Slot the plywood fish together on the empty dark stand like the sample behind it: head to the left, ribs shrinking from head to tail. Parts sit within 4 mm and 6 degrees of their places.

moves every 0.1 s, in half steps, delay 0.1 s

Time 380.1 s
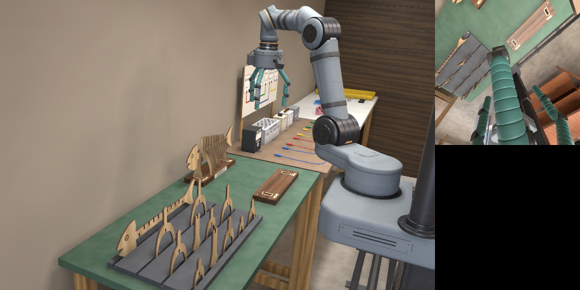C519 R545582592500600500546500589128e574516541

hold
B500495500
B500482500
B500466500
B500454500
B500449500
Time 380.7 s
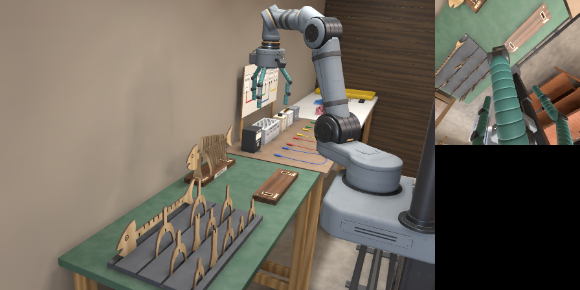C519 R548582599500600501546499589128e578516547

B500452500
B500462500
B500478500
hold
hold
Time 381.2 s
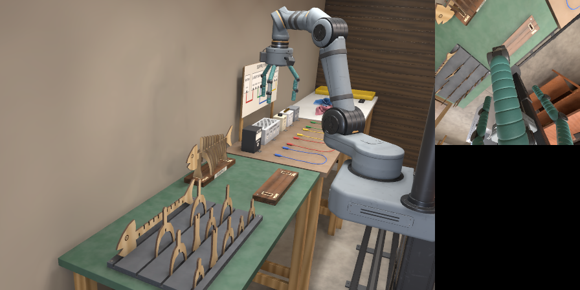C519 R559582619500600500546500589128e588516567

hold
hold
hold
hold
hold
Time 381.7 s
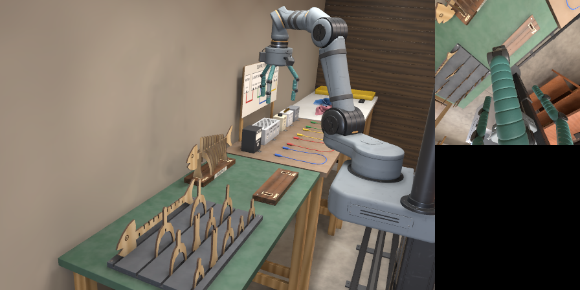C519 R558582617500600500546500589128e587516567

hold
R493506488500494500460
R483514475500488500460
R470522455500482500460
R460528438500476500460
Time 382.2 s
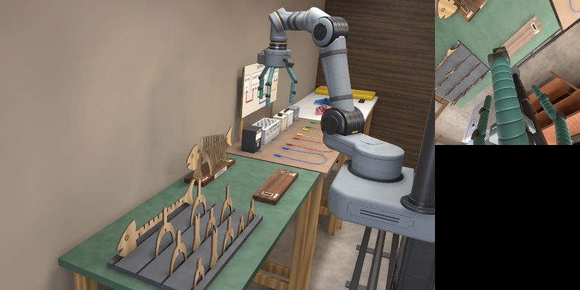C519 R555584614500600500541500591121e587515565

R451534426500468500460
R448538419500464500460
R446540416500464500460
R445540414499464498460
R445540414499462498460
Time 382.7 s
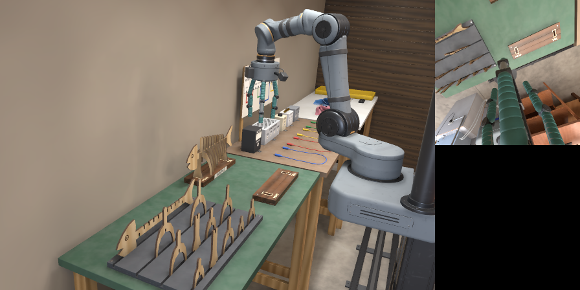C519 R541594593500600501511499599077e585513554

R443540415498462501460
R443540415498464501466
R446538416498464501500
R446540416498464501500
R446540416500464500500
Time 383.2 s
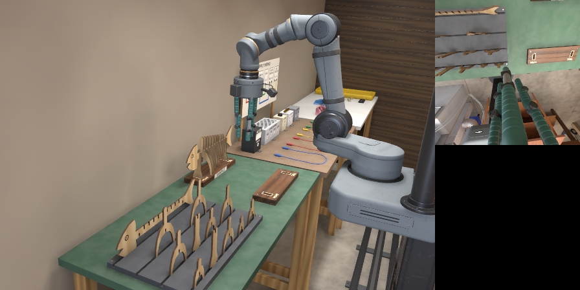C519 R527604572501600501480500598036e577513546

R445540414500462500500
R443540415499462503500
R444540417499464503500
R446540416498464501500
R444540417498464501500
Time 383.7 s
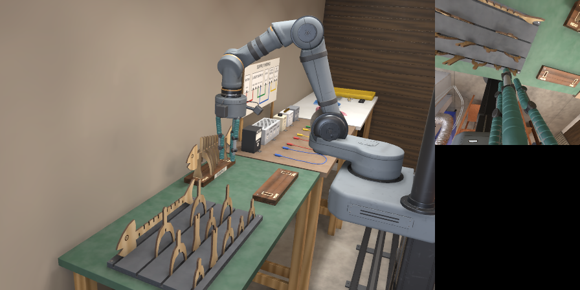C519 R511616548501600501445500583030e563515538

R443540415498462501500
R443540415498462501500
R447540418499464503500
R451536426499468503500
R457530437498472501500
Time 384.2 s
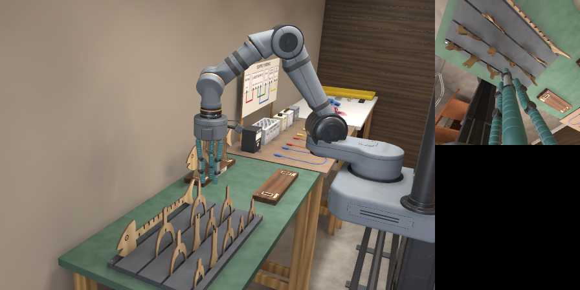C519 R496627525501600501420500560030e546521528

R466522452498478501500
R476516465499484503500
R485510478499490503500
R492506486
R497502495500498500500
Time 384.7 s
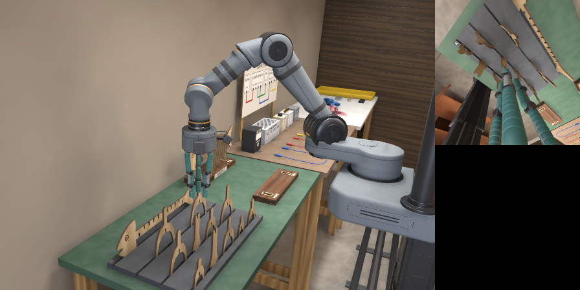C519 R488632515500600500411500546030e538527520

hold
R498500501
hold
R500502500
R500512500
R497524499
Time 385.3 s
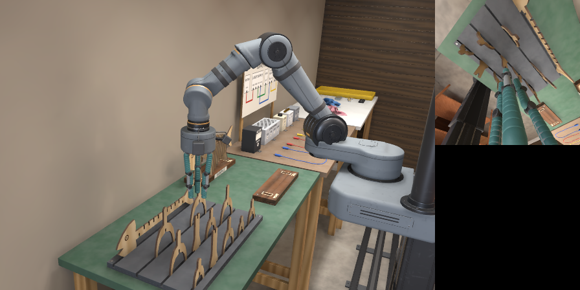C519 R488632514500600500411500546030e537527520

R497540499
R496554498
R495574498
R495584498
R497574499
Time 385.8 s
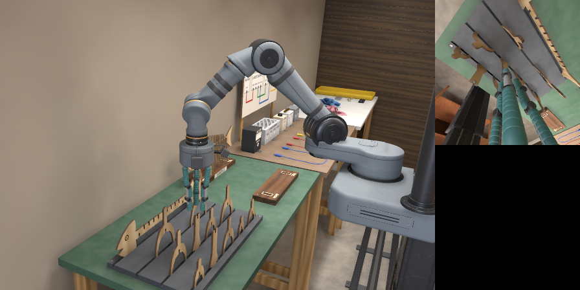C519 R487645514501600500411500546030e531533519

R500554500
R502536499
R502522499
R500510500
hold
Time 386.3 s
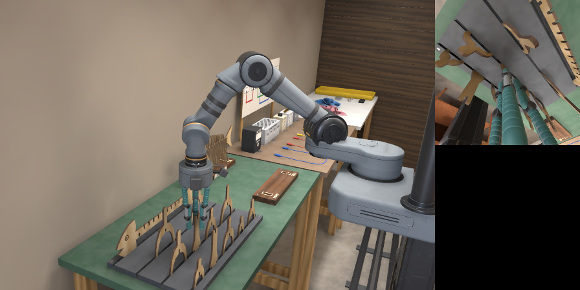C519 R487658514501600500411500546030e525540518

R500500500
R500500500500502500471
hold
hold
hold
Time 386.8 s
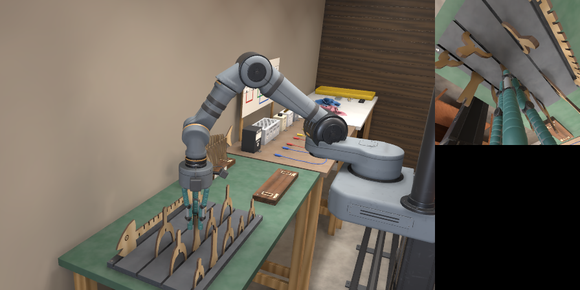C519 R487659514500600500411500546017e524541518

hold
hold
hold
hold
hold
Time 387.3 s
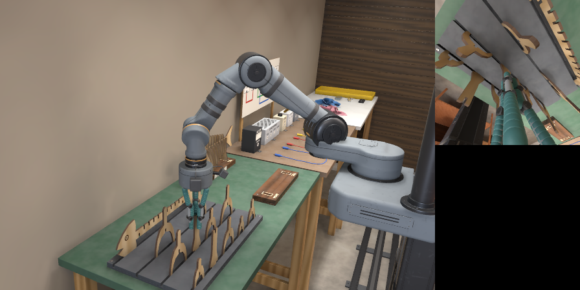C519 R487659514501600500411501546011e524541518

hold
R500482500
R500464500
R500440500
R500422500
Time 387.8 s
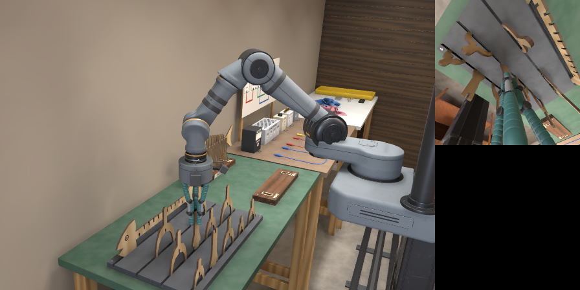C519 R487654514500600500411500546011e526538518

R500404500500500500500
R501394502
R508390509500502500500
R516396523499506498500
R533418550501514497500
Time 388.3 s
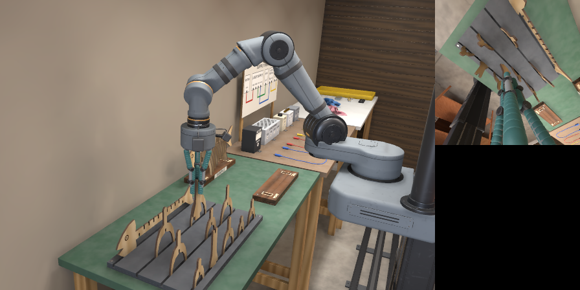C519 R488627515499600500412499547011e538526520

R547444575501522497500
R556472590499526498500
R560492597499528498500
R561506596501528497500
R561510596502528499500
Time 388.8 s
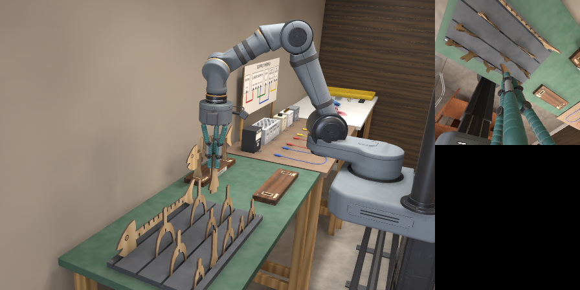C519 R501617536499600500424500565011e553518531

R560508597502528499500
R561508596500526500500
R561508596500526500500
R560508595502528499500
R560508595501528497500
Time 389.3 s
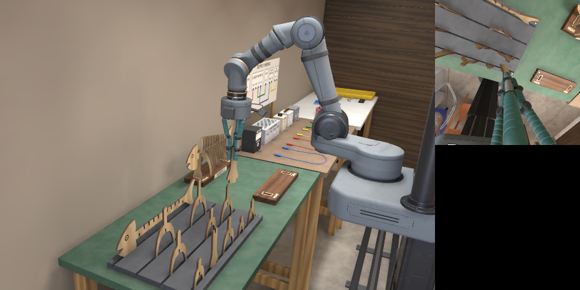C519 R518619562499600500443500582011e565516544

R559508596501528497500
R559510596502526499500
R561510596502526499500
R560508595500528500500
R559508596500528500500
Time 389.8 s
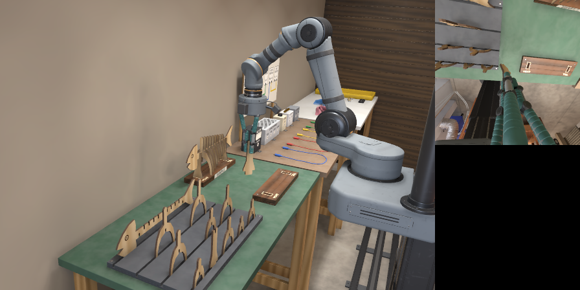C519 R535622588500600500465500594011e573516556

R559508596503526501500
R559508596503526501500
R560508595502528499500
R561508596502528499500
R559510596502526499500
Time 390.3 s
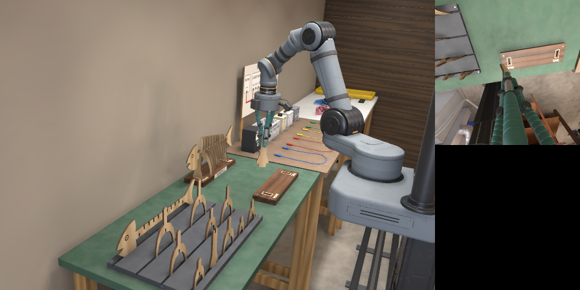C519 R551624613500600500490500600011e580519571

R559510596503526501500
R559508596503528501500
R561508596503528501500
R561508596502526499500
R559508596500526500500
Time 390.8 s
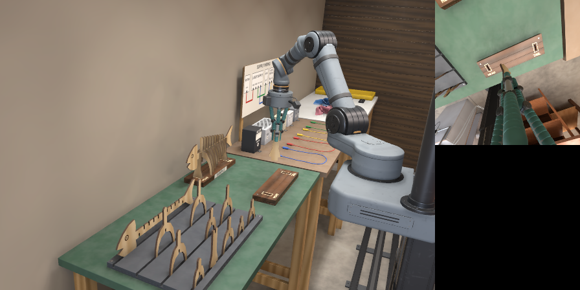C519 R568626639500600500516500599011e586527587

R559512596503528501500
R559516596503528501500
R556530590503526501500
R550546584503522501500
R536562564503516501500
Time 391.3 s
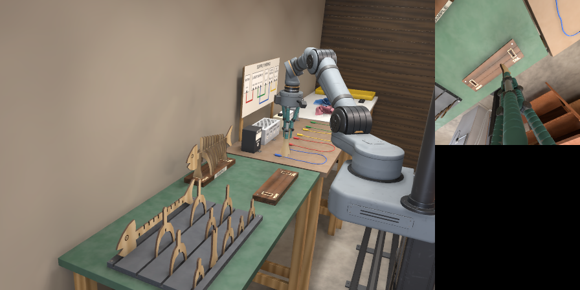C519 R584632663500600499540501592011e594543606

R522570543502510499500
R508564523503506498500
R500552509
R497538502
R497528499
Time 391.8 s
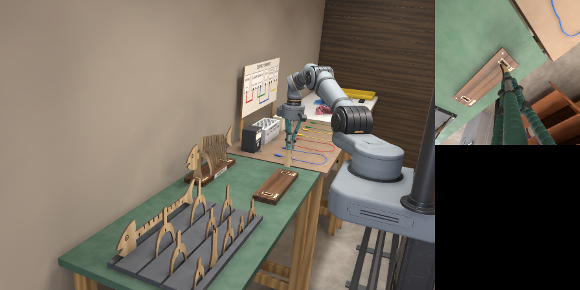C519 R589648671501600500547500589011e597559615

R498518501
R498510501
hold
hold
R500500500
hold
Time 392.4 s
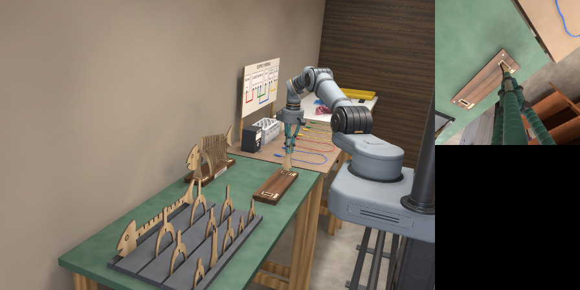C519 R588652671501600500546499589011e597561615

hold
R499502498
R499506498
R499506498498498501500
R500506500
R500506500
R500506500
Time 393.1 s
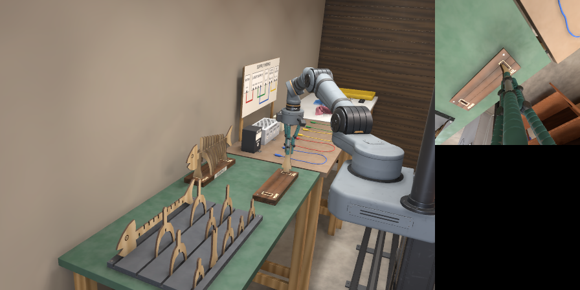C519 R588653671500600500545500589011e597562616

R500506500
R500506500
R500506500
R500506500
R500508500
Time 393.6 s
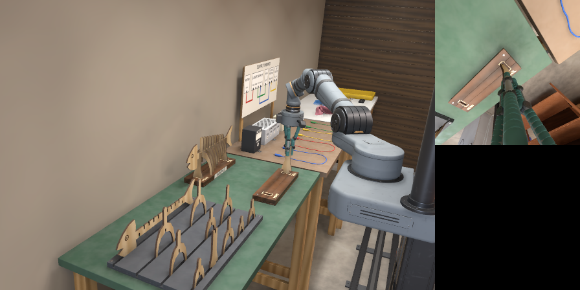C519 R588655671500600500545500589011e597563616

R500510500
R500512500
R500512500
R500512500
R500512500
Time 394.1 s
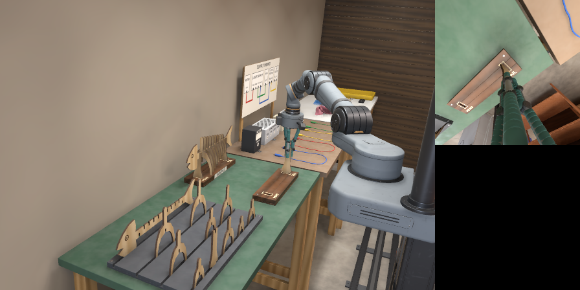C519 R588657671500600500545500589011e597564616

R500514500
R500512500
R500508500
hold
hold
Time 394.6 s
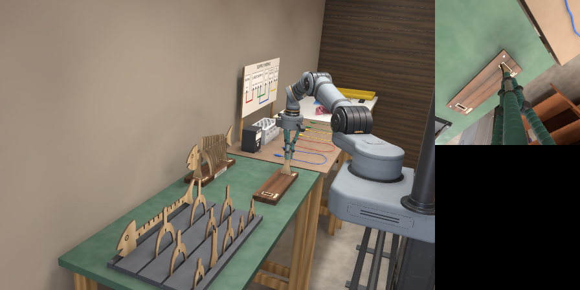C519 R588659671500600500546500589011e596565616

R500504500
R500500500500500500513
hold
hold
hold
hold
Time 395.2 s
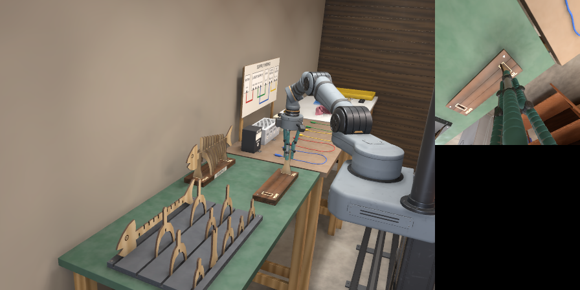C519 R588659671500600500546500589019e596565616

hold
R500496500
R500482500
R500466500
R500442500
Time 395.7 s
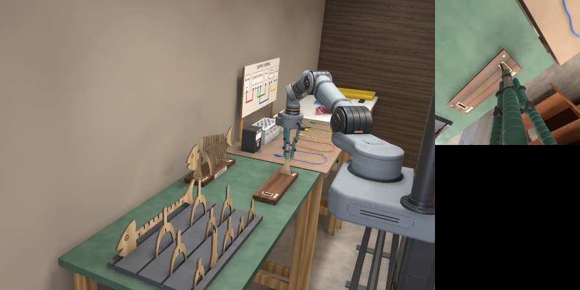C519 R588656671500600500545500589024e596564616

R499424498500500500505
R494408485500498500500
R487404468500492500500
R471422441498486501500
R460448417497480499500
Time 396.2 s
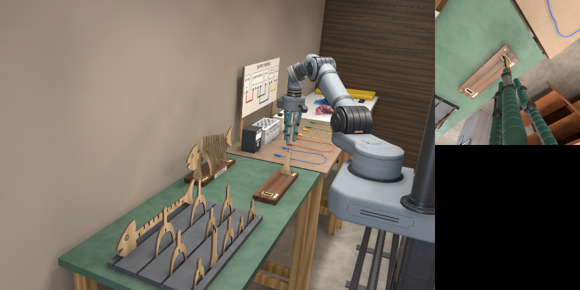C519 R586634667500600501542499591029e596550611

R452476403499476498500
R449494398499474498500
R451506397497474499500
R452508399497474499500
R452508399497474499500e482462444
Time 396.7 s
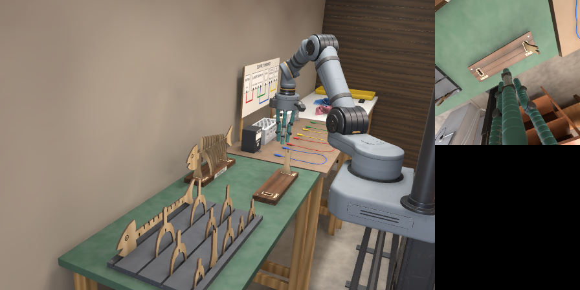C519 R573630641500600501521499598029e590530592

R451508397497474499500e482468444
R454508398498476501500
R452508399498476501500
R452508399497474499500
R452508399497474499500
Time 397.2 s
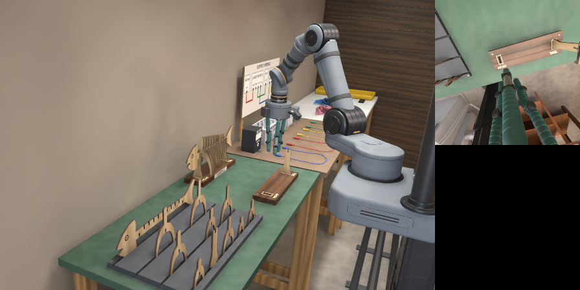C519 R560632614500600501497499600029e584521576

R453508400497476499500
R453508400497476499500
R452508399498474501500
R452508399498474501500
R452508399500474500500
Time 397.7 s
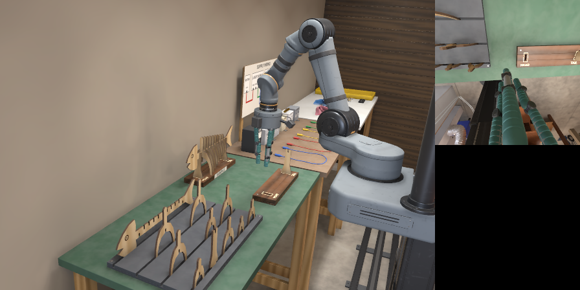C519 R548635589500600501476499597029e576517561

R452508399499474498500
R450508400497474499500
R451508401498476501500
R453510400498476501500
R453508400498474501500
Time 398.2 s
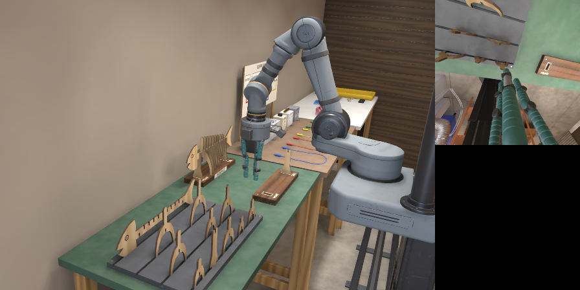C519 R533637559500600501451499587029e567516547

R452508399498474501500
R450508400498476501500
R450508400498474501500
R453508400498474501500
R453508400500474500500
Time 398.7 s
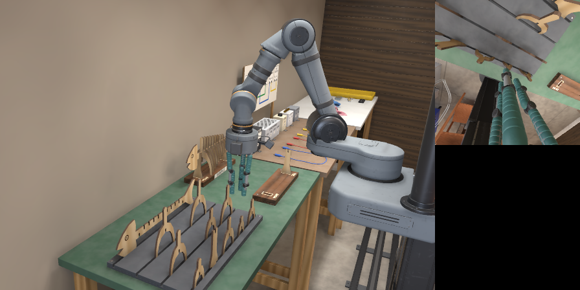C519 R520639532500600501432499573029e555517532

R452508399500474500500
R450508400498476501500
R454508402498476501500
R458508413498478501500
R464506424498480501500
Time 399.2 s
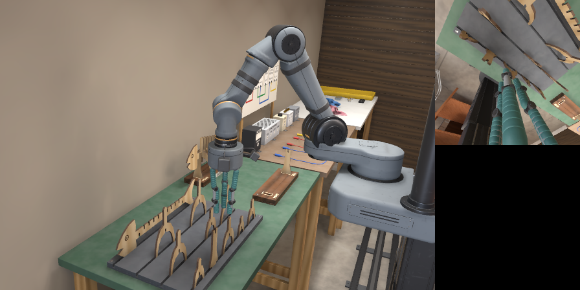C519 R507642506500600501417500555029e544522515

R472508442498484501500
R479510459498490501500
R487510477498494501500
R494510490
R498506497
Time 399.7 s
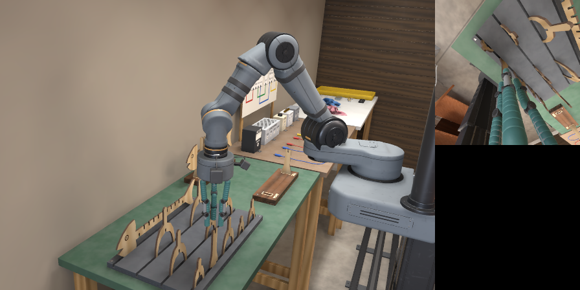C519 R501644494500600500411500546029e538526505

hold
hold
R500510500
R500524500
R500538500
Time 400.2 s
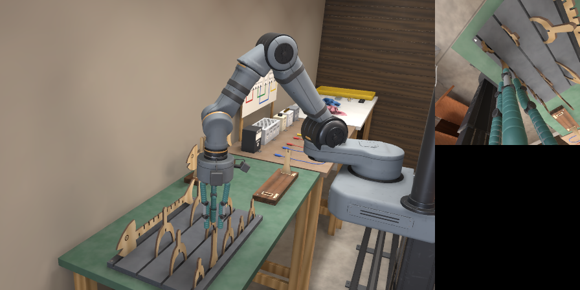C519 R501646493500600500411500546029e537527505

R500546500
R500546500
R500542500
R500530500
R500520500
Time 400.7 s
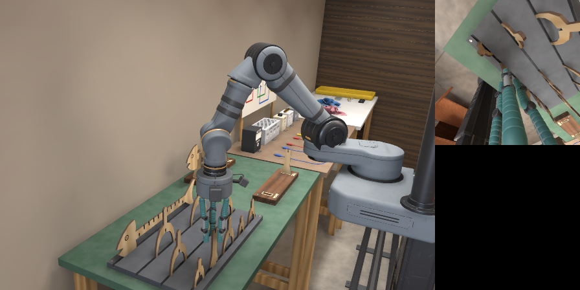C519 R501657493500600500411500546029e531533503

R500510500
hold
hold
R500498500500500500471
hold
R500500500
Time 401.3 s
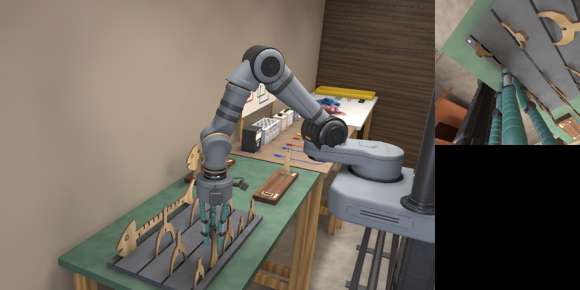C519 R501659493500600500411500546028e529535502

hold
hold
hold
hold
hold
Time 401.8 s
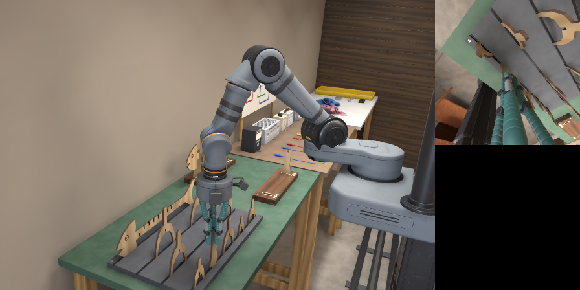C519 R501659493500600500411500546012e529535502

hold
hold
R500484500
R500464500
R500440500
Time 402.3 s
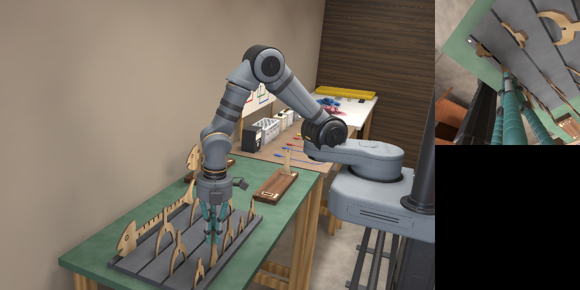C519 R501658493500600500411500546011e530534502

R501422502
R502404503
R506394510502504499500
R517402534502514499500
R530420561500522500500
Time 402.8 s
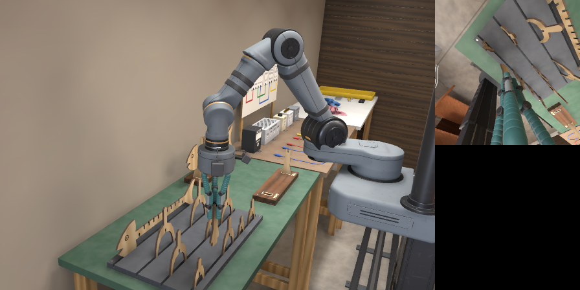C519 R501636494499600500412499547011e543522507

R539450586499530498500
R545476601501536497500
R547494604501540497500
R549502603502540499500
R549506603502540499500
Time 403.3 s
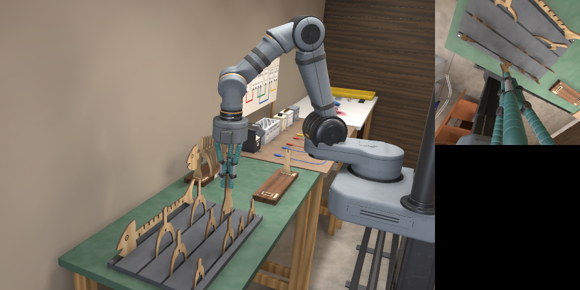C519 R512624516499600500428500570011e559515521

R549506603502538499500
R549506603502538499500
R549506603500538500500
R549504603500540500500
R549504603502538499500
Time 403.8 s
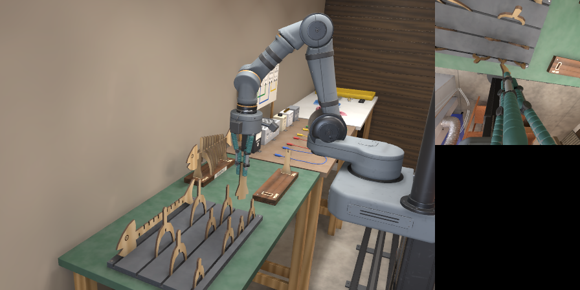C519 R525626544499600500458500591011e569513535

R548504601502538499500
R546506602502538499500
R546506602502538499500
R548506601502538499500
R548504601502538499500
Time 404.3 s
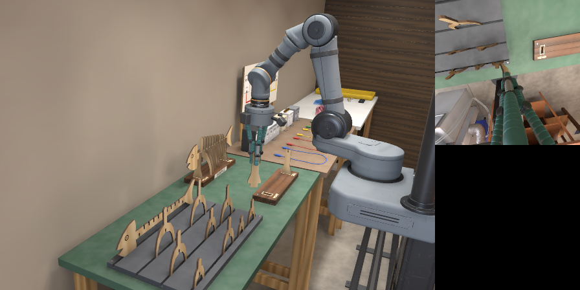C519 R538627572500600500493500600011e576514548

R549504603502538499500
R547508604502538499500
R545516601503538501500
R544534594503536501500
R538552584502532499500
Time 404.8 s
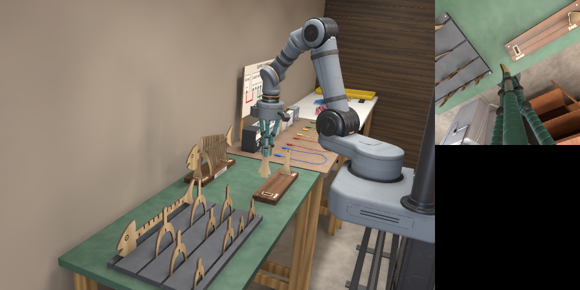C519 R552629599500600500529500596011e579517564

R527566560502522499500
R513574536503512501500
R503566514503506501500
R501554502
R499540498
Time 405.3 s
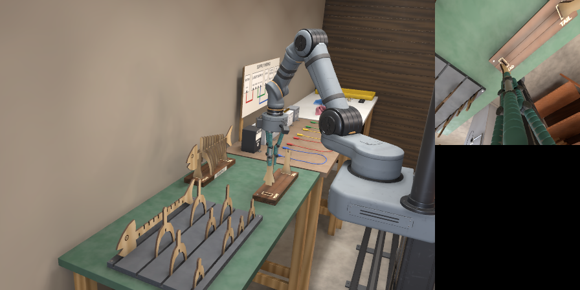C519 R559646613500600500546500589011e577526581

R499528498
R497518499
R497510499
R499504498
hold
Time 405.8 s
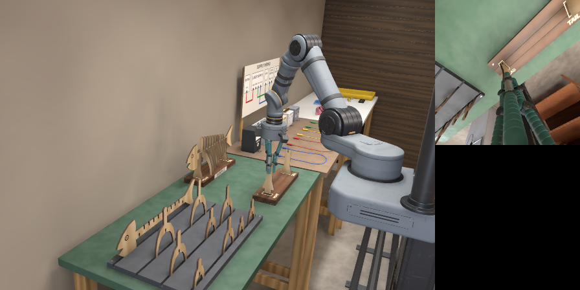C519 R558653613500600500546500589011e574530585

hold
hold
R497502499
R496504500
R496504500
R497504499
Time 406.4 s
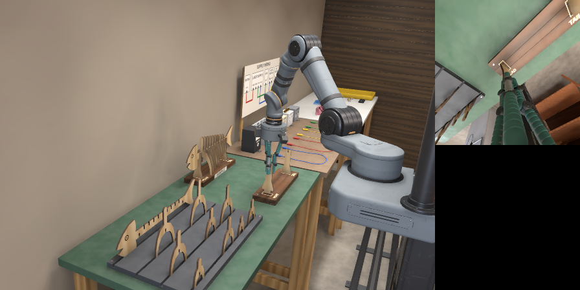C519 R558654613500600500546500589011e573530585

R500504500
R502504499
R500504500
R500504500
R500506500
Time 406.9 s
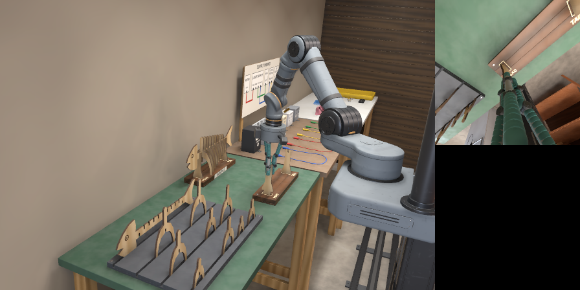C519 R558655613500600500546500589011e573531586

R500508500
R500512500
R500516500
R498518501
R498514501
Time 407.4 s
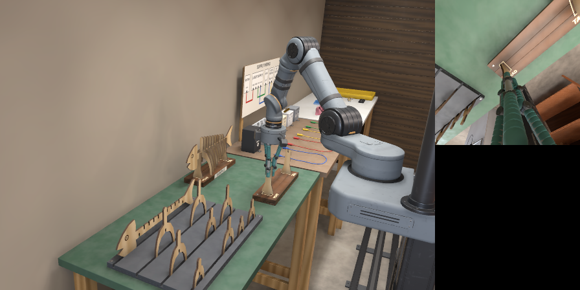C519 R558657613500600500546500589011e572532587

R500512500
R500512500
R500512500
hold
hold
R498504501
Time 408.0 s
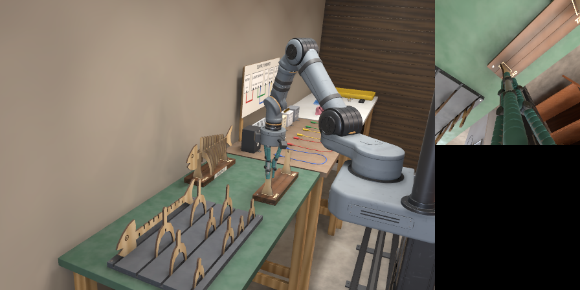C519 R558659613500600501546500589011e571533588

R498500501500500500513
hold
hold
hold
hold
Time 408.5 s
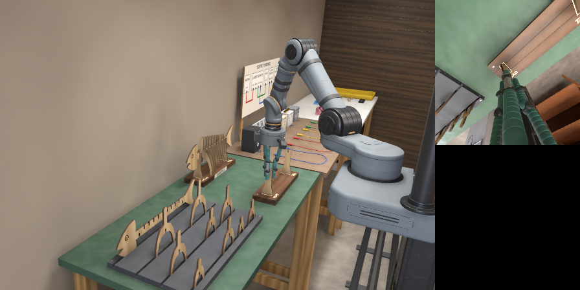C519 R558659613500600500546500589024e572533588

hold
R502496499
R502482499
R500464500
R500442500
R496424498500500500510
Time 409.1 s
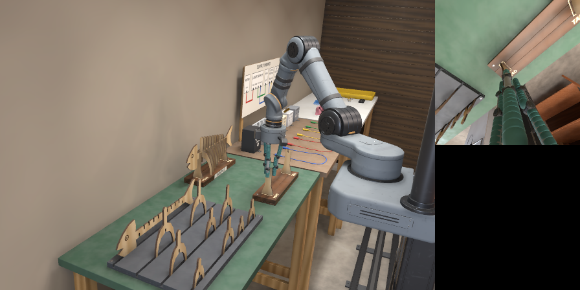C519 R558655613500600501546500589024e573531586

R481410488499498498500
R462408473499494498500
R438430455500490500500
R419456442500488500500
R409480437499488498500
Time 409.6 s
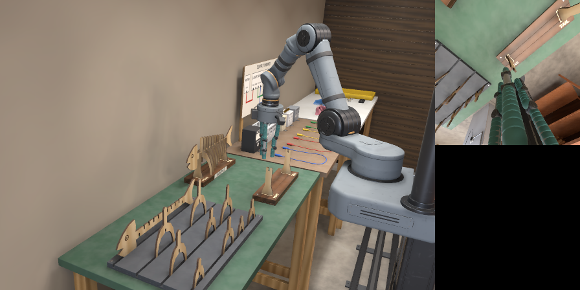C519 R551633608500600501542499591034e576520571

R405494434499486498500
R404502432500486500500
R407504433498486501500
R407504433498486501500
R405504434498486501500
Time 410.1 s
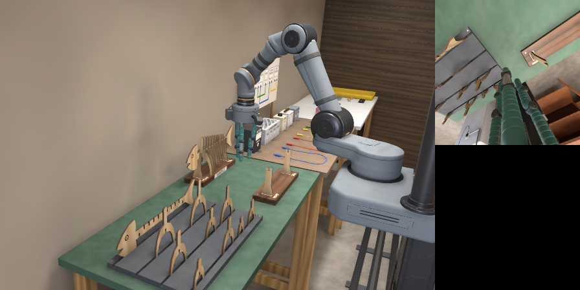C519 R528631592501600501532499595034e561521560

R405504434501486502500
R407504433501486502500
R407504433499486503500
R406504436498486501500
R406504436500486500500
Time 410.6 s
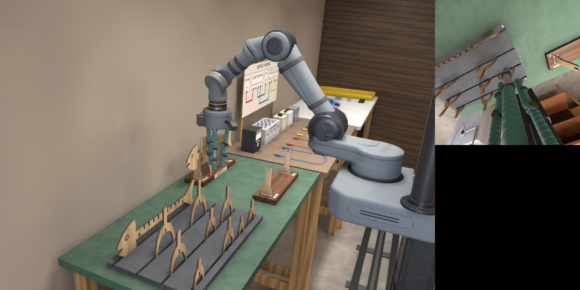C519 R502632574501600501519499598034e545527551

R408504435501486502500
R407504433499486503500
R407506433499486503500
R407514438501486502500
R410528438501486502500
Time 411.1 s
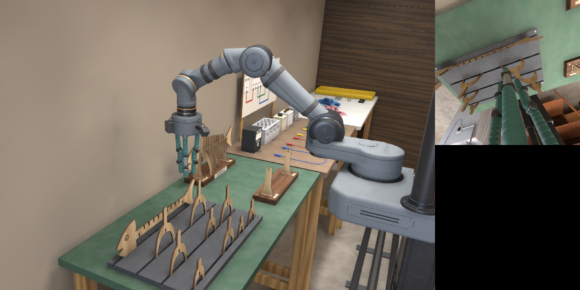C519 R475633555501600500505500600034e527539540

R421552446499488503500
R438574459499490503500
R460584479
R480582493
R494564501
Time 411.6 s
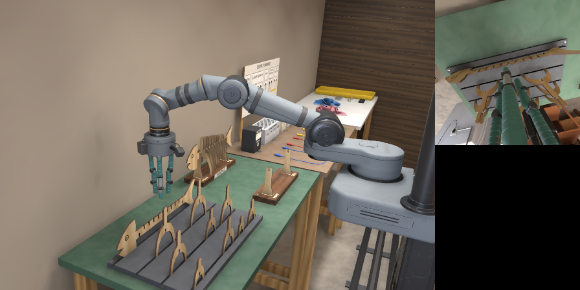C519 R457648542502600500495500600034e512561532

R498546504
R498530504
R499520503
hold
hold
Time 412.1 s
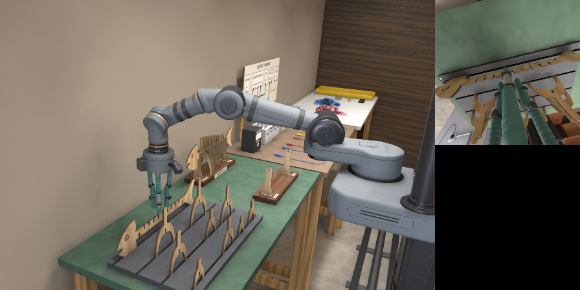C519 R456660542500600500496500600034e510567532

hold
hold
R501514502
R503528501500498500500
R503540501
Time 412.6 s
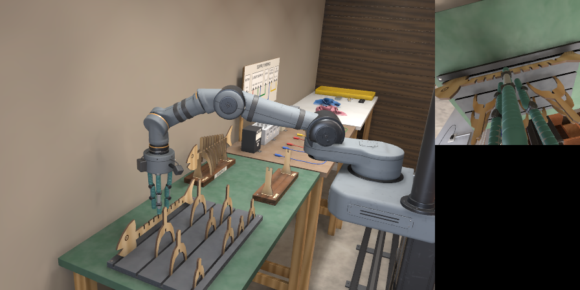C519 R456661542500600500496500600034e510568532

R501544502
R498536501
R500524500
R500512500
hold
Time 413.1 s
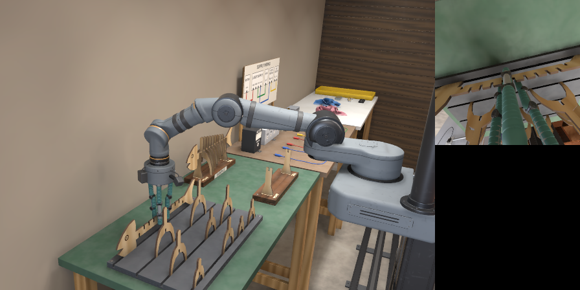C519 R456671543500600500495500600034e509574533

hold
R500498500500500500466
hold
R500500500
hold
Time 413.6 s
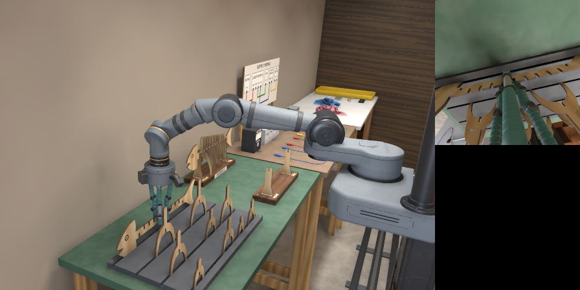C519 R456671543500600500495500600027e509574533

hold
hold
hold
hold
hold
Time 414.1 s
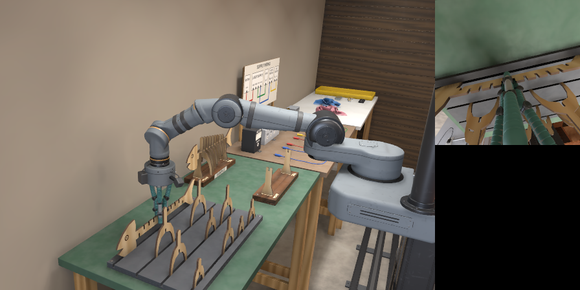C519 R456671543500600500495500600012e509574533

hold
R500484500
R500464500
R500440500
R501420502
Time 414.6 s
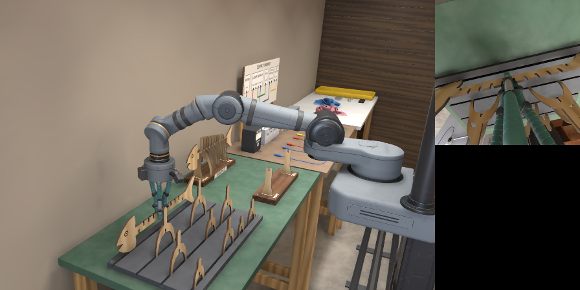C519 R456666543500600500495500600011e510571533

R505404502
R511396507
R529402523
R550416540
R569442557
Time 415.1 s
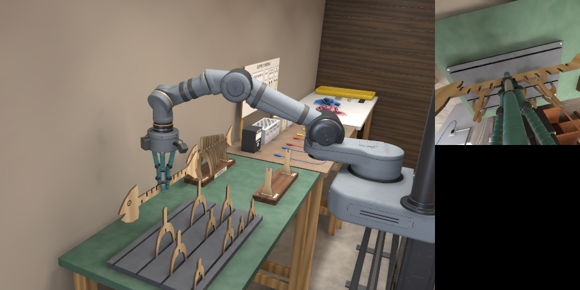C519 R460641546499600501495499600011e515554534

R582466568
R587486573
R587494573
R586496571
R586496571
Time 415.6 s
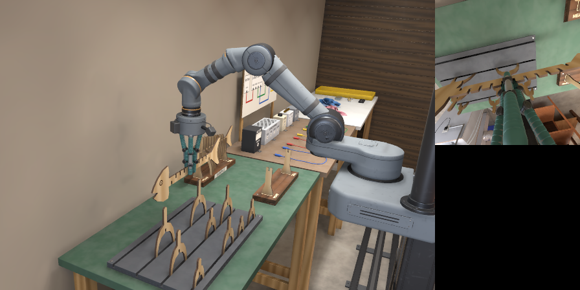C519 R482634564499600500495500600011e531536545

R587496573
R587498573
R587498573
R586498571
R584496572
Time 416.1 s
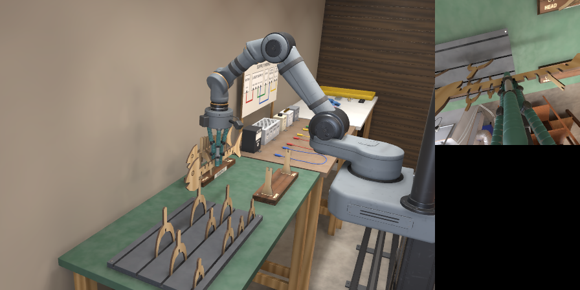C519 R506634583500600500495500600011e547528557

R585496574
R587496573
R586498571
R584498572502502499500
R584496572
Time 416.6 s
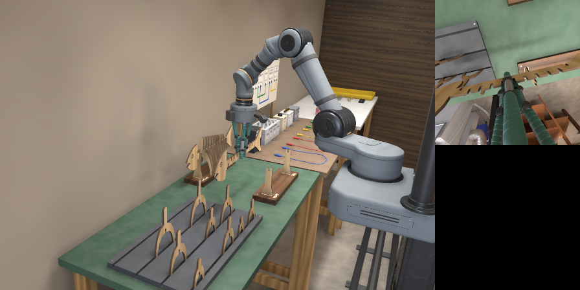C519 R529633603500600500495500600011e562525568

R584496572
R587498573
R585498574
R584498572
R584498572
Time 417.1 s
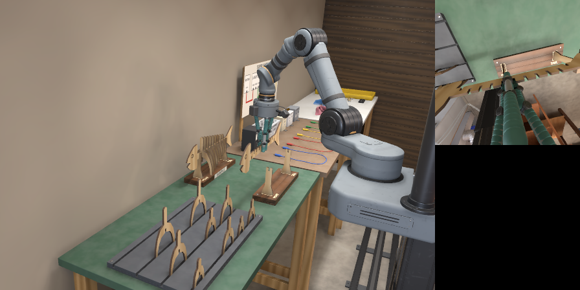C519 R552632622500600501495499600011e576525579

R583502570
R573518560
R553536546
R529546527
R510546510
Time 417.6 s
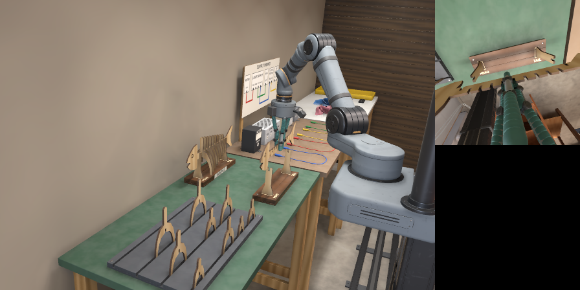C519 R571637637500600500495500600011e587529590

R501538502
R499528498
R499516498
R500510500
R500504500
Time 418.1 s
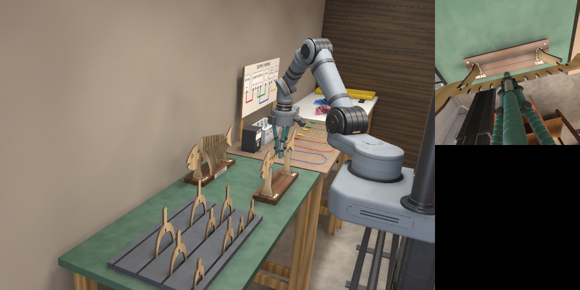C519 R572646638500600501495499600011e586533595

hold
hold
R500500500
R500502500
R500506500
R499510498
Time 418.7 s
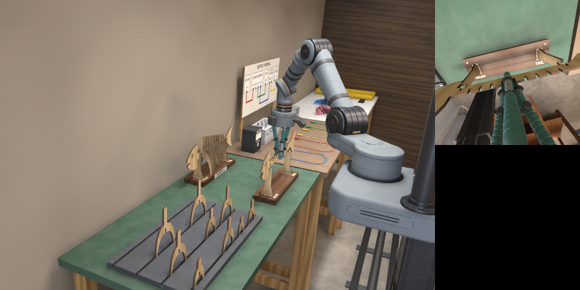C519 R572646638500600501495499600011e586534595

R499512498
R500510500
R500510500
R502512499
R501512497
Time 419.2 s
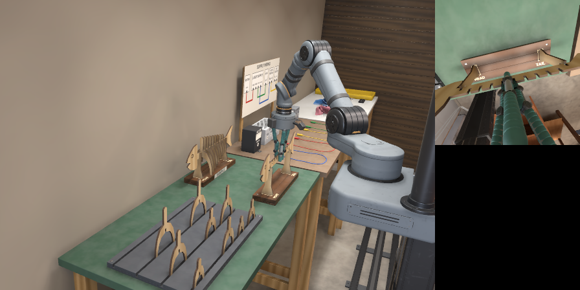C519 R572649638500600501495499600011e586535596

hold
R498506497
R498506497
R499508498
R499508498
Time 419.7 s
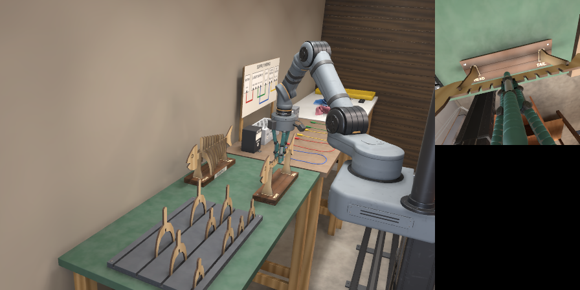C519 R572651638500600501495499600011e585536597

R498508497
R498510497
R499512498
R500512500
R501512502
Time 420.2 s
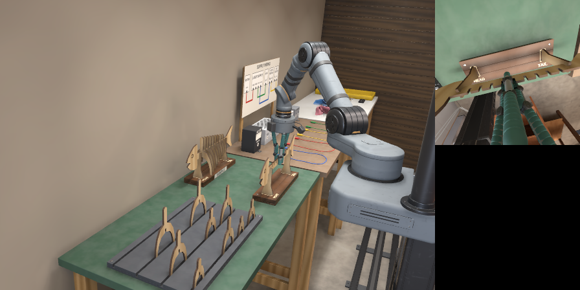C519 R572653637501600502495498600011e585537597

R502512503
R502512503
R502512503
R502512503
hold
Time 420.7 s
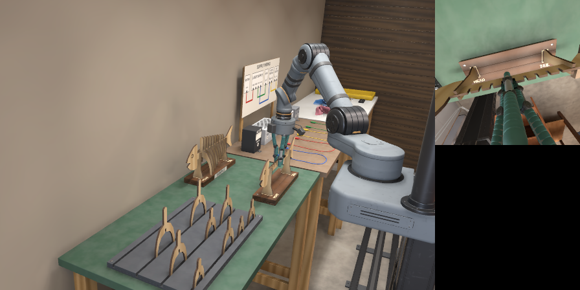C519 R572654637500600501495499600011e585538599

hold
R500506504
R500500504501500497513
hold
hold
hold
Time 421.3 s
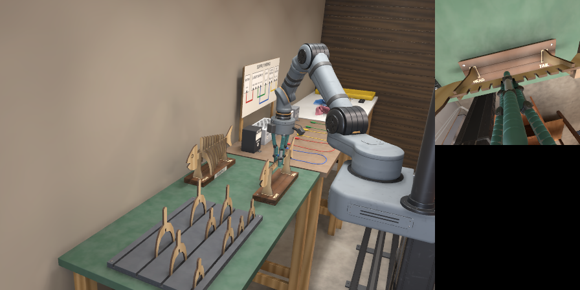C519 R572654638500600501495499600017e585538599

R502496499
R502484499
R500468500
R498446497
R497428490500502500500
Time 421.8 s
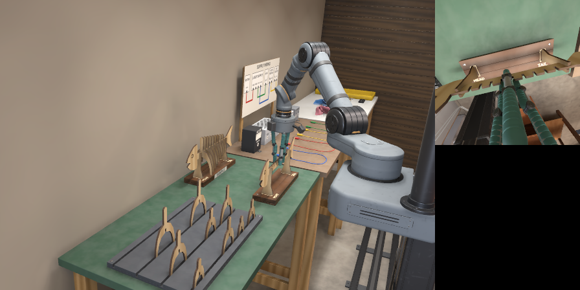C519 R572652638501600501495499600025e585536597

R487420473500506500500
R477424451500508500500
R466446427499510498500
R459470411497512499500
R456488406497514499500
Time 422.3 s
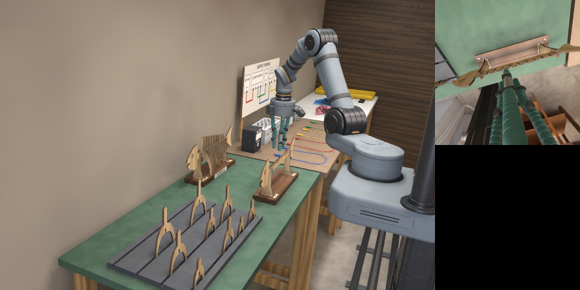C519 R567632628501600502501498600025e586524583

R457500403498514501500
R457504403498514501500
R457504403497514499500
R456506406497514499500
R456506406500514500500
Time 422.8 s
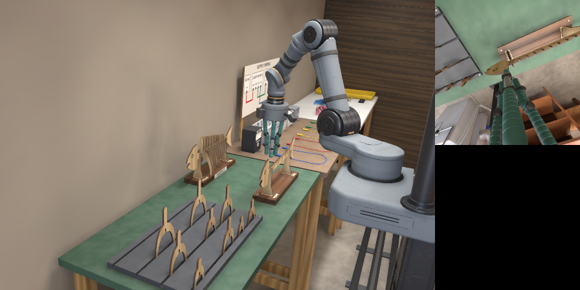C519 R555631602500600501514499599025e579517566

R458506405500514500500
R457506403498514501500
R456506406498514501500
R456504406497514499500
R458504405497514499500
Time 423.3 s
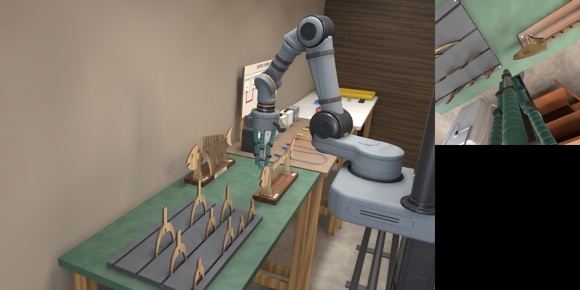C519 R543633577500600502527498596025e572515550

R457506403498514501500
R458510405498514501500
R457516407498514501500
R460534413498514501500
R465550421498512501500
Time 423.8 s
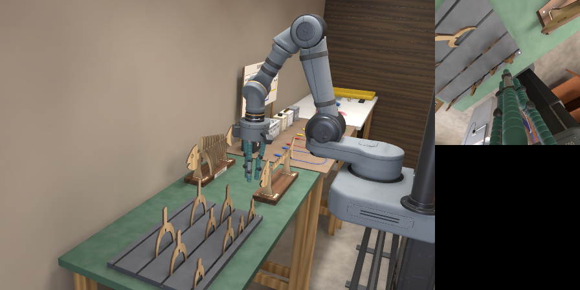C519 R531635551500600501539499592025e563515536

R474562446498508501500
R484566468498506501500
R493558488
R498542497
R500526500501500502500
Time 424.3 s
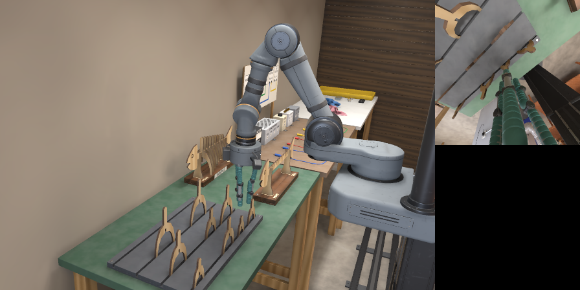C519 R525651538501600500546500589025e544522532

R502516499
hold
R500502500
hold
hold
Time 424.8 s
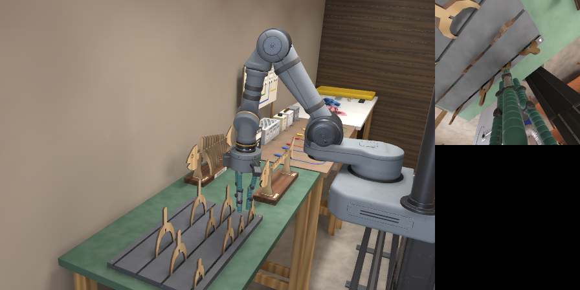C519 R525655538500600500546500589025e540524532

R499512498
R499528498
R497540499
R497544499
R500536500
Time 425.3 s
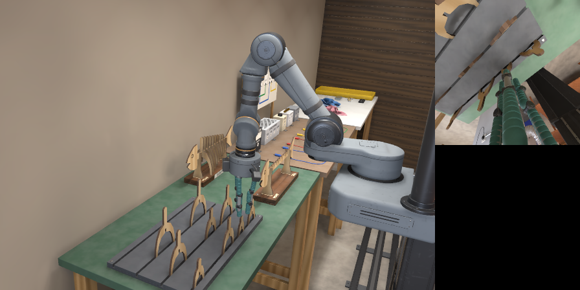C519 R525660537500600500546500589025e535529533

R502524499
R501512502
hold
R500500500
R499500498500500500475
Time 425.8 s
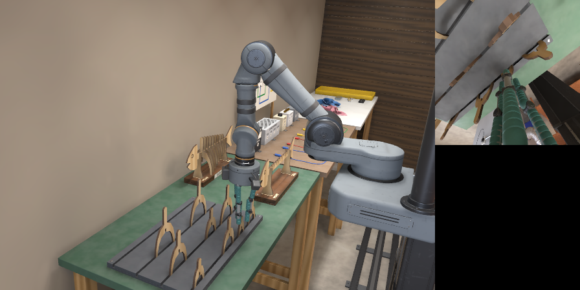C519 R525666537500600500546500589025e530534535

hold
R500500500
hold
hold
hold
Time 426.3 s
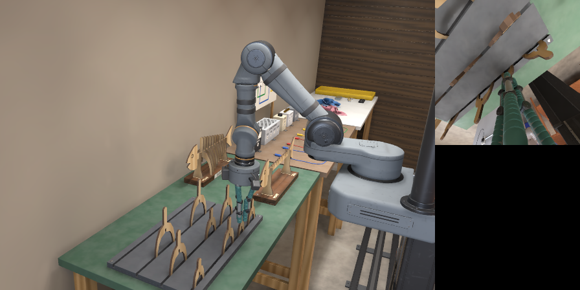C519 R525666537500600500546500589009e530534535

hold
hold
hold
hold
R499482498
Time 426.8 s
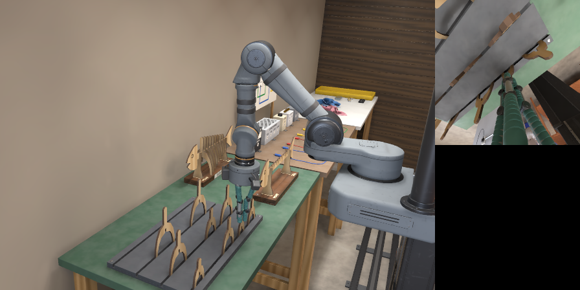C519 R525666537500600500546500589007e530534535

R499462498
R502440499
R503422501
R501404502
R501392502
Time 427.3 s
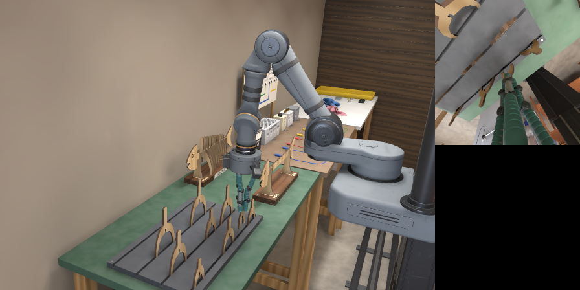C519 R525654537499600500546500589007e541524532

R506390515499506498500
R514398533499512498500
R526418559499520498500
R537440582499528498500
R543464597499534498500
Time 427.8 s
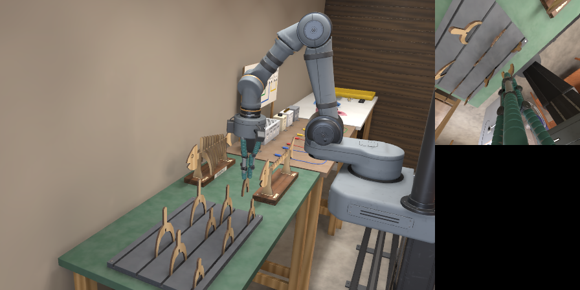C519 R528627544499600500553500585007e568513529

R545480603499536498500
R546488605502538499500
R546490605502538499500
R547492604502536499500
R548492606502536499500
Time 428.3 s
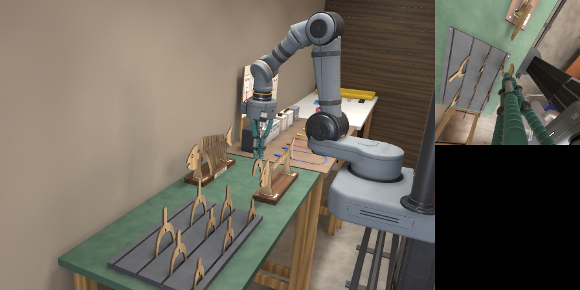C519 R540621571500600500578501563007e577512540

R547492607502538499500
R546490605500538500500
R546490602503536501500
R546492602503536501500
R546492602502536499500
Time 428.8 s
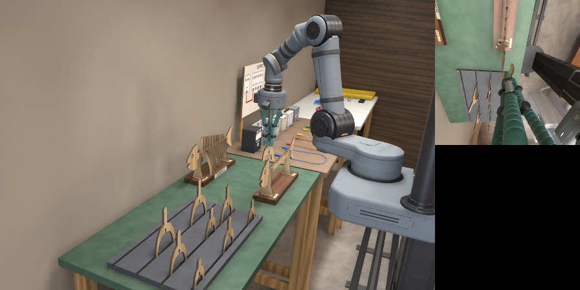C519 R553618599500600499595500532007e580514556

R546492605502536499500
R546492605502536499500
R545490603503536501500
R546490602503536501500
R547492604503538501500
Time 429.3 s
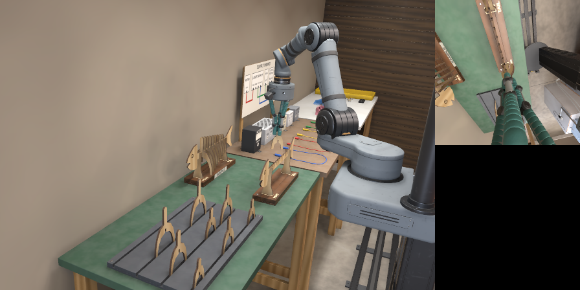C519 R566616627500600499600500499007e584521575

R546494605502538499500
R544500606502536499500
R544520602503534501500
R540540590503530501500
R527558568503522501500
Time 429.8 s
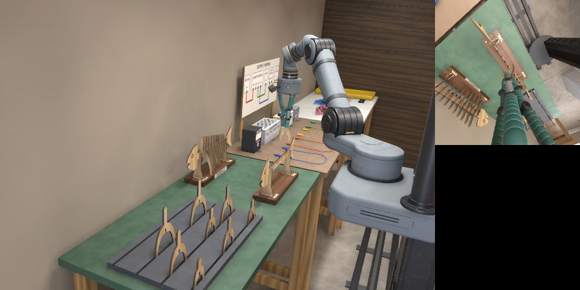C519 R579616654500600499594499465007e590535598

R514570540503512501500
R504566519503506501500
R498554505
R497540502
R498528501
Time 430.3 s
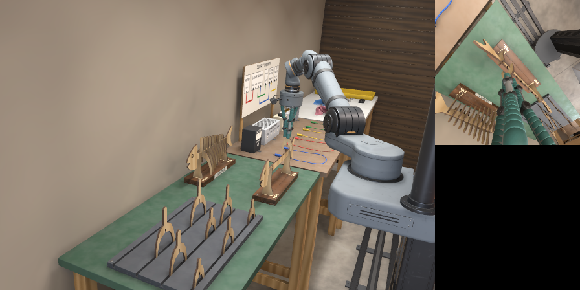C519 R584633664500600499589500454007e592548608

R498518501
R499510498
R499504498
hold
hold
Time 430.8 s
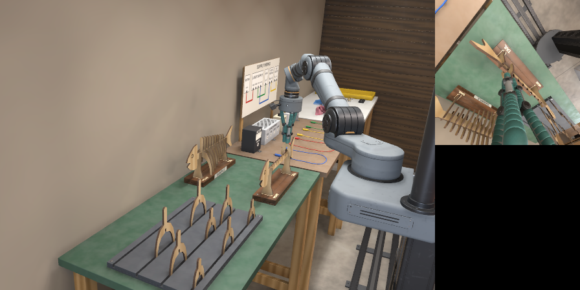C519 R583637664500600500589500454007e591549608

hold
R500502500502498499500
R502506499
R500508500
R501510502
R501512502
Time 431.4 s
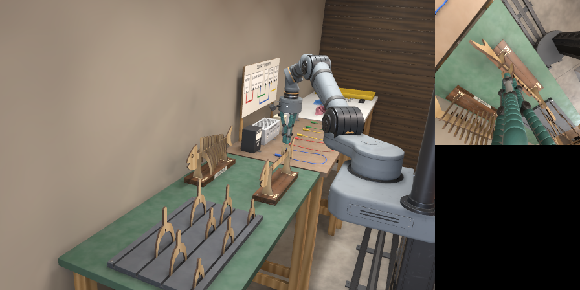C519 R583638664500600500589500455007e591549608

R500512500
R500512500
R500514500
R498514501
R498510501
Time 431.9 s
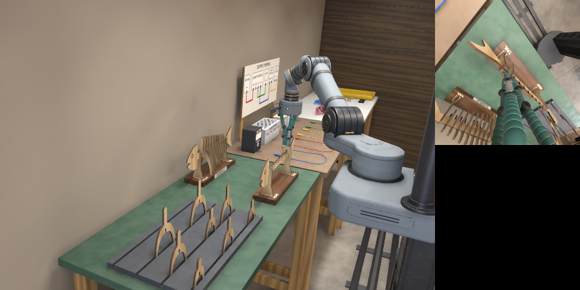C519 R584641664500600501589500455007e591550608

R497508499
R497508499
R497508499
R498508501
R498512501
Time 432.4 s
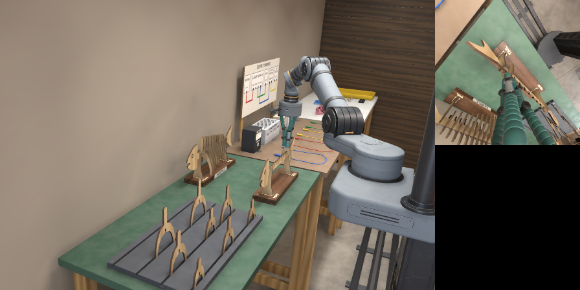C519 R584642664500600501589500455007e591550608

R498514501
R498516501
R499520503
R500524504
R500528504
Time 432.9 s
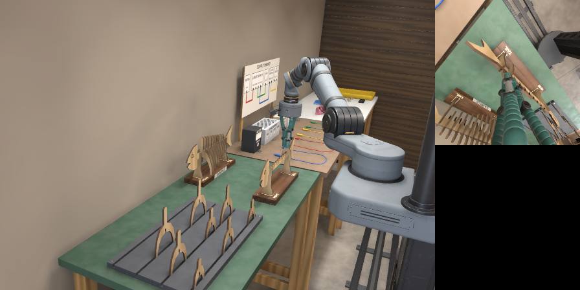C519 R584643664500600501589500455007e591551609

R500532504
R499534503
R499518503499500498500
hold
hold
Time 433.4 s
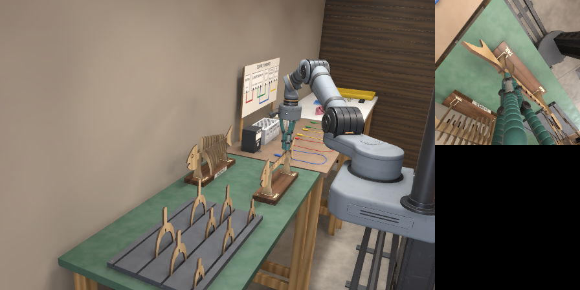C519 R584646665501600500589500454007e591553610

R500504500
R500500500500500500510
R500500500500500500507
hold
hold
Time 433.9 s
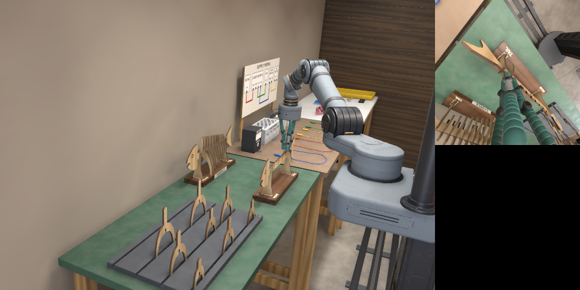C519 R584646665501600501589500455014e591553609

R500496500
R500484500
R499466498
R498442497500498500500
R493428488500496500510
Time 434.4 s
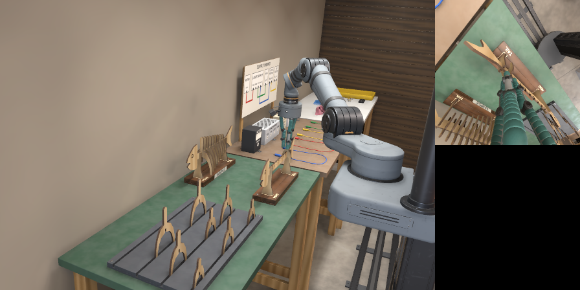C519 R584642665501600501589500455014e591551608

R484424463500492500500
R472432438498486501500
R460458417497482499500
R455484404499478498500
R453504400499476498500e474444430
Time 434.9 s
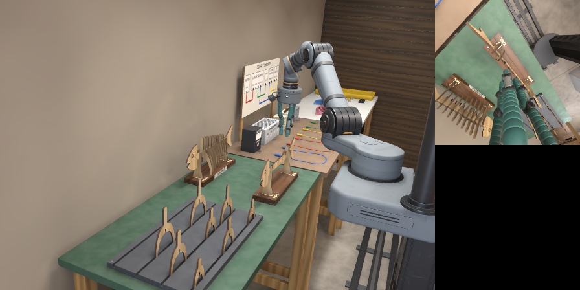C519 R578625653500600501593500464024e588535596

R455512399497476499500
R456516401497478499500
R455516399497478499500
R452516399497478499500
R453514400497476499500
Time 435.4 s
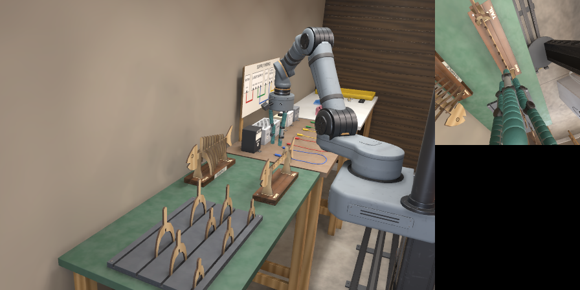C519 R565628626501600501599500485024e581523578

R456514401497476499500
R456516401498478501500
R453516400498478501500
R453514400497476499500
R453514400497478499500
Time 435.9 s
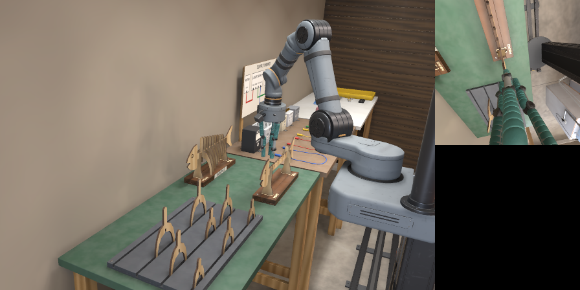C519 R554632602500600501600500504024e573518561

R456516401498478501500
R454516402498478501500
R454514402500476500500
R454514402500476500500
R453516400498476501500
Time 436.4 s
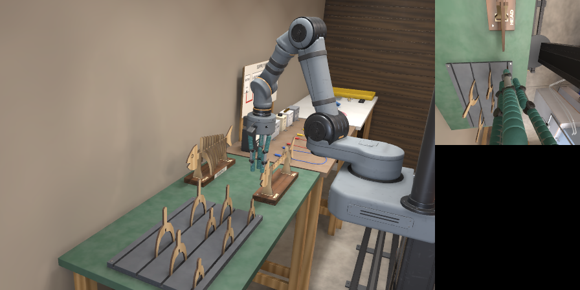C519 R540636573500600501596499528024e565516546

R454516402497478499500
R456514401497478499500
R454514402498478501500
R453516400498476501500
R456516401500476500500
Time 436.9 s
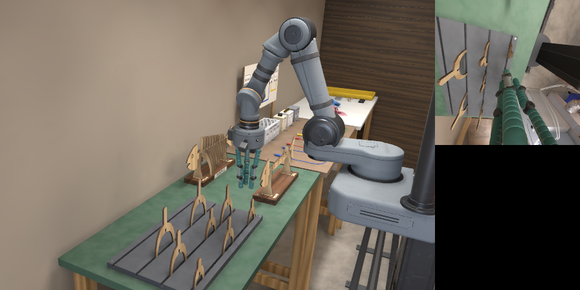C519 R527640546501600501588499547024e555517532

R454514402500478500500
R453514400498478501500
R453516400498476501500
R454516402499476503500
R454514402498478501500
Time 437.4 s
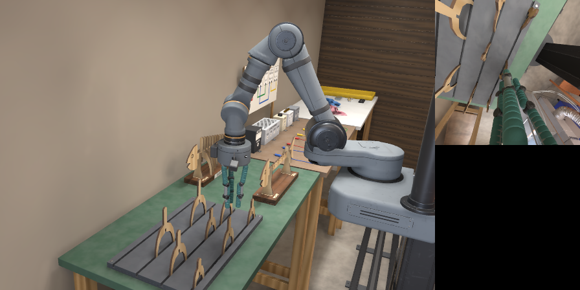C519 R514645520501600501576498565024e544520515

R454514402498478501500
R454514402498476501500
R453516400498476501500
R455514404498478501500
R460514413499480503500
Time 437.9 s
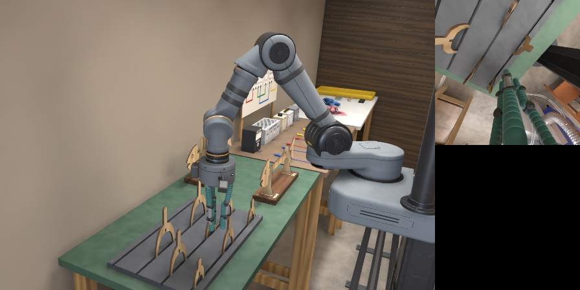C519 R501649493501600501560499580024e534527497

R465512426499482503500
R473508444498486501500
R479506459498490501500
R486504476498494501500
R494502485
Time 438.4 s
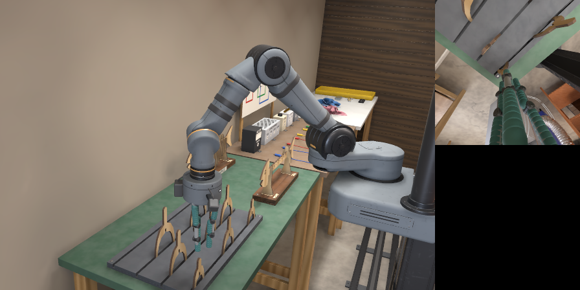C519 R492651475501600501547499588024e529534485

R496500493
hold
hold
hold
R500508500
R499520498
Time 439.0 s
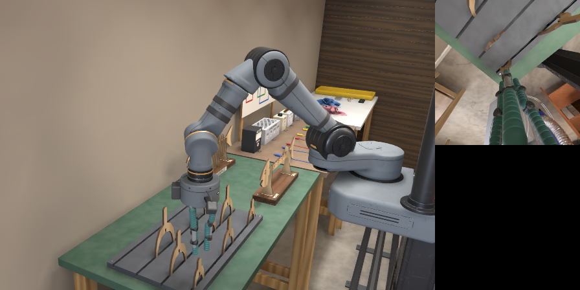C519 R491652473500600500546499589024e529534484

R499534498
R497540499
R498540501
R500536500
R500528500
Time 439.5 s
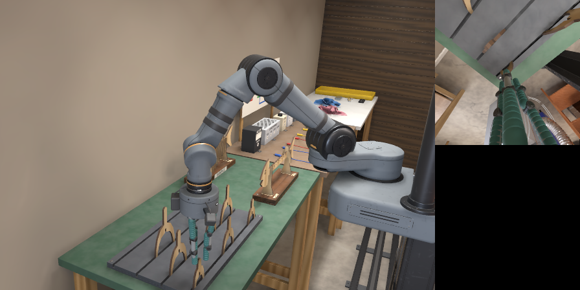C519 R491659472501600501546499589024e525540482

R500518500
R500508500
hold
R500500500
R500500500498500501476
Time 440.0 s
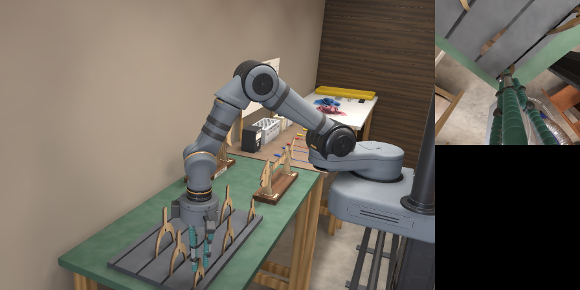C519 R491665473501600500546499589024e523542482

hold
hold
hold
hold
hold
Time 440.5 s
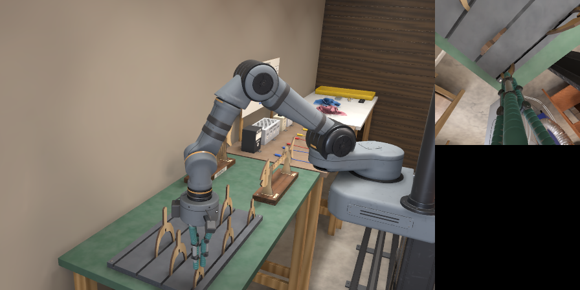C519 R491665473500600500546500589009e523542482

hold
hold
hold
hold
R500484500
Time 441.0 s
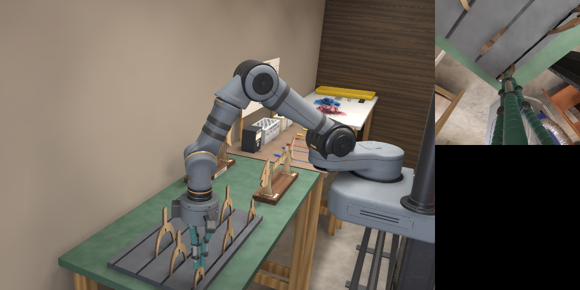C519 R491665473500600500546500589007e523542482

R500464500
R500440500
R502422503
R508406514502502499500
R514402529502506499500
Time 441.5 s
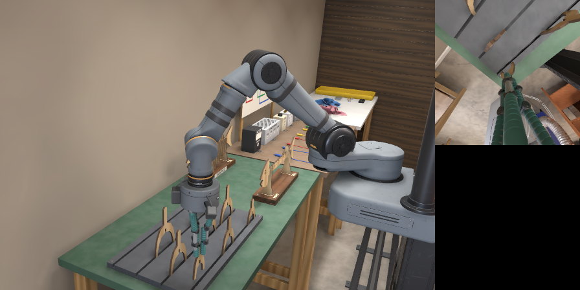C519 R491653473499600500546501589007e529535484

R524414555502514499500
R535434579501518497500
R543456593499522498500
R546472602499524498500
R547482604501526497500
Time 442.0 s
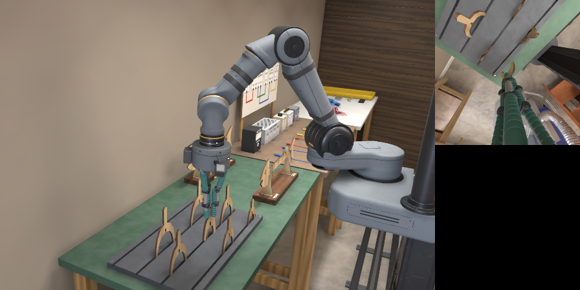C519 R499632488499600500557501582007e544521497

R549486603501526497500
R549488603502524499500
R547488604502524499500
R547486604501526497500
R549486603501526497500
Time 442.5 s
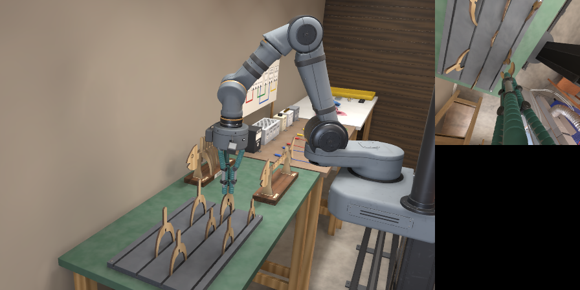C519 R512628516499600500574501567007e556515513

R548486601502524499500
R548486601502524499500
R549486603502524499500
R547488604502524499500
R546488602501524497500
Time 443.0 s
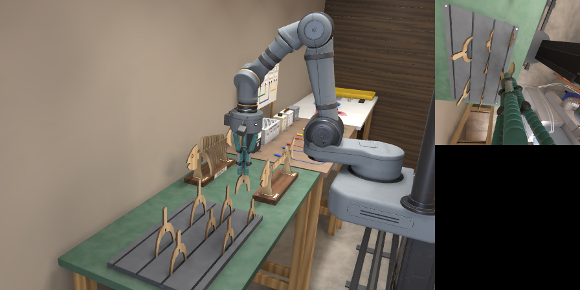C519 R524625540499600499587501550007e567513526

R545486601502524499500
R546486602502526499500
R548486601502526499500
R548486601502524499500
R546486602502524499500
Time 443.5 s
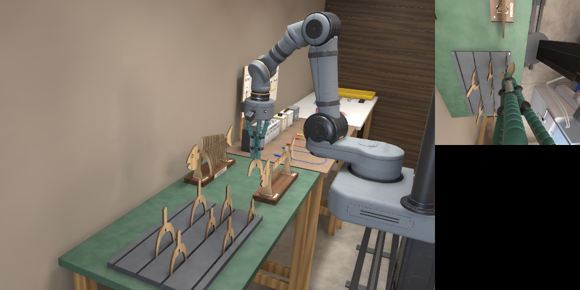C519 R538621571500600500597500526007e574513538

R546486602502524499500
R546488602502524499500
R548488601502524499500
R546486602500524500500
R546486602501524502500
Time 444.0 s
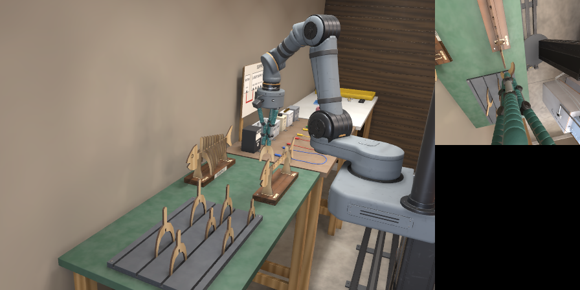C519 R550617595500600500600500506007e577515554

R548488601503524501500
R548488601502524499500
R546486602502524499500
R546486602503524501500
R546488602503526501500
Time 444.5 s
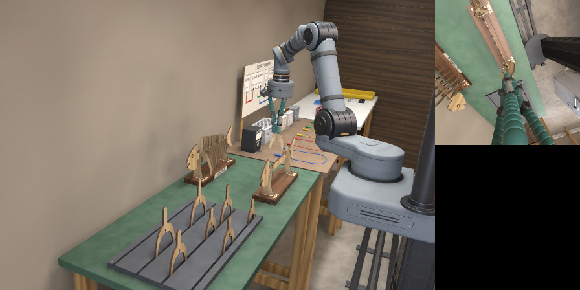C519 R565613626500600499598500481007e582520573

R546494602503526501500
R546504602503524501500
R542530594503520501500
R535556579503518501500
R522572552502512499500
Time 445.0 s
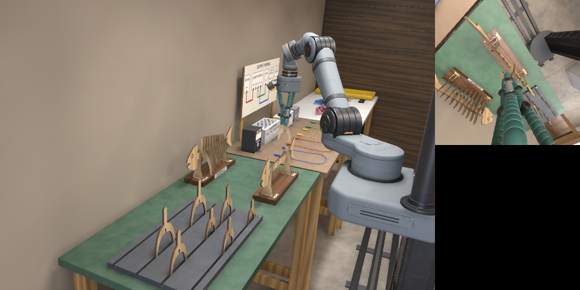C519 R578614652500600499591500459007e589533595

R508578526
R499570507504500500500
R496556500
R497538499
R499528498
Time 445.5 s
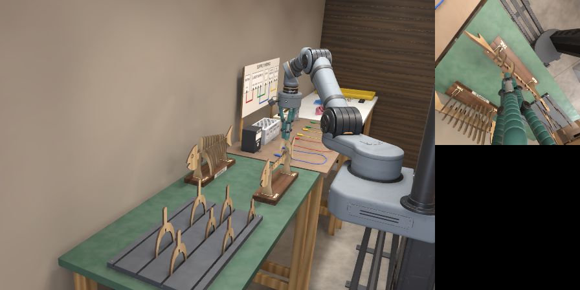C519 R581633659500600500589500454007e589543603

R500518500
R498510501
R498504501
hold
hold
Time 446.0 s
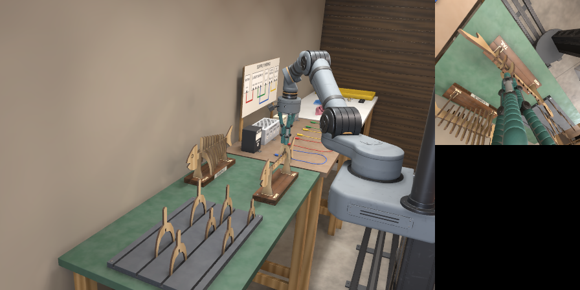C519 R581637659500600501589500454007e589544604

hold
hold
R501500497500502500500
R501502497
R502502499
R502504499
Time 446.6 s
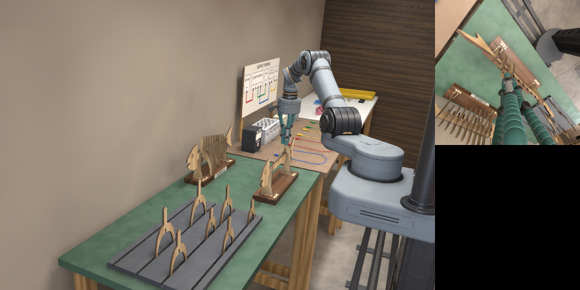C519 R581637659500600501589500454007e589544603

R502508499
R500512500
R500512500
R500510500
R500510500
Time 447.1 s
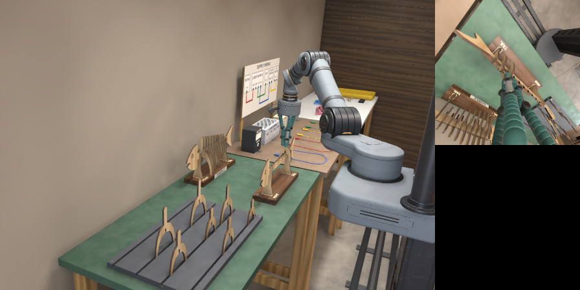C519 R581640659500600501589500454007e589545604

R500512500
R500512500
R498510501
R500508500
R500508500
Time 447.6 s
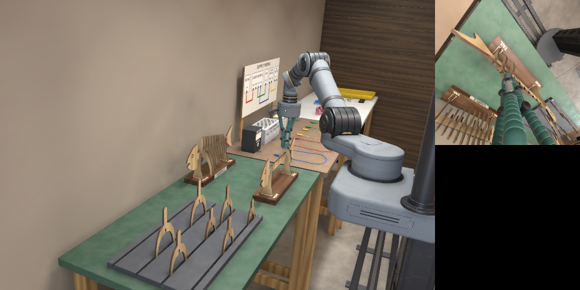C519 R581641659500600501589500454007e589546604

R500508500
R500510500
R500512500
R500514500
R500514500
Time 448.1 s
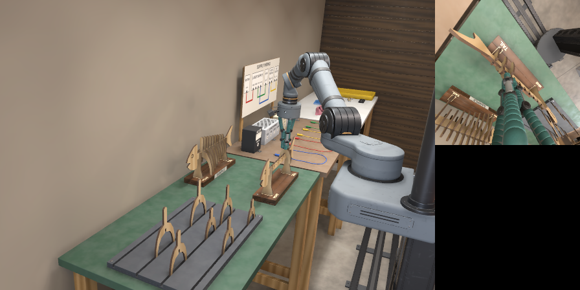C519 R581643659500600501589500454007e589546605

R500518500
R500522500
R500520500
R500514500
R500510500
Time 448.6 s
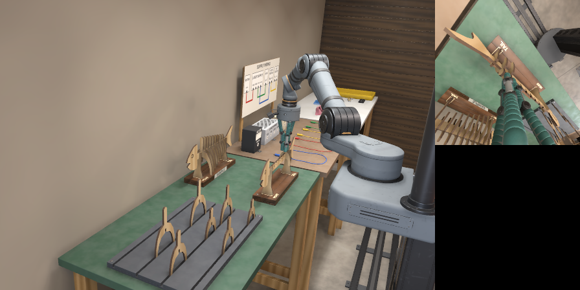C519 R581646659500600501589500454007e588547605

R500508500
hold
hold
R500504500
R500500500498500501510
R500498500500500500507
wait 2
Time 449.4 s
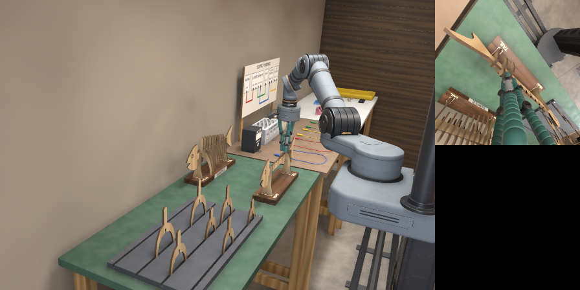C519 R581646659500600501589500454014e588547605

R499498498
R500486500
R500468500
R499444498
R498426492498498501510
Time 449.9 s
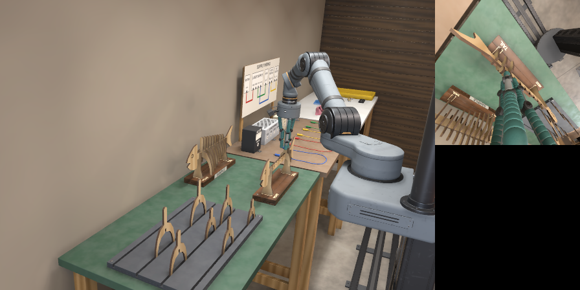C519 R581641659500600501589500454014e588546604

R488420475498488501500
R480426452499478498500
R468450431499470498500
R463478418499464498500
R462502416497462499500
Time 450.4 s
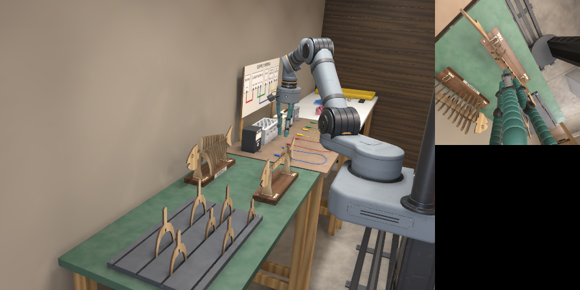C519 R577624650500600501594500467025e587533593

R464512417497464499500
R465514418497464499500
R464514417498462501500
R462514416498462501500
R463514418499464498500
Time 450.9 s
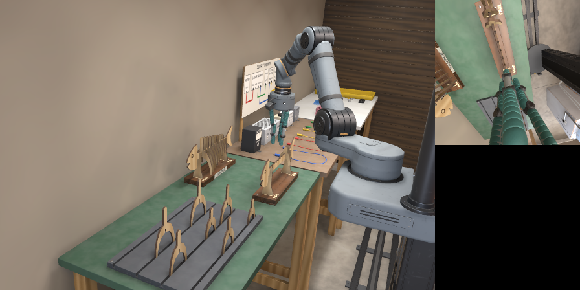C519 R566627625500600501600500505024e581523578

R464514419499464498500
R463514418497464499500
R464514417498462501500
R464514417498462501500
R464514417498464501500
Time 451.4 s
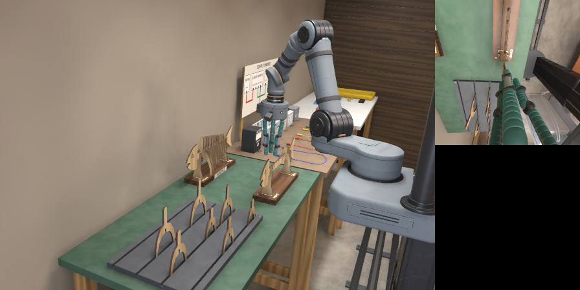C519 R555631603500600501592500539025e576518564

R463516418499464498500
R463516418499464498500
R463514418498462501500
R464512419498462501500
R465516418498464501500
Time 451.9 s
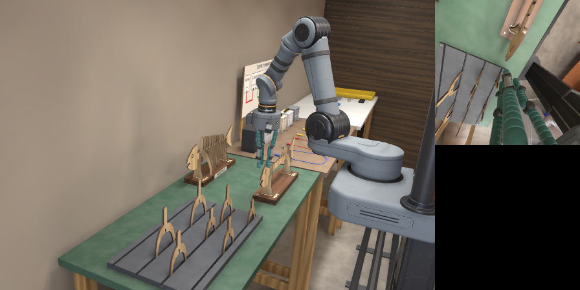C519 R545634581500600501573499568025e570516552

R464524417498464501500
R464534419500464500500
R471546436499472498500
R480556456497480499500
R489552476498488501500
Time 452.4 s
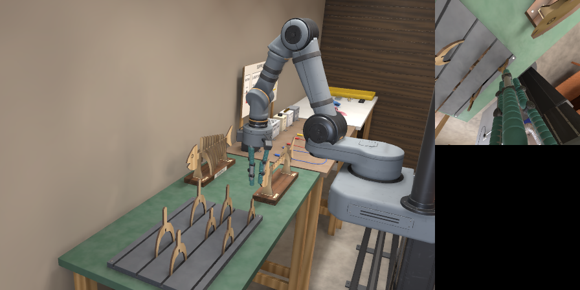C519 R536644561501600501549499587024e559517544

R497542490
R500528496
R501516497
R500506500
hold
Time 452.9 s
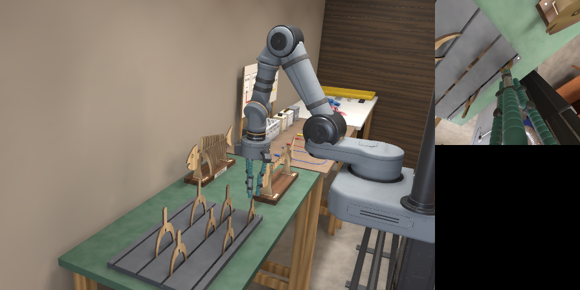C519 R535652558500600500546500589024e550522547

hold
hold
R500512500
R501522497500498500500
R501532497
R500538500
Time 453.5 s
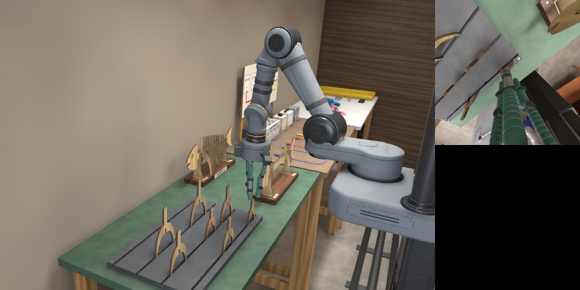C519 R535655558500600500546500589025e548524549

R500532500
R500520500
R500508500
hold
R499500498
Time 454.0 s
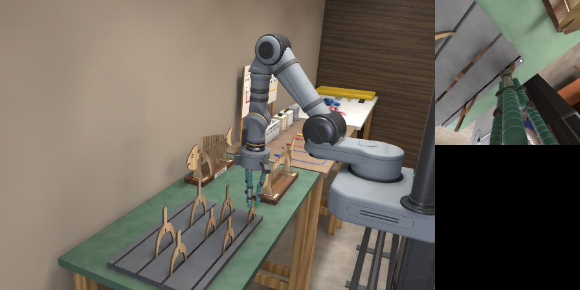C519 R535662558500600500546500589024e542529552

R499500498500500500476
hold
hold
hold
hold
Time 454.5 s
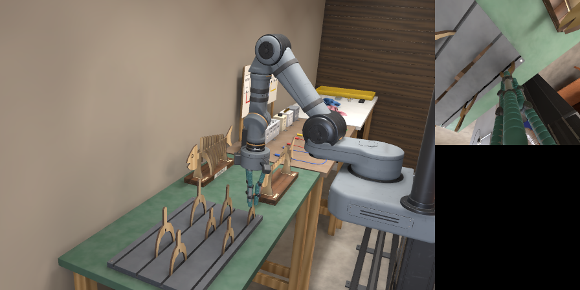C519 R535661558500600500546500589010e542529552

hold
hold
hold
hold
hold
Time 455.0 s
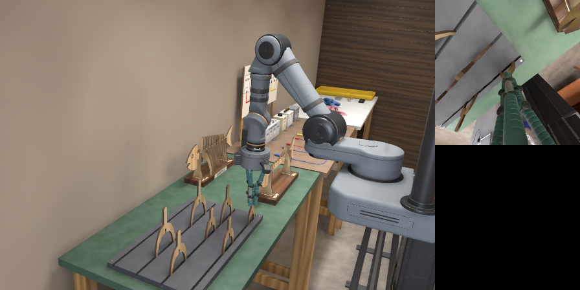C519 R535661558500600500546500589008e542529552

R501484502
R500466500
R502444499
R502424499e568448466
R500408500
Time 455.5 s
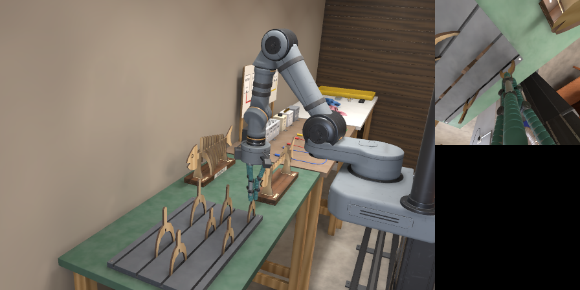C519 R535655558500600500546500589007e548524548

R501396502
R502392503499502498500
R505394509499506498500
R513404532499516498500
R523420556499526498500
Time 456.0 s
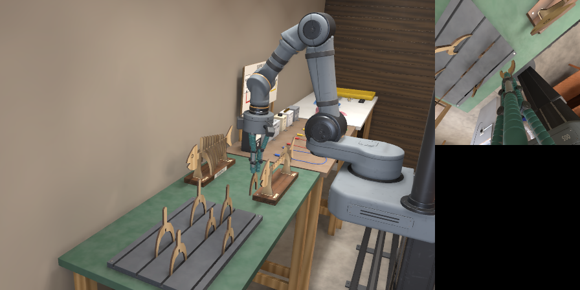C519 R536627559500600501547500588007e572513536

R530446573499532498500
R534472580500536500500
R535488582500538500500
R535494582502540499500
R535498582502538499500
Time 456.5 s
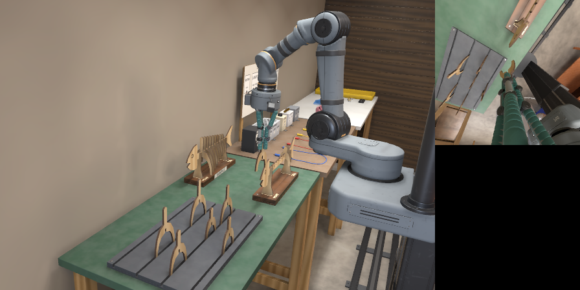C519 R544614577500600499571501571007e580512541

R535498582502538499500
R535498582502538499500
R536496581502538499500
R535496579503538501500
R534498580503538501500
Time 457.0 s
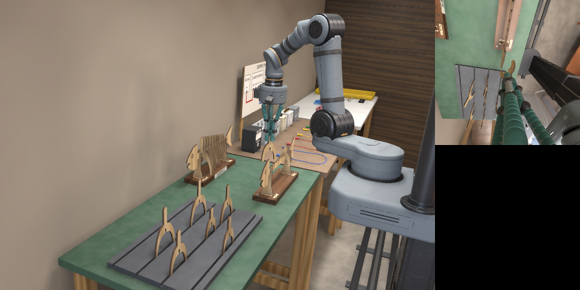C519 R553613598500600500591500541007e581514554

R534498580502538499500
R534496580502536499500
R535496582503536501500
R534498580501538502500
R535498579501538502500
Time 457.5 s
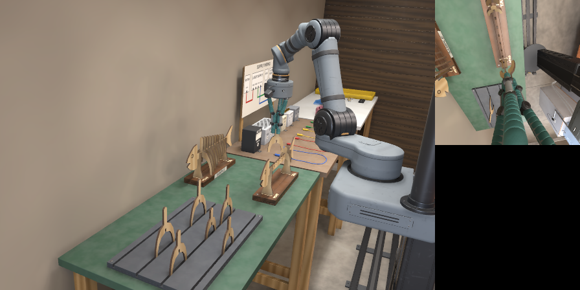C519 R563612620500600500600500507007e582518568

R536498581502536499500
R534500580502536499500
R533506578503538501500
R533526578503536501500
R531548572502534499500
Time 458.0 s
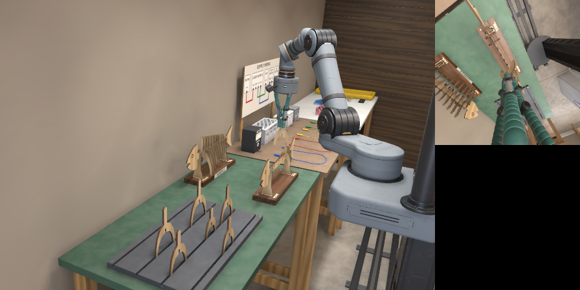C519 R573613641500600500596500472007e586526585

R521566553502524499500
R511572531503514501500
R504564511
R501552502
R499538498
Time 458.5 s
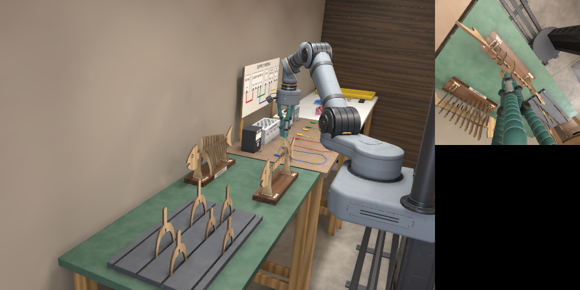C519 R578629653500600500589500454007e587537598

R500528500
R497518499
R497510499
hold
hold
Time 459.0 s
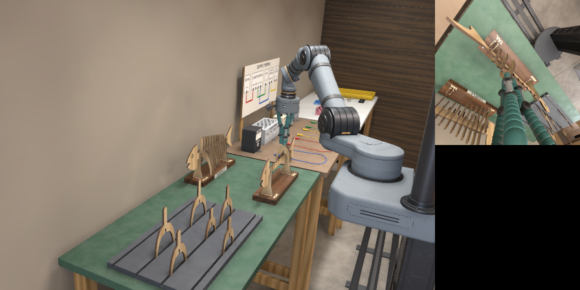C519 R578635653500600500589500454007e587539599

hold
R503502501
R502504499
R502506499
R500510500
R500512500
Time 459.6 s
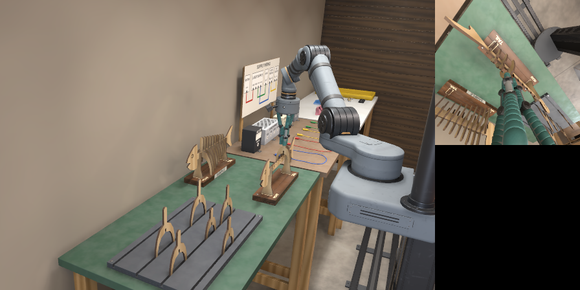C519 R578636653500600501589500454007e587539599

R500512500
R500510500
R500512500
R500512500
R500510500
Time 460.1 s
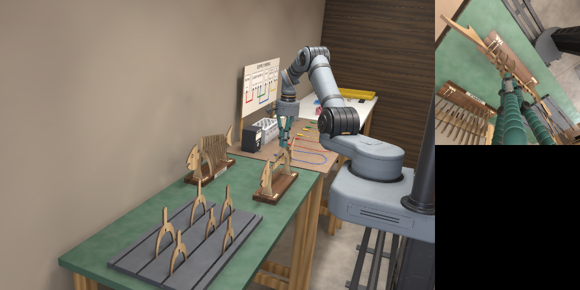C519 R578639653500600501589500454007e586540600

R500508500
R500508500
R500508500
R500508500
R500510500
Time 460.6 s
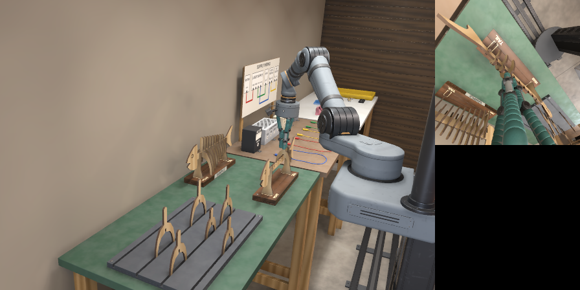C519 R578640653500600501589500454007e586541600

R500512500
R500514500
R500514500
R500514500
R500514500
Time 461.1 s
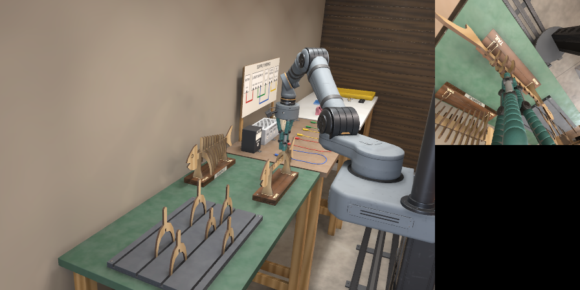C519 R578643653500600501589500454007e586542601

R500514500
R500514500
hold
R500512500
hold
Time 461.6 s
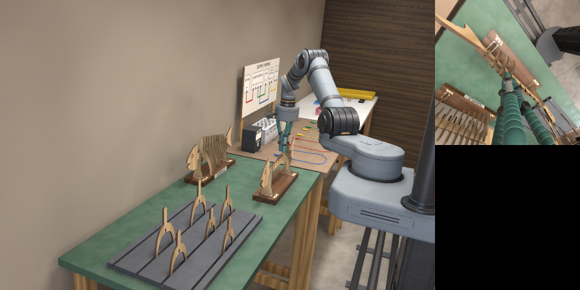C519 R578644653500600501589500454007e586543601

hold
R500506500
R500500500499500498510
R500500500500500500507
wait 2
R500496500
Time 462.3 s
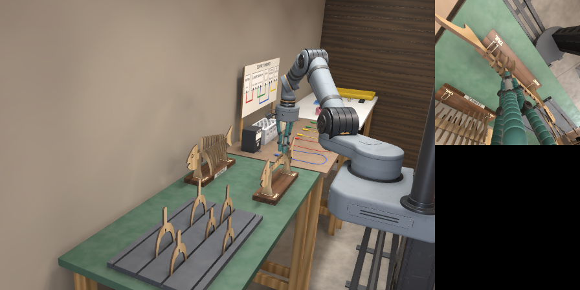C519 R578644653500600501589500454014e586543601

R498484501
R500466500
R499444498500498500500
R495430491499496498510
R483424473499490498500
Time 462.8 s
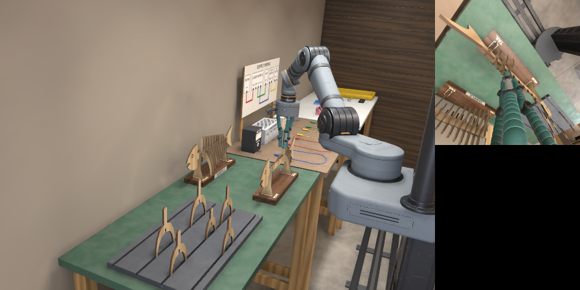C519 R578639653500600501589500454014e587539599

R468428451500482500500
R452452428498474501500
R446480416497470499500
R444504412499468498500
R443514411499466498500
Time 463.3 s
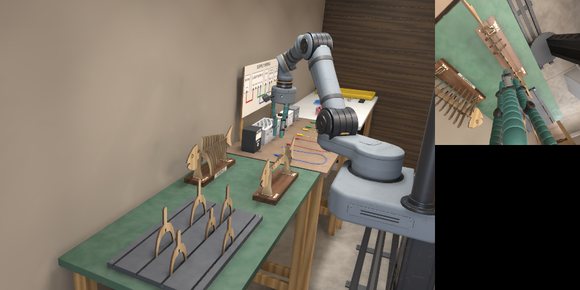C519 R569622639500600501596500472025e582527585

R443518411497466499500
R443518411497466499500
R444518412498468501500
R443516411498468501500
R443516411497466499500
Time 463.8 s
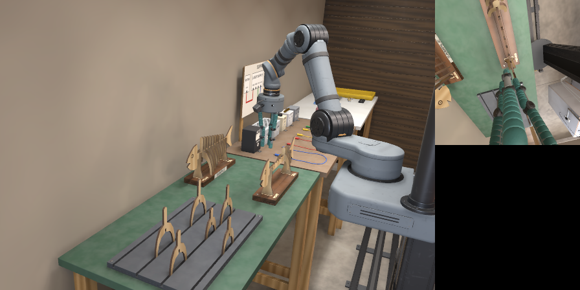C519 R554626617501600501600499500024e573521569

R444518412499466498500
R444518412500468500500
R443518411498468501500
R444516412498468501500
R444516412498468501500
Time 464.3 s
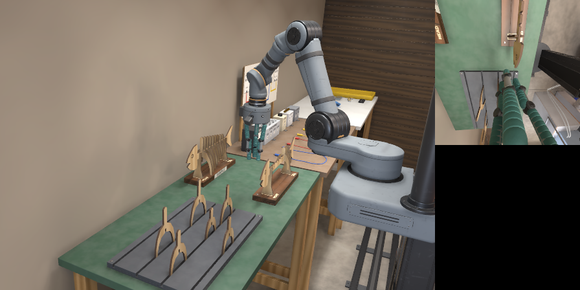C519 R537632591500600501594499533025e564519556

R444518412498466501500
R444518412500466500500
R444518412500468500500
R443518411498468501500
R442518413498466501500
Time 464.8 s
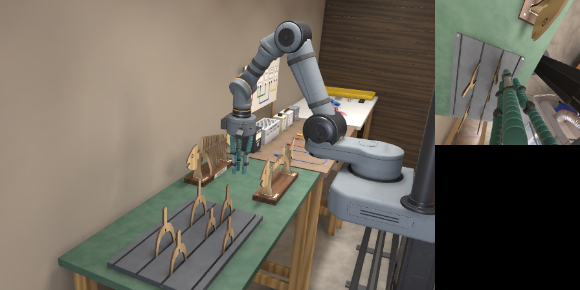C519 R522636568500600501580499561024e554519544

R442516413498466501500
R444518412498468501500
R445518414498468501500
R450520425500472500500
R459522436500476500500
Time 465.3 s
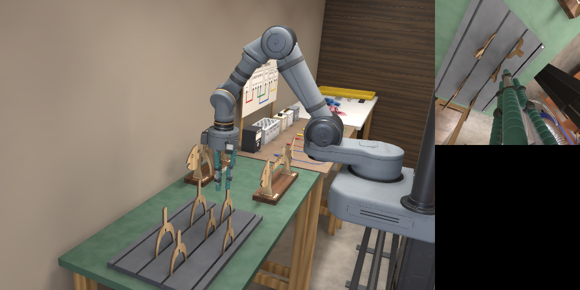C519 R506641544501600500557500582024e542523531

R474528457498484501500
R484530477499492503500
R493524492499496503500
R499516498
hold
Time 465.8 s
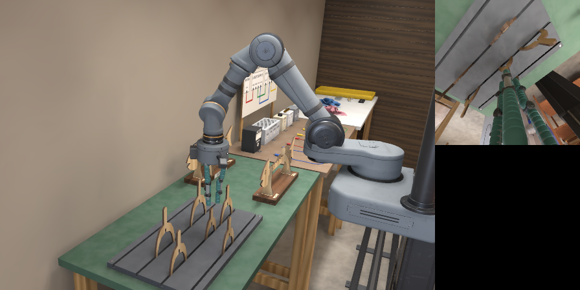C519 R499648534500600501546499589024e534528526

R500502500
hold
hold
R500512500
R500524500
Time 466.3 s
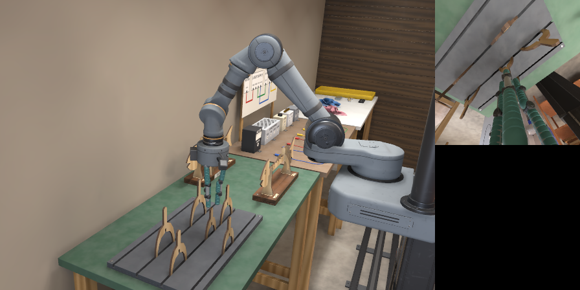C519 R499649534500600500546500589024e533528526

R500534500
R500538500
R500532500
R500522500
R500510500
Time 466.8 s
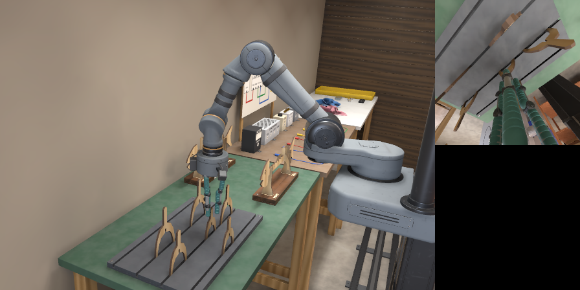C519 R499658534500600500546500589024e528533527

hold
hold
R501500502500500500476
hold
hold
hold
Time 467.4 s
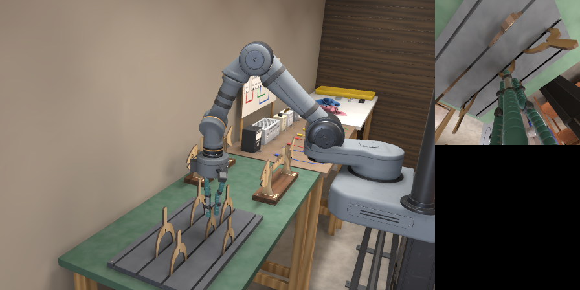C519 R499659534500600500546500589017e527534527

hold
hold
hold
hold
hold
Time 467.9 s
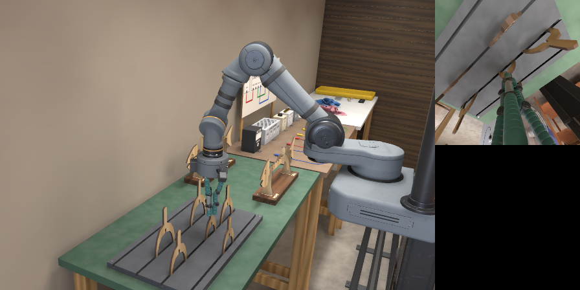C519 R499659534500600500546500589008e527534527

hold
R500484500
R500464500
R500440500
R500420500
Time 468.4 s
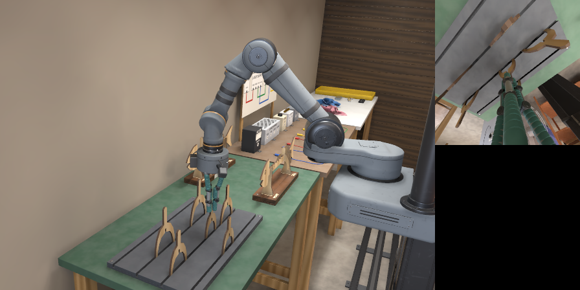C519 R499654534500600500546500589007e530531527

R500404500
R505394504499504498500
R516396523499510498500
R528406546499518498500
R543428568499526498500
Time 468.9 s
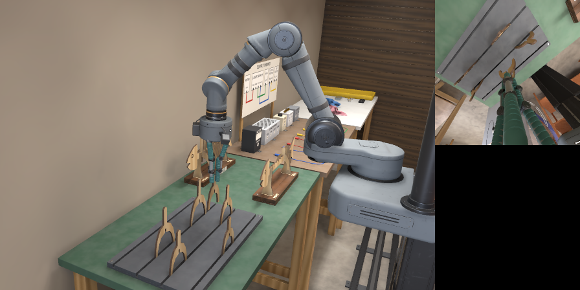C519 R501627537499600500550500587007e546520525

R553450582501532497500
R559470593501536497500
R560482595502538499500
R563486595500538500500
R563486595500538500500
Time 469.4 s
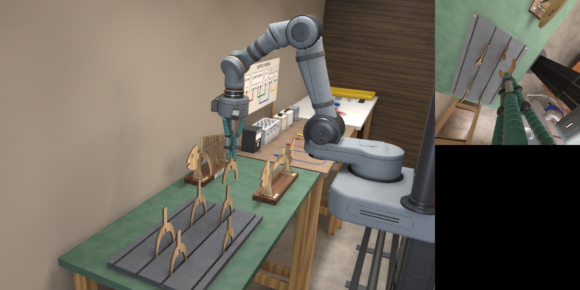C519 R514617557500600500572500570007e561515533

R563488595501538497500
R560488595501536497500
R560488595502536499500
R562486594502538499500
R562486594502538499500
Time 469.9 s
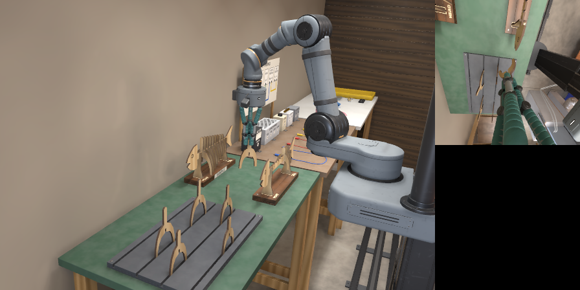C519 R533613585500600500593500538007e569514545

R560486595502536499500
R560488595502536499500
R561488596502538499500
R562488594500538500500
R562486594501536502500
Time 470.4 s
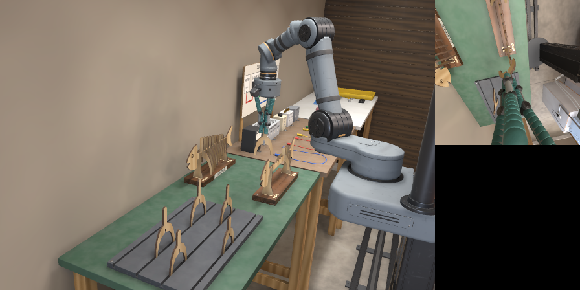C519 R550609610501600500600499503007e575516559

R560486595503536501500
R561488596502538499500
R560498595502538499500
R559512593503536501500
R552540581503530501500
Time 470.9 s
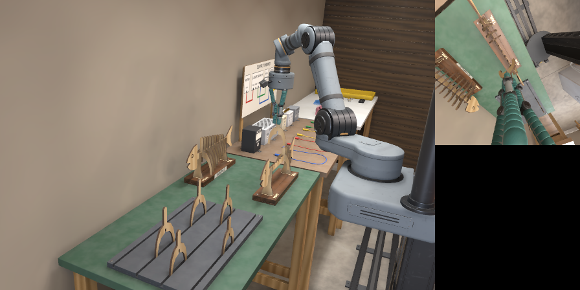C519 R567607636501600500595499469007e582523578

R543566563503524501500
R524582539502514499500
R507582517502506499500
R497570502
R496556498
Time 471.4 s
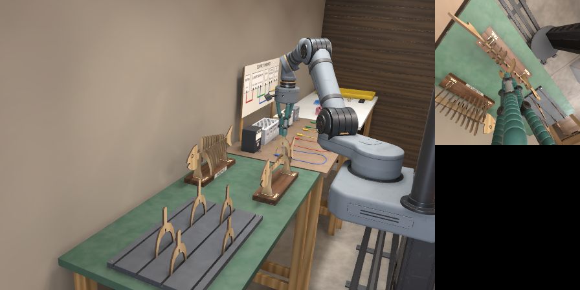C519 R575626648501600499589499454007e585533592

R498540497
R499528498
R500518500
R499510498
R499504498
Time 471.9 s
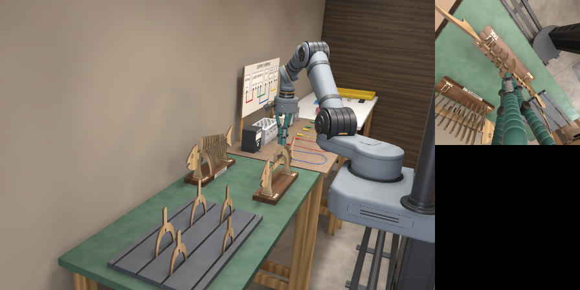C519 R575634647501600500589500454007e584536594

hold
R500500500
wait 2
R500502500
R500506500500498500500
R500510500
R500510500
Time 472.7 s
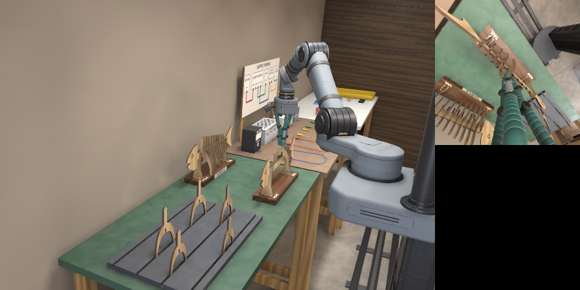C519 R575635647501600500589500455007e584536595

R500510500
R500510500
R500510500
R500512500
R500512500
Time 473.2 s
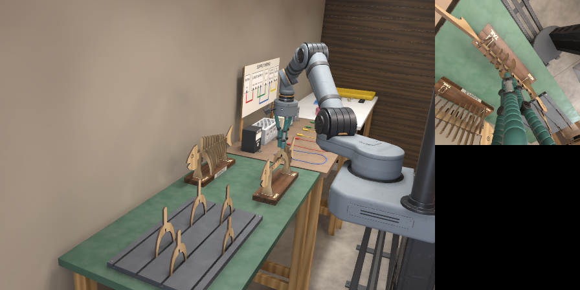C519 R575638647500600500589500455007e583537595

R500510500
R500508500
R500508500
R500508500
R500508500
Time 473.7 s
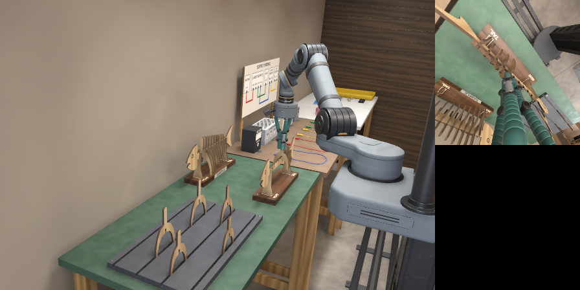C519 R575639647501600501589500455007e583538596

R500510500
R500512500
R500512500
R500514500
R500514500
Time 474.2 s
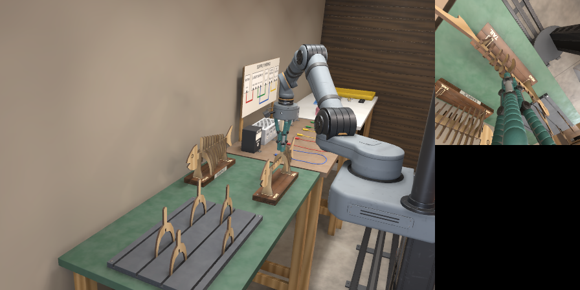C519 R575641647501600500589500455007e583539596

R500514500
R500514500
R500512500
R500510500
hold
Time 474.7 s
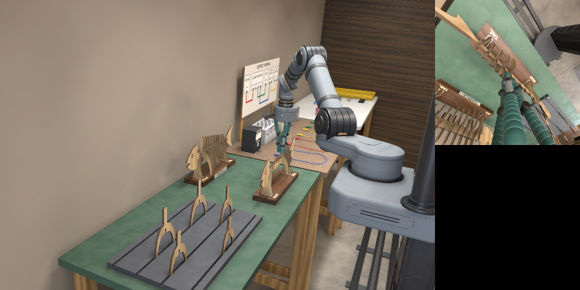C519 R575643647500600501589500455007e583540597

hold
R500504500
R500500500500500500510
R500500500500500500507
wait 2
R500496500
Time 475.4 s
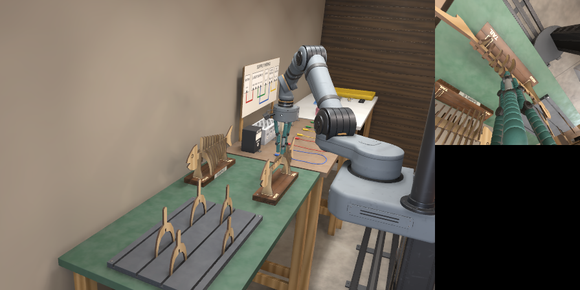C519 R575643647501600500589500455014e583540597

R500484500
R499466498
R497442495500498500500
R494426485500496500510
R482428460499486498500
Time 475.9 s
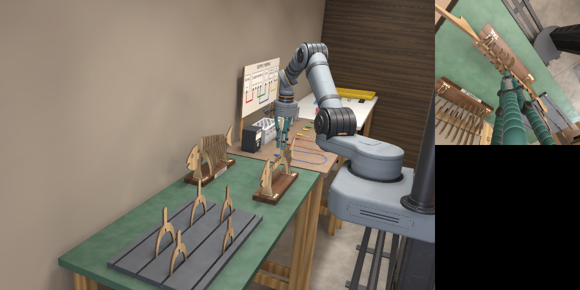C519 R575636647500600501590500456014e583536594

R470440430497476499500
R458468409497470499500
R454494398499468498500
R453512396499466498500
R454518398498466501500
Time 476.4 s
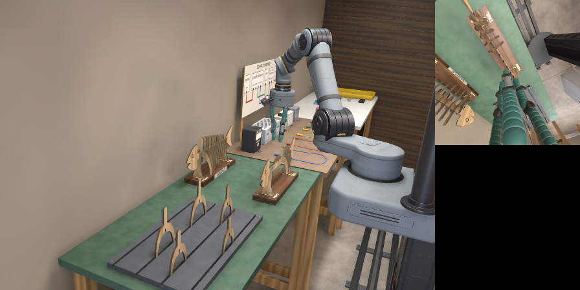C519 R566624628501600501597499476024e579524577

R455520399498466501500
R455520399497466499500
R454520398497466499500
R454520398497466499500
R455520399497466499500
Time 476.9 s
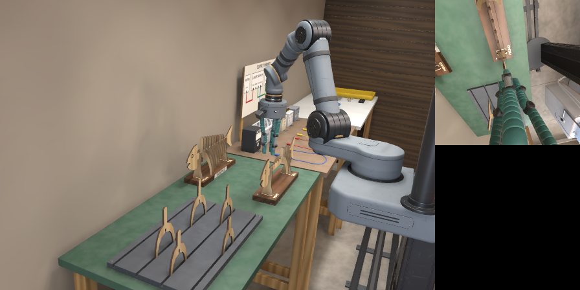C519 R553629601500600501600499508025e572518559

R455520399498466501500
R455520399498466501500
R455520399500466500500
R455520399500466500500
R454520398498466501500
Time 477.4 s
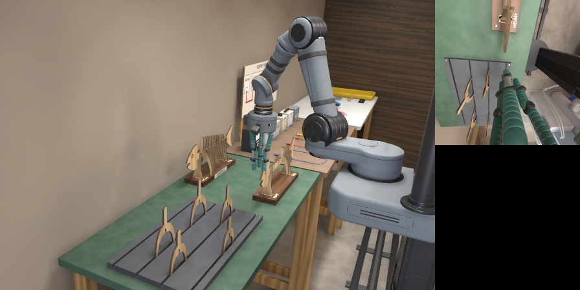C519 R541635574500600501592499539024e565516544

R455520399497466499500
R455520399497466499500
R453520400498466501500
R455520399498466501500
R455520399498466501500
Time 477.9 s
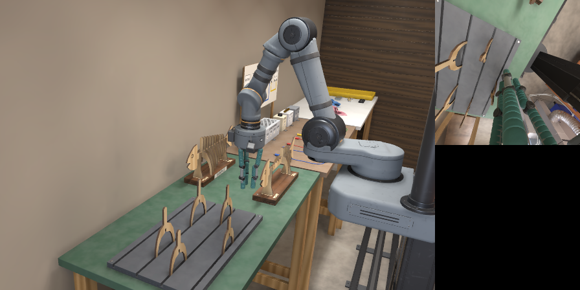C519 R528641547501600501575499566024e555517530

R454520402498466501500
R459518411498470501500
R466514423499476503500
R474510441499480503500
R481508458498486501500
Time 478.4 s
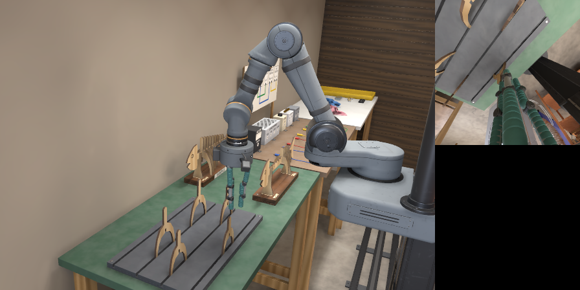C519 R516646522501600501553499585025e544520515

R487506473498490501500
R491502484498494501500
R496500493
hold
hold
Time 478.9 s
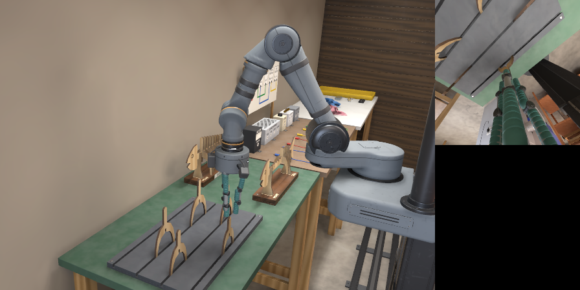C519 R513647515500600500546500589025e541521511

R501512502
R500524500
R500534500
R498536501
R498530501
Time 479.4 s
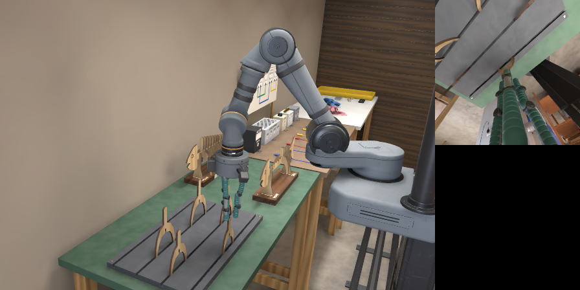C519 R513651515500600500546500589025e537524511

R500520500
R500510500
hold
hold
R500500500500500500476
hold
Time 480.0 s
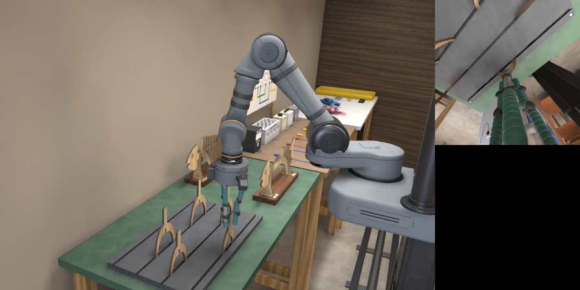C519 R513656515500600500546500589024e533527512

hold
hold
hold
hold
hold
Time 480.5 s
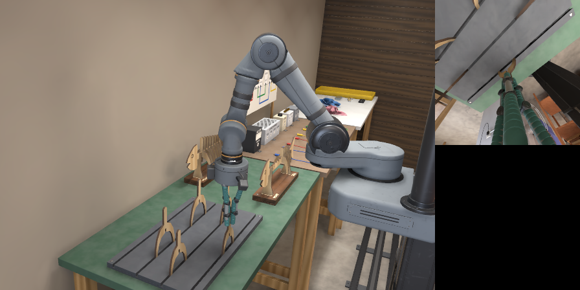C519 R513656515500600500546500589008e533527512

hold
hold
hold
R500482500
R500464500
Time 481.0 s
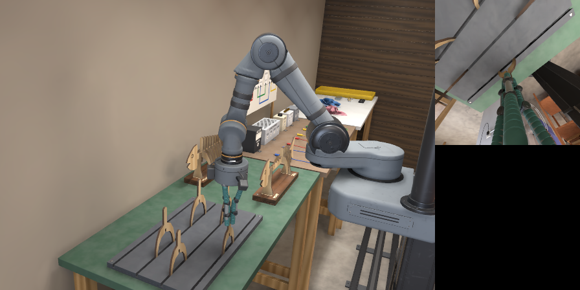C519 R513656515500600500546500589007e533527512

R503442501500502500500
R505426509500504500500
R513418532500510500500
R524422555499518498500
R535438579499528498500
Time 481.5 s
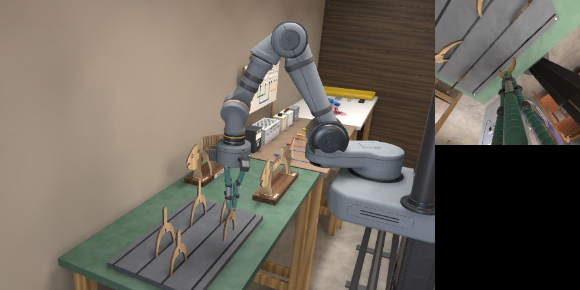C519 R514640517499600500549500587007e548518512

R542458594501532497500
R546472598501536497500
R545480601501536497500
R545482601502536499500
R545482601502536499500
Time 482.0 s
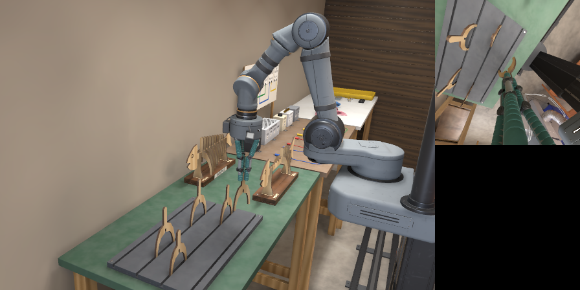C519 R524629538500600500570501572007e563513523

R545480601502536499500
R545480601502534499500
R545482601502534499500
R544482599502536499500
R544482599502536499500
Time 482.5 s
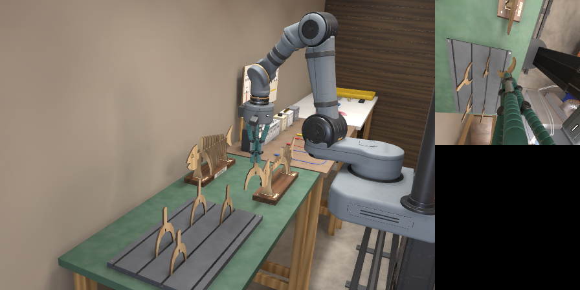C519 R538623568500600500591500542007e571513536

R544482599502534499500
R544482599502534499500
R544480599502536499500
R544480599502536499500
R544482599501534502500
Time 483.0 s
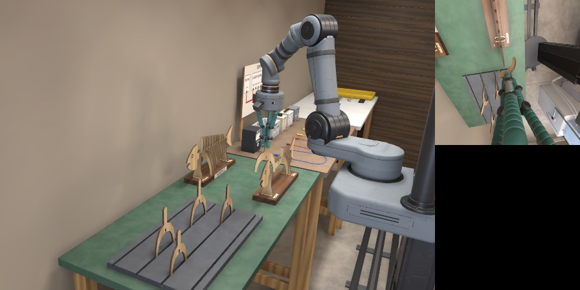C519 R550618595501600500599499510007e575514550

R544482599503534501500
R544482599502534499500
R544484599502536499500
R545490601503536501500
R543510597503534501500
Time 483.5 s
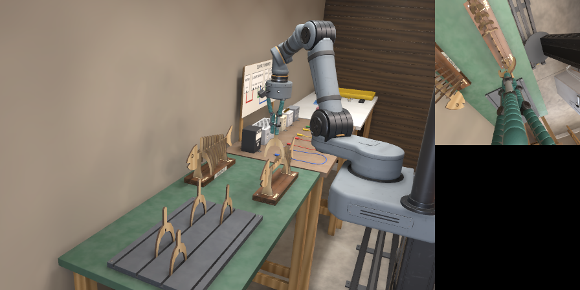C519 R563613621501600500597499477007e579519569

R540532587503530501500
R528554565503522501500
R514568538503512501500
R504564516502506499500
R499552503
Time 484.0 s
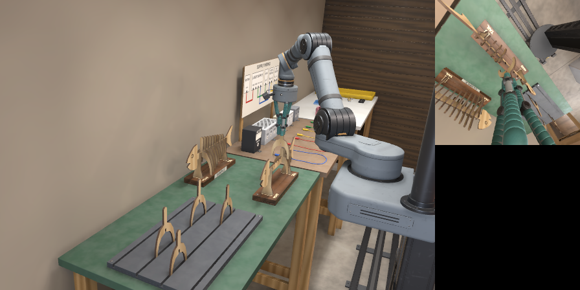C519 R572621641500600500589500455007e583529587

R497540499
R499530498
R500516500
R500510500
hold
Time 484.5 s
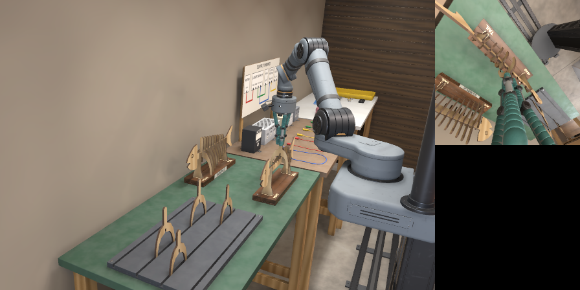C519 R572633642501600501589500454007e581533590

hold
hold
hold
R499504498
R499506498500498500500
R500510500
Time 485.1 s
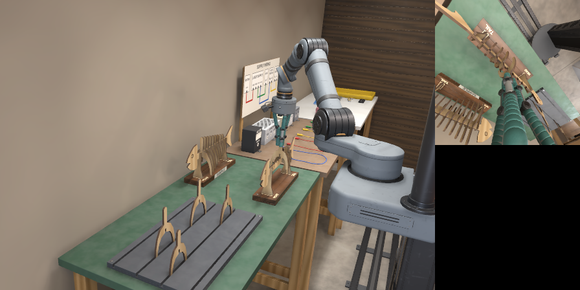C519 R572634641501600500589500454007e581533590

R500510500
R500512500
R500510500
R500510500
R500510500
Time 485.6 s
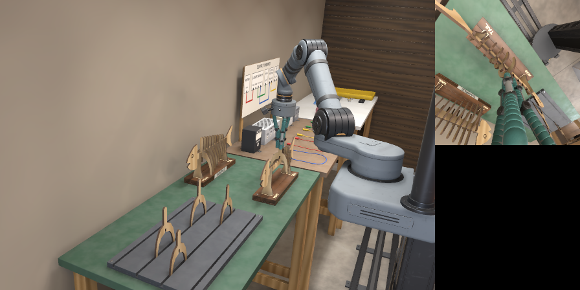C519 R572637641501600501589500455007e581534591

R500510500
R500508500
R500506500
R500506500
R500506500
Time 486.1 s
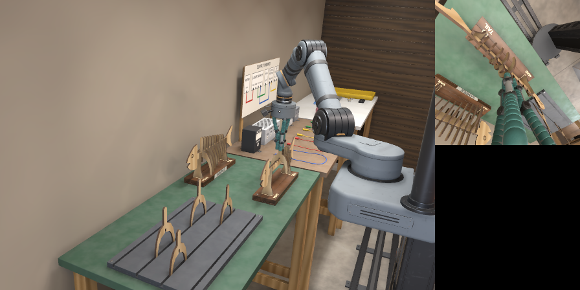C519 R572638641501600501589500455007e581535591

R500506500
R500508500
R500510500
R500512500
R500512500
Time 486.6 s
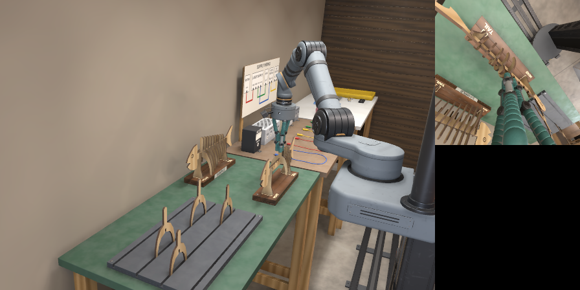C519 R572640641501600501589500455007e581535592

R500512500
R500512500
R500512500
R500508500
hold
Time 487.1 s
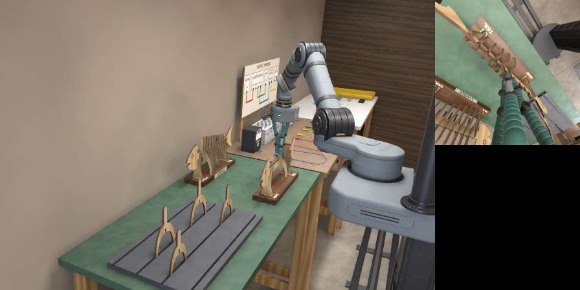C519 R572642641501600501589500455007e580536593

hold
R500504500
R500500500500500500510
R500500500500500500507
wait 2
R501496502
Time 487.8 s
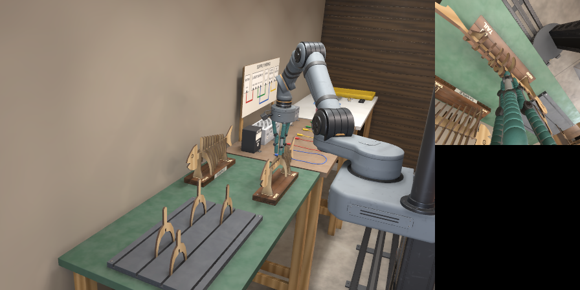C519 R572642641501600501589500454015e580536592

R501482502
R500464500
R497442495
R490428487500496500510
R477426463500488500500
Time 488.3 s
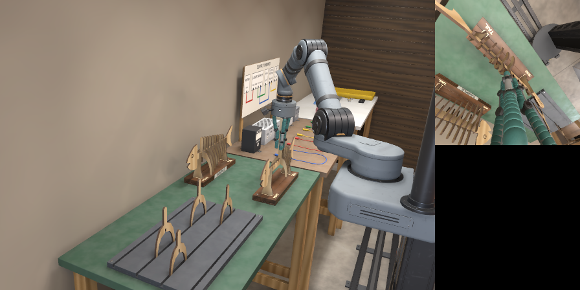C519 R572635641501600501589500454014e581533590

R462436437498482501500
R449462418497478499500
R443488408499474498500
R441506404499472498500
R441512404497472499500
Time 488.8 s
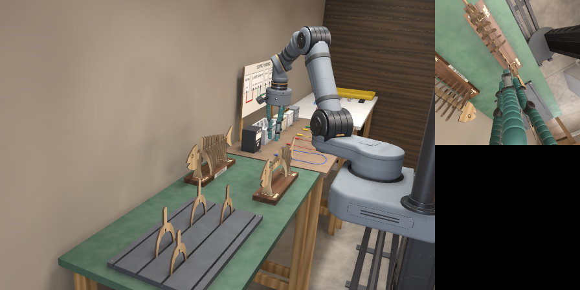C519 R561622624500600501596500471024e577522573

R442516406497472499500
R442516406498472501500
R441516404498472501500
R442514406498472501500
R442514406499474498500
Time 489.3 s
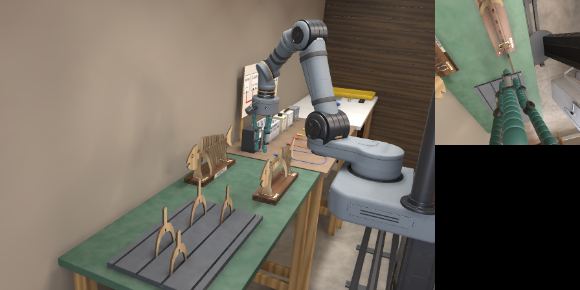C519 R547625602500600501600500494024e569518556

R442516406499474498500
R442516406498472501500
R442514406498472501500
R442514406498472501500
R441516404498472501500
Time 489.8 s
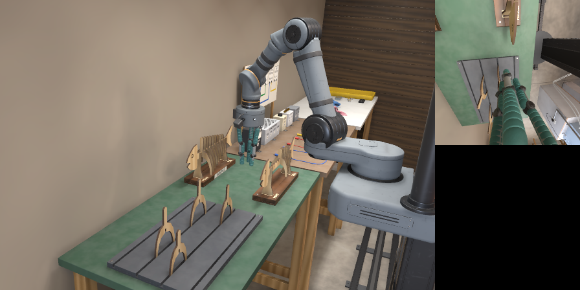C519 R529630574501600501598499522024e560517542

R442516406500472500500
R442514406500474500500
R442514406498474501500
R442514406498472501500
R442516406498472501500
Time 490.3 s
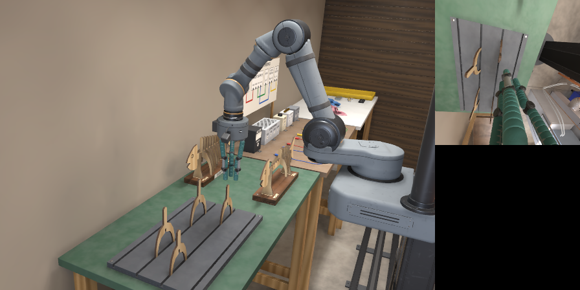C519 R515634551501600501590499544024e550519529

R441516407498472501500
R442516406498472501500
R442514406498472501500
R442514406499472503500
R442516406499472503500
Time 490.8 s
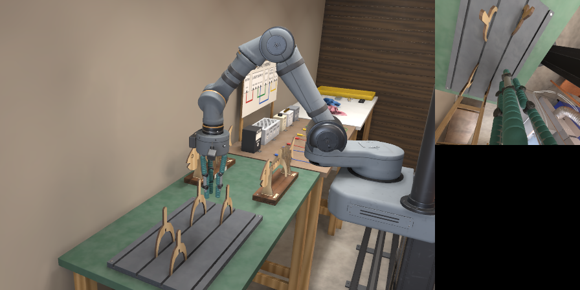C519 R497638523501600500574499568024e538523515

R442516406498474501500
R442514409498474501500
R447512418499476503500
R455512429499478503500
R468508447498484501500
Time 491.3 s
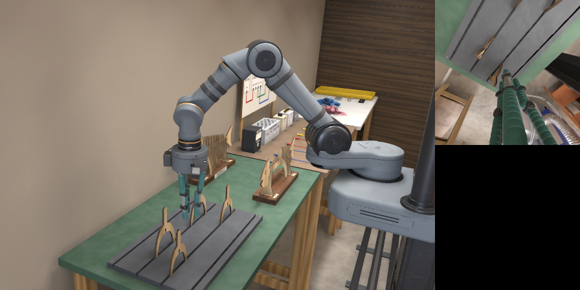C519 R482642499501600501555499584024e528532501

R476506461498488501500
R483504475499492503500
R491502484
hold
R500500500500500500500
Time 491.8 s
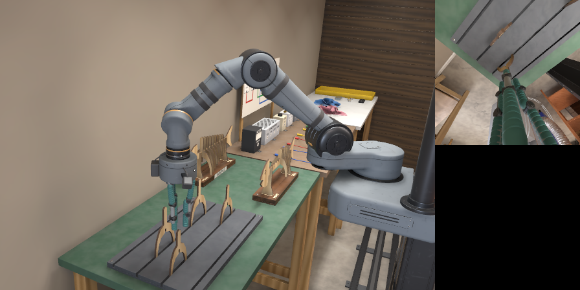C519 R476644489500600500546500589024e524537495

R498500501
R498500501
R500502500
R501510502
R499522503
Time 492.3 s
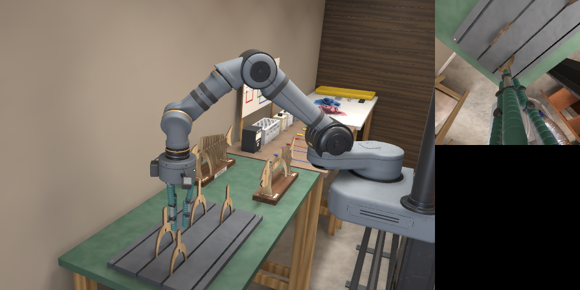C519 R476644489500600501546500589024e524537495

R499534503
R498540501
R500532500
R500520500
R500508500
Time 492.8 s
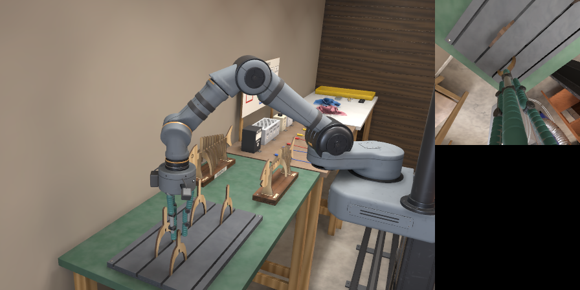C519 R475652489500600501546499589024e521541495

R500502500
hold
R500500500500500500476
hold
hold
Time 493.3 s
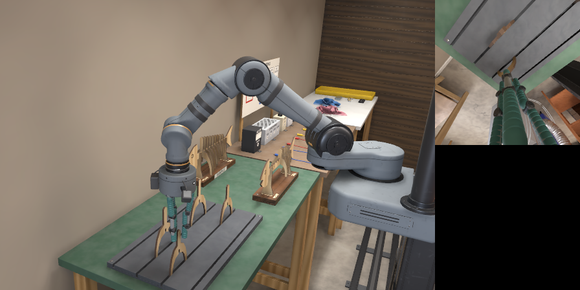C519 R475653489500600500546500589020e520541494

hold
hold
hold
hold
hold
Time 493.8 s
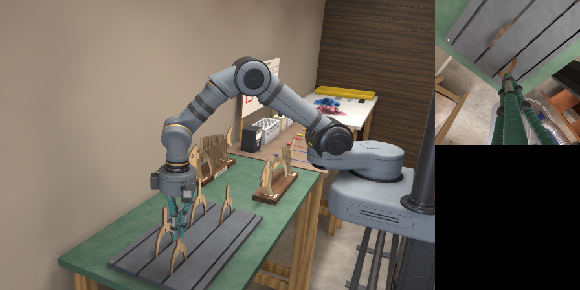C519 R475653489500600500546500589008e520542494

hold
hold
R500484500
R500466500
R502442499
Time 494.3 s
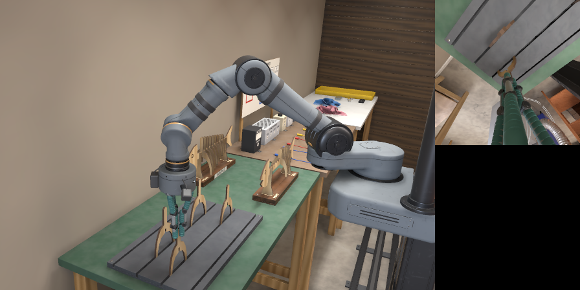C519 R475651489500600500546500589007e521541495

R500424500
R501406502
R505400509499502498500
R517402527499508498500
R530414549499516498500
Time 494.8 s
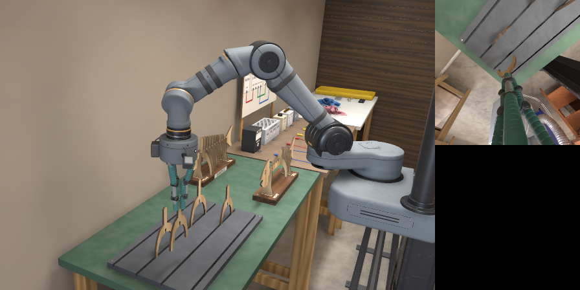C519 R476628490499600500547500588007e529531497

R545438571501522497500
R553460585501526497500
R556480590501528497500
R558490594501528497500
R559494596502528499500
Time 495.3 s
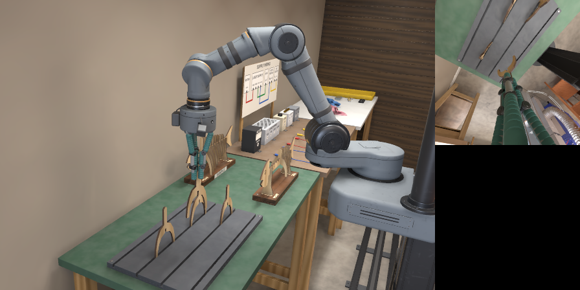C519 R489615510500600500565500576007e543520507

R560496595502528499500
R559496593501528497500
R557494592501530497500
R558494594502530499500
R558494594502528499500
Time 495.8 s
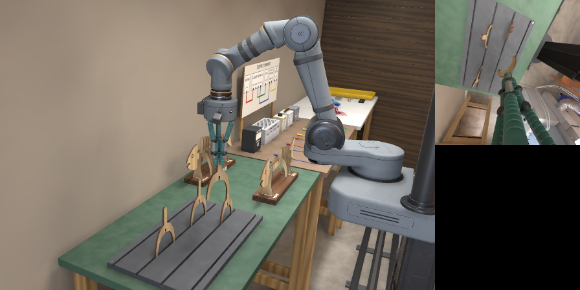C519 R505614536500600500583500556007e555515519

R559494593500528500500
R557494592499528498500
R557496592501528497500
R558496594502528499500
R557494592502528499500
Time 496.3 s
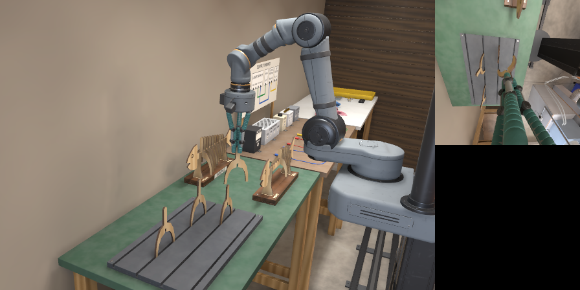C519 R521612561500600500595500532007e564514530

R557492592502528499500
R558494594502528499500
R558496594500528500500
R558496594500528500500
R558494594502528499500
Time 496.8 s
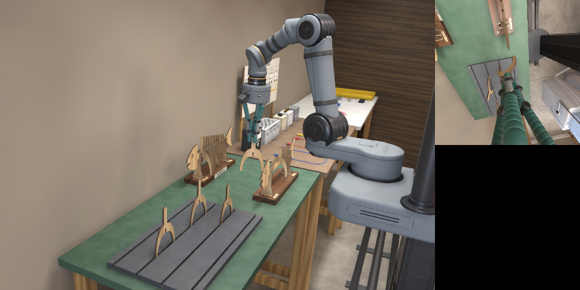C519 R537611586500600500600500506007e570514542

R557494592502530499500
R557494592502530499500
R557494592502528499500
R558496594503528501500
R558500594503528501500
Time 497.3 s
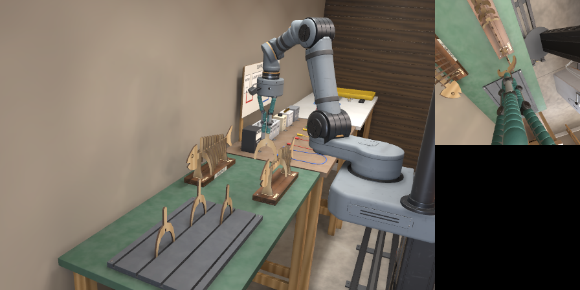C519 R553609610501600500598499479007e575516558

R557506592503528501500
R554524587502526499500
R549544578502524499500
R534562556503516501500
R519570533503508501500
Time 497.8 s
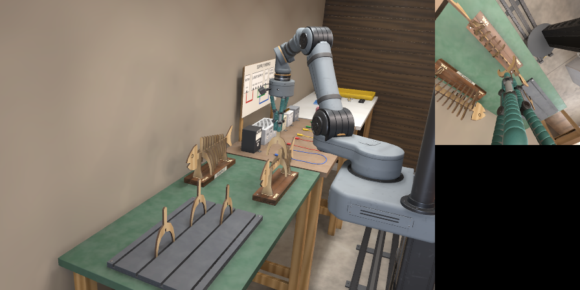C519 R567616633501600500590499456007e580523577

R506564510503504501500
R498552501
R497538499
R499528498
R499518498
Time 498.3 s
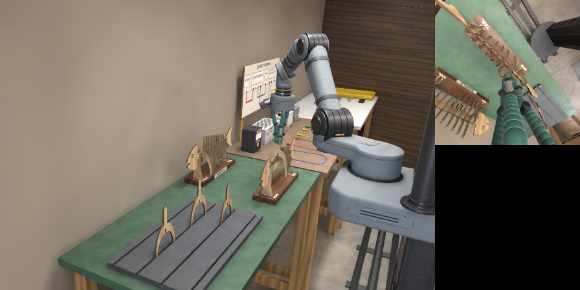C519 R569630636500600501589500454007e580529584

R499510498
hold
hold
R500500500
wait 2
R500502500499500498500
R502506499
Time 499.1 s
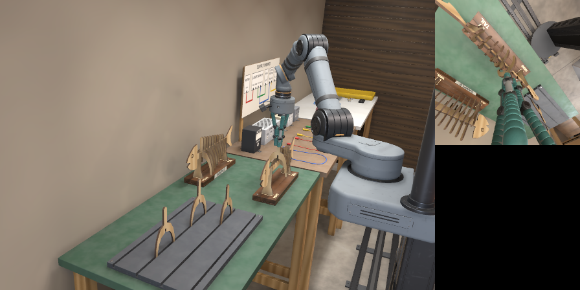C519 R569632636500600501589500454007e579530585

R500510500
R500510500
R500510500
R500510500
R500510500
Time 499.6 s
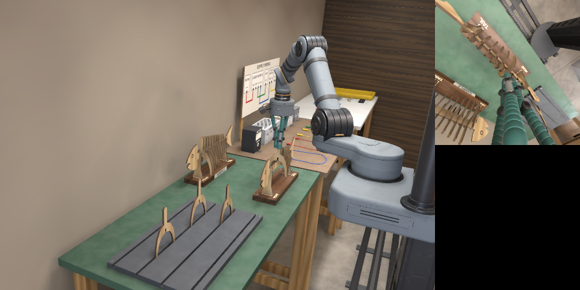C519 R569635636501600500589499454007e579531586

R500512500
R500514500
hold
R500508500
R500508500
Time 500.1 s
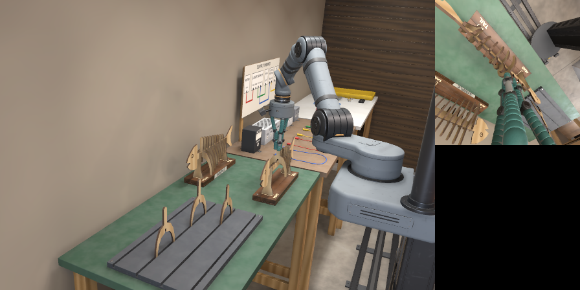C519 R569636636501600501589499454007e579531586

R500508500
R500508500
R500510500
R500514500
R500514500
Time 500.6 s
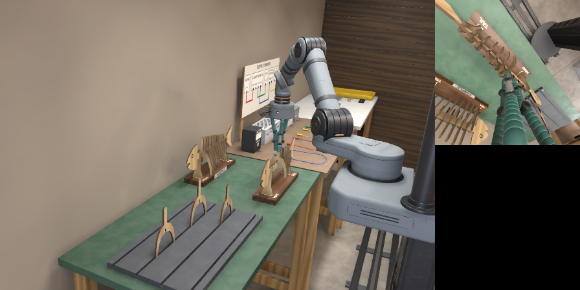C519 R569638636501600501589500454007e579532587

R500518500
R500522500
R500526500
R500522500
R500514500
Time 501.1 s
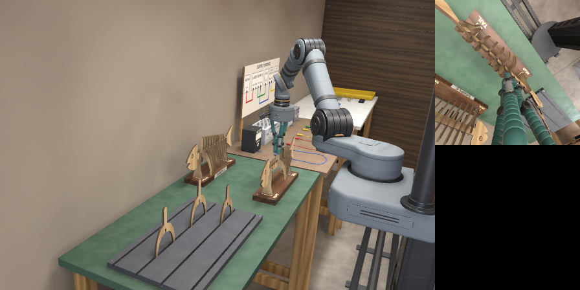C519 R569641636501600500589499454007e578533588

hold
R500510500
hold
hold
R500506500
R500500500498500501510
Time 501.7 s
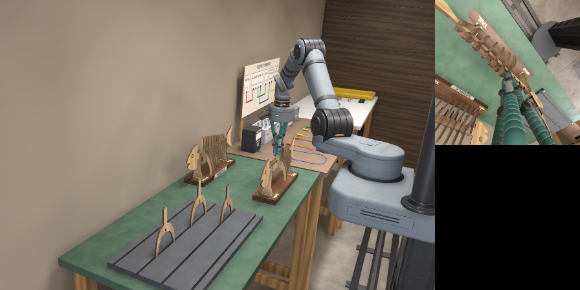C519 R569641636501600501589500454007e578533588

R500500500498500501507
R500500500500500500500
hold
R500496500
R500484500
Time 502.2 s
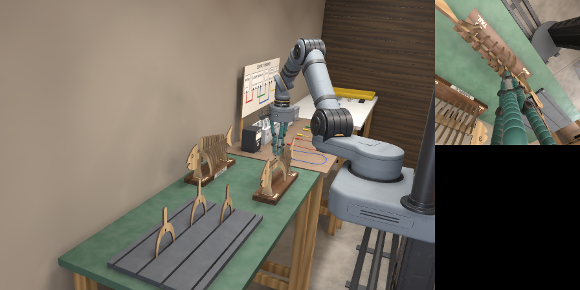C519 R569641636501600500589500454014e578533588

R500466500
R501444497
R496426493500496500510
R483422478500486500500
R470430459499476498500
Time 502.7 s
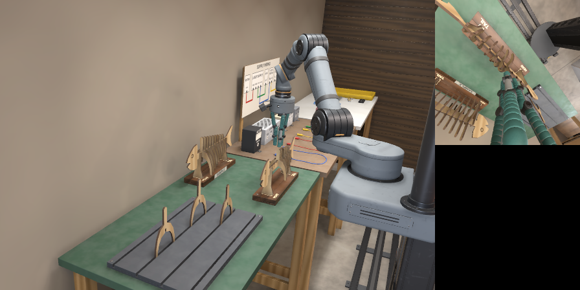C519 R569629635500600501589500455014e580528583

R458458446497468499500
R454488439497464499500
R453510437497462499500
R453520437498462501500
R453522437500462500500
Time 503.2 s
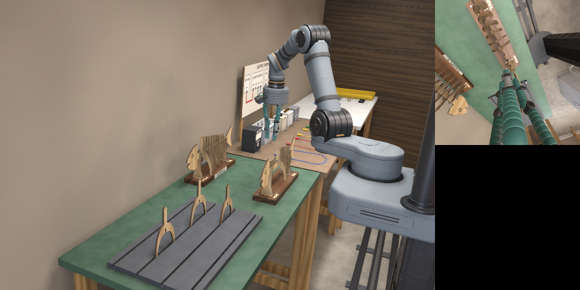C519 R558620621501600500598499483024e575522571

R455522436500462500500
R455520436498462501500
R453520437498462501500
R453520437500462500500
R453522437500464500500
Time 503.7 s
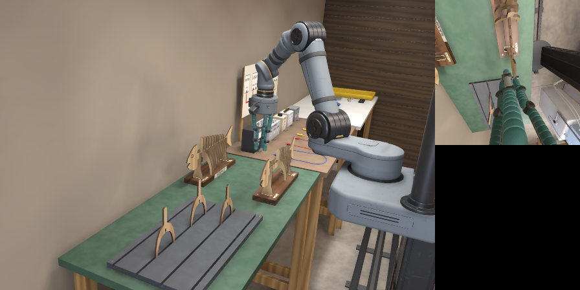C519 R545626604500600500598500518024e569519561

R453522437497464499500
R456520438497462499500
R454520439498462501500
R456522438501462502500
R455522436500462500500
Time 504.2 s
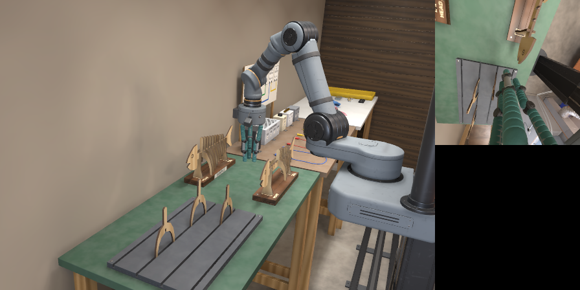C519 R533632588501600500586499551024e561519554

R453520437498464501500
R453520437498464501500
R457520440498462501500
R460518445500466500500
R464516453501472502500
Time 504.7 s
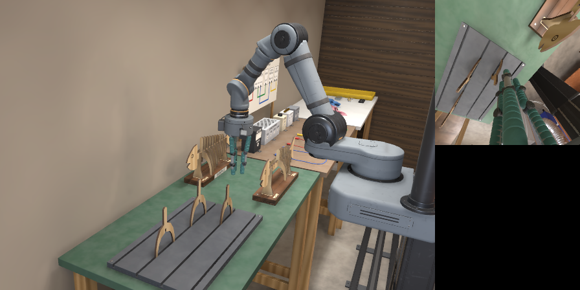C519 R520638571501600500563500578024e552521546

R472512463499478503500
R481508474498484501500
R487504485498490501500
R492504491500494500500
hold
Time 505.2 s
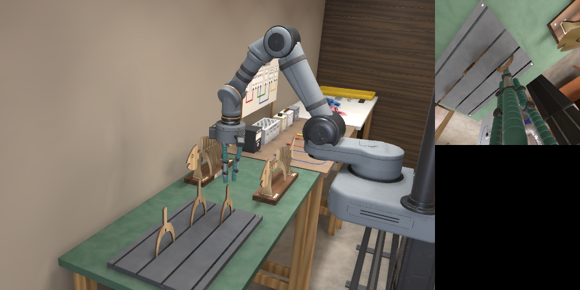C519 R513641562500600500547500588024e547523542

hold
hold
R500510500
R502522499
R502534499
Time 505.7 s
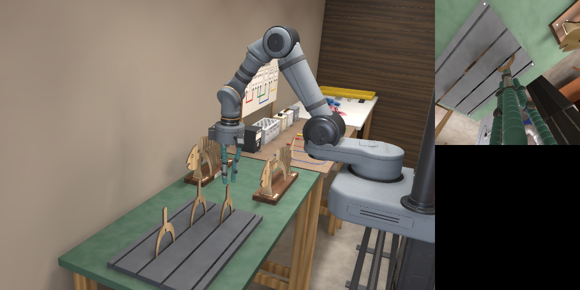C519 R513642561500600500546500589024e546523542

R500536500
R500530500
R500520500
R500510500
hold
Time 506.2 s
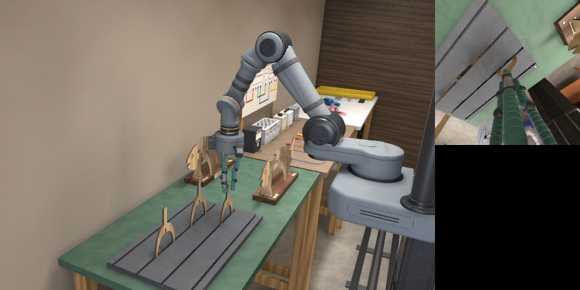C519 R513650561500600500546500589024e541527544

hold
R501500502500500500476
hold
R500500500
hold
hold
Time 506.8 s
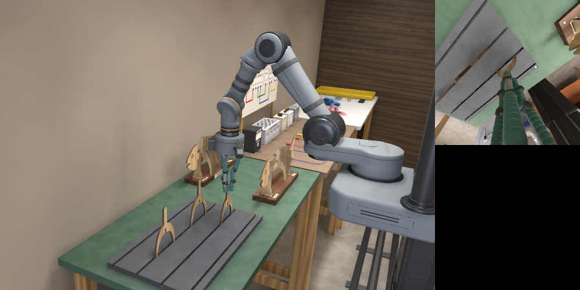C519 R513650561500600500546500589011e541527544

hold
hold
hold
hold
hold
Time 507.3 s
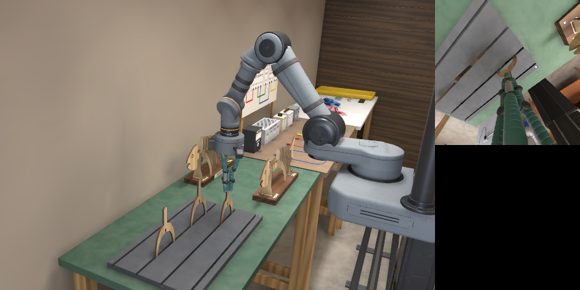C519 R513650561500600500546500589008e541527544

R500484500
R500464500
R502440499
R502422499
R500406500
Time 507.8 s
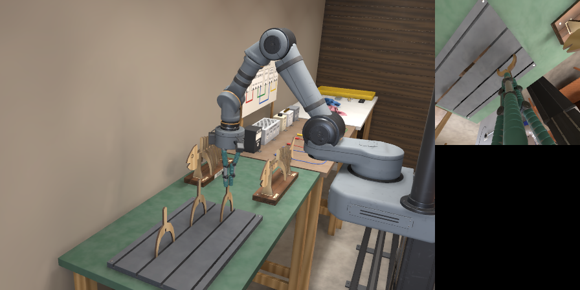C519 R513643561500600500546500589007e545523542

R501396502
R509392511499508498500
R518398524499516498500
R530420541499526498500
R539444554499534498500
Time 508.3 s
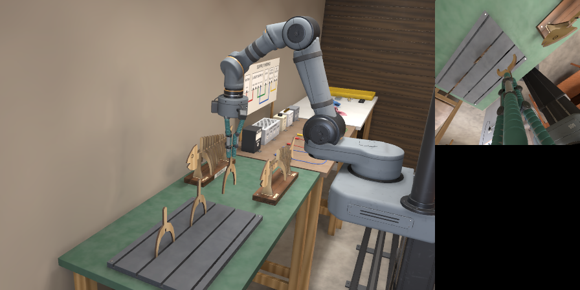C519 R515616564500600500551500586007e560515536

R543466560500538500500
R543480560500540500500
R545488559500540500500
R545490559502538499500
R543490560502538499500
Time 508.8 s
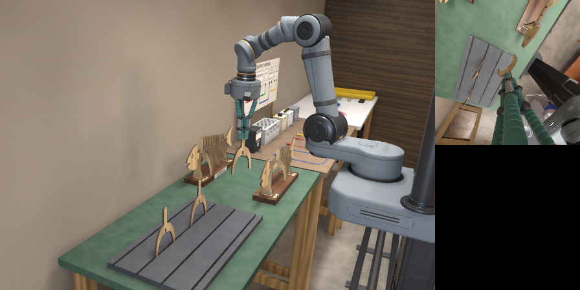C519 R527606579499600500577501564007e568514541

R543488560499538498500
R544488558500538500500
R545490559502538499500
R545490559502538499500
R544490558500538500500
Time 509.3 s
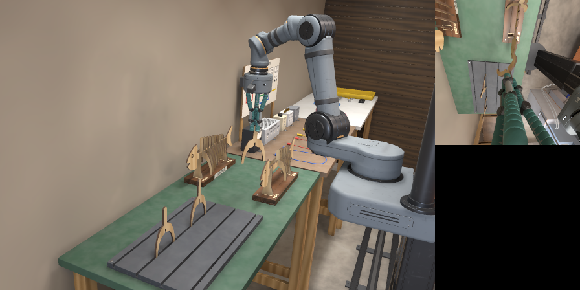C519 R539603595500600500595500533007e572514548

R543488560500538500500
R542488559502538499500
R544490558502538499500
R544490558502538499500
R545490559500538500500
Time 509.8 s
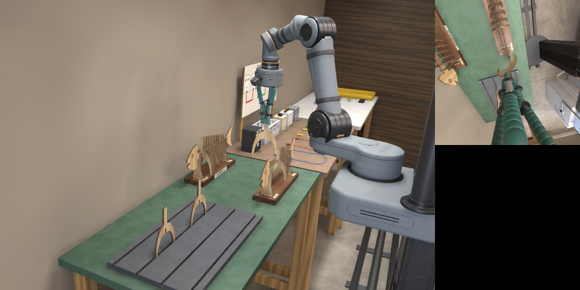C519 R551600610500600500600500497007e576516558

R545494559500538500500
R545508559502538499500
R541528557502536499500
R532562544501530502500
R522588531503520501500
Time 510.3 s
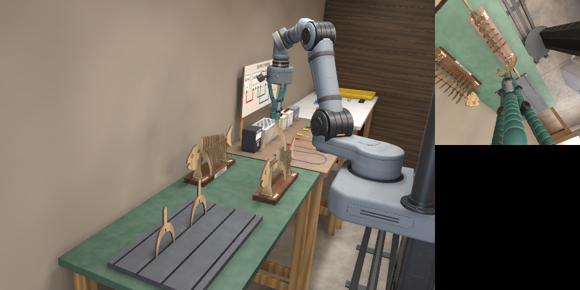C519 R563601626501600500593499463007e580520570

R511594515502510499500
R502584503
R499570498
R498554497
R499540498
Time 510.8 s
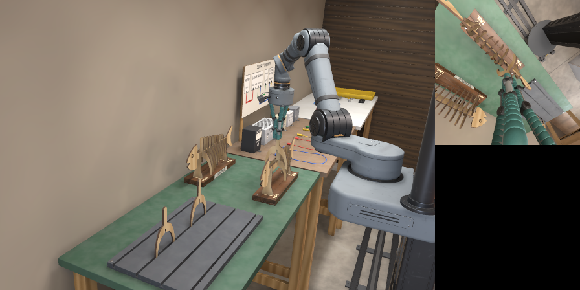C519 R566624630501600500589499454007e578526578

R497528499
R500518500
R500508500
R502502499
hold
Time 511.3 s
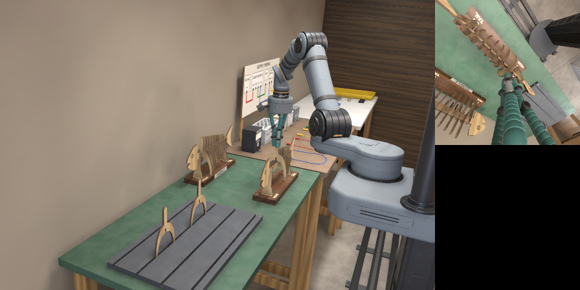C519 R566631630501600500589500454007e577528580

R500500500
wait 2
R500502500
R500504500
R500508500
R498510501
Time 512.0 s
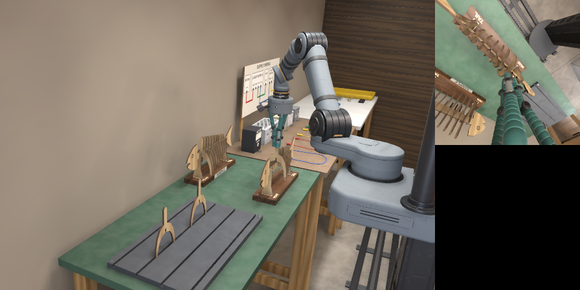C519 R566631630501600500589500454007e577528580

R499512498
R499512498
R500512500
R500512500
R500512500
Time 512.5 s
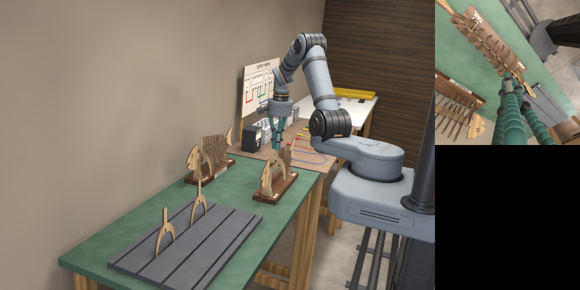C519 R566634630500600500589500454007e577529581

R500510500
R500508500
R500508500
R500508500
R500508500
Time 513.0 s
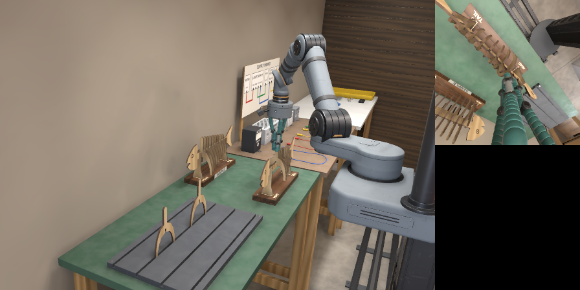C519 R566636630500600500589500454007e577529582

R500510500
R500512500
R500514500
R500516500
R500514500
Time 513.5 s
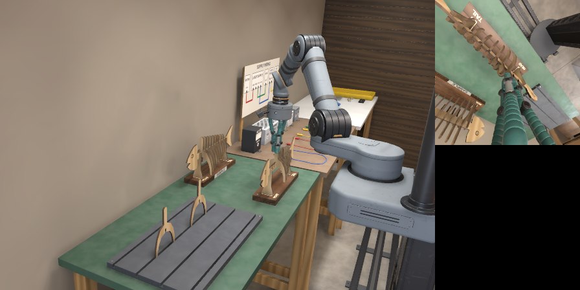C519 R566637630500600500589500454007e576530582

R500514500
R500514500
R500514500
hold
hold
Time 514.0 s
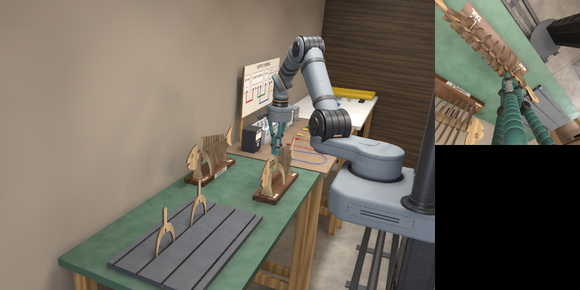C519 R566639630500600501589500454007e576531583

R500506500
R500502500500498500510
R500500500500498500507
R500500500500500500500
hold
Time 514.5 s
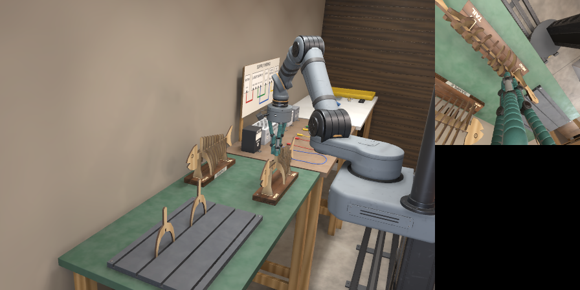C519 R566640630500600500589500455014e576531583

R500496500
R500482500
R500466500
R499442498
R493426492500496500510
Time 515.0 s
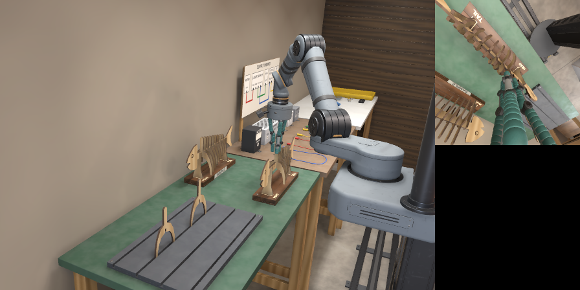C519 R566636630500600501589500454014e577529581

R474420471500488500500
R457428448499482498500
R438456427497474499500
R429484416497468499500
R426504413499468498500
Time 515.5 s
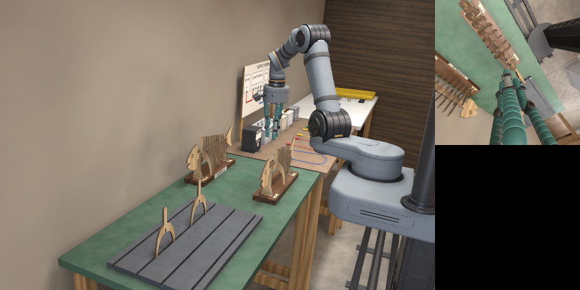C519 R558618620500600501594500466024e575521568

R427514415499468498500
R428518414498468501500
R428516414498468501500
R428516414498468501500e460500449
R427516415498468501500
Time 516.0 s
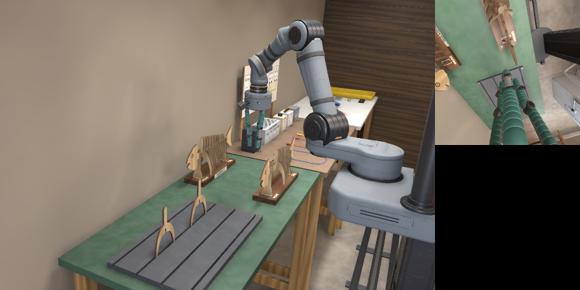C519 R540620600500600501600500493024e565518554

R427518412500468500500
R428518414500468500500
R428516417498468501500
R428516417498468501500
R427516415498468501500
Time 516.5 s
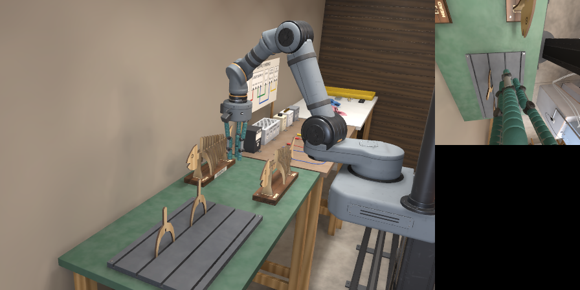C519 R518625574501600501597499526024e554519541

R428516414500468500500
R428516414500468500500
R427516415499468503500
R428516417499468503500
R428516417498468501500
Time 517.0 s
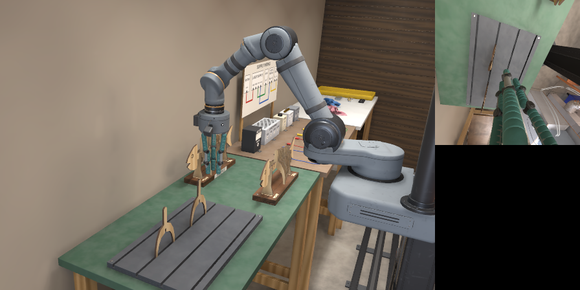C519 R498630551501600501584499554024e542523530

R428516414498468501500
R428518414499468503500
R428518414499468503500
R428516417499470503500
R435514426498472501500
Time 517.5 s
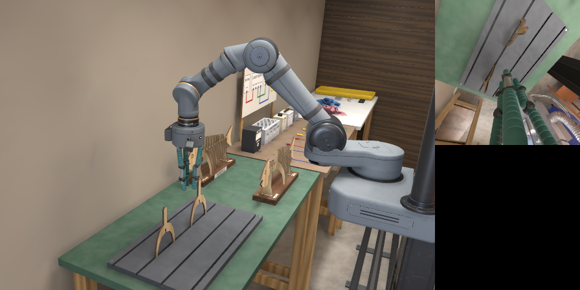C519 R478634529501600500565499576024e528532519

R444512437498476501500
R457510453499482503500
R470506464499486503500
R480504477499492503500
R488502486499494503500
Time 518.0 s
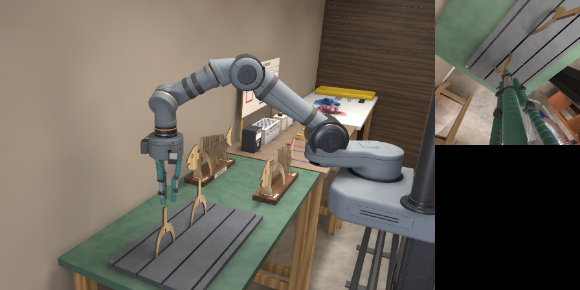C519 R465637513501600500548499588024e519542510

hold
R498500501500500500500
hold
hold
R501512502
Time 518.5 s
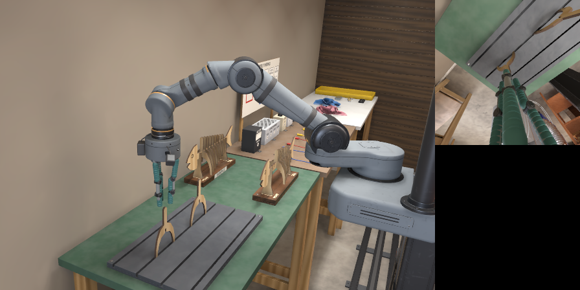C519 R463638511500600500546500589025e518543509

R501524502
R501536502
R500540500
R500534500
R500522500
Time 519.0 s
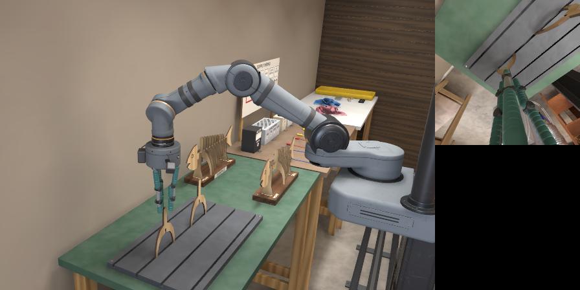C519 R463645512500600500546500589024e516546509

R500510500
hold
hold
R500500500500500500476
hold
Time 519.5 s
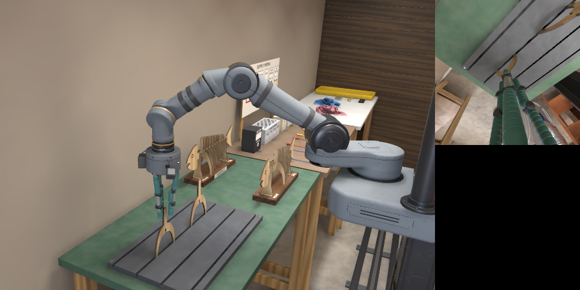C519 R463648512500600500546500589024e516547509

hold
hold
hold
hold
hold
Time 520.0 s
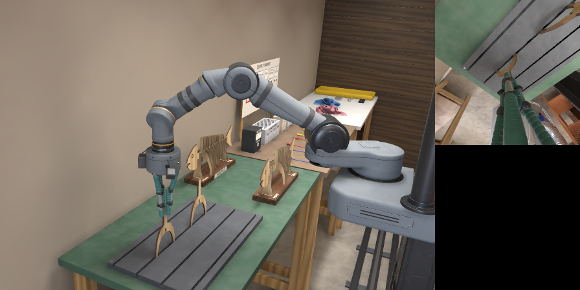C519 R463648512500600500546500589008e516547509

hold
hold
hold
R500484500
R500464500
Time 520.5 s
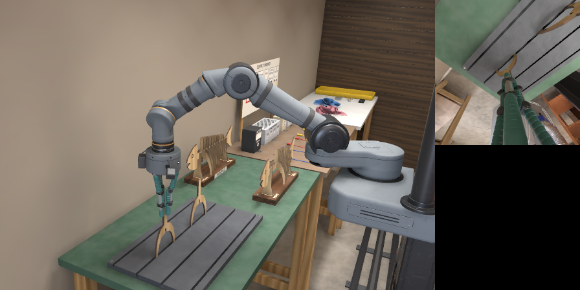C519 R463648512500600500546500589007e516547509

R502440503500502500500
R508426509500504500500
R525420527499512498500
R543424547499520498500
R558442566499526498500
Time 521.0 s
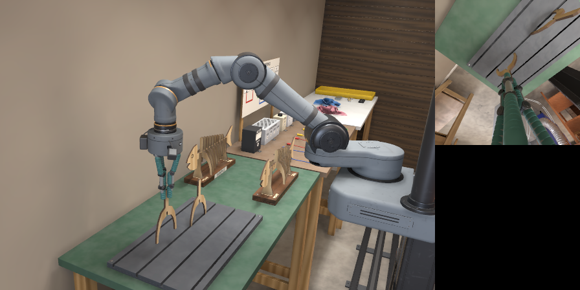C519 R465632514499600500549500587007e521539511

R567460577501530497500
R570472582501532497500
R571476581501532497500
R571478581501532497500
R571476581502532499500
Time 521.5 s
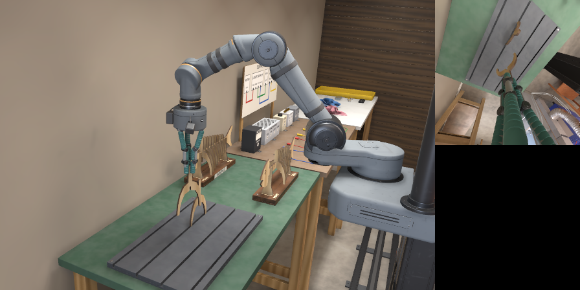C519 R483621534500600500571500570007e537525521

R571476581501532497500
R571476581501532497500
R570478582499532498500
R571478581500532500500
R571476581502532499500
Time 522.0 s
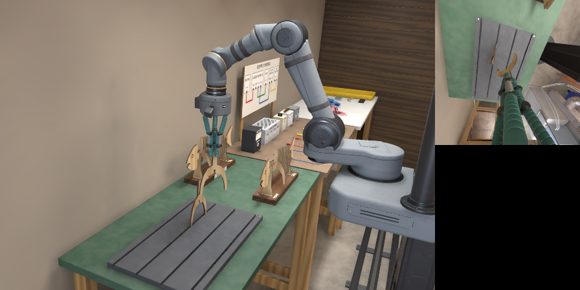C519 R502614555500600500589500546007e551518531

R571476581501532497500
R569476581501532497500
R569476581499532498500
R571476581500532500500
R571476581502532499500
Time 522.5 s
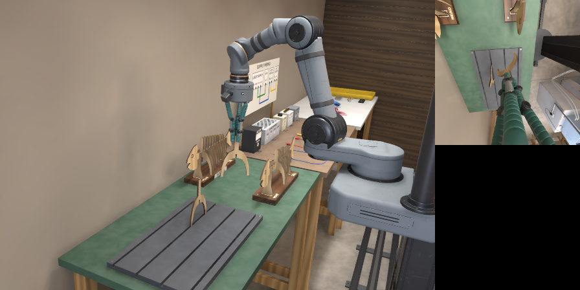C519 R521607577500600500598500518007e563515539

R569476581502532499500
R569476581501532497500
R570476582502532499500
R570478582500532500500
R571480581500532500500
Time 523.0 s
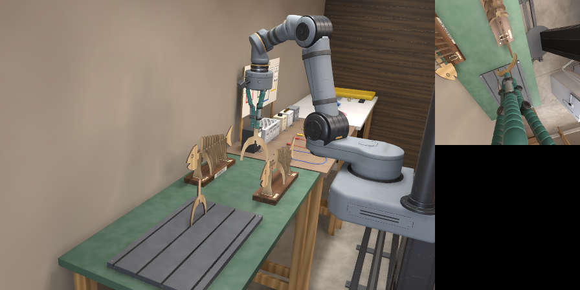C519 R541601599500600501599500488007e571515549

R571486581500532500500
R568504579502532499500
R562528573502530499500
R547562554502522499500
R527590531502512499500
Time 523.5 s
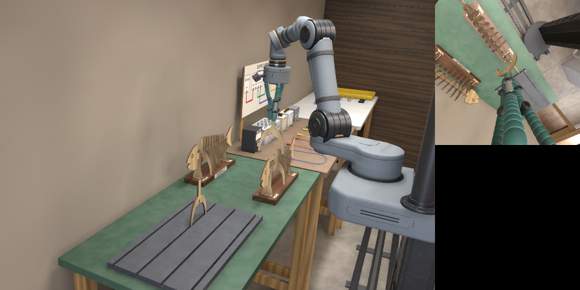C519 R559600620500600500591500459007e578518565

R510594513
R498584501503500501500
R496568498503500501500
R498554497
R499538498
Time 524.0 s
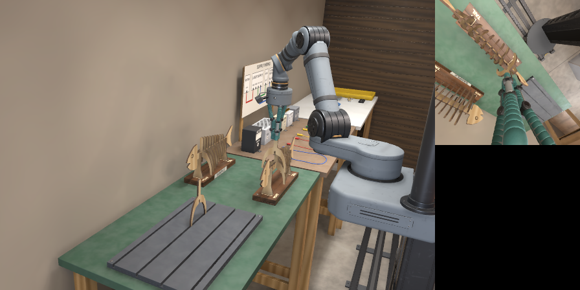C519 R563623624501600500589500454007e576523573

R500528500
R499518498
R499510498
hold
hold
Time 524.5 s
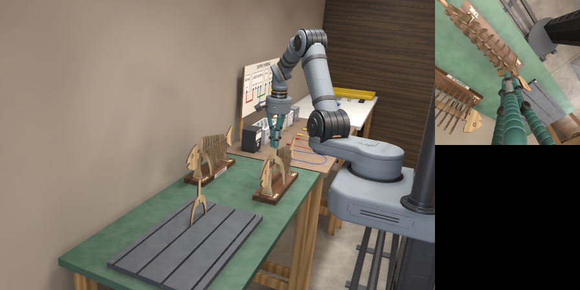C519 R563630624501600501589500454007e575525575

hold
R500502500
R498504501
R498508501
R500510500
R500510500
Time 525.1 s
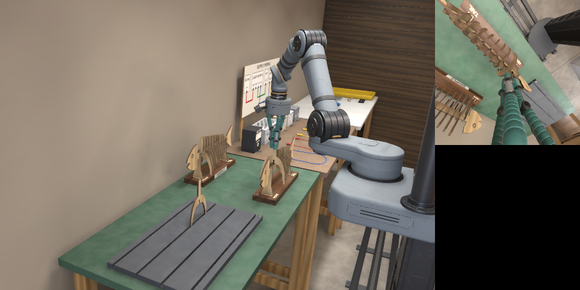C519 R563631624501600501589500454007e575526575

R500510500
R500510500
R500512500
R500512500
R500510500
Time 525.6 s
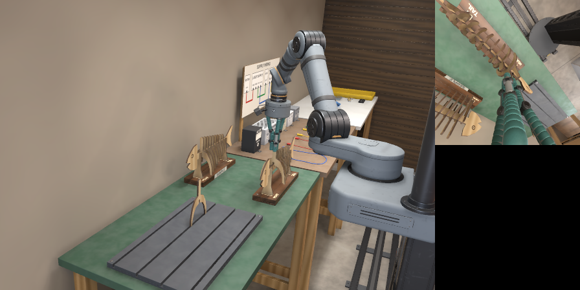C519 R563633624500600501589500454007e574527576

R500508500
R502508499
hold
R500506500
R500508500
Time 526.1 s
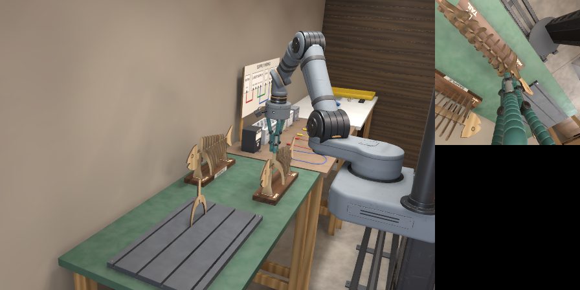C519 R563635624500600501589500454007e574527577

R500512500
R500512500
R500514500
R500516500
R500514500
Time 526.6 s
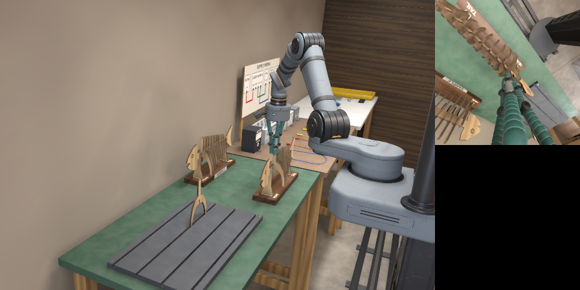C519 R563637624501600501589500454007e574528577

R500514500
R500514500
R500510500
R500508500
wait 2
R500504500
R500500500497500499510
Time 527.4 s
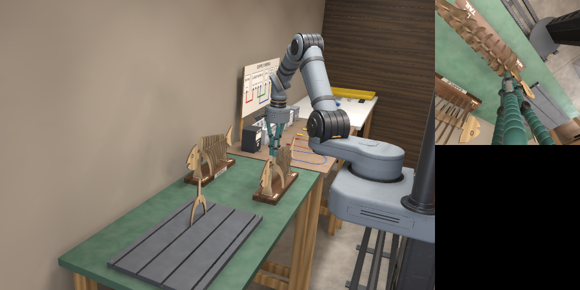C519 R563639624500600501589500454007e574529578

R500500500497500499507
hold
hold
R500496500
R498484501
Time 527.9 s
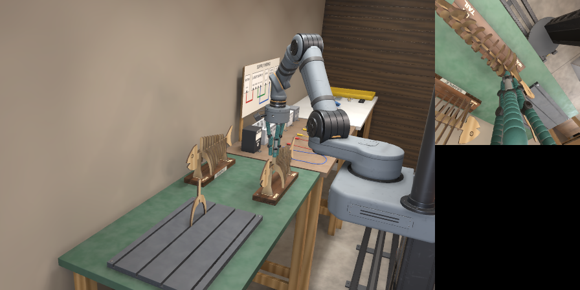C519 R563639624501600500589499454014e574529579

R498466501
R496444498500498500500
R492430491500494500510
R476426477500484500500
R458436462500474500500
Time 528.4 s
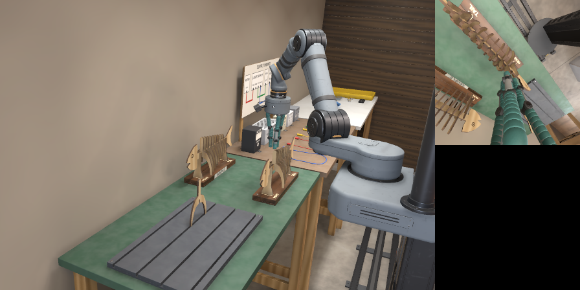C519 R562628623501600500590500456015e575525574

R444462449500466500500
R436490444499462498500
R437508446497462499500e464500465
R439516445498464501500
R439518445498464501500
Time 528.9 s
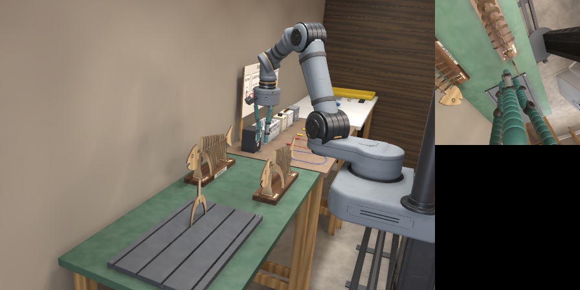C519 R548619611501600501599499485024e569520562

R439516445500462500500
R439516445500462500500
R437516446500462500500
R437518446498462501500
R439518445498464501500
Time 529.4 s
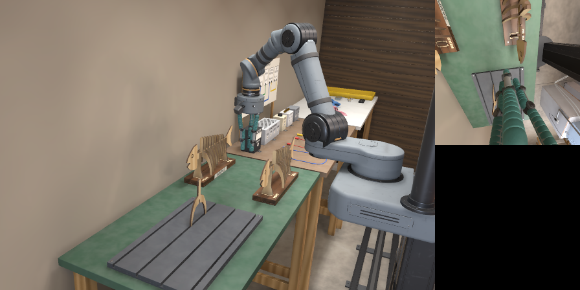C519 R531624596501600501598499520024e560521554

R439516445498464501500
R439516445500462500500
R437516446501462502500
R437516446499464503500
R439516445498464501500
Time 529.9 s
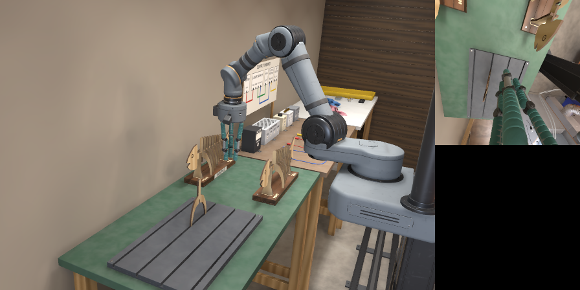C519 R514628582501600501585499552024e550523548

R439516445500462500500
R437516446500462500500
R437516446499464503500
R446514453499468503500
R455512461499472503500
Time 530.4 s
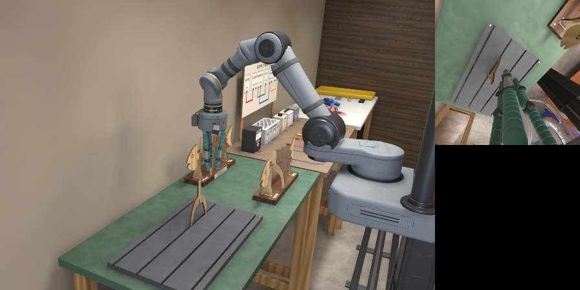C519 R497633567501600500562499578024e539528542

R466510469498478501500
R473506476500484500500
R483504487500490500500
R491502492
R496502498499498503500
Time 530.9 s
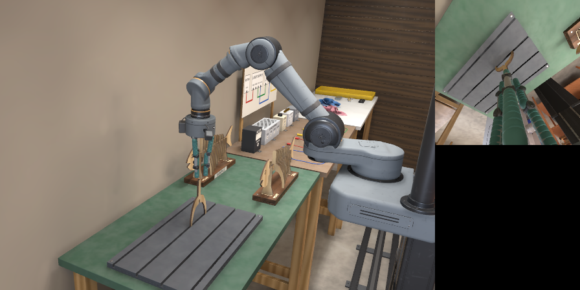C519 R488635559501600500547499589024e534531538

R499500498
hold
R500500500
R500502500
R500512500
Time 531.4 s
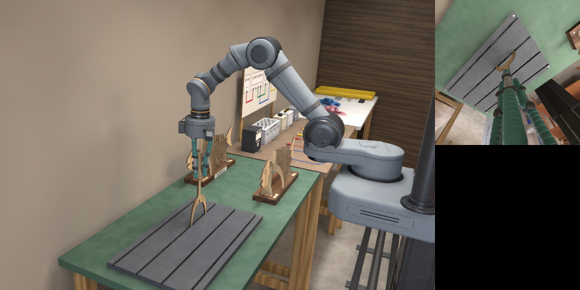C519 R488635559500600500546500589024e534531538

R500522500
R500534500
R500538500
R500532500
R500520500
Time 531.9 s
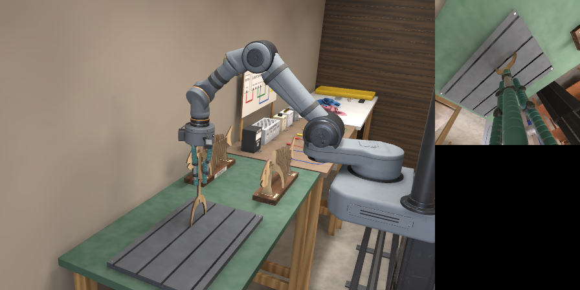C519 R488643559500600500546500589024e531534539

R500510500
hold
hold
R500500500502500499476
hold
R499500498500500500500
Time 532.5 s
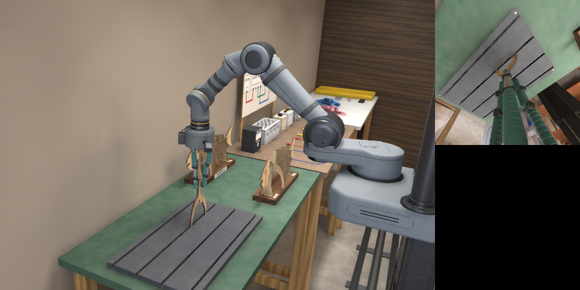C519 R488645559500600500546500589024e530535539

hold
hold
hold
hold
hold
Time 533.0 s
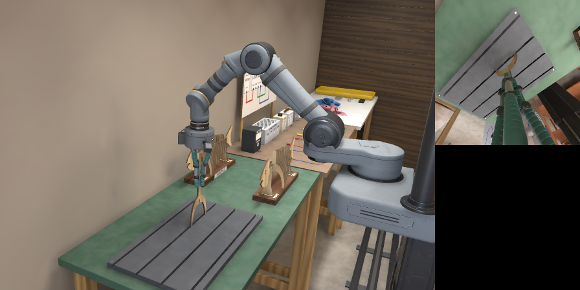C519 R488645559500600500546500589008e530535539

hold
hold
R500484500
R500464500
R500442500
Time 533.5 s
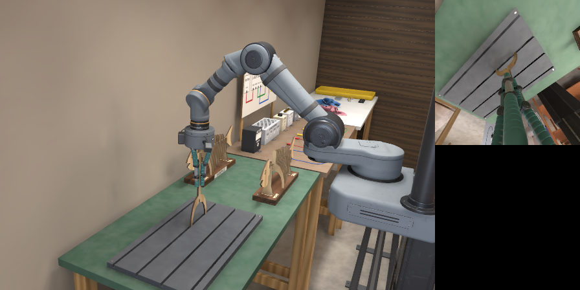C519 R488644559500600500546500589007e530534539

R501424502
R505408504499504498500
R512400509499508498500
R529406523499518498500
R544418537500528500500
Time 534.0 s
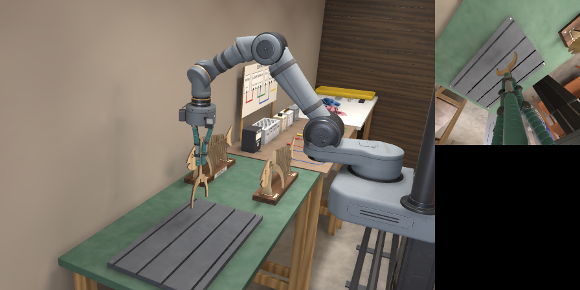C519 R489622560500600500548500588007e539527537

R554440547500534500500
R561462551499536498500
R561476551499538498500
R559482552501538497500
R559482552501538497500
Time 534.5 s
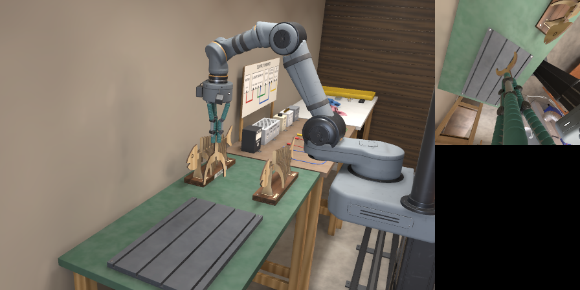C519 R503608571499600500572501569007e551520540

R561482551499538498500
R561482551500538500500
R561482551502538499500
R560482549501538497500
R558482550499538498500
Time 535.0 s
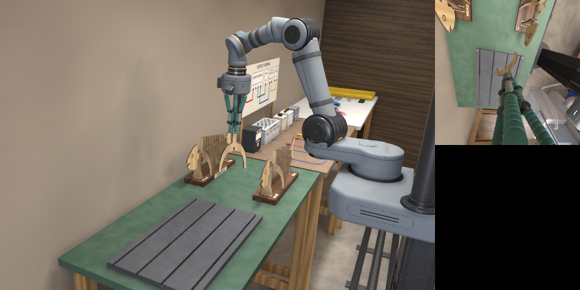C519 R519603585500600501592500539007e561517544

R559482552500536500500
R559482552500536500500
R561482551502538499500
R559482552502538499500
R558482550500536500500
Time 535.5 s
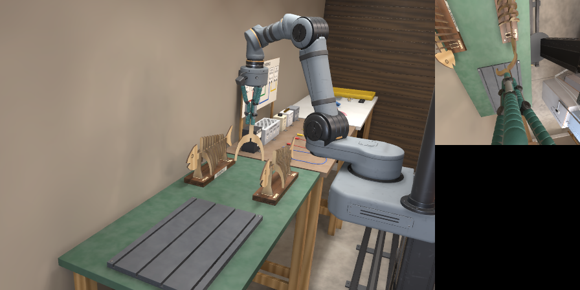C519 R536598598500600500600500505007e568516550

R561482551500536500500
R561486551502538499500
R558494550502538499500
R556518546499536498500
R552548544500532500500
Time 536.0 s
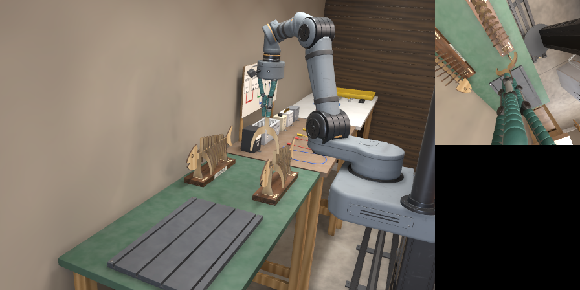C519 R552594612500600501595500470007e575516557

R537578532502522499500
R518596515502510499500
R502594503502504499500
R497584499
R499568498
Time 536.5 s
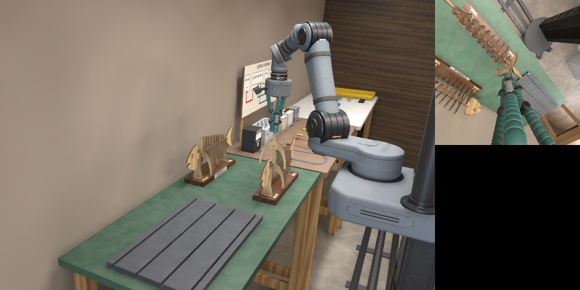C519 R560614619501600500589499454007e575520565

R499554498
R499538498
R499526498
R500516500
R500510500
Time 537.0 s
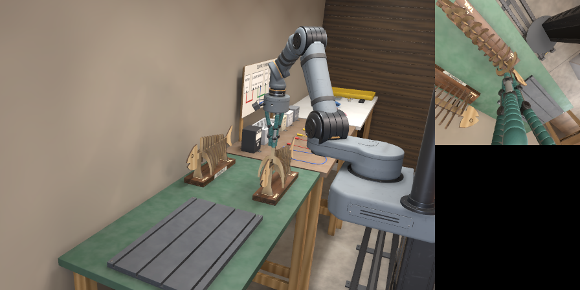C519 R560627618501600501589500454007e573523569

hold
hold
hold
R498502501
R497504499
R499508498500498500500
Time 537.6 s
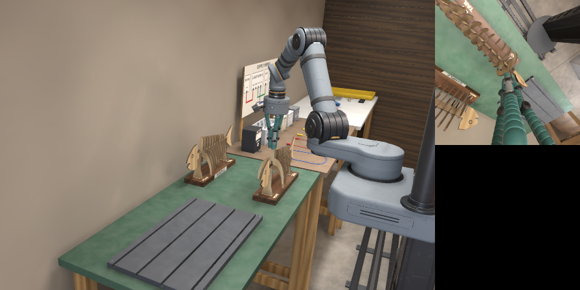C519 R560629618501600501589500454007e573524570

R499510498
R500510500
R500510500
R500510500
R500510500
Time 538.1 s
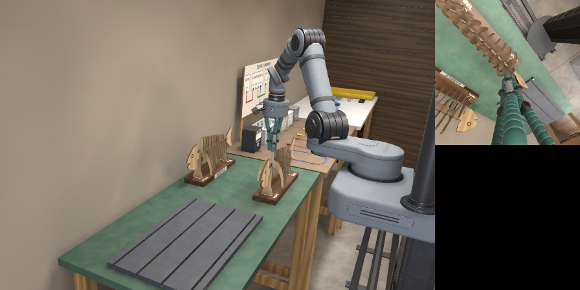C519 R560631618501600501589500455007e572525570

R500512500
R500510500
R500508500
R500508500
R500508500
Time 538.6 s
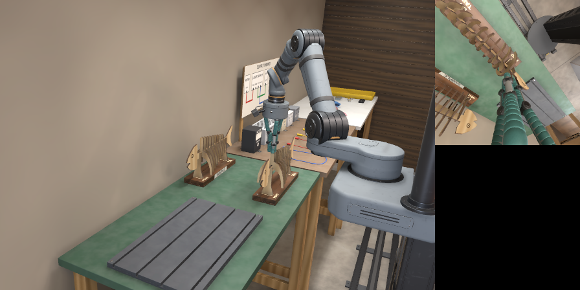C519 R560633618501600501589500455007e572525571

R500508500
R500508500
R500510500
R500512500
R501516502
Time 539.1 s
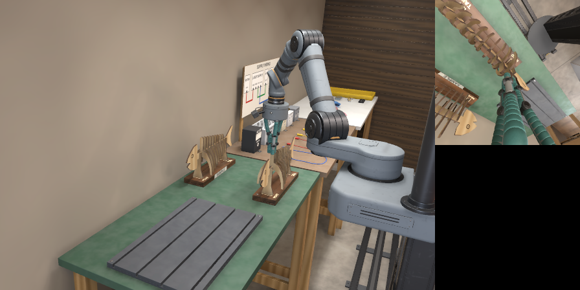C519 R560634618501600501589500455007e572526572

R501518502
R501514502
R501512502
R501512502
R500512500
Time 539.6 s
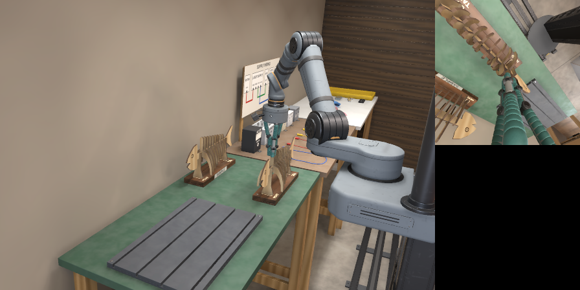C519 R560637618501600501589500455007e571527573

hold
hold
R501504502
R501500502500500500510
R500500500500500500507
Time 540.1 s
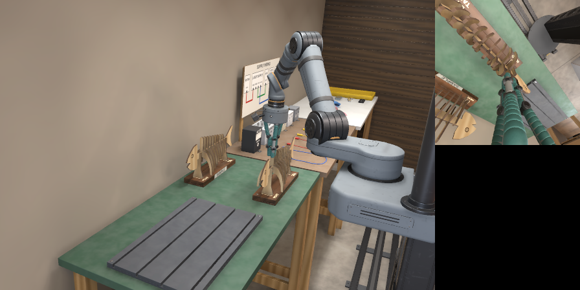C519 R560638618500600501589500455007e571527573

hold
hold
R500496500
R501486502
R501472502
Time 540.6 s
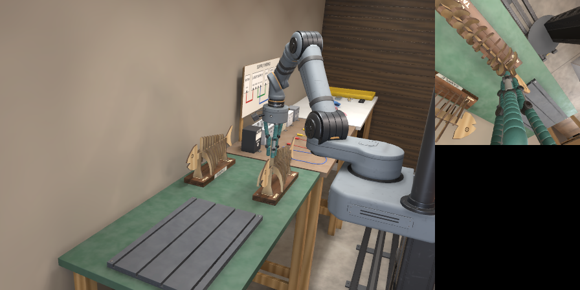C519 R560637618500600501589500455014e571527573

R500454500
R500440500
R500426500
R500418500498500501540
R500422500497500499540
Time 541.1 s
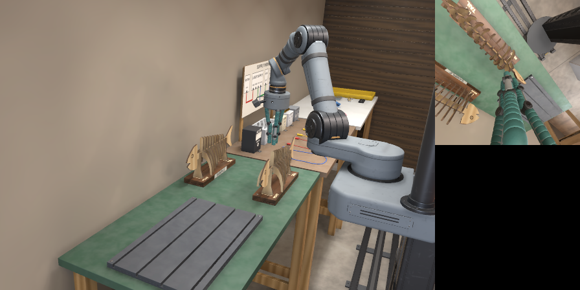C519 R560621618500600501589500455014e574522567

R500434500499500498540
R498450501500500500540
R500464500500500500540
R500476500498500501540
R500486500497500499540
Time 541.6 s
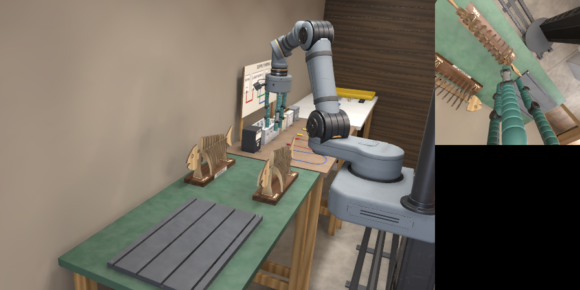C519 R560607618500600501589500455043e576519563

R500496500499500498540
R498500501500500500540
R500500500500500500540
R500500500500500500540
R500500500500500500540
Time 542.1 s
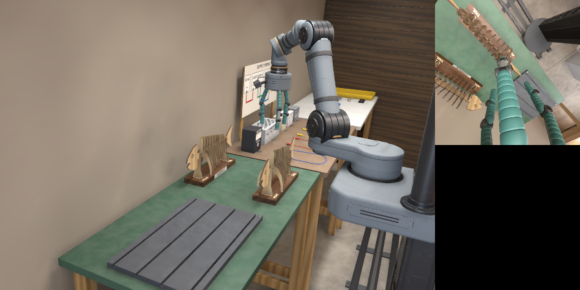C519 R560605618501600500589500455092e576519563

hold
hold
hold
hold
hold
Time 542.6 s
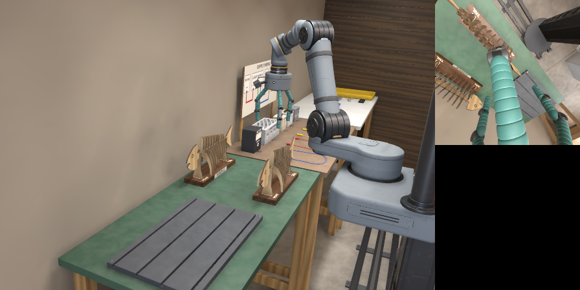C519 R560605618501600500589500455128e576519563

hold
hold
hold
hold
hold
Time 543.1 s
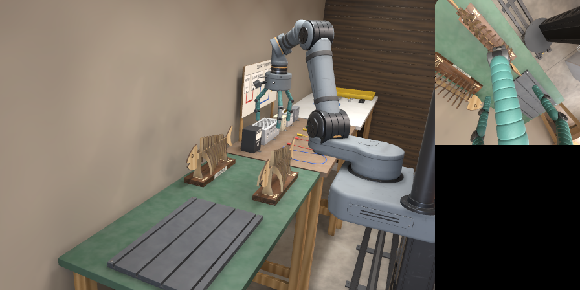C519 R560605618501600500589500455128e576519563

hold
hold
hold
hold
hold
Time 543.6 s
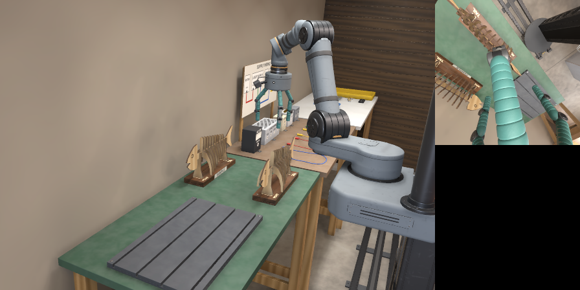C519 R560605618501600500589500455128e576519563

done
